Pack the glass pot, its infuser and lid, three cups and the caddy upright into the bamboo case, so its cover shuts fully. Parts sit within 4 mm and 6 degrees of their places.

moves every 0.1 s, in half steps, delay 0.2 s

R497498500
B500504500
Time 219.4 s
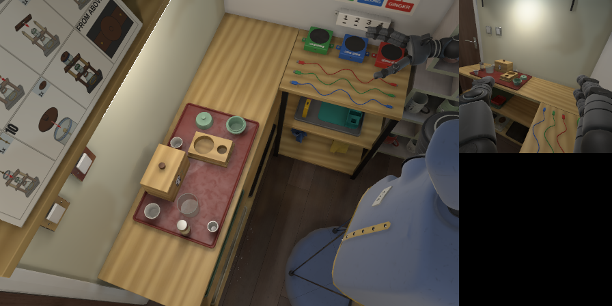C565 R618750464400507501501491600153t500408677i515590678m485590678e767687383

B500516500
B500530500
B500542500
B500551499
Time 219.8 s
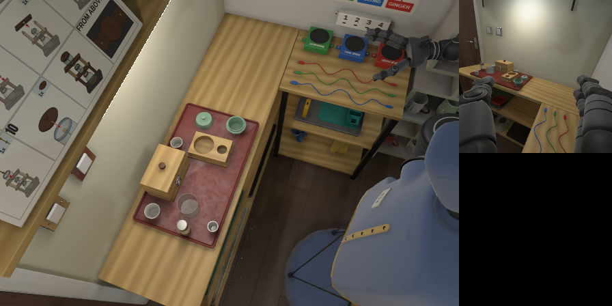C565 R616751461400506501501492600153t500408677i515590678m485590678e765687380

B500556499
B500557500
B500552500
B500543499
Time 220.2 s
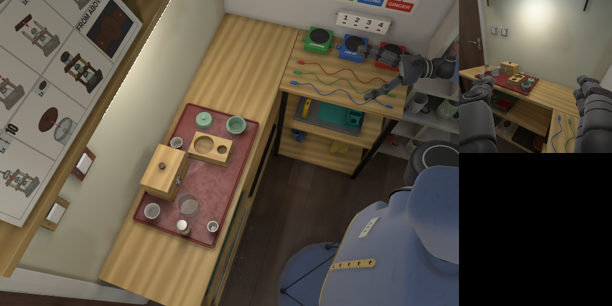C565 R603750437400507501501491600153t500408677i515590678m485590678e752687356

B500530499
B500515500
hold
hold
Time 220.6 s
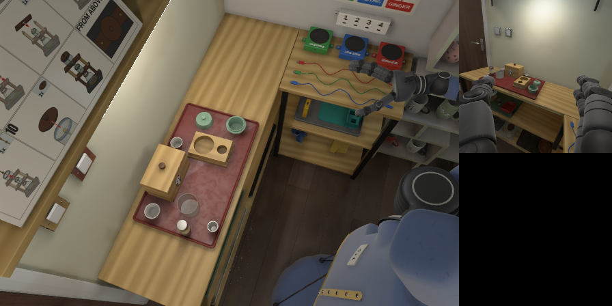C565 R596750426400507502501491600153t500408677i515590678m485590678e745688345

hold
hold
hold
hold
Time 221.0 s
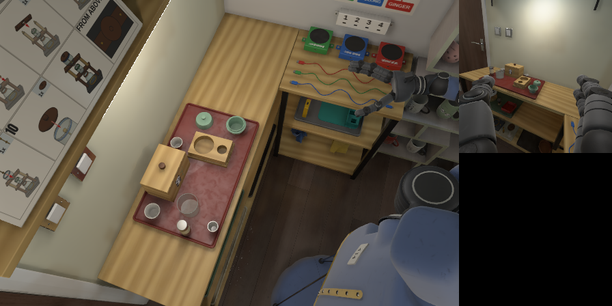C565 R597751427400506502501492600153t500408677i515590678m485590678e745688344

hold
hold
hold
hold
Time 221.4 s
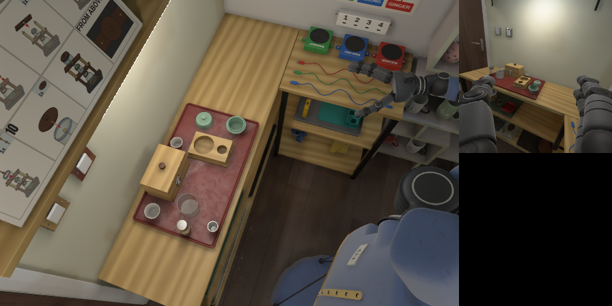C565 R597750426400506502501491600153t500408677i515590678m485590678e745687344

R496496498
R497490500e501496504
R497480500e501486504
R497472500e499476506
R497466500e499470506
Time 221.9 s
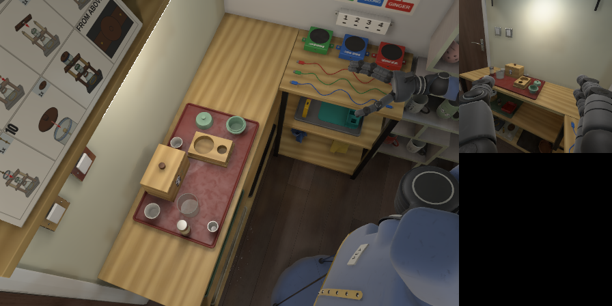C565 R597749426400506502501491600153t500408677i515590678m485590678e745685344

R497458500e500466503
R496450498e502464499
R496450498e500464500
R497458500e500468503
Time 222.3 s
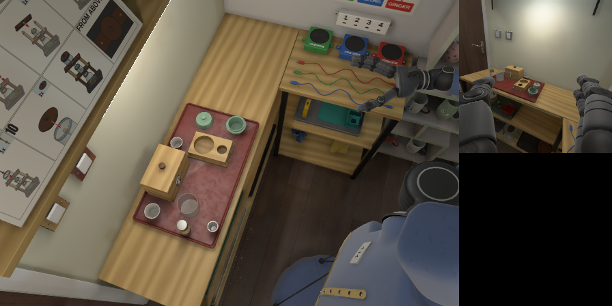C565 R597741426400507502501491600153t500408677i515590678m485590678e745677344

R497466500e501474504
R497464500e501470504
R497460500e501466504
R496458498e501466504
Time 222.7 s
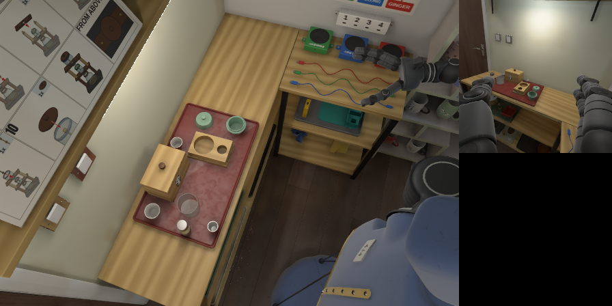C565 R597731426400506502501491600153t500408677i515590678m485590678e745669344

R496456498e501462504
R497456500e499460506
R497458500e499464506
R497458500e500466503
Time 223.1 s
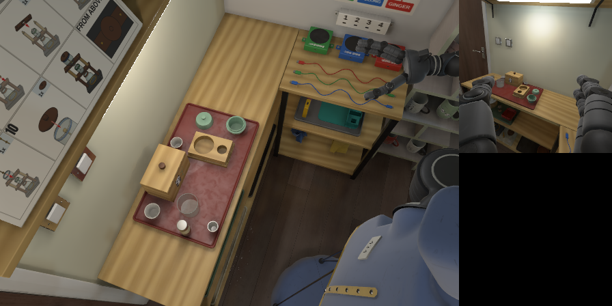C565 R597722426400506502501491600153t500408677i515590678m485590678e745659344

R497466500e501472504
R496462498e501470504
R496456498e501464504
R497454500e501460504
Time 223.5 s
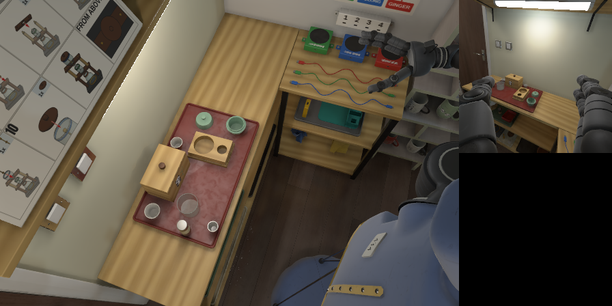C565 R597714426400506502501491600153t500408677i515590678m485590678e745651343

R497456500e499460506
R496458498e499464506
R496458498e501466504
R497456500e501464504
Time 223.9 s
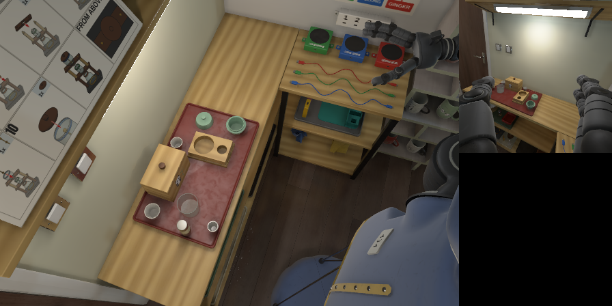C565 R597704426400507502501491600153t500408677i515590678m485590678e745641343

R497456500e499462506
R496462498e499468506
R494462499e501470504
R496460501e501468504
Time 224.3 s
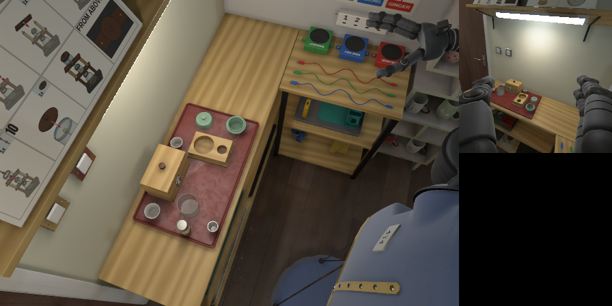C565 R597696426400506502501491600153t500408677i515590678m485590678e745634343

R497460500e501468504
R496460498e501466504
R496458498e499462506
R496462498e499468506
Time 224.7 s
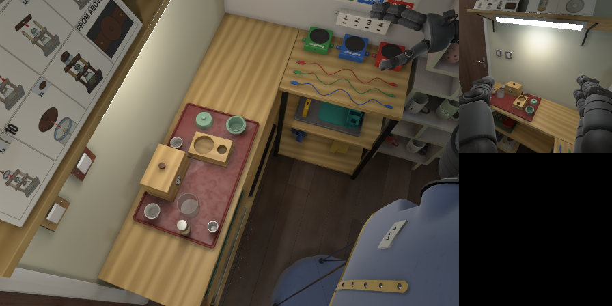C565 R597688426400506502501491600153t500408677i515590678m485590678e745626343

R497468500e500472507
R497476500e500476510
R497486500e498488511
Re499502506
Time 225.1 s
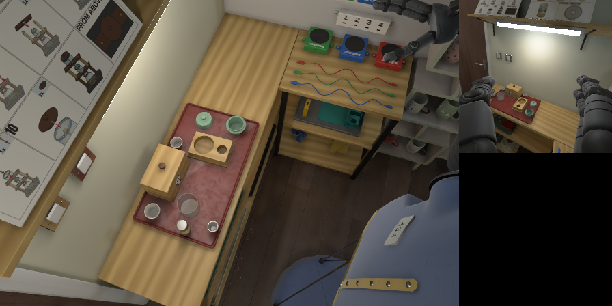C565 R597680426400506502501491600153t500408677i515590678m485590678e745618344

hold
hold
hold
hold
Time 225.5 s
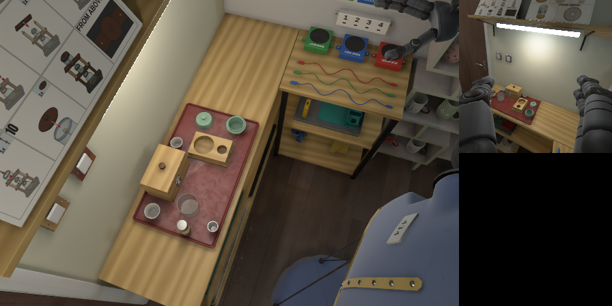C565 R597679426400506502501491600153t500408677i515590678m485590678e745616344

R474504516t500506500i500494500m500494500
R452510532500500497500t500512500i500488500m500488500
R430520547498500494500t500511500i500489500m500489500
R417530552498500494500t500510499i500490499m500490499
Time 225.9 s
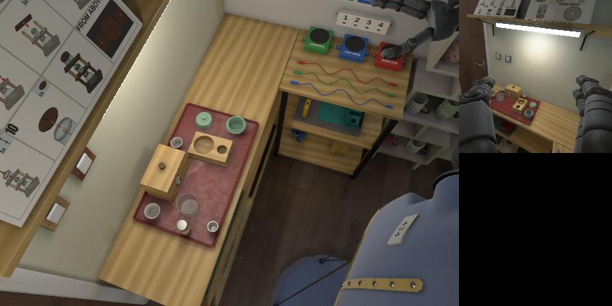C565 R592680430400507501501491600147t500414677i515584679m485584679e743618351

R408538543498500494500t500507499i500489499m500489499
R405546533497500492500t500506500i500489500m500489500
R408552516499502491500t500506500i500488500m500488500
R409556503499502491500t500507500i500487500m500487500
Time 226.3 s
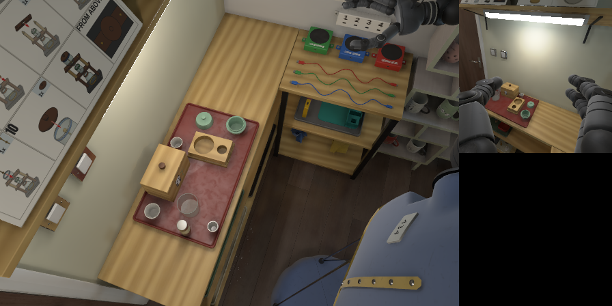C565 R576688439401511500499493600124t500425676i515571678m485571678e738622369

R410562490499502491500t500508500i500488500m500488500e452536588
R414566483499502491500t500508500i500488500m500488500e448530586
R422566472499502491500t500508500i500488500m500488500e446524580
R423566461499502488500t500509500i500488500m500488500e441520579
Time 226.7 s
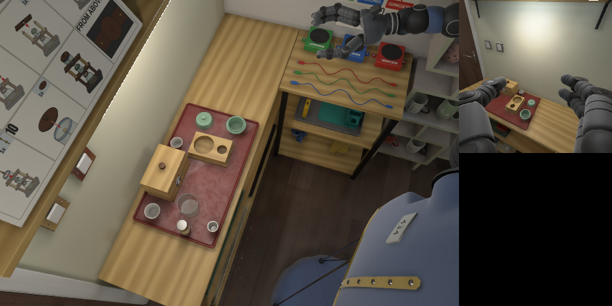C565 R556701440401517500499495600101t500433677i515557678m485557678e727629391

R425568453499502488500t500509500i500489500m500489500e440522574
R428564450497504490500t500510500i500495500m500495500e438524571
R431566444496504488500t500509500i500496500m500496500
R431560441499504488500t500511500
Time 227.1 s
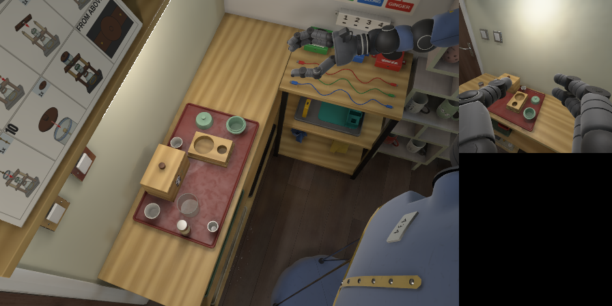C565 R539717432403524500499496600077t500444677i515543678m485543678e714634409

R435560436499506488500t500501500i500498500m500498500
R435560433498506487500t500508499i500492499m500492499
R437558432498506487500t500505500i500499500m500499500
R437556429499508488500t500508499i500496499m500496499
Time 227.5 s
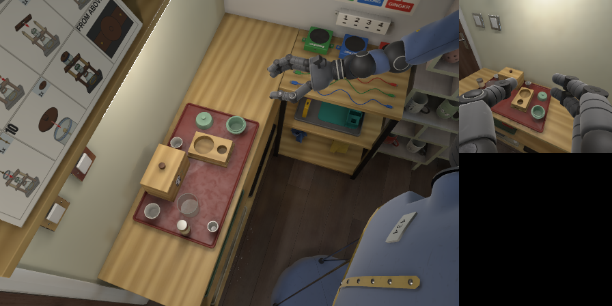C565 R524731420405532503503498600066t500452677i515541678m485541678e696639426

R442554428497510490500t500502500i500503500m500503500
R444552427497510490500e375540559
R444548427499510488500
R445544429499510488500
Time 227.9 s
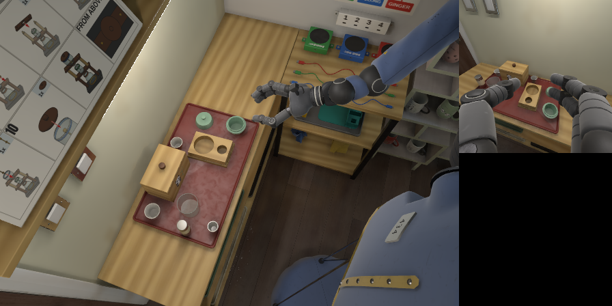C565 R511745405409540508508499600057t500459676i515538677m485538677e671647442

R446546428496510488500
R446544428497512490500e363562521
R446542428497512490500e360566511
R446542423497514490500e361572501
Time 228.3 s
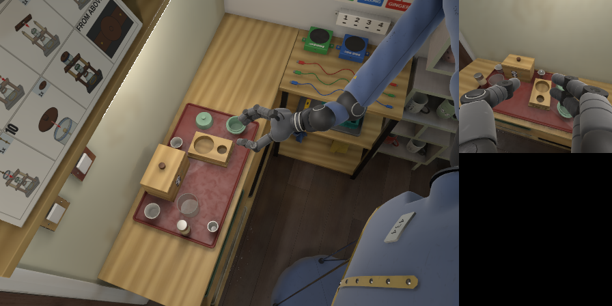C565 R497757388414549514517500599059t500458676i515540678m485540678e633662452

R446542423497514490500e364578488
R444542422497514490500e366580477
R443542420497514490500e369580468
R441540417497514490500e371578457
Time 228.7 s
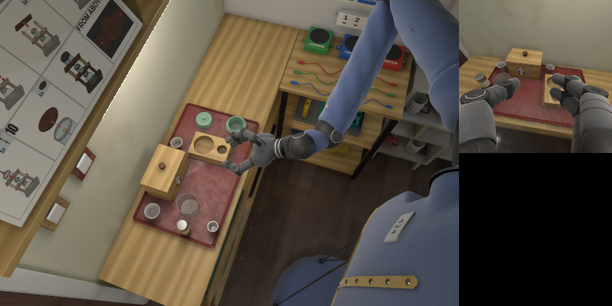C565 R486766375419555520525501597059t500458676i515540678m485540678e609675452

R440540415497514490500e371576447
R439538414497514490500e377570440
R439540414497514490500e390566435
R439536414499514491500
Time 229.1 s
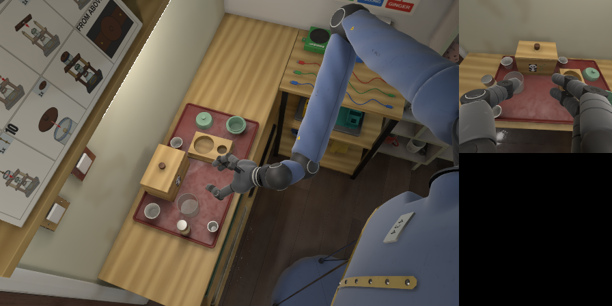C565 R473776358426562526534501594059t500458676i515540678m485540678e579693442

R443534416499512491500
R441534414499510491500
R447532418497508492500
R448526424498506497500
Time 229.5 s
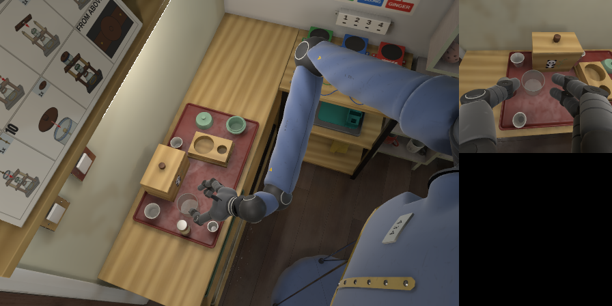C565 R459785340433568532543500590059t500458676i515540678m485540678e554707426

R458524437
R462516451500500500500
R479514463
R493504483
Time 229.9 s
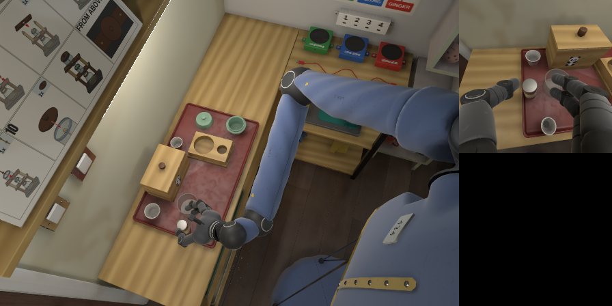C565 R446792324437570534547500588059t500458676i515540678m485540678e543723407

hold
R502498496
hold
hold
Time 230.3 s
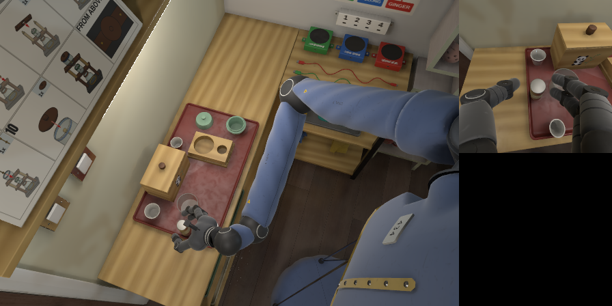C565 R445793322437570533547500588059t500458676i515540678m485540678e543725405

hold
R503496493
R504494492
hold
hold
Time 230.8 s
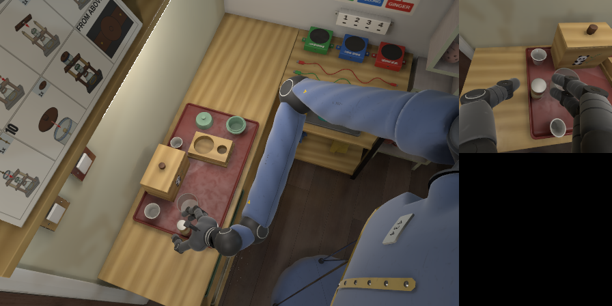C565 R445792321436570533546500589059t500458676i515540678m485540678e542724405

hold
R500512507e535520505
R499528516t500506499i500496500m500496500
R498540514t500503500i500497500m500497500
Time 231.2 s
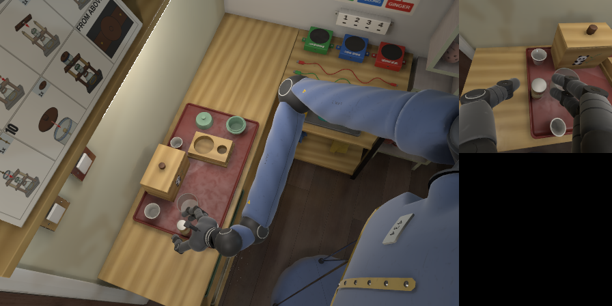C565 R445793321436570533546500589059t500458676i515540678m485540678e542724405

R497546507t500505500i500496500m500496500
R497536502501500502500t500513498i500490499m500490499
R497526500t500502500i500499500m500499500
R498514497t500497501
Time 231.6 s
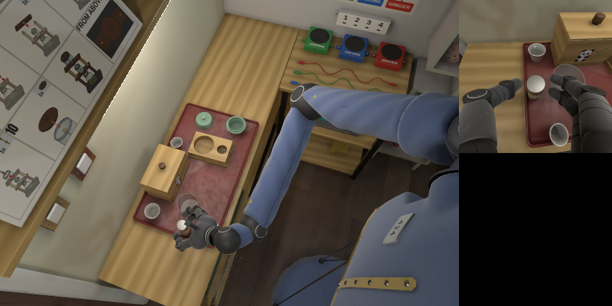C565 R444802324437570533547500588051t500463676i515537678m485537678e551732403

Ri500503501m500503501
hold
R502496499t500499500
Rt500504500i500496500m500496500
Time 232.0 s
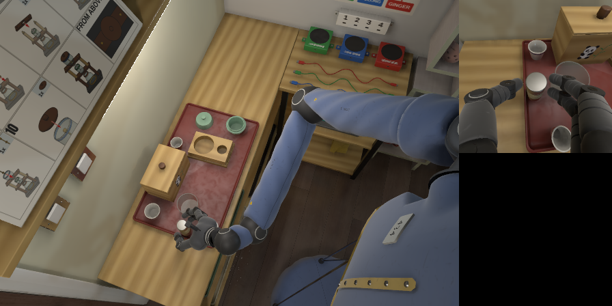C565 R444805324436569534547500589050t500463677i515535678m485535678e553734402

Rt500512500i500488500m500488500
R502494496t500503500i500498500m500498500
Rt500502500i500498500m500498500
Rt500501500i500499500m500499500
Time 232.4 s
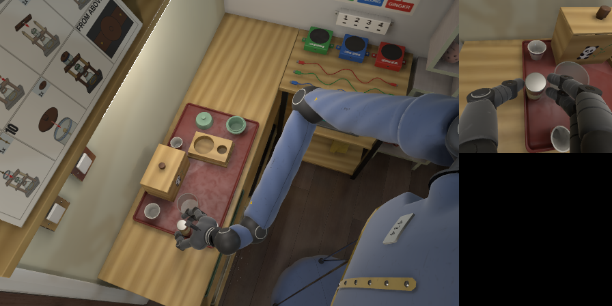C565 R444804325436569534547500588037t500470677i515529678m485529678e553734402

Rt500506499i500495499m500495499
Rt500503500i500497500m500497500
Ri500499500m500499500
Rt500503499i500498499m500497499
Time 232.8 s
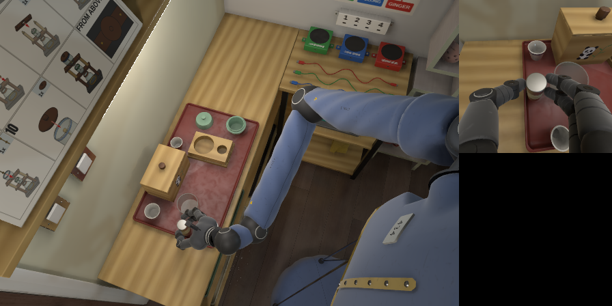C565 R444804325436569534547500589034t500471677i515527678m485528678e553734402

Rt500507498i500496499m500495499
R500494497t500508497i500495498m500494498
R500480497i500495499m500494499
R500462497t500507498i500494499m500493498
R503438498
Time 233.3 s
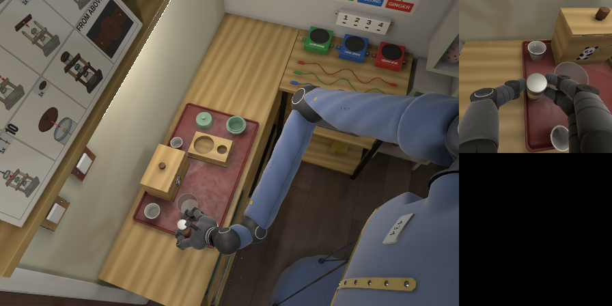C565 R444803325436569534547500588032t500473676i515526677m485527678e553734402

R506418501
R510410517
R518418539
R531442564
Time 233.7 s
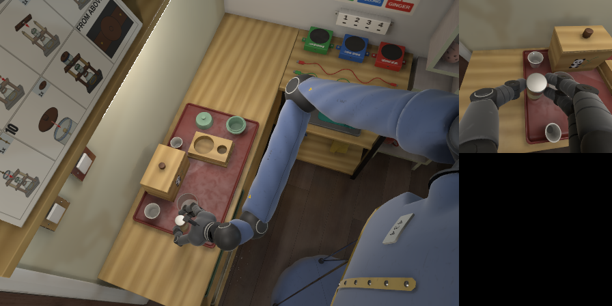C565 R444789326436569533546500589032t500473676i515526678m485527678e547726407

R537470579500502500500
R536492578e635546524
R529500565e629550509
R526504558e620550496
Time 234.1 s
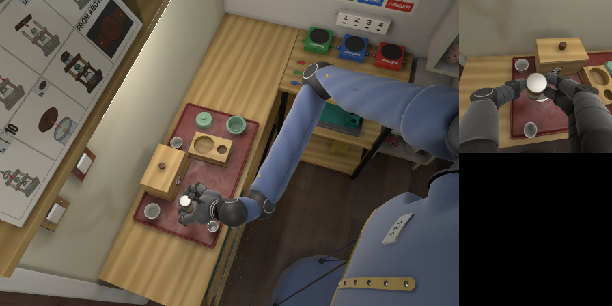C565 R451779341437570533547500588031t500473676i515526678m485527678e561724416

R524506554e619552484
R525506553e617550476
R525504553501502502500e613546469
R525504553e609542464
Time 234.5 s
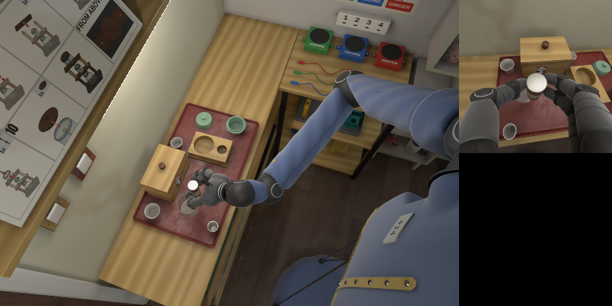C565 R456780354437570533547500588031t500473676i515526678m485527678e587735416

R525504556e607540461
R525504553e599534459
R526504558e595530457
R528504564e591524455
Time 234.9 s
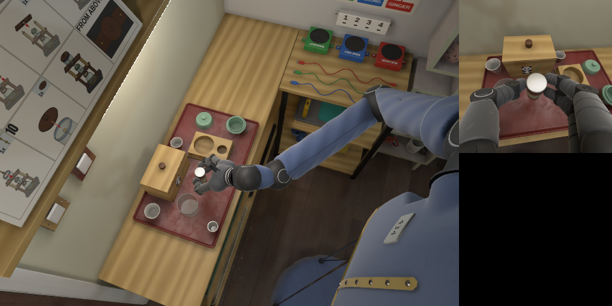C565 R462782366437570534548500588031t500473676i515526678m485527678e610745408

R532504573500500500500e588518458
R538506581e582510464
R542506588
R541510586
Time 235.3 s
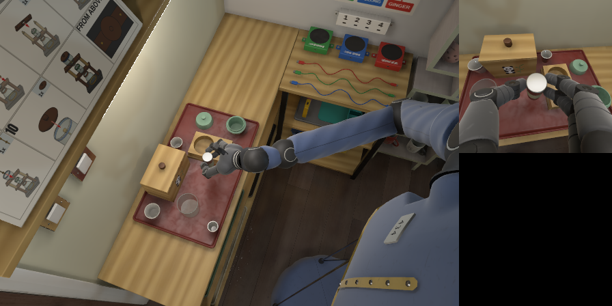C565 R468783382438571534548500588031t500473676i515526678m485527678e630750398

R536516582502502499500e550478509
R527522562e534476520
R515526536
R509520516
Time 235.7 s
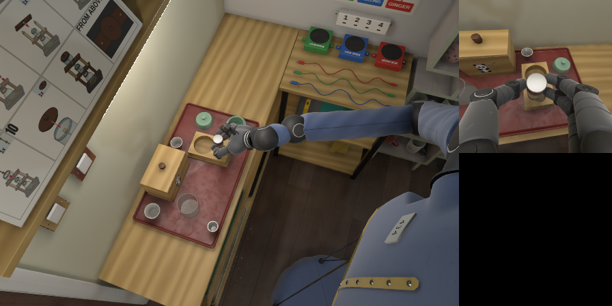C565 R476786400438571534548500588031t500473676i515526678m485527678e644749395

hold
hold
hold
hold
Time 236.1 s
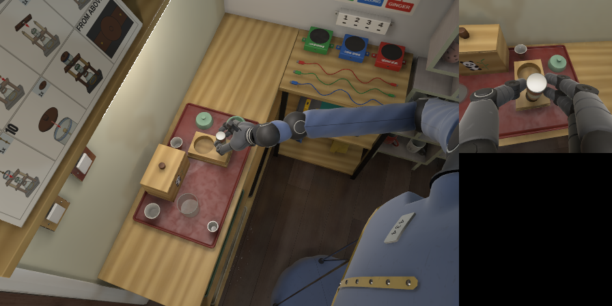C565 R478790404438571534548500588031t500473676i515526678m485527678e647747397

hold
R499496498
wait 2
R499502491500500497500
R497510485501500494500
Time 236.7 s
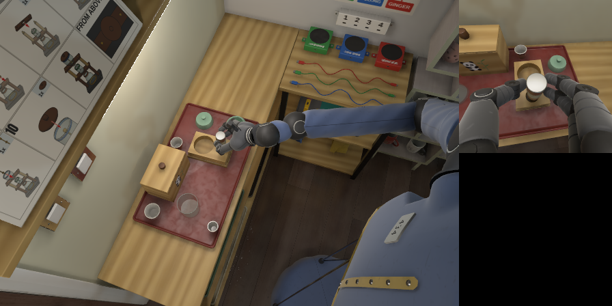C565 R477790404438571534548500588031t500473676i515526678m485527678e646747397

R497516490502500496500
R501518494
R502512496
hold
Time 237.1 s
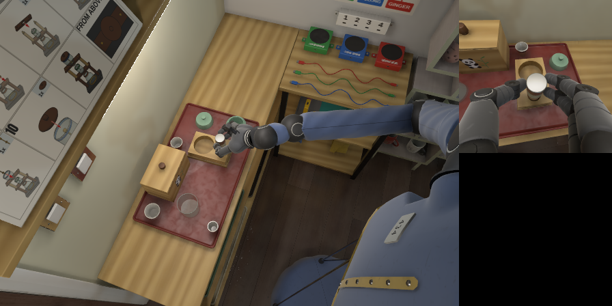C565 R477793403440572535548498588031t500473676i515526678m485527678e645748396

hold
hold
R500512497
R500526497e502496503
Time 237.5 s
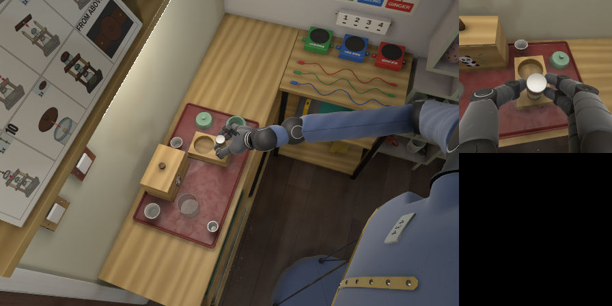C565 R477794402440572535548498588031t500473676i515526678m485527678e645748396

R500526497
R500518497
R500508497
hold
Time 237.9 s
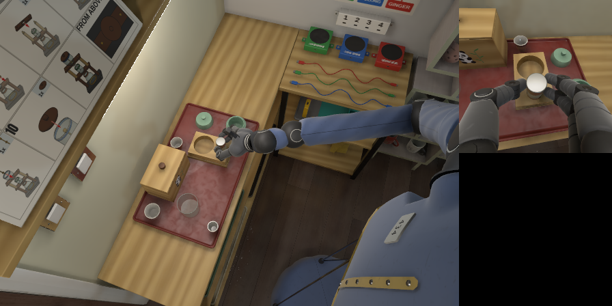C565 R477800403440572535548498588031t500473676i515526678m485527678e645748396

hold
R500496497t500503499i500497499m500497499
R500492497t500499500i500499500m500499500
R500480497t500498500i500502500m500502500
R500466497t500498500i500503500m500503500
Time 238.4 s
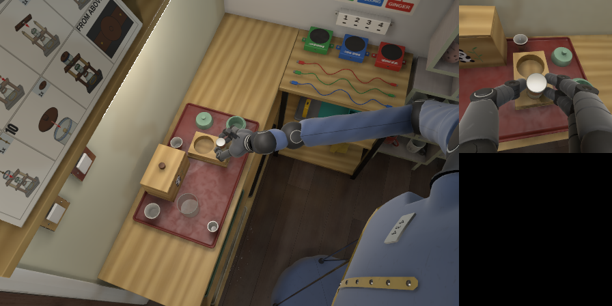C565 R477800403440572535548498588032t500472676i515526678m485527678e645748396

R501446494500496500500t500497500i500505500m500505500e500494507
R497430490502492499500t500493500i500509500m500508500e494494509
R486428470502488499500t500485500i500516500m500516500e478506501
R473434448502484499500t500478500i500522500m500522500e461518493
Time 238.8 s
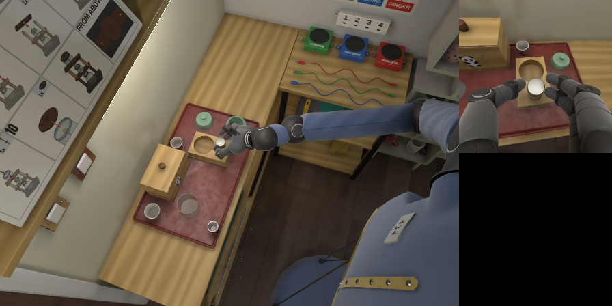C565 R477789402439572533545497589042t500468676i515531678m485532678e644748397

R462466429503480498500t500474500i500525500m500525500e453522489
R457496415502478496500e454522486
R455514412503476498500e456518487
R455522412503476498500e459516487
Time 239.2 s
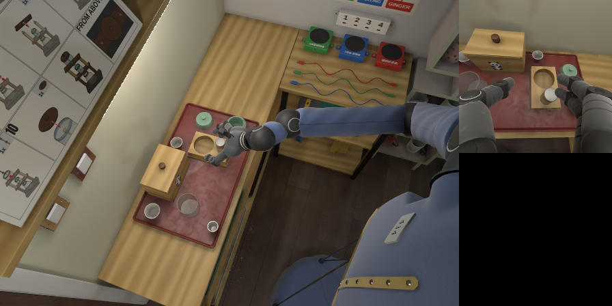C565 R470782390436572527534495594089t500444677i515554678m485555678e638751396

R457524415502476499500e459516487
R459524414502476499500i500501500e457518484
R458524412502476499500e456518482
R458524412502478499500e453516479
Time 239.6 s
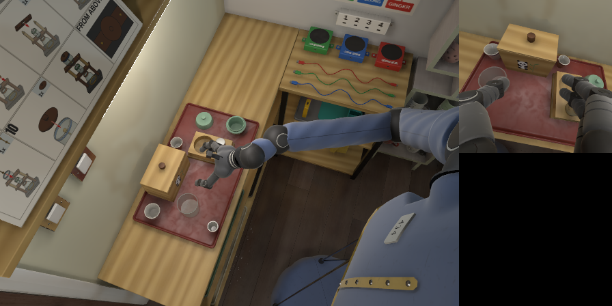C565 R460787371433573517517492598101t500438676i515560678m485561678e628755393

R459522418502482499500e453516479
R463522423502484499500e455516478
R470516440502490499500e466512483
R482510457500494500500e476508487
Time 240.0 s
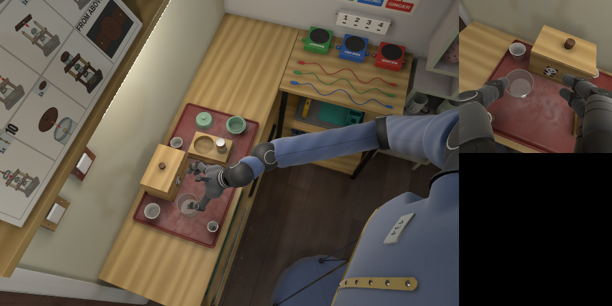C565 R450793351433573508501490599101t500438676i515561678m485561678e615759387

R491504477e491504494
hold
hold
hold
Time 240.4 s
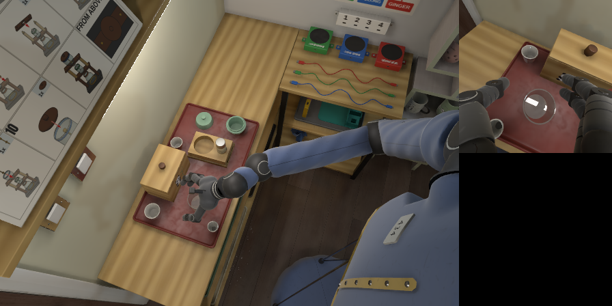C565 R447795345433574506498490599101t500437676i515561678m485561678e611761386

R518496504500502500500t500502500i500499500m500499500
R534496513t500505500i500497500m500496500
R544498518500504500500t500504500
R546502519500506497500t500502500i500499500m500498500e543488516
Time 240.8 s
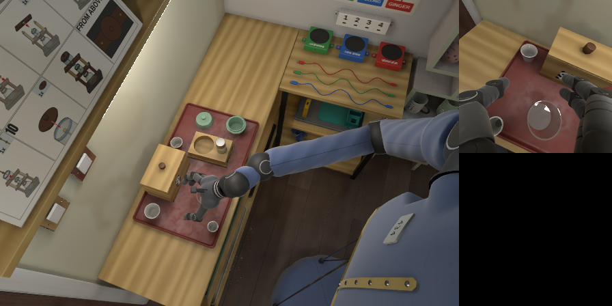C565 R450795347433574507499490600100t500438676i515560678m485560678e613760386

R532516514t500504500i500497500m500497500e532488514
R519532509500504500500t500498500i500499500m500499500e524492510
R505540504t500501500i500497500m500496500e515496504
R497538500i500499500m500500501e504500499
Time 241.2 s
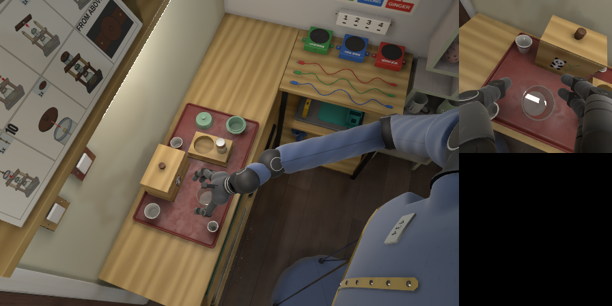C565 R458797351434574508502490600092t500443676i515558678m485557678e621758389

R496532498t500503500i500498500m500498500
R497522500t500501500i500499500m500501500
R499512498
Rt500499500
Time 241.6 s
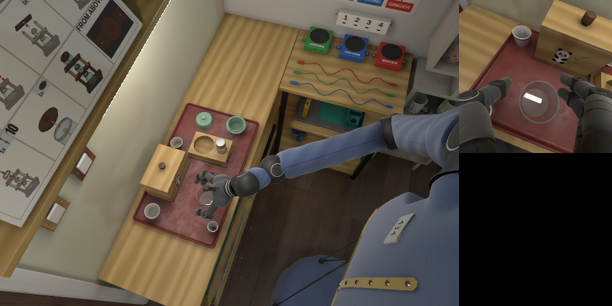C565 R457806352433574509503490599090t500443676i515556678m485556678e623758388

hold
hold
R512498504502502499500
R524498510502504499500m500499500
R527498508500504500500
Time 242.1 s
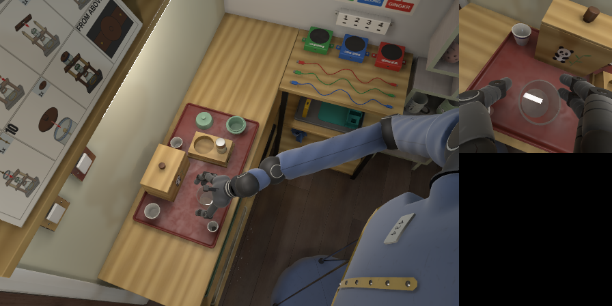C565 R457807352434574509503490599091t500443676i515556678m485557678e624758389

R525498504e520490511
R513498501500502500500e510492507
hold
hold
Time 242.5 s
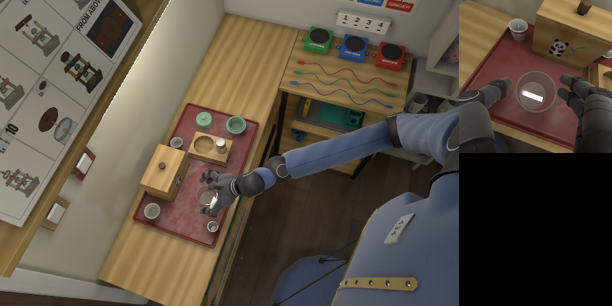C565 R463807353434574511505490599091t500443676i515556678m485556678e628757390

hold
Rt500504500i500496500m500496500
Rt500511500i500489500m500488500
Rt500504500i500498500m500498500
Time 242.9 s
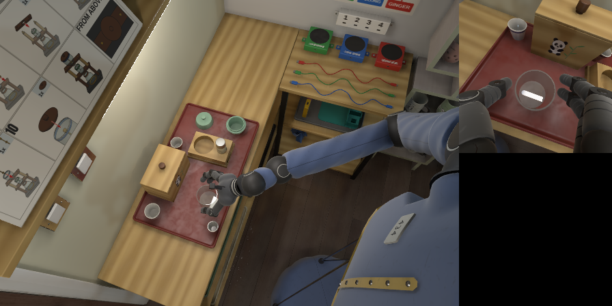C565 R463807354434574511506490599091t500443676i515556678m485556678e628756390

Rt500502500i500498500m500498500
Rt500501500i500499500m500499500
Rt500505500i500495500m500495500
Rt500509499i500492499m500492499
Rt500501500i500499500m500499500
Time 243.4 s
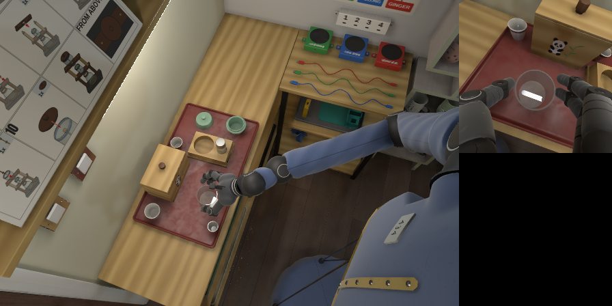C565 R463807354434574511506490599079t500449676i515550678m485550678e628756390

Rt500503500i500499500m500497500
Rt500507500i500498500m500494500
R502494499t500510499i500495499m500491499
R502484503
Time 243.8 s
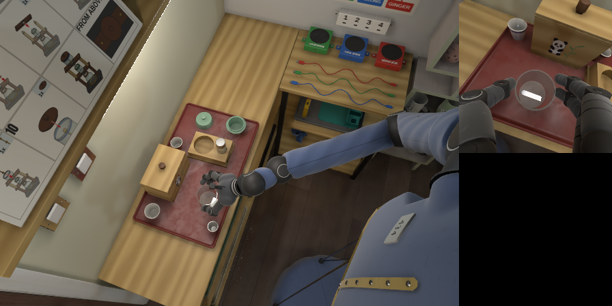C565 R463807354434574511506490599073t500452677i515545678m485549678e628756390

R500470510t500510499i500494500m500488499
R496454530500502500500t500509499i500496500m500488499
R496444550500506500500t500508499i500498500m500490499e494490516
R493442566502508499500t500506499i500501500m500491499e491488521
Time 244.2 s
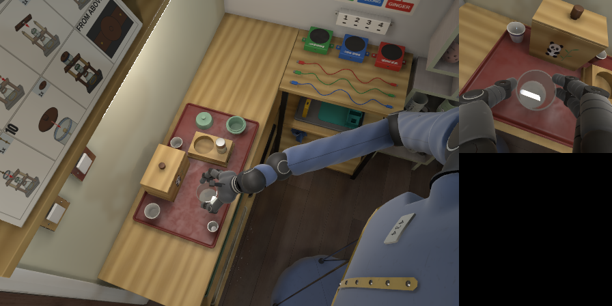C565 R463802356434574511506490599069t500454677i515540677m485550678e628756390

R491444577502510499500t500504499i500503500m500492499e486490518
R491446580500512500500t500503500i500504501m500493500e485492513
R492444582500512500500e480494514
R492444582502512499500m500492500e475494513
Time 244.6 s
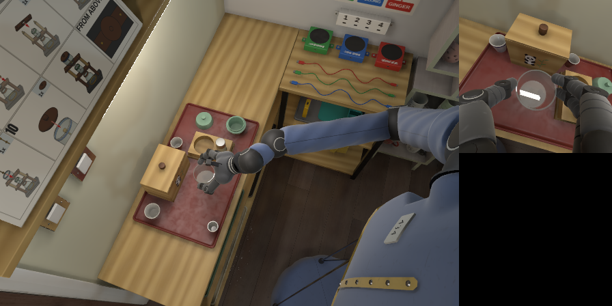C565 R461791371435574516512490599069t500453676i515540677m485550678e626754394

R492446582502514499500t500506499i500499499m500491499e469500505
R490448583502514499500t500507499i500498499e462524468
R490456583500514497500m500491499e457546435
R492486579500514497500e474530457
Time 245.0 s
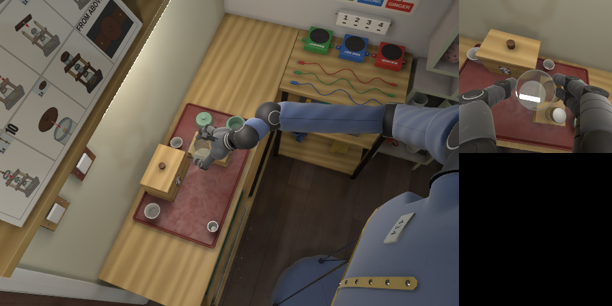C565 R459779390437574522522490597070t500453677i515542678m485549678e622753396

R492520572502514499500m500492499
R496554547502512499500
R499574520503510500500
R501566502501506502500t500505499i500501500e534486520
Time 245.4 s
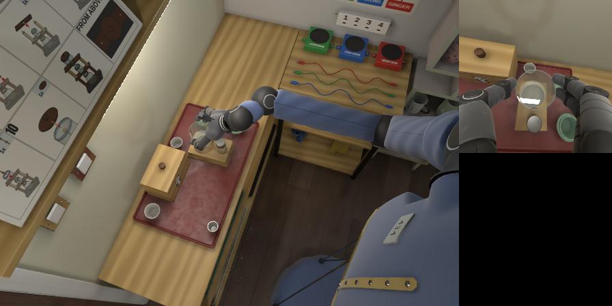C565 R457779408440575528531490595070t500453677i515541677m485550678e617758389

R503544493501504502500
R502522496
R501506494m500491499
hold
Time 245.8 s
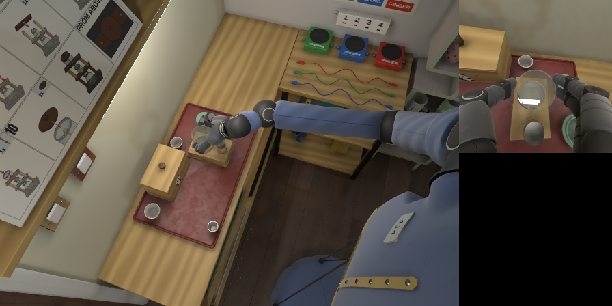C565 R457792409441575530535490593070t500453676i515541677m485550678e622756392

Rt500507499i500499500
Rm500491499
R500502497
R499510496498500501500
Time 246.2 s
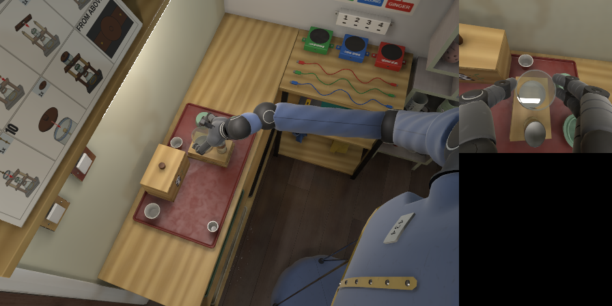C565 R457793409441575530535490593070t500453676i515541677m485549678e623756392

R499516496
R500518497
R502510499t500505500m500492500
Ri500501501
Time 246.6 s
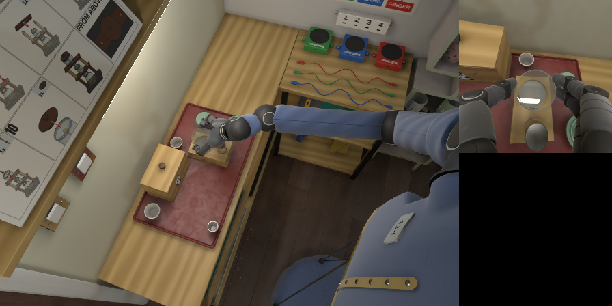C565 R457797409441575530535491593070t500453676i515541677m485549678e624756391

hold
Rm500491499
R500498497
R499512496
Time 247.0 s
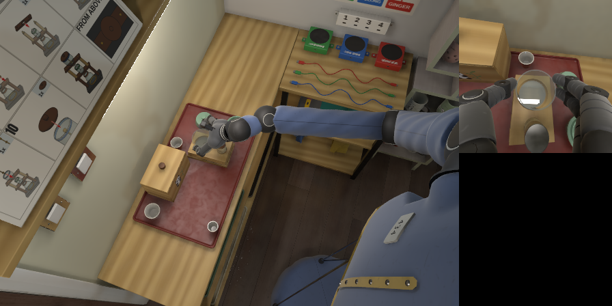C565 R457797409440575530535490593070t500453677i515542678m485550679e624756392

R499524496
R500524497
R503518498e502496503
Re501496504
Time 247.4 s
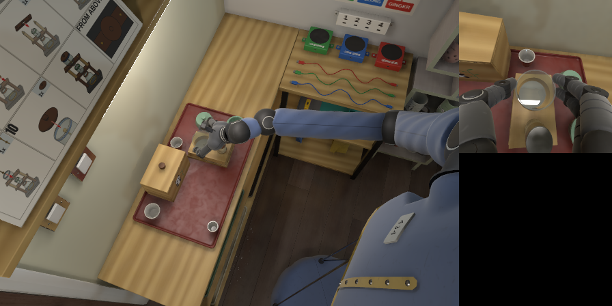C565 R456801409441575530535491593070t500453677i515542678m485549678e624756391

hold
R500498497
hold
Rt500505500m500494500
R502496499t500502500m500498500
R502492499t500499500i500501500m500501500
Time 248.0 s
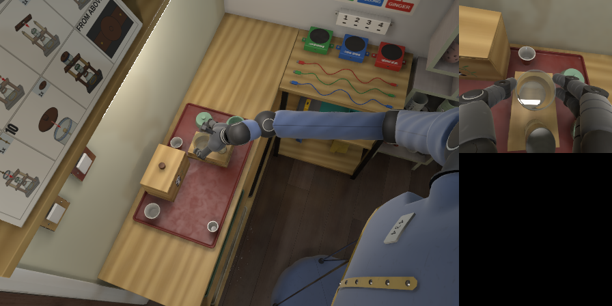C565 R457803409441575530535490593070t500453677i515542678m485549678e625756392

R502480499t500498500i500503500m500502500
R504464499500498500500t500496500i500504500m500503500
R515444507500492500500t500496500i500505500m500504500e503496505
R526432516500486500500t500489500i500515500m500512500e512488516
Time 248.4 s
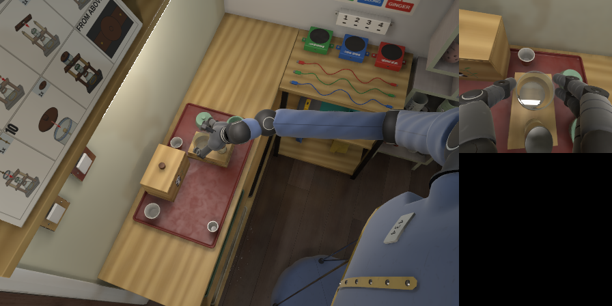C565 R457800409440574530535491593074t500451677i515543678m485551678e625756392

R546430531500480500500t500486500i500519500m500514500e529472534
R563438544500472500500m500509500e550452553
R575458554499466498500
R581482555497466500500
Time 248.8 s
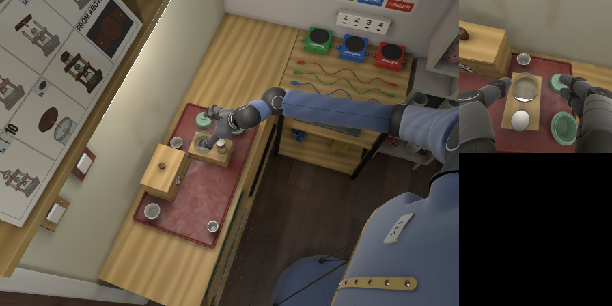C565 R464787414437574523523490597100t500439677i515559679m485563679e629753395

R577516553498464501500
R568544547500466500500
R559562542500470500500
R550568533500474500500
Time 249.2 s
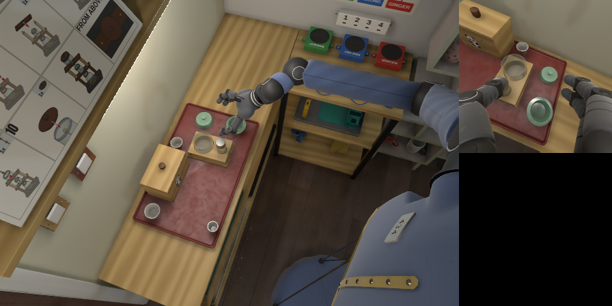C565 R481787425433574505497490599107t500435677i515564678m485564679e646740406

R537556525500482500500
R526538516500490500500
R515518507
hold
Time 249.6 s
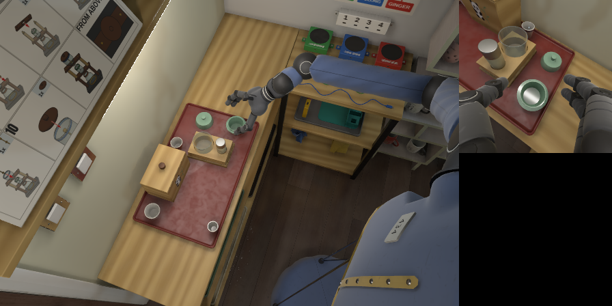C565 R491800432433574494481491598107t500435677i515564678m485564679e654735408

hold
hold
R499516496t500505500i500496500m500497500
R497534495i500495500
R495540493t500504500m500496500
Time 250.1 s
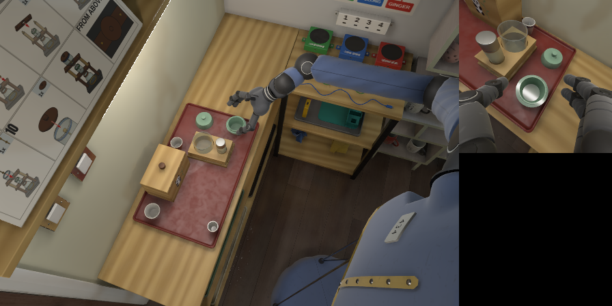C565 R492802433433574494480490598106t500435677i515564678m485564679e654735408

R495536493t500498500i500500499m500501500
R497530495t500501500i500498500m500499500
R498522497500500500500t500500499i500499500m500498500
R499510498t500502500i500497501m500498500
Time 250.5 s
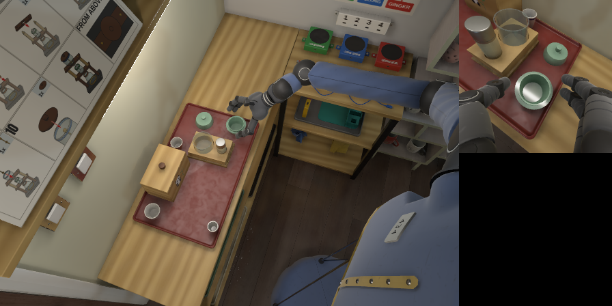C565 R491811432433574493480491598100t500438677i515560678m485562679e652738405

Rt500505500i500494500m500495500
R500496497t500501500i500499500m500500499
Rt500503500i500498500m500498500
Rt500501500i500496500m500497500
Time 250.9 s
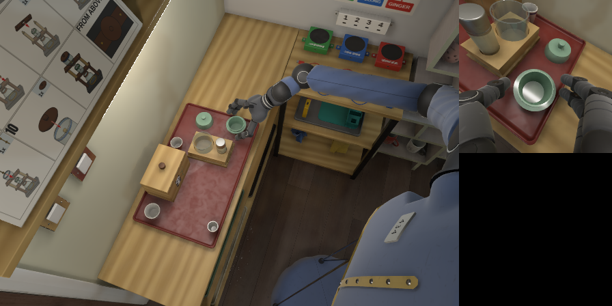C565 R490814432433574493480491598095t500441677i515557678m485559679e652739404

Rt500509500i500495500m500488500
Rt500509500i500495500
Rt500504500i500495500m500495500
Ri500499500
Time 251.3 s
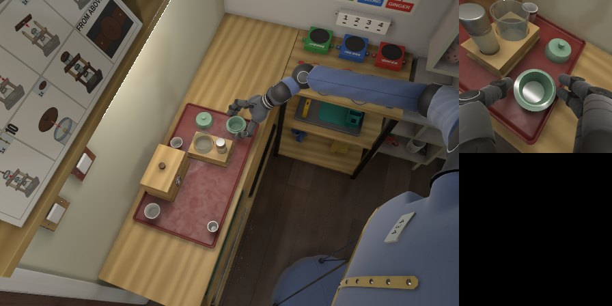C565 R490814432433574493480491598083t500447677i515552678m485552678e652739404

Rt500503500i500498500m500497500
Rt500507500i500497500m500494500
Rt500508499i500495499m500493499
R500494497
R498480497t500509499i500495500m500491499
R497462495500502500500m500489499e502486513
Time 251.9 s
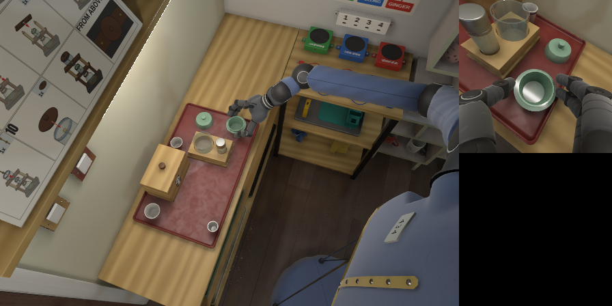C565 R490814432433574493480491598076t500450677i515546678m485551678e652739404

R490440490500508500500t500507499m500490499e502486513
R481422484500514500500t500505500i500501500m500491500
R472412478500520500500t500504500m500492500
R465410471500522500500t500502500i500503500m500493500
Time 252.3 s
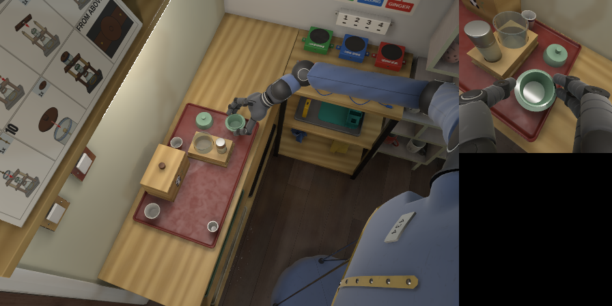C565 R489804431433574496484491598074t500451676i515542678m485551678e652737406

R453418462500526500500m500494500
R440434454502528499500
R426460444502528499500t500505499i500499500m500492499
R420486439500526500500t500507499i500498500m500491499
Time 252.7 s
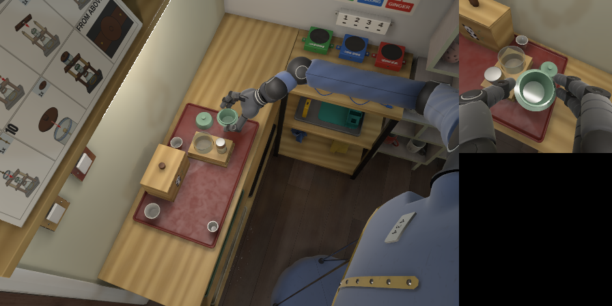C565 R481788426433574506500491600076t500450677i515545678m485551678e648740406

R423506440501524502500
R432518445503522500500e435546453
R454526459502514499500t500506500m500492500e461528469
R477528477500508500500t500505500i500501500m500493500e486514483
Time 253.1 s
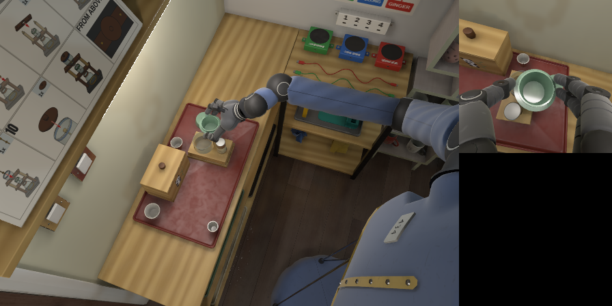C565 R465784414436574520520491598075t500450676i515544678m485551678e630751397

R493518490t500504500
R499506496
Ri500501500m500493499
Rm500492499
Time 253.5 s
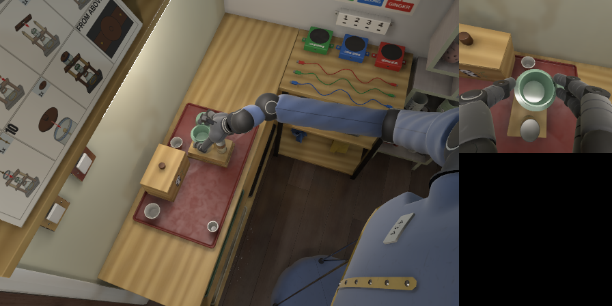C565 R458790409438574525527490596075t500451677i515544678m485551678e624756392

R500496497501500502500
R499502496502500503500
R498510494502500503500
R499520496502500503500
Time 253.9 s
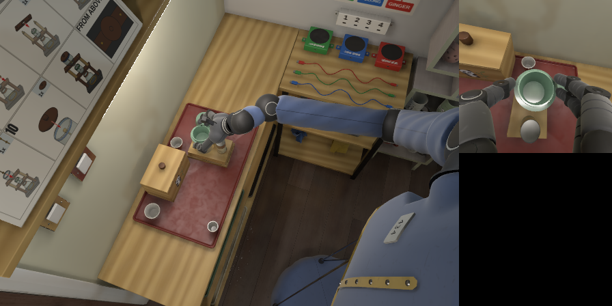C565 R457790409438574525527490596075t500450677i515544678m485551678e624756392

R500526497
R502532499
R500534497
R500526497
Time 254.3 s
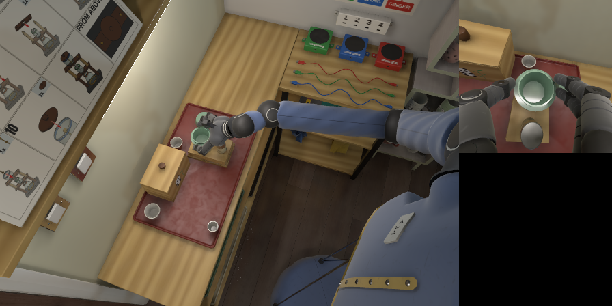C565 R457794409436573526527490596075t500450677i515544678m485551678e626755392

R500516497
hold
R500500497
hold
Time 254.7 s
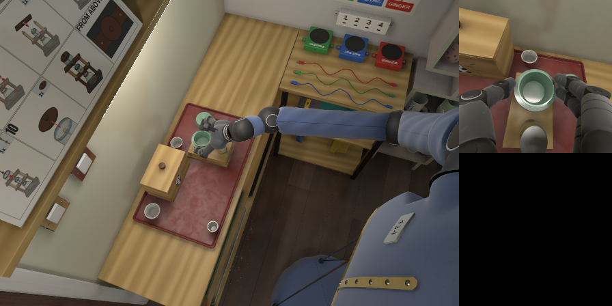C565 R457801409436572526527490596075t500450677i515544678m485551678e627756391

hold
R500496497t500504500m500494500
R500492497t500501500m500498500e497496507
R500478497t500499500i500501500m500501500e497494510
R500462497500498500500t500498500i500503500m500502500e493496507
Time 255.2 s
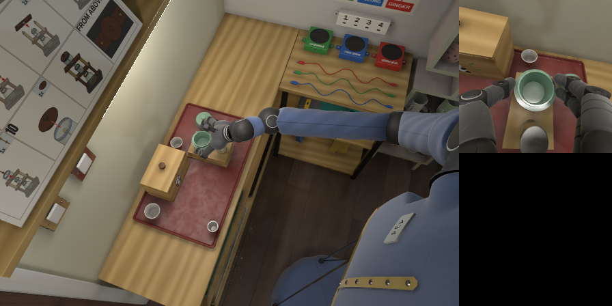C565 R457801409436572526527490596076t500450677i515544678m485551678e627756391

R497440492500490497500t500497500i500504500m500503500e483494514
R491422484502480496500t500494500i500509500m500506500e467488523
R479422471503472493500t500492500i500512500m500508500e448486527
R468434454503468490500m500504500e429486528
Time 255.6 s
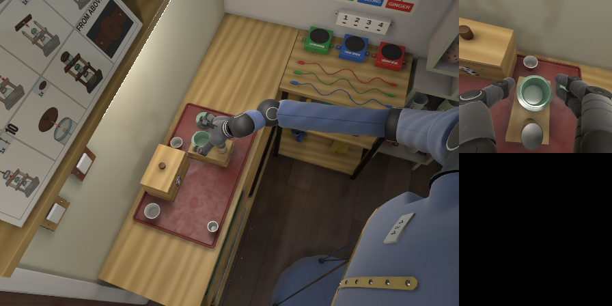C565 R456789407435573522520488597083t500446677i515549678m485554678e624754394

R461456442503466490500e422486526
R458474437501464492500e421486524
R458490437501462492500
R458494437503462490500
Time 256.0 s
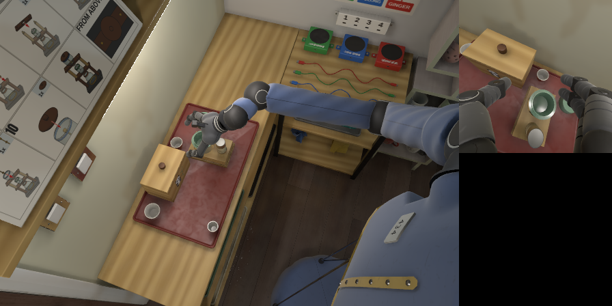C565 R449780397435575510498485599096t500440677i515558678m485559678e613752398

R460496437503464490500
R461496442501464492500
R461496442501464492500
R462494443501464492500
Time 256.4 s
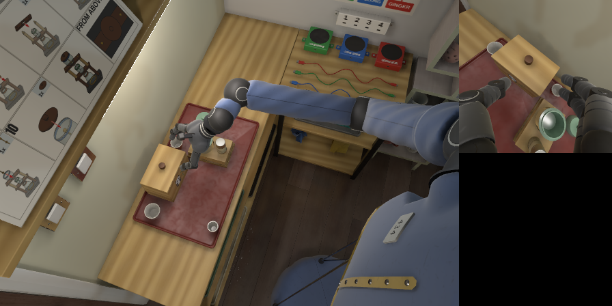C565 R441779384439579495470483594096t500440677i515558678m485559678e598750401

R461494442504464492500e424456532
R461496442504464492500e424434552
R461494445501466492500e421426554
R461494442501466492500e418424546
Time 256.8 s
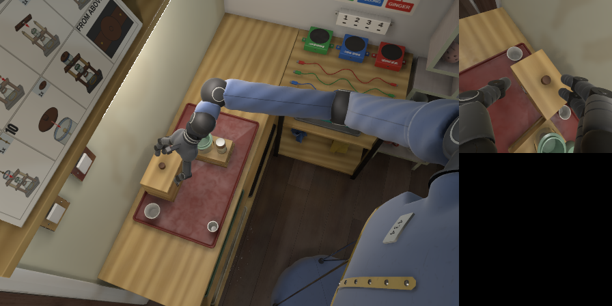C565 R432779371447583482445483582096t500440677i515558678m485559678e581744404

R461494442503464493500e413422537
R460496440503464493500e409422528
R459498436503464493500e404422517
R458504437503464493500e401428502
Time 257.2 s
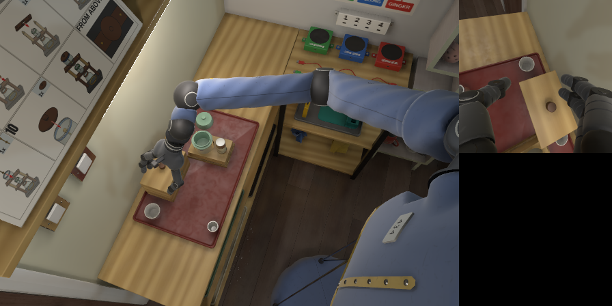C565 R423779358460586470423486562096t500440677i515558678m485559678e558724415

R459520438501464492500e402440486
R461538442504466492500e405450474
R472560456504468492500e421468465
R483572473503470493500
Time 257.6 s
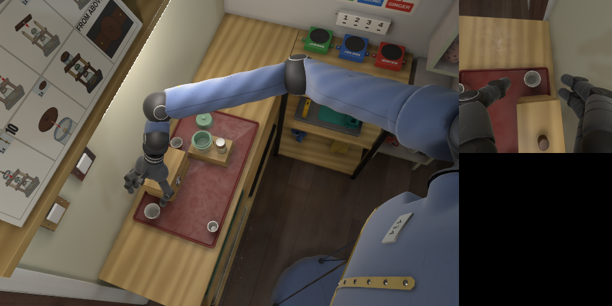C565 R415783346472589463410489542096t500440677i515558678m485559678e542713415

R494566485502478496500
R498546494502486499500
R502522499
R502506499
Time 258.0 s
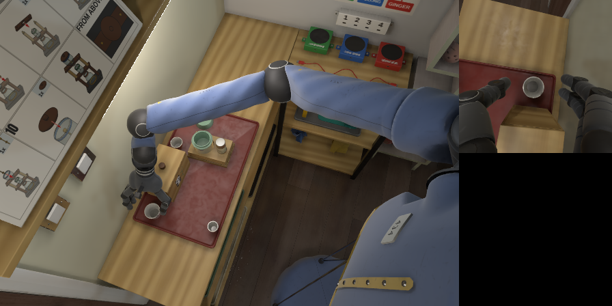C565 R412799341484590460403493522096t500440677i515558678m485559678e528710406

hold
hold
R500516500t500505500i500495501m500496500
R498534501502500499500t500512500i500488501m500489500
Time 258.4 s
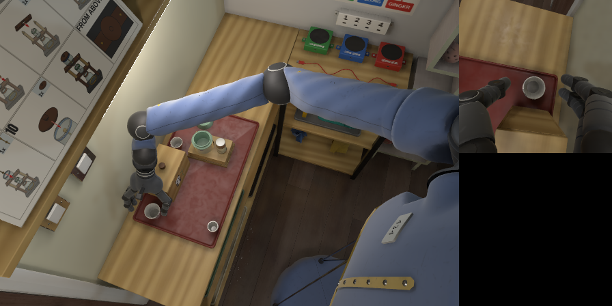C565 R412800341484590460403492521096t500440677i515558678m485559678e528710406

R500540500i500489500m500488500
R500536497503502500500t500501500i500498500m500499500
R501530494t500505499i500496499m500496499
R501522494t500501500i500499500m500499500
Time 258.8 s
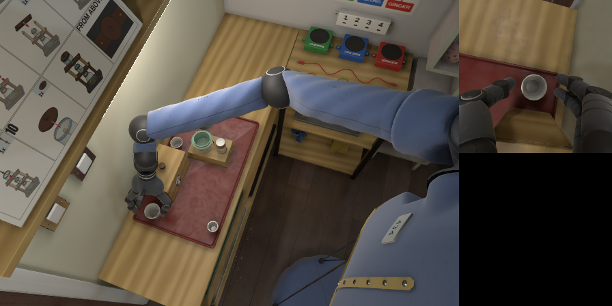C565 R411807342485591461403493521076t500451677i515548678m485549678e527712404

R499510496t500505500i500496500m500495500
Rt500501500i500499500m500498500
hold
Rt500499500
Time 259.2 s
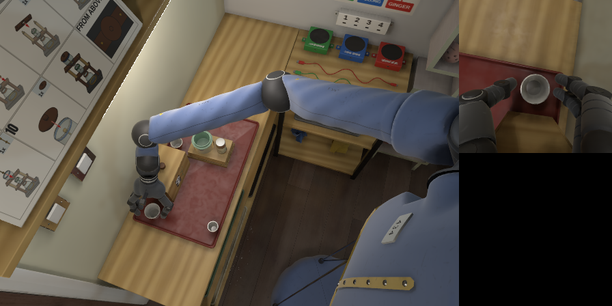C565 R411812341484591462403492522071t500453676i515546678m485546678e527714402

R502498499t500504500i500496500m500496500
Rt500511500i500488500m500488500
Rt500503500i500498500m500498500
Rt500502500i500498500m500498500
Rt500501500i500499500m500499500
Rt500505500i500496500m500496500
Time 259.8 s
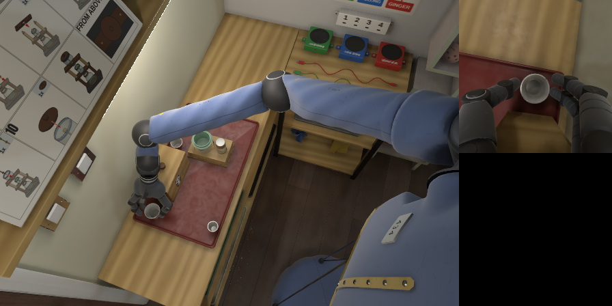C565 R411812341484591462403492522059t500459677i515540678m485540678e528714402

Rt500503500i500497500m500497500
Rt500501500i500495500m500499500
Rt500503499i500498499m500497499
Rt500506499i500497499m500495499
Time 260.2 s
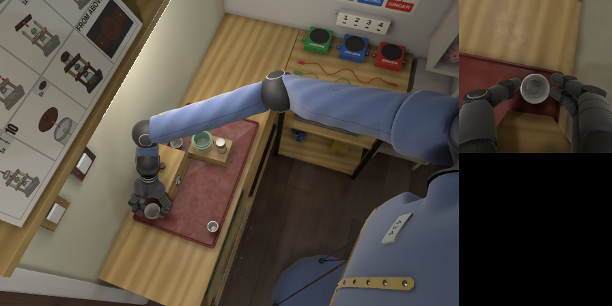C565 R411812341484591462403492522055t500461677i515538678m485539678e528714402

R500494497t500508498i500496499m500493499
R500478497
R500460497t500508499i500496500m500492499
R500434497500508500500m500491499
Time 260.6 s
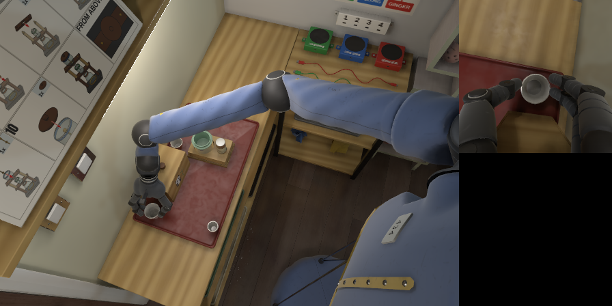C565 R411811341484591462403493522052t500463676i515534677m485539678e528714402

R500414497500516500500m500490499e510476527
R504400499500522500500i500499500e510472532
R507396503500526500500e514470534
R514400517500530500500t500505499m500491499e520452549
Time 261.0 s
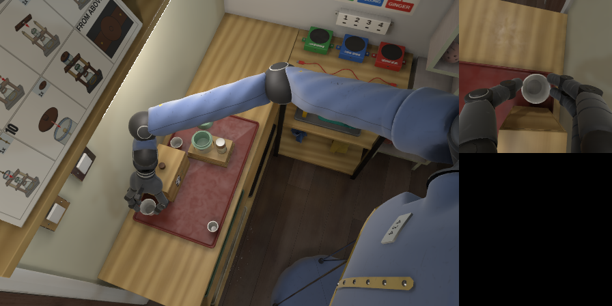C565 R411793342480591464406492533049t500464677i515531677m485540679e530709408

R527410538500532500500i500501500m500492499e534452559
R542438559500534500500t500504499e556474558
R552466573500534500500
R556484578499534498500i500501500m500493498
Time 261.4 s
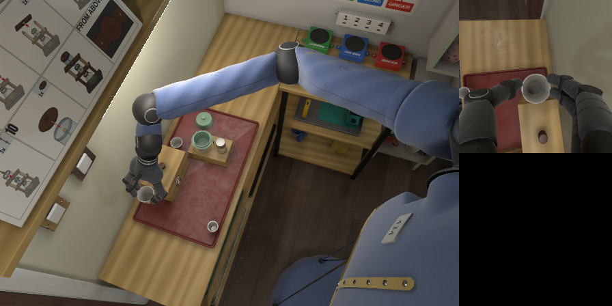C565 R415776348472591470415491552049t500464677i515531677m485540679e535702417

R556492578499534498500m500491498
R554498577500534500500t500505499
R554498577501534502500t500506499i500499500
R556498578500536500500t500507499m500490499e580492537
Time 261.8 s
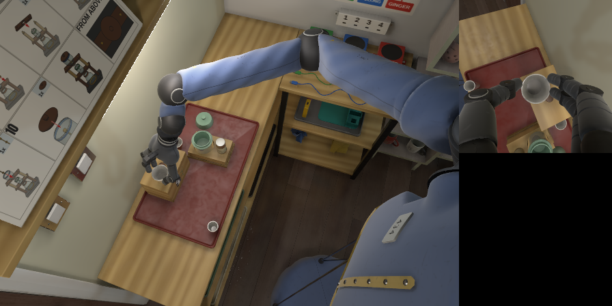C565 R429773368464591479434491575050t500463677i515532677m485539678e557702430

R557498580500536500500
R556496583501534502500
R558498582502532499500t500506499m500491499
R558500582502532499500t500505499m500492498
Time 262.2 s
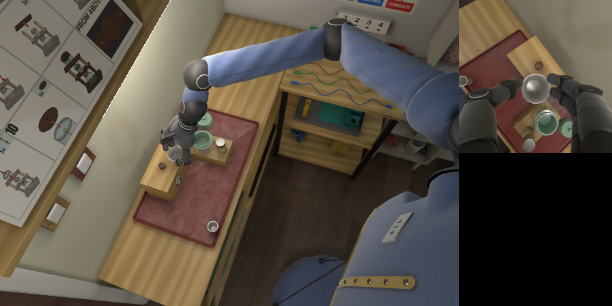C565 R441773387459591490457491590049t500464677i515531677m485539679e575700438

R555506581500530500500i500501500
R552524573500526500500t500504499m500493498e574522501
R543540560501524502500m500493499e564538489
R527550535503516500500m500492499e542534487
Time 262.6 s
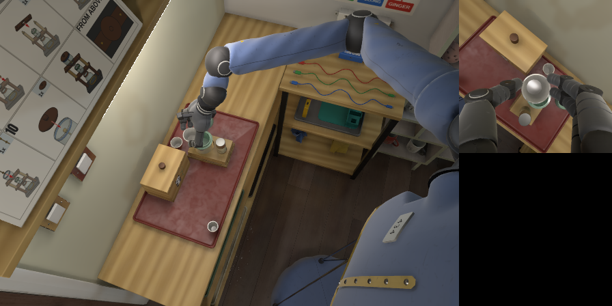C565 R453776405458591499478491597050t500463677i515531677m485540678e591701441

R511540512503508500500t500506499m500491499e517522490
R502522499i500499500
R500506497500502500500t500507499
Rm500490498
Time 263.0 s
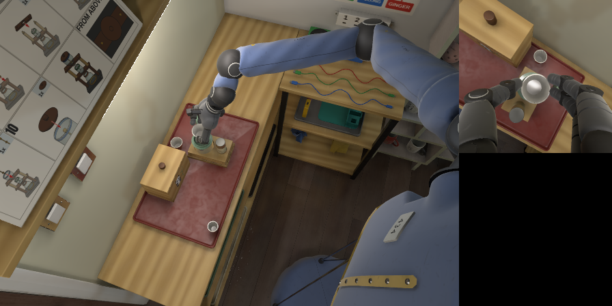C565 R457784410459591503486491599050t500463677i515532677m485539678e596705439

Rt500506499m500491499
R501498494t500505499i500501500m500492499
R501504492t500504499
R504514488m500493499
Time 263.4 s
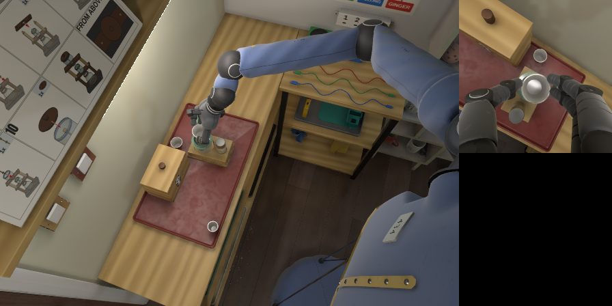C565 R457785410459591503487491599050t500464677i515531677m485540679e597706439

R503522490
R502528496m500491498
R502530499501500502500t500505499
R502530499
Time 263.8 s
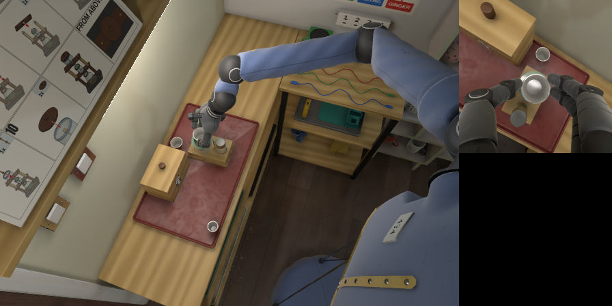C565 R457789409459591503487491599050t500463677i515532677m485540679e597708438

R503524498t500506499i500499500
R502514496
R500506497
hold
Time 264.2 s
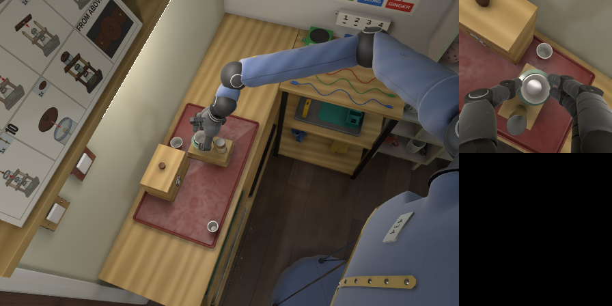C565 R457796409458591503487490599050t500463677i515531677m485539678e599711436

hold
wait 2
R500494497t500504499m500494499
R500490497t500501500m500498500
R496480498t500499500i500501500m500501500
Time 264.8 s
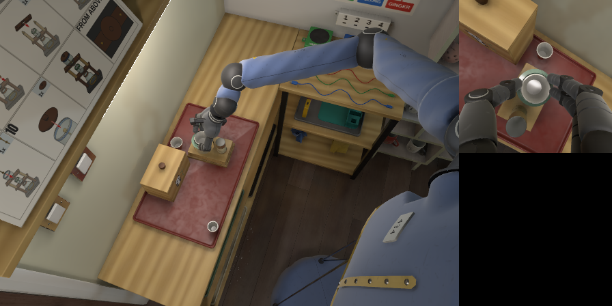C565 R457796409458591503487490599050t500463677i515531677m485539678e599711436

R490468500t500498500i500503500m500502500
R472456502500494500500t500497500i500504500m500503500e471480508
R453448504500488500500t500495500i500506500m500504500
R433448509500480503500t500491500i500512501m500508500
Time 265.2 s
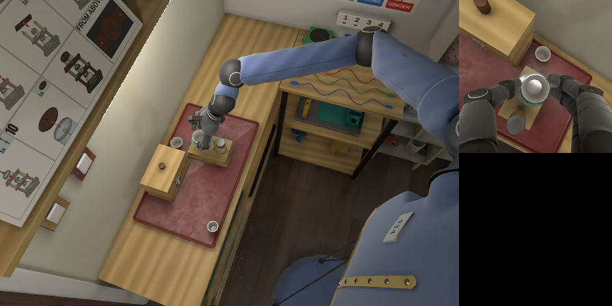C565 R455792409458591503486490599053t500461677i515533677m485541678e597710436

R419458511499474506500m500504500
R418488512497470507500i500508501
R426522510497470507500i500504500
R451556508499472506500
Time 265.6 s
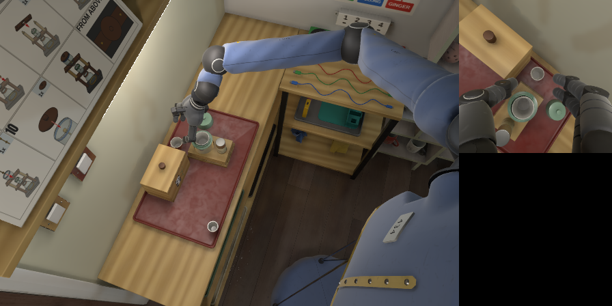C565 R440782412455589495470490595070t500453677i515544678m485547678e586706437

R480574502500476507500e487520485
R497568500499484506500
R504546499501492504500
R505522497
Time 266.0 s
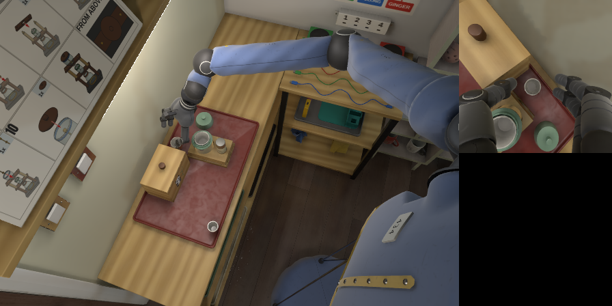C565 R430797413454587483451491587072t500452677i515546678m485547678e578710433

hold
hold
R502498499
hold
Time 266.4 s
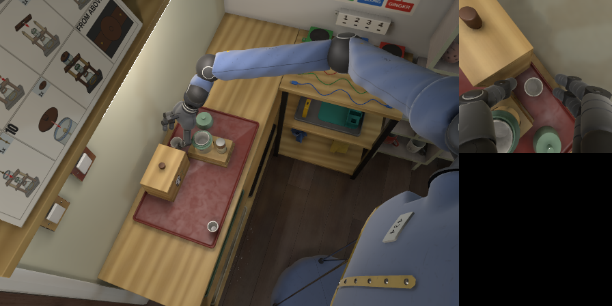C565 R431800413453587483450490586072t500452677i515546678m485547678e579711432

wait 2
R503498498
hold
R502496499
hold
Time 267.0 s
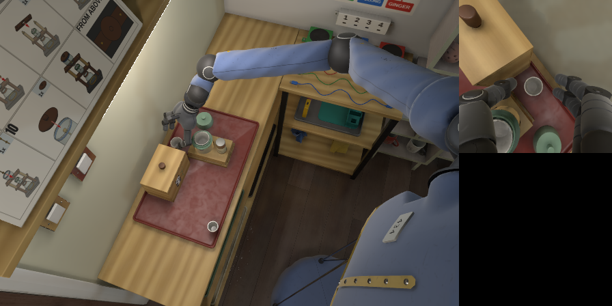C565 R431800413453587484450490586072t500452677i515546678m485547678e579712432

hold
R498516497t500501500i500499500m500499500
R495534496t500504499i500497499m500497499
R495540496t500504500i500497500m500496500
R493534497500500500500t500502500i500498500m500498500
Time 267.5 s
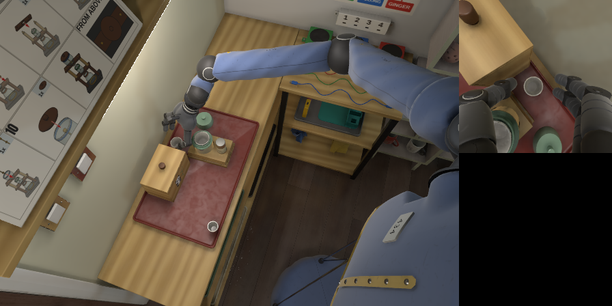C565 R431803413453587483450490586072t500452677i515546678m485546678e579712432

R497530495t500505500i500496500m500496500
R498522494t500501500i500499500m500499500
R500510497t500505500i500497500m500496500
Rt500499500i500499500m500499500
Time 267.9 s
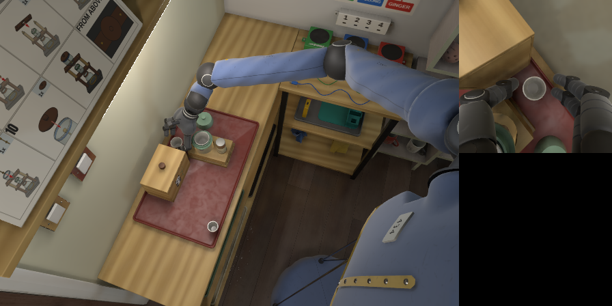C565 R429811413454587483450490586063t500457677i515542678m485542678e577716429

Rt500499500
hold
Rt500505500i500496500m500496500
Rt500512500i500488500m500488500
Rt500503500i500498500m500497500
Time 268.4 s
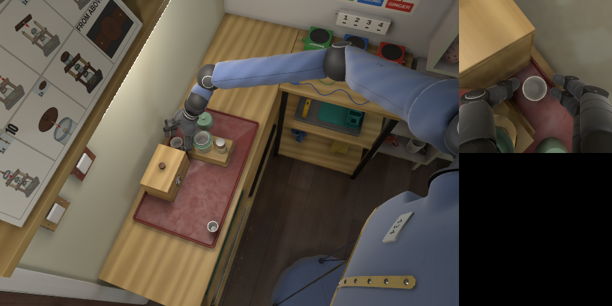C565 R429812413454587483450490586061t500457677i515541678m485541678e576716428

Rt500502500i500498500m500498500
Rt500501500i500499500m500499500
Rt500505499i500496499m500496499
Rt500508498i500494499m500493499
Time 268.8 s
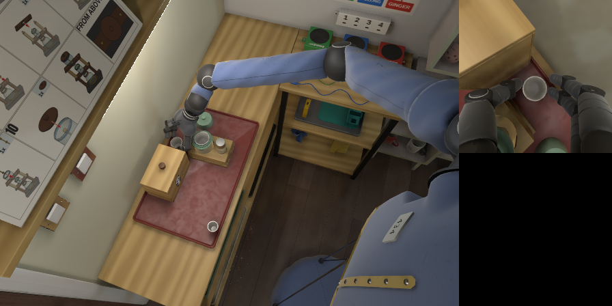C565 R429812413453587483450490586050t500463677i515536678m485535678e576716428

Rt500509498i500494499m500493498
R500494497
R503480498i500497500m500491499
R505462497i500498500m500490498e504484512
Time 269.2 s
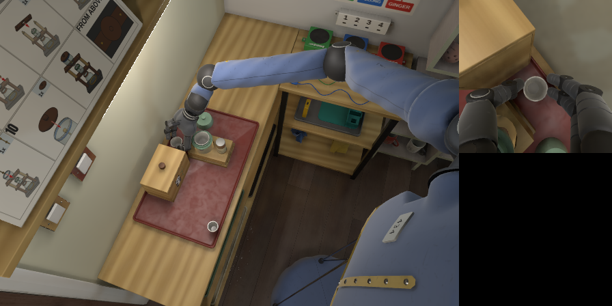C565 R429812413454587483450490586042t500468676i515529677m485535678e576716428

R512440496500508500500i500498500e516478518
R521422495500516500500e527480520
R530410494502524499500e537480521
R539408492503530500500e542480522
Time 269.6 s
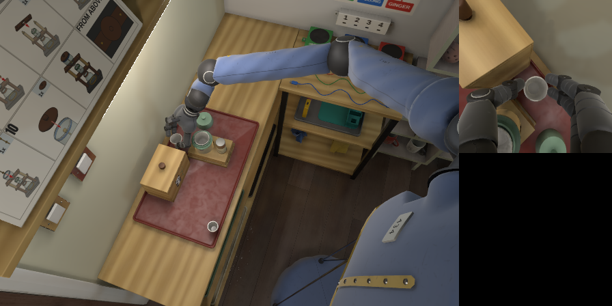C565 R431803413453587485454490588041t500468676i515527677m485535678e579713431

R555418491500534500500e552482522
R570436487500534500500e557486518
R581460487502530499500e565488515
R582484488502526499500
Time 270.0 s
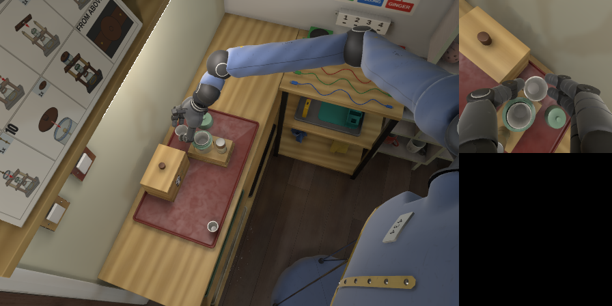C565 R441785412450587498476489596040t500468676i515527677m485534678e589709436

R564510489500518500500
R536522492500510500500
R515516497
R503504498
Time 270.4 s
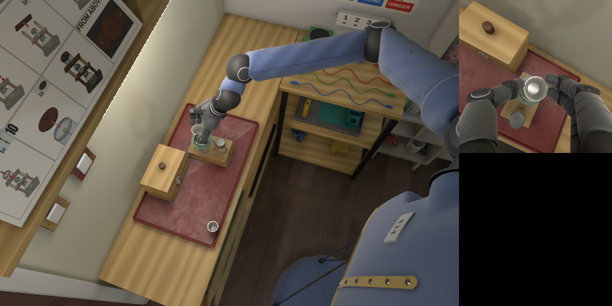C565 R457783410451587507493488599040t500468676i515527677m485534678e603708438

hold
hold
hold
hold
R500504493
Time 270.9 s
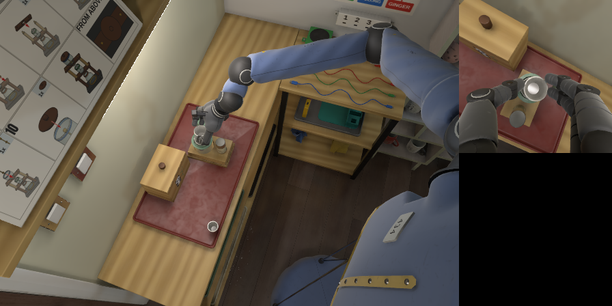C565 R458785410451587507494488599040t500468676i515527677m485534678e605708438

R499514488499500498500
R500528490
R500536497
R502536499
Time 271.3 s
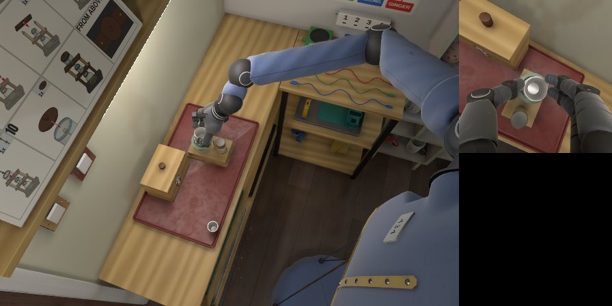C565 R457787409451587507493489599040t500468676i515527677m485534678e604710437

R502528499
R500516497
R500502497
hold
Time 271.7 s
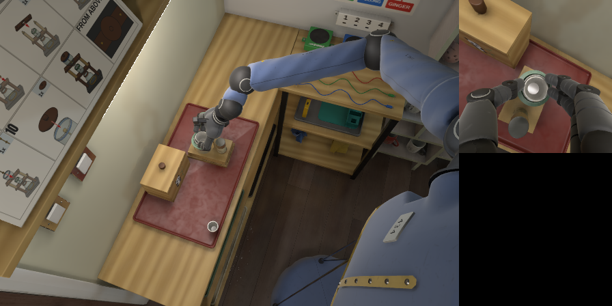C565 R457795409452587507493489599040t500468676i515527677m485534678e605713435

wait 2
R500494497t500505499m500492498
R500490497t500502500m500497500
R501478494t500499500i500501500m500501500e499488508
R502466486t500498500i500502500m500502500
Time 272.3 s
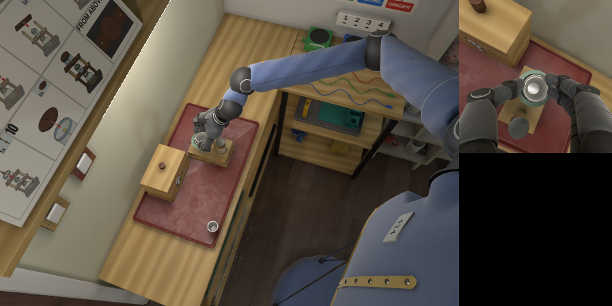C565 R457795409451587507493489599041t500468676i515527677m485534678e605713435

R507462461501498502500t500497500i500504500m500503500
R513468432501496504500t500496500i500505500m500504500
R517486410501496504500t500492500i500512501m500506500
R518504397502496506500m500504500
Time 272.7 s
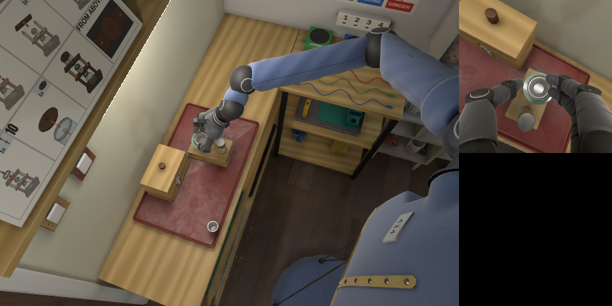C565 R458789403450586507493488599046t500465676i515529677m485537679e604711436

R517514392500494507500i500508501e513530481
R518516394499492508500i500504500e518530480
R519516396501492509500t500499500i500502500e520534476
R521520392501492509500e522538472
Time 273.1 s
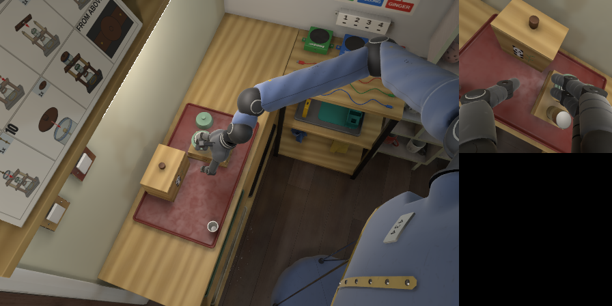C565 R462790381446584505489487599060t500458676i515540678m485541678e606717432

R518518394500492510500e524538471
R518518391500492510500e522542469
R519518396500494510500e521542468
R520518393501494509500e519542464
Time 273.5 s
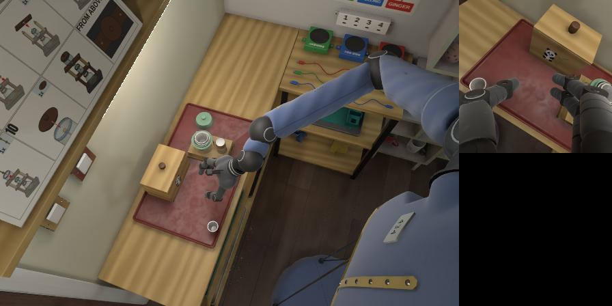C565 R466795355440580502484486598061t500458676i515541678m485541678e609728424

R519516396501494509500e513538464
R518516404500494507500
R513514422499496506500
R509508444501498504500
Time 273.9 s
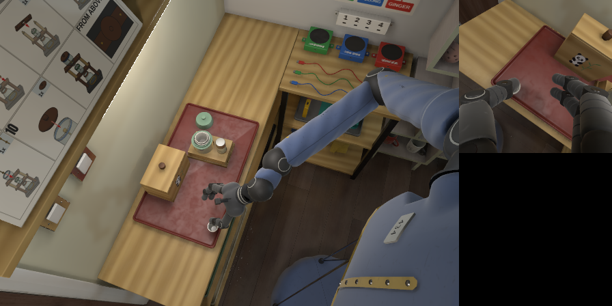C565 R470798336436577500481484597062t500457676i515541678m485541678e610735418

R506504471
hold
hold
hold
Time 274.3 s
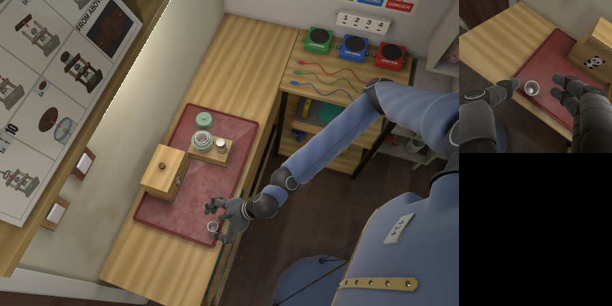C565 R471800326434576499480484597062t500457676i515541678m485541678e611741412

hold
R499498496
hold
hold
hold
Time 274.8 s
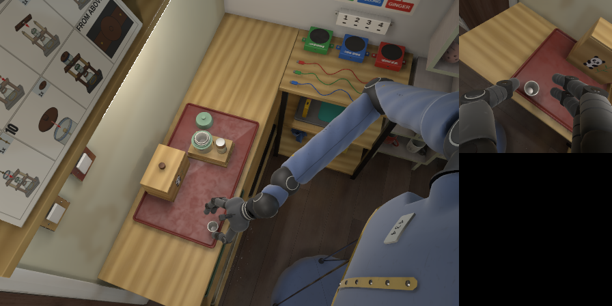C565 R471800326434575499480484597062t500457676i515541678m485541678e611741412

R495516496t500501500m500499499
R492532496t500504500i500497500m500496499e498504497
R492540496t500503500m500496500e498504497
R492538496i500498500m500499500e499504496
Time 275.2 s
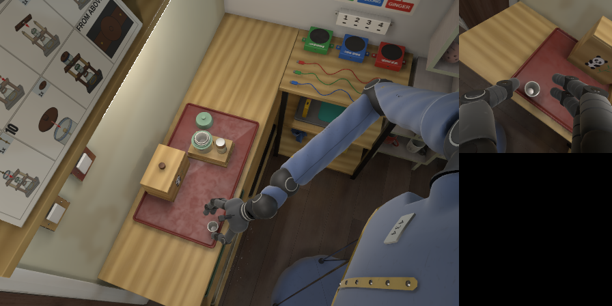C565 R470804326434575499480484597060t500458676i515541678m485540678e610742411

R495532496498500501500t500505500i500496500m500496500
R498522497t500501500i500499500m500499500
R499512498t500504500i500497500m500497500
Rt500499500i500499500m500499500
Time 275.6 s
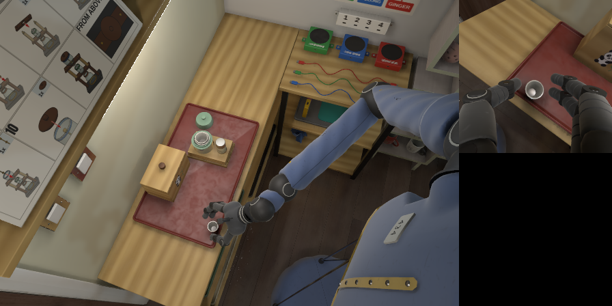C565 R469811326434575498480485597053t500462676i515538678m485537678e609743410

hold
Rt500499500m500501500
Rt500504500i500496500m500496500
Rt500512500i500488500m500488500
Rt500505500i500497500m500497500
Rt500503499i500497499m500497499
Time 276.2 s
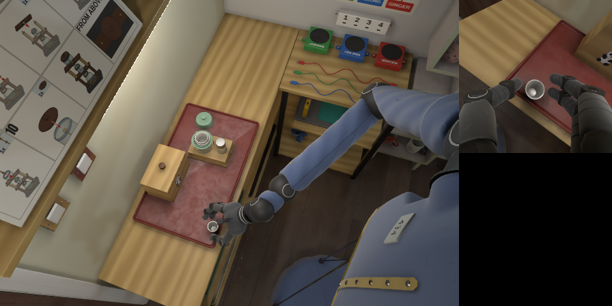C565 R468812326434575498480485597048t500464676i515535678m485534678e609743409

Rt500506498i500496499m500495499
Rt500508498i500493499m500493499
hold
Rm500493499
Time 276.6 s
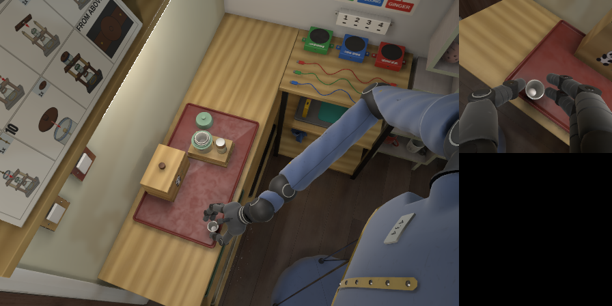C565 R468812326434575498480485597037t500470676i515529677m485529677e609743409

R500496497t500505499i500497499m500492498
R500484500m500491498
R500468507t500506499
R497454527500502500500i500499500e505478524
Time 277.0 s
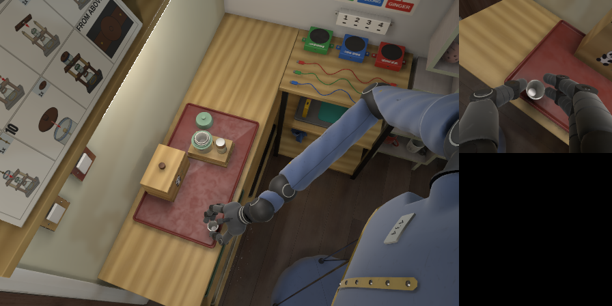C565 R468811326434575498480485597031t500473676i515523677m485529678e610743409

R493448549501506502500e506470533
R490452569502508499500e510468535
R490458586502512499500e514466534
R487464592500514500500e514464534
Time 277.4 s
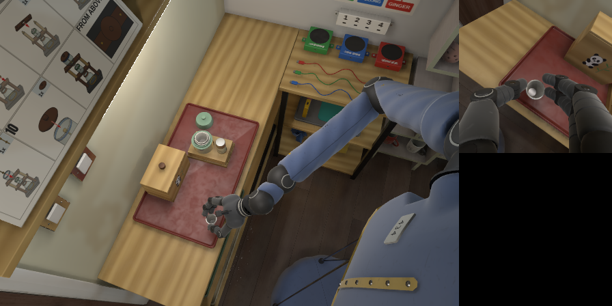C565 R468802334434575500483484597030t500473676i515522676m485529678e611738415

R487468592500514500500e513464532
R486468591502514499500e511466529
R487468592502514499500e510468527
R486468591502516499500e509472526
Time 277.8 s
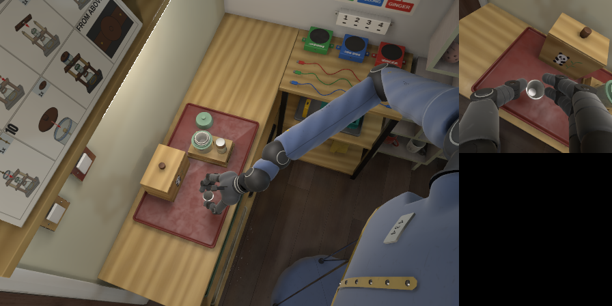C565 R465795352434575506491484598030t500473676i515522676m485529678e613732421

R487468592503516500500e506470525
R487468592503516500500e505470524
R488470590500516500500e502472520
R486466591500514500500e507488507
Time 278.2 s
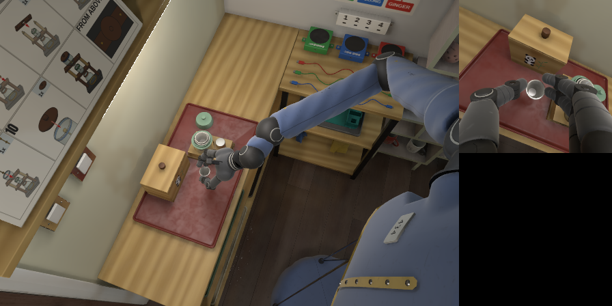C565 R462789373435575515503483599030t500473676i515522676m485529678e615726426

R486468591502512499500e517520483
R489476589502512499500e521546463
R490484583502512499500e518556453
R493500559e514548458
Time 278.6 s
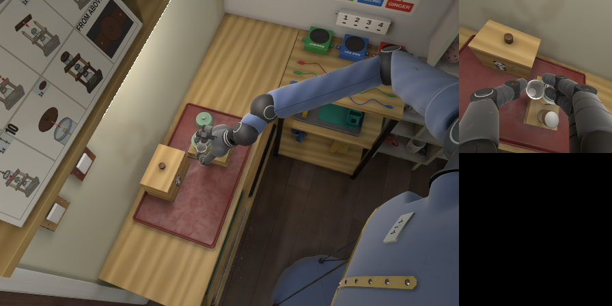C565 R459783394437575521513483598030t500473676i515522676m485529678e617724427

R495514535503504500500e510526476
R496510512503504500500
R500502500
hold
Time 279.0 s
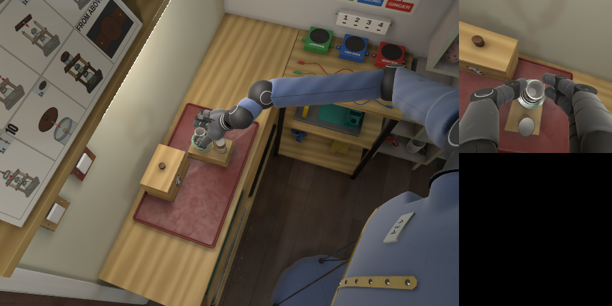C565 R457783409439575525518483597030t500473676i515522676m485529678e619734419

hold
hold
hold
R502504499
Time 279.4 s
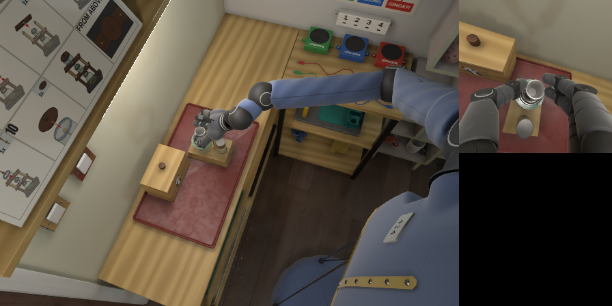C565 R457783409439575526519482597030t500473676i515522676m485529678e620734419

R502512499
R500520497
R500524497
R500528497500500500500
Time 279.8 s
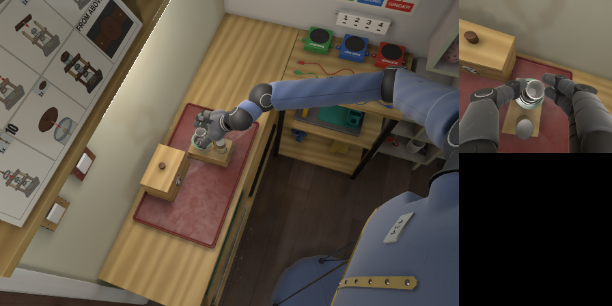C565 R457787409439575526519482597030t500473676i515522676m485529678e620735418

R502530499
R500524497
R502518496
hold
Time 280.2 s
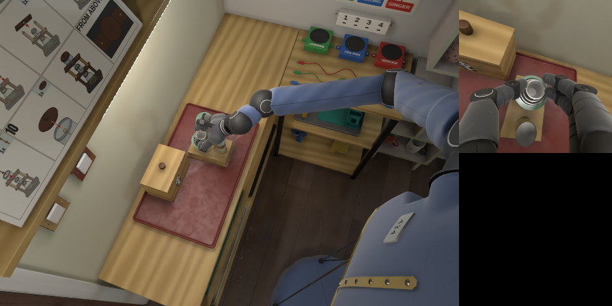C565 R457793409439575525519483597030t500473676i515522676m485529678e621736417

hold
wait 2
R500496497t500503499m500495499
R500492497t500499500m500499500
R500482500t500498500i500502500m500501500e497490510
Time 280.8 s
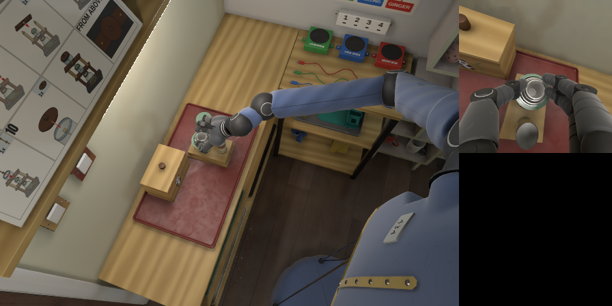C565 R457794409439575525519483597030t500473676i515522676m485529678e622736416

R500472507t500497500i500503500m500503500
R502462523500496500500t500497500i500505500m500504500
R502460540502490499500t500493500i500510501m500508500
R502470565506484501500t500493500i500511501m500505500
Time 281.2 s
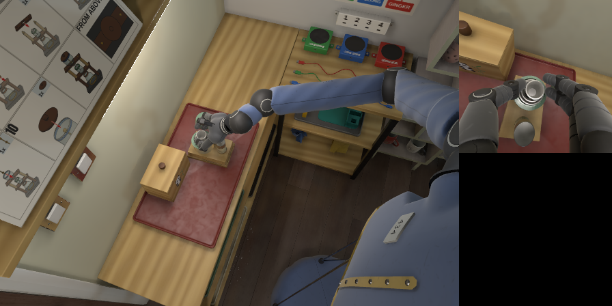C565 R457789412439575525518482597036t500469676i515524676m485532678e622734418

R502488579506478501500i500509501e522450538
R505514583507474500500e523454533
R504536578508474501500i500503501e519470521
R504550564507476503500e513486511
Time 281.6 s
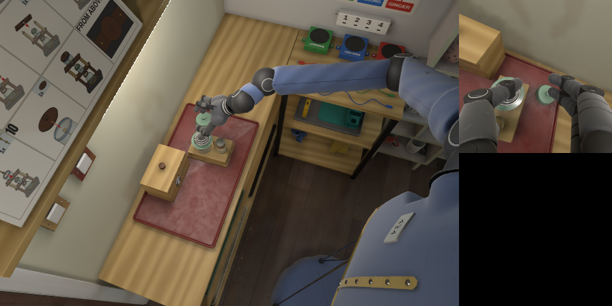C565 R457786426436574520505479598050t500463676i515534677m485537678e624727424

R503554552507480503500e506494505
R501544536504486502500
R502530523503494500500
R503516508503498500500
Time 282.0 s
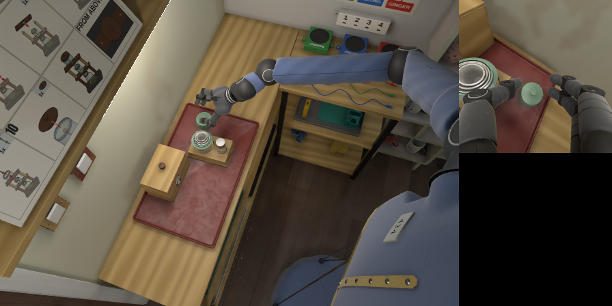C565 R458799440432572511488474596052t500463676i515536678m485537678e626723427

R502504499
hold
hold
R500472490497504500500t500495500i500504500m500504500
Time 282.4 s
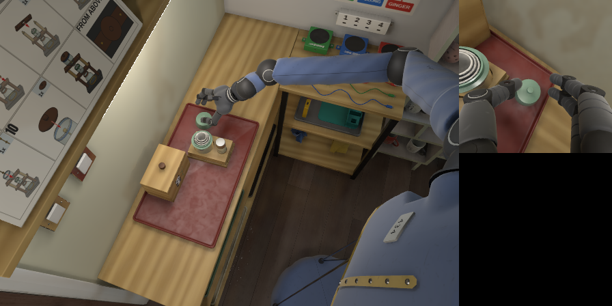C565 R458801442432572511487473595052t500463676i515536678m485537678e626723427

R502446482494508502500t500487500i500513500m500512500
R503434466494512502500t500480500i500520500m500520500
R502436447491516501500t500482500i500518500m500518500
R502456430488520501500e500510493
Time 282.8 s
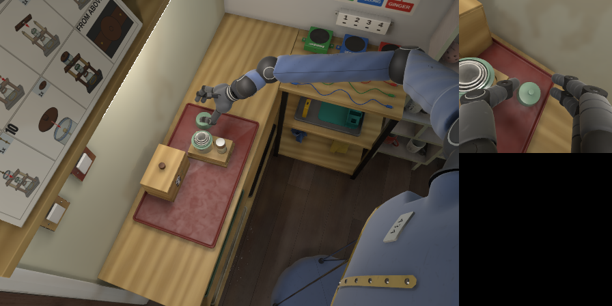C565 R458792438432572513493476597074t500451676i515547678m485547679e628722427

R503480417488520501500e498520484
R504494412488518501500e497532475
R505500413488518501500i500501500e496536471
R502510427491516501500e496534471
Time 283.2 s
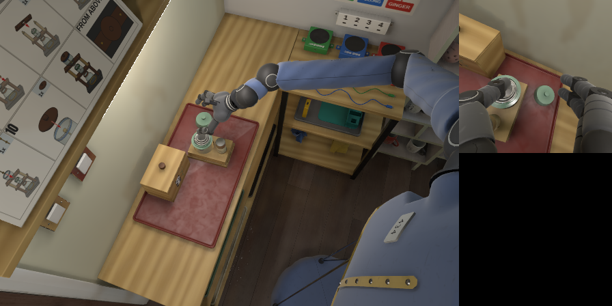C565 R459787424433573516506484599095t500440676i515558678m485558679e628725425

R500520441494510502500e496530473
R498522467496506501500
R498524487
R498524497
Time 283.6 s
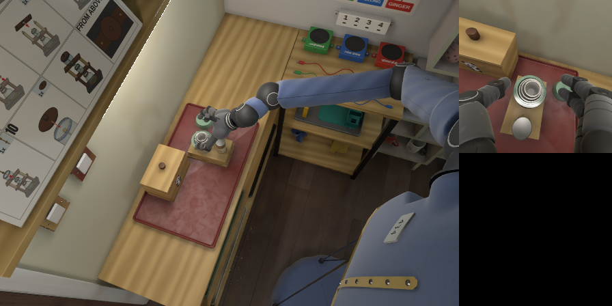C565 R459790410434573518516490598096t500440676i515558678m485558679e627732419

R499524498
R499524498
R496522498
R496520498
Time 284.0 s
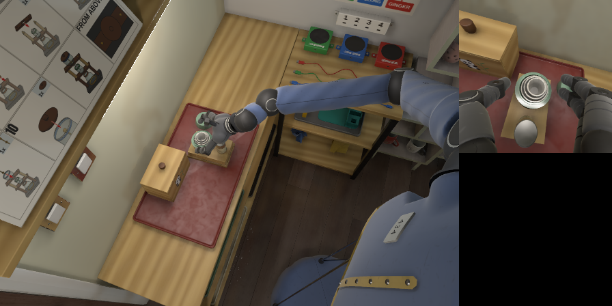C565 R458796409435573518517491598096t500440676i515558678m485558679e627735417

R497520500
R499512498
hold
hold
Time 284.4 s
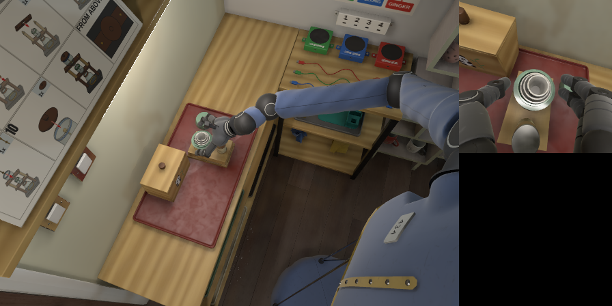C565 R457801409434573518517491598096t500440676i515558678m485558679e626737414

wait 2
Rt500509501i500492500m500493500
Rt500502501i500499500m500500499
Rt500504500i500497500m500498500
Rt500504500i500495500m500495500
Rt500508500i500495500m500495500
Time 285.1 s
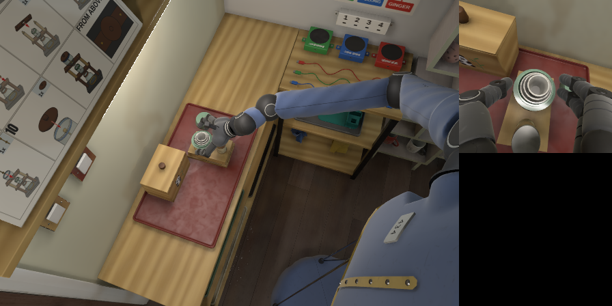C565 R457801409434573518517491598087t500445677i515554678m485555678e626737414

Rt500504500i500495500m500495500
Rt500498500i500496500m500495500
Rt500501500i500499500m500498500
Rt500506499i500497499m500496499
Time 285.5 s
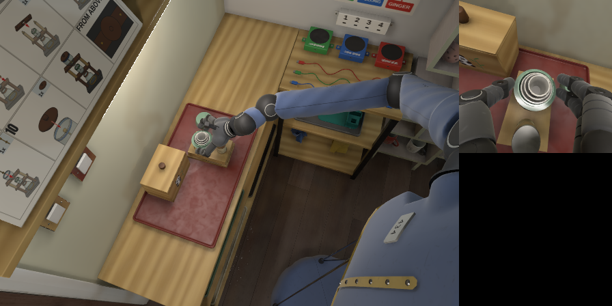C565 R457801409434573518517491598081t500447677i515549678m485551678e626737414

Rt500509499i500496499m500494499
R500494497
R500490497t500509499i500495500m500491500
R500490497m500490499
R503492493e501494504
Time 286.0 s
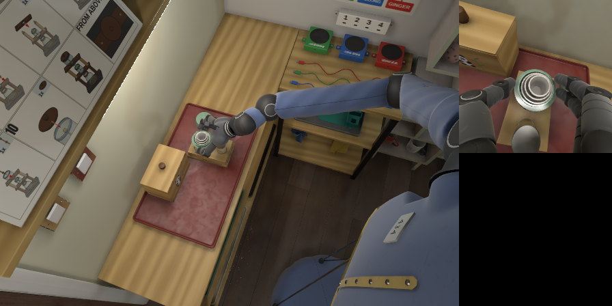C565 R457801409434573518517491598076t500450677i515545677m485551678e626737414

R503496493t500507499m500491499e501494504
R502498496t500505500i500501500m500492500
R502502496t500504500
Ri500502500m500493500
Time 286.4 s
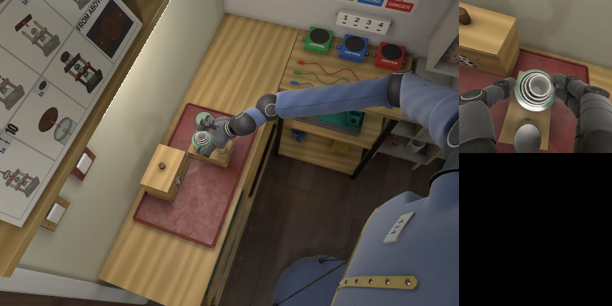C565 R458801409434573518517491598074t500451676i515542678m485552678e626736415

R500498497t500504500
R500498497m500492500
Rt500505499m500491499
Rt500506499i500499500
hold
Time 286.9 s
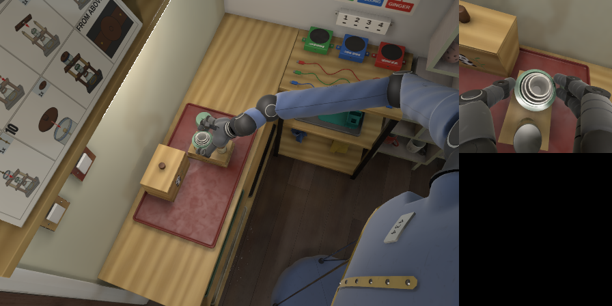C565 R458801409434573518517491598075t500450677i515544678m485551678e626737415

R500496497
R500492497m500492500
hold
R501494494t500505500i500501500m500493500
R501496494t500504500
R501498494
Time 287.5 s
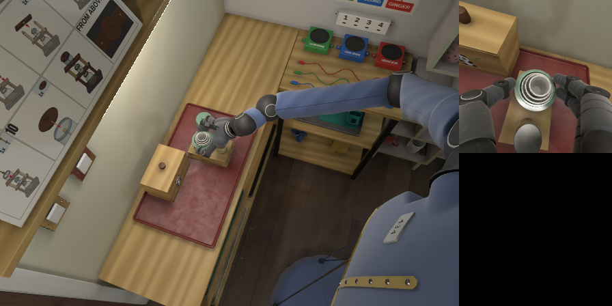C565 R458801409434573518517491598075t500450676i515543678m485552678e626737415

R500500497m500491499
hold
hold
hold
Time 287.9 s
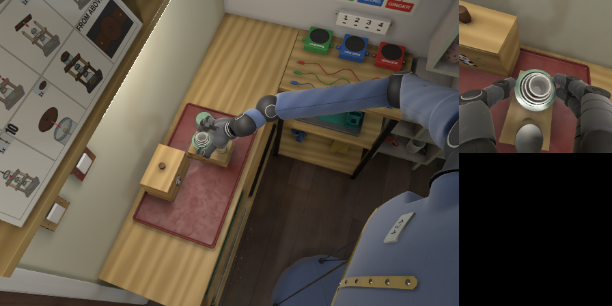C565 R458801408434573518517491598075t500450677i515544678m485552678e626737415

R500494497t500503500m500496500
R500490497t500501500m500500501
R500480497t500498500i500502500m500502500
R502468499t500497500i500503500m500502500
R502450506503498500500t500495500i500506500m500504499
R500438517504494499500t500494500i500511501m500505500e496470530
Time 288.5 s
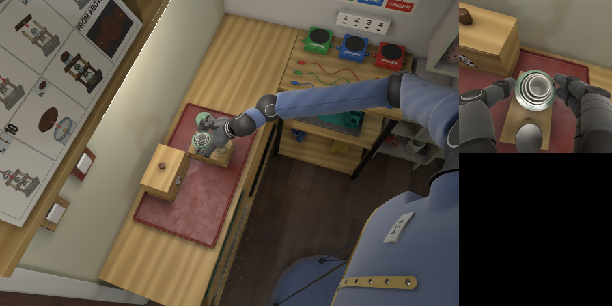C565 R458799408434573518517491598077t500449677i515544678m485553679e626736415

R500436542506490498500t500495500m500502500e497456541
R502446565509486499500i500506500e501450543
R502464582510482497500
R502486589510480497500
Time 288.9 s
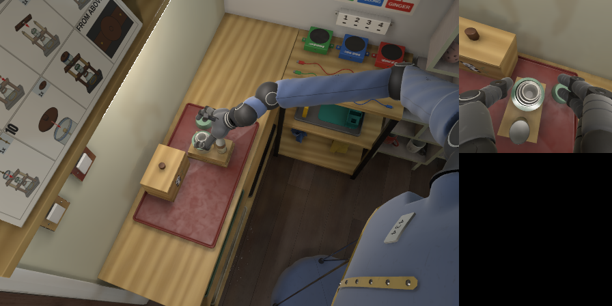C565 R458788413434573518513488598089t500444677i515554678m485557678e626731420

R501510588512480499500i500501500
R502534579512482499500
R503554557512484499500e499494506
R503564535509488499500e496504498
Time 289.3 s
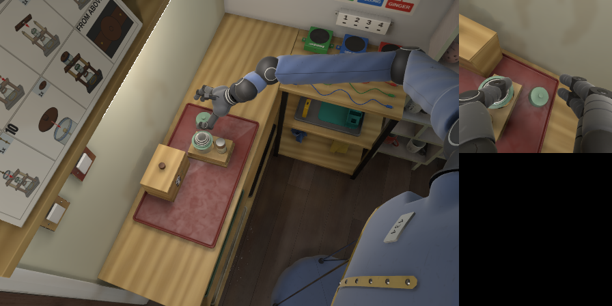C565 R458785432432572514498479598091t500443677i515556678m485557678e627722427

R500556514506492501500
R501540502503496500500
R503520498
R502504496
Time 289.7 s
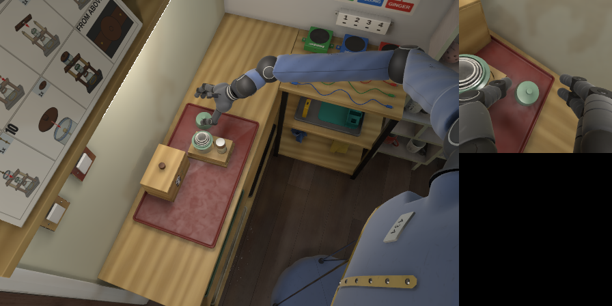C565 R458798442432572511488474596091t500443677i515556678m485556678e627722427

hold
hold
R498504497t500508500i500492500m500492500
R498514497t500512500i500488500m500488500
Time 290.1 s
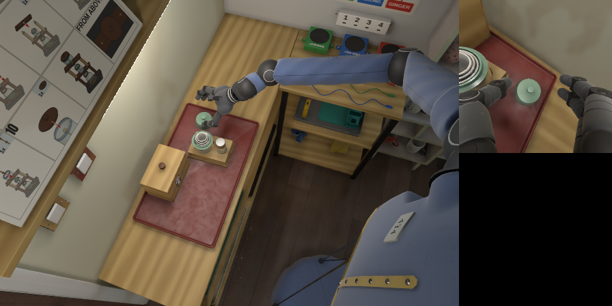C565 R458801442432572512488473596091t500443677i515556678m485557678e627724426

R496518498t500511500i500488500m500488500
R497516500t500511500i500488500m500488500
R499514498502500499500t500512500i500488500m500488500
R500516497t500512500i500488500m500488500
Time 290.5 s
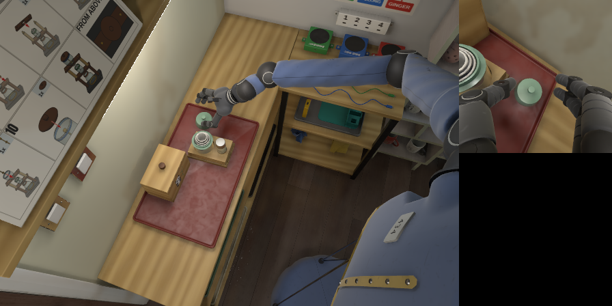C565 R457804442432572512488473596072t500453677i515546678m485547678e626725425

R498516497t500512500i500488500m500487500
R498516497t500513500i500488500m500487500
R496514498t500503499i500498499m500498499
R499514498t500506498i500495499m500495499
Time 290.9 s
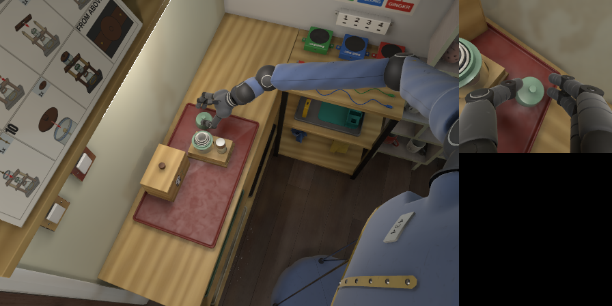C565 R457808442432572512488473595044t500466677i515532678m485533678e625727424

R499514498t500501500i500499500m500499500
R499512498t500505500i500496500m500496500
Rt500506499i500496499m500495499
Rt500506498i500495498m500494498
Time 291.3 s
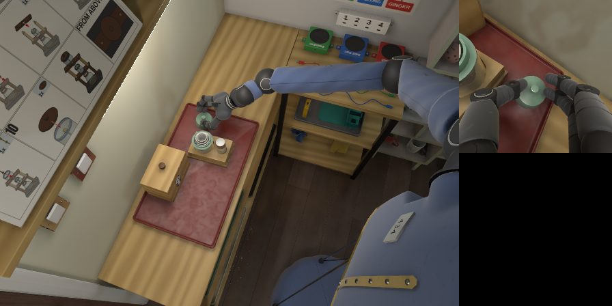C565 R456812442432572512488473595030t500474676i515526678m485526678e624729423

Rt500506499i500495499m500494499
Rt500503500
Rt500494503i500502502m500503502
Rt500492503
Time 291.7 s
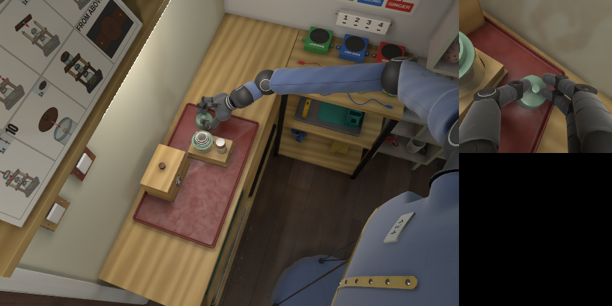C565 R456813442432572512488473595016t500482674i515521676m485519677e623729422

Rt500491502m500504501
R502498496t500492502
Rt500493502
Rt500494502
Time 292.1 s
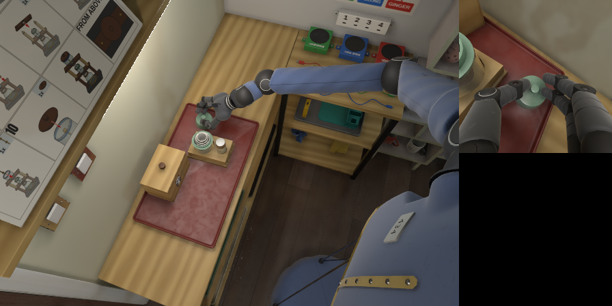C565 R456813442432572512488473595022t500478676i515523678m485522678e623729422

R500500497
Rt500494502
Rt500503501i500495500m500495500
R500504497t500505500e497496502
Rt500505500i500495500m500495500
Rt500505500i500495500m500495500
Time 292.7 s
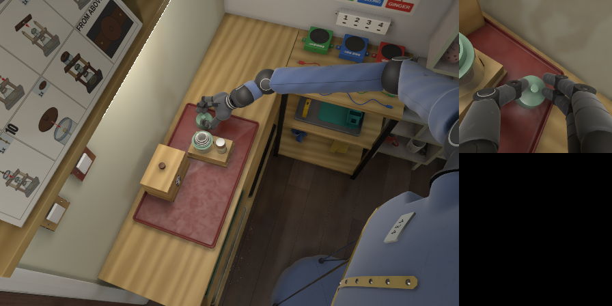C565 R456813442432572512488473596021t500477677i515521678m485521678e623729423

Rt500504500i500495500m500495500
Rt500504500i500495500m500499500
Rt500499500i500494500
Ri500495500
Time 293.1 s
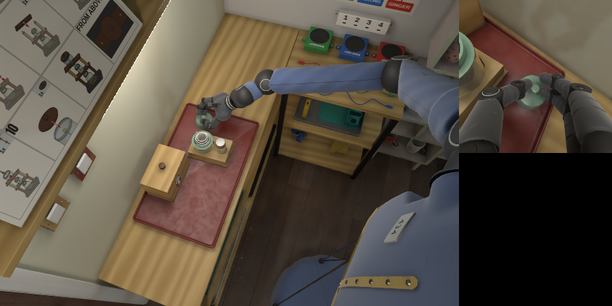C565 R456813442432572512488473596011t500483676i515516678m485517679e623728423

Ri500494500
Rt500502499i500499499m500498499
R500490497t500507498i500497498m500495498
R500474497t500510496i500495497m500492497
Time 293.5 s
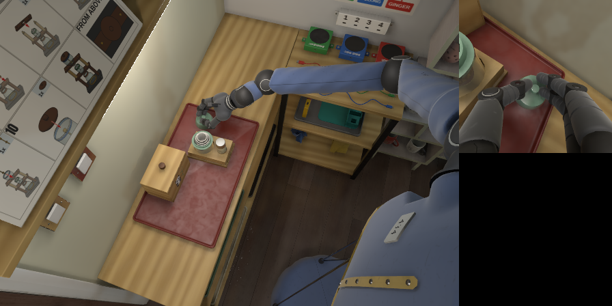C565 R456813442432572512488473595008t500483676i515509678m485517678e623728423

R501444494500502500500t500509497i500496498
R501418487503508500500t500504499i500499500m500494498
R502402472504514499500t500502499i500502500e508482514
R502400452503518498500t500504499i500501501m500493498e503486510
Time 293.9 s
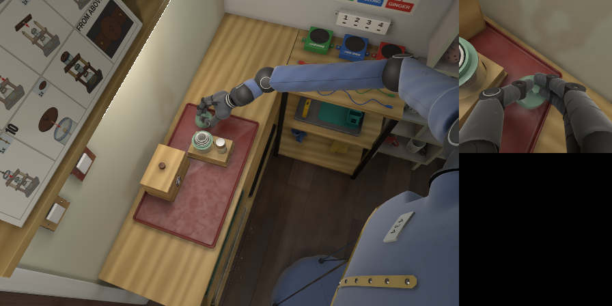C565 R456808442432572512489473596003t500486675i515505676m485517678e624727424

R501412433503520498500t500505498i500500499e496500501
R500432414504522499500t500507497i500498499m500492497e486518488
R503452400504520499500t500508497m500491497e481532477
R504470394503518498500t500508497i500498500m500490497e476540470
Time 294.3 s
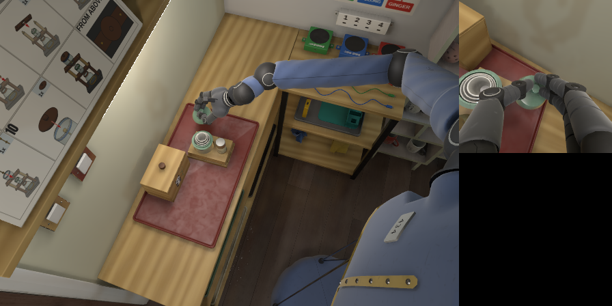C565 R457786430435572524502470595004t500485676i515506676m485517678e625726425

R504492409502516499500e479538471
R502514437502510499500i500498499m500489496
R501520467t500508497
R500508486500502500500
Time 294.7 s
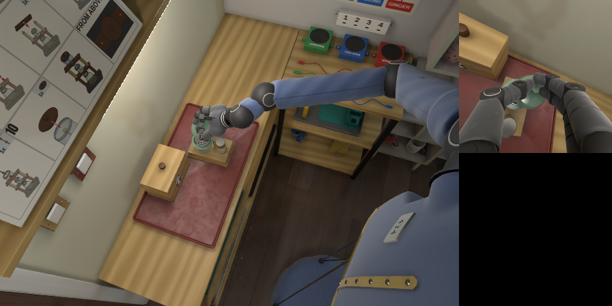C565 R458782411440572534514468594002t500486676i515504675m485518679e621733419

R501500494
hold
hold
hold
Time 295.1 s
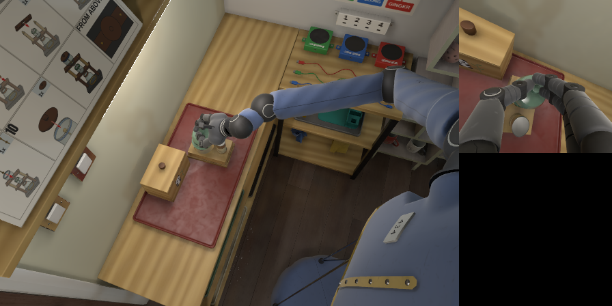C565 R458784409440572535516468593002t500486676i515503674m485517678e620734418

hold
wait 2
R497502495503500500500
R494506492
R495518493502500499500
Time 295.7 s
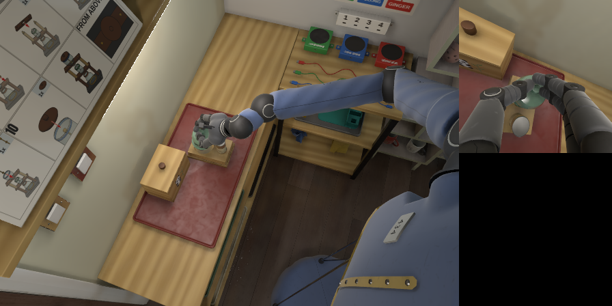C565 R457785408440572535516467593001t500486676i515503674m485517678e620734418

R499526496
R500524497
R503518498
R503508498
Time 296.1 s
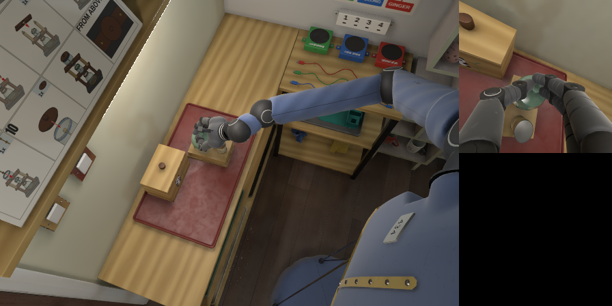C565 R457790408441572536516467593001t500486676i515503674m485517678e620735418

R500500497
R500498497
hold
hold
Rt500507497m500488495
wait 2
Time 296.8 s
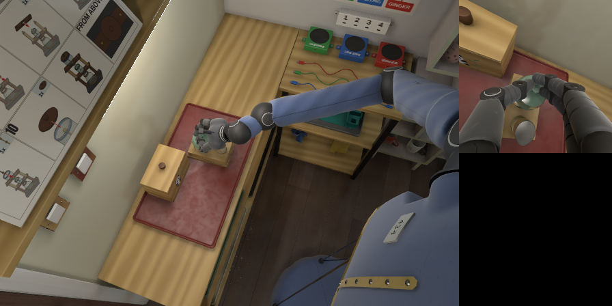C565 R457791408440572536516467593001t500487676i515503674m485517678e620735418

R500500497
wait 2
R500498497t500503499m500494498
R500496497t500499500m500499500
Rt500498500i500502500m500501500
R500494497t500497500i500503500m500503500e499494506
R498482494t500496500i500505501m500504500
R490468490500498500500t500492500i500514501m500508499
R482466481497486500500t500484501i500522503m500514500
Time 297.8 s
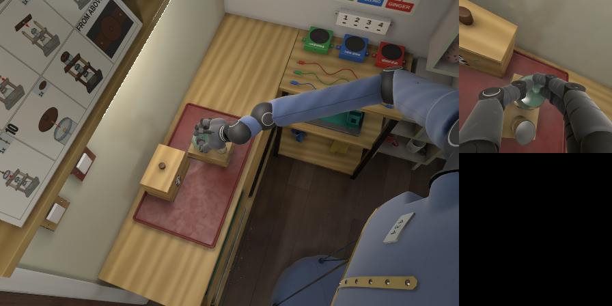C565 R457791408440572536516467593006t500484676i515505674m485520679e620734418

R473470475494474499500t500477501i500530503m500521500
R473480475492468499500t500473501i500526503m500525500e480490509
R474486477489466498500t500472500i500529502m500527500e478482518
R475488479489464498500t500472500i500531500m500528500
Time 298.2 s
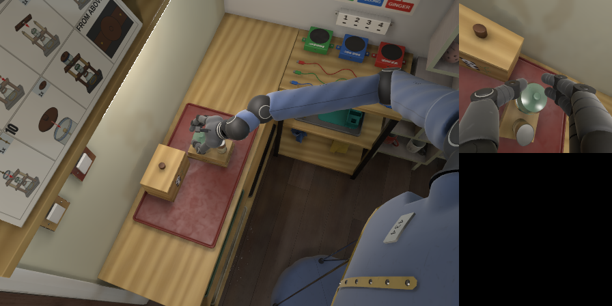C565 R453785404437573528506468595038t500469677i515525677m485533678e617735417

R475492479489464498500t500476499i500533499m500526499
R476492480489464498500t500479500i500526499m500521499
R477494482489464495500m500511499
R477494482490462497500t500492500
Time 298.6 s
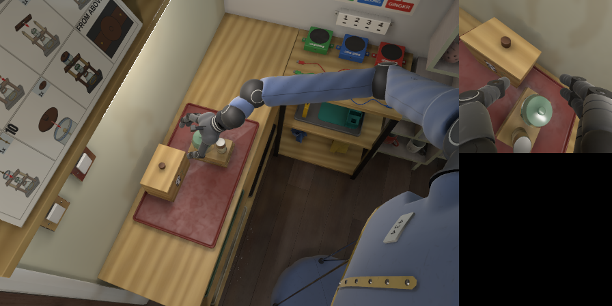C565 R447783399434575503478476595114t500432677i515567679m485570679e611731422

R476496480489462498500
R477496482489464498500
R477496482489466498500
R477498482489464498500
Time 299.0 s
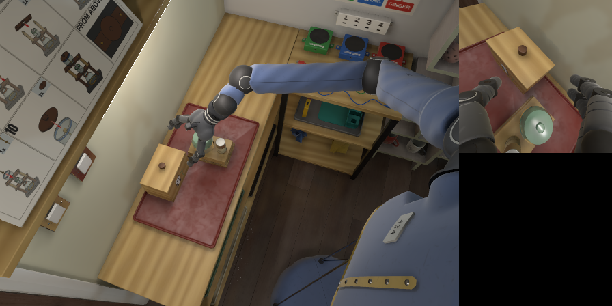C565 R442783395437576483455483588133t500421677i515577678m485577678e605729424

R477498482490464497500
R476498480490464497500
R475500479490464497500
R474500477489464498500e412470501
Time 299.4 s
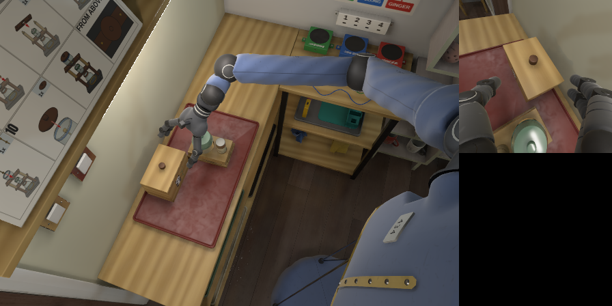C565 R437783391445574461433490574134t500421677i515577678m485577678e592726425

R474500477490464497500e406456505
R470500475490464497500e397444507
R469502473490466497500e394440502
R470502472493472497500e399442496
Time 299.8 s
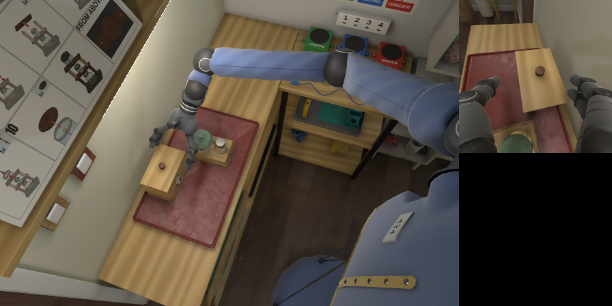C565 R432784386460571442416496553134t500421677i515577678m485577678e574719426

R471502474496478498500e411450489
R484500484499488498500e443468492
hold
R503496498500500500500
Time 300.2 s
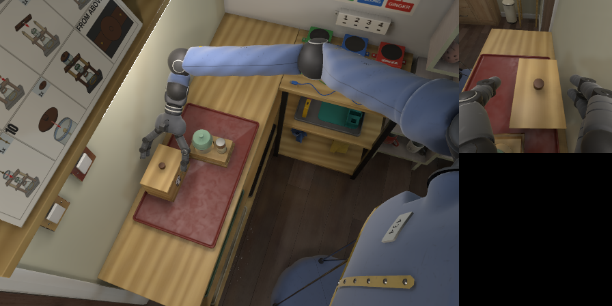C565 R426785381474567431406500534134t500421677i515577678m485577678e554708425

hold
R500502497t500505500i500497500m500495500
R498518497t500504500i500499500m500497500e486494498
R495536496t500507501i500496501m500495501e482490496
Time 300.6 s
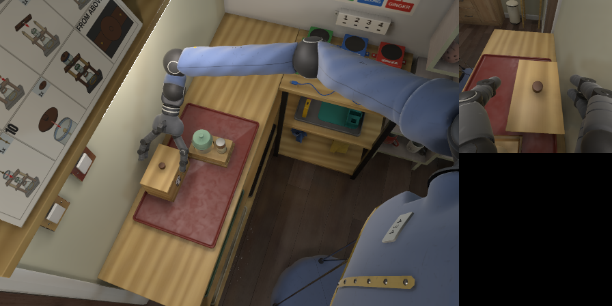C565 R425785381476567430406500533134t500421677i515577678m485577678e552706425

R495544496t500499500i500500499m500499500e480498489
R497542495t500502501i500497501m500496501
R500536493500502500500t500500499i500499499m500499500
R500526493t500502500i500498500m500498500
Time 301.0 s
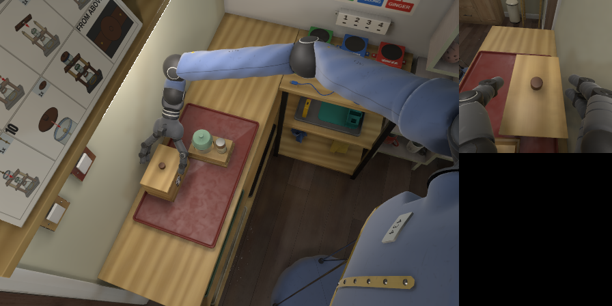C565 R424792380476567430405500533125t500426677i515574679m485573678e550706424

R501512494t500506501i500495501m500495501
R500500497t500499500i500500499m500501500
Ri500501499
Rt500497499i500502499
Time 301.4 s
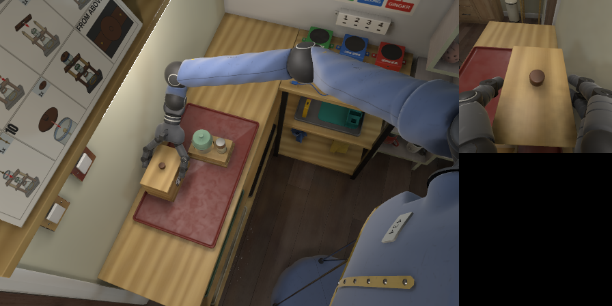C565 R424799380476567430406501533121t500428677i515572678m485570679e548708422

Rt500503499i500496500m500497499
Rt500512499i500488500m500490499
Rt500507500i500499501m500501500
Rt500504501i500497501m500499501
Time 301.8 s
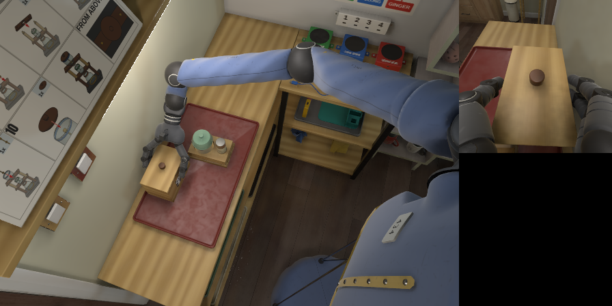C565 R424799380475567430406500533114t500431677i515567678m485567678e548708422

Rt500507501i500493501m500495501
Rt500514501i500487501m500488501
R500494497
R503480498t500515500i500487500m500489500
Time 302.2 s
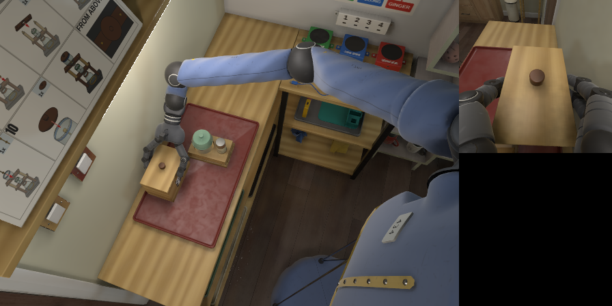C565 R424799380475567430406500533109t500435677i515566679m485566679e548708422

R506462501501502502500
R513442505501514502500
R520428508500528500500
R524428510500534500500
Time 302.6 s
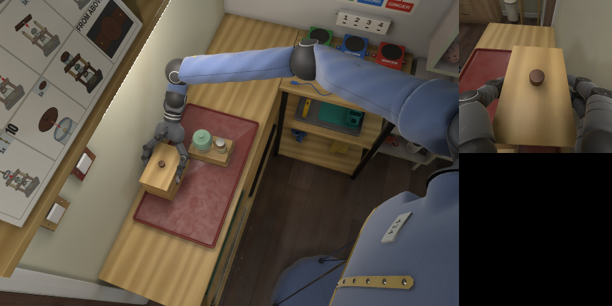C565 R424794380474567431407500536107t500436677i515565678m485565678e551707424

R524434510498534501500
R521442509498534501500
R520444508498536501500e583508517
R520446508500536503500e579506515
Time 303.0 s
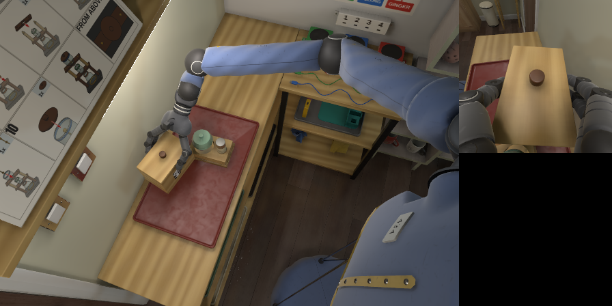C565 R429778383456568441420500560107t500436677i515565678m485565678e576711432

R523450508500534503500e574506511
R524454510498534501500e569506507
R525456511498536501500e566504507
R528462512500536503500e563502506
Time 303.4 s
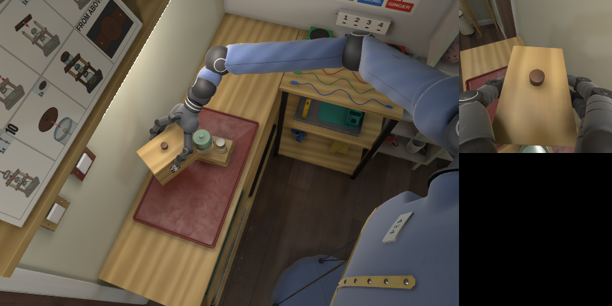C565 R433769386443568454437500578107t500436677i515565678m485565678e589712434

R532466514500534503500
R536468516498534501500
R537474518498534501500
R538480519501534502500
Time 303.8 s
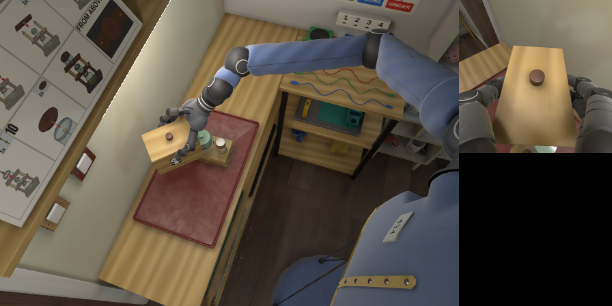C565 R439761390432567471460500592107t500436677i515565678m485565678e603712436

R542486522501536502500
R544492520500536500500
R543494523500534500500
R545498525501534502500e549494500
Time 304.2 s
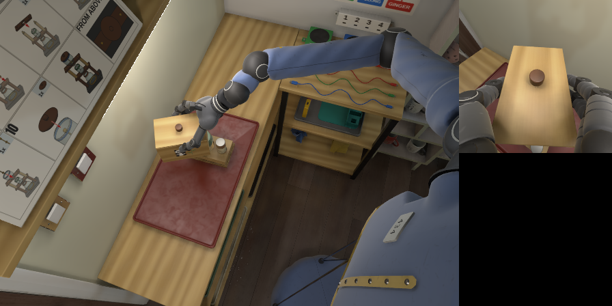C565 R449758396426567492490500599107t500436677i515565678m485565678e617712436

R547502525501534502500e548494498
R546506524500532500500e543504492
R543508523500528500500e544532472
R539512521501524502500e544548459
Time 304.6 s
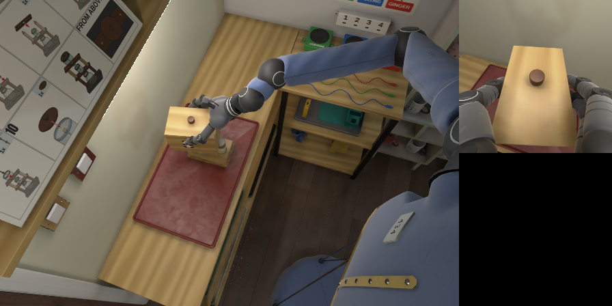C565 R458758402426566509512500599107t500436677i515565678m485565678e625711435

R533522516502520499500
R523522511502514499500
R508512504
hold
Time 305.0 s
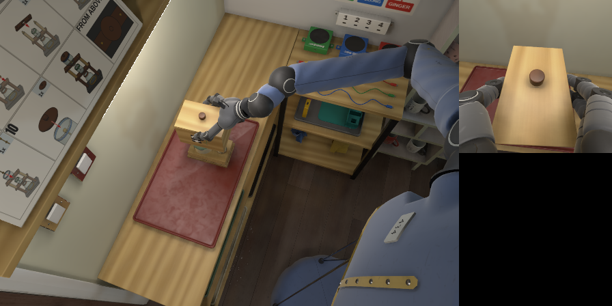C565 R466762407429567521529500596107t500436677i515565678m485565678e633718429

hold
R502496496
hold
hold
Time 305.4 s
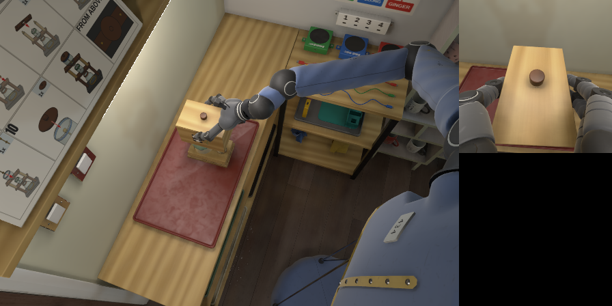C565 R466764408429567523530500595107t500436677i515565678m485565678e634719428

hold
hold
R500502493
R497510490498500501500
R499522491
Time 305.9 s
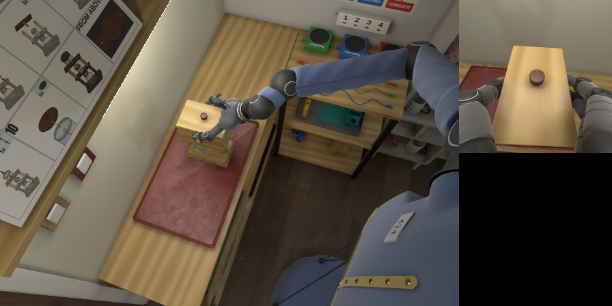C565 R466764408429567523530500595107t500436677i515565678m485565678e634719428

R500534497500500500500
R502548499
R500556497
R502558496e511516485
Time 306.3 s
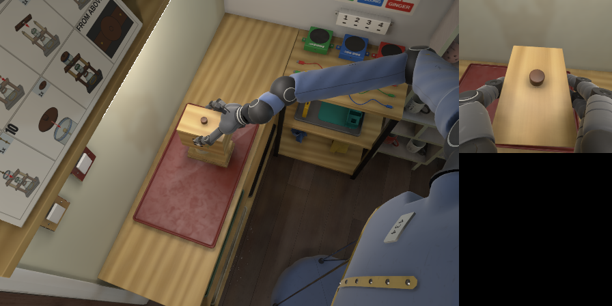C565 R466771407429567522530501595107t500436677i515565678m485565678e635722426

R502550496
R503536498
R502520496
R500508497
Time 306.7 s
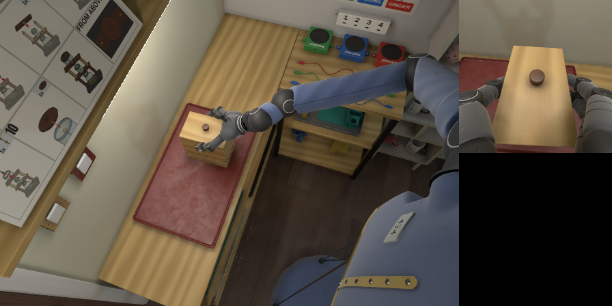C565 R466783407429567522530501595107t500436677i515565678m485565678e637726422

hold
hold
hold
R502500496
R503504498
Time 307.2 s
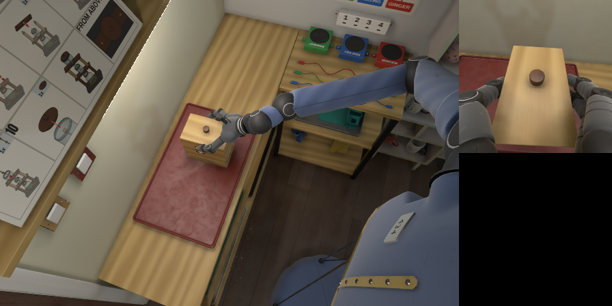C565 R466786407429567522530501595107t500436677i515565678m485565678e637727421

R503508498
R500512497500498500500
R499522496
R500530497
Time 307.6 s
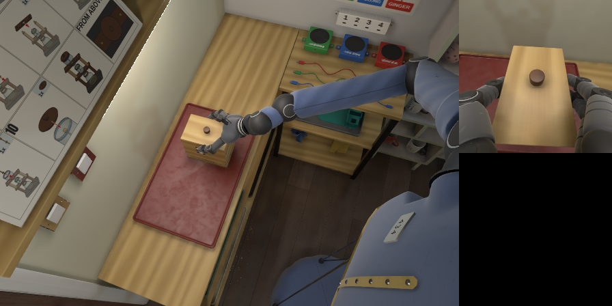C565 R466788407429567522530501595107t500436677i515565678m485565678e637728421

R503528498e501506494
R502520496e499502498
R500508497
hold
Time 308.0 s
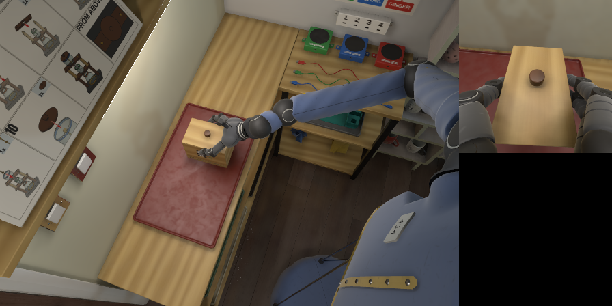C565 R466794407429567521529501596107t500436677i515565678m485565678e638730419

hold
Rt500511500i500490501m500491501
R502492499t500504500i500497500m500497500
R505480497t500499500i500501500m500501500
R511466495t500498500i500502500m500502500
R522448489t500497500i500503500m500503500
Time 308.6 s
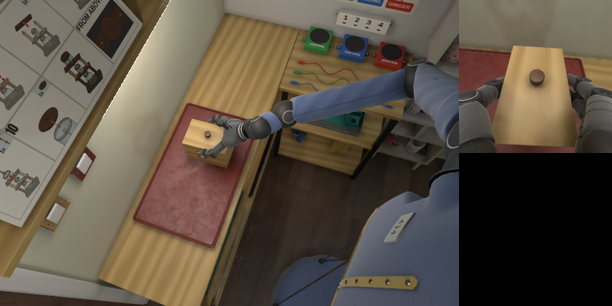C565 R466795407429567521529501596108t500435677i515565678m485565678e638730419

R532434487t500496500i500504500m500505500
R546428485t500487500i500512500m500512500e534448530
R559426480t500489500i500513500m500513500
R567434477t500490500m500509500
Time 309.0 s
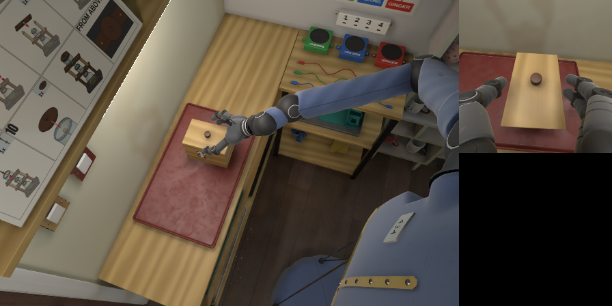C565 R470785405428566522529501596114t500432677i515568678m485569678e642725422

R569448476t500493500
R557460479
R538472485t500498500
R519486492
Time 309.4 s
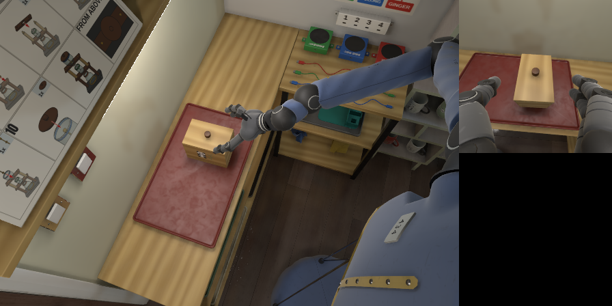C565 R484771401429567522530501596140t500419677i515581678m485581678e652713427

hold
hold
hold
hold
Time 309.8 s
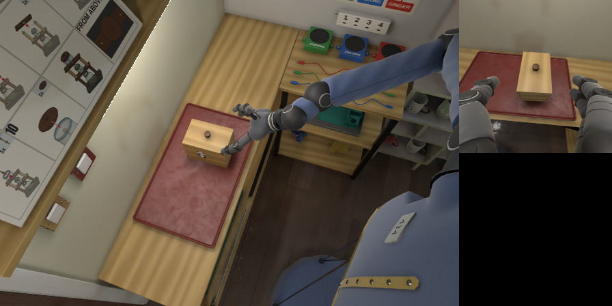C565 R490768399429567521529501596142t500417677i515581678m485581678e656708429

hold
hold
hold
hold
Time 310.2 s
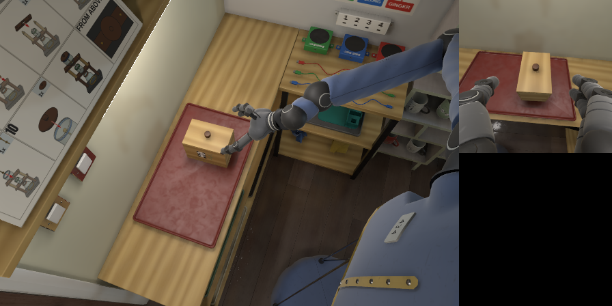C565 R490768399429567521529501596142t500417677i515581678m485581678e656708429

hold
hold
hold
hold
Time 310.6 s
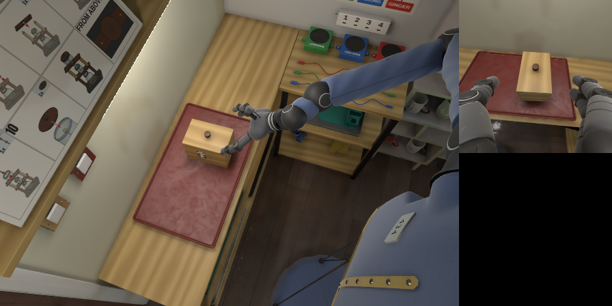C565 R490768399429567521529501596142t500417677i515581678m485581678e656708429

done
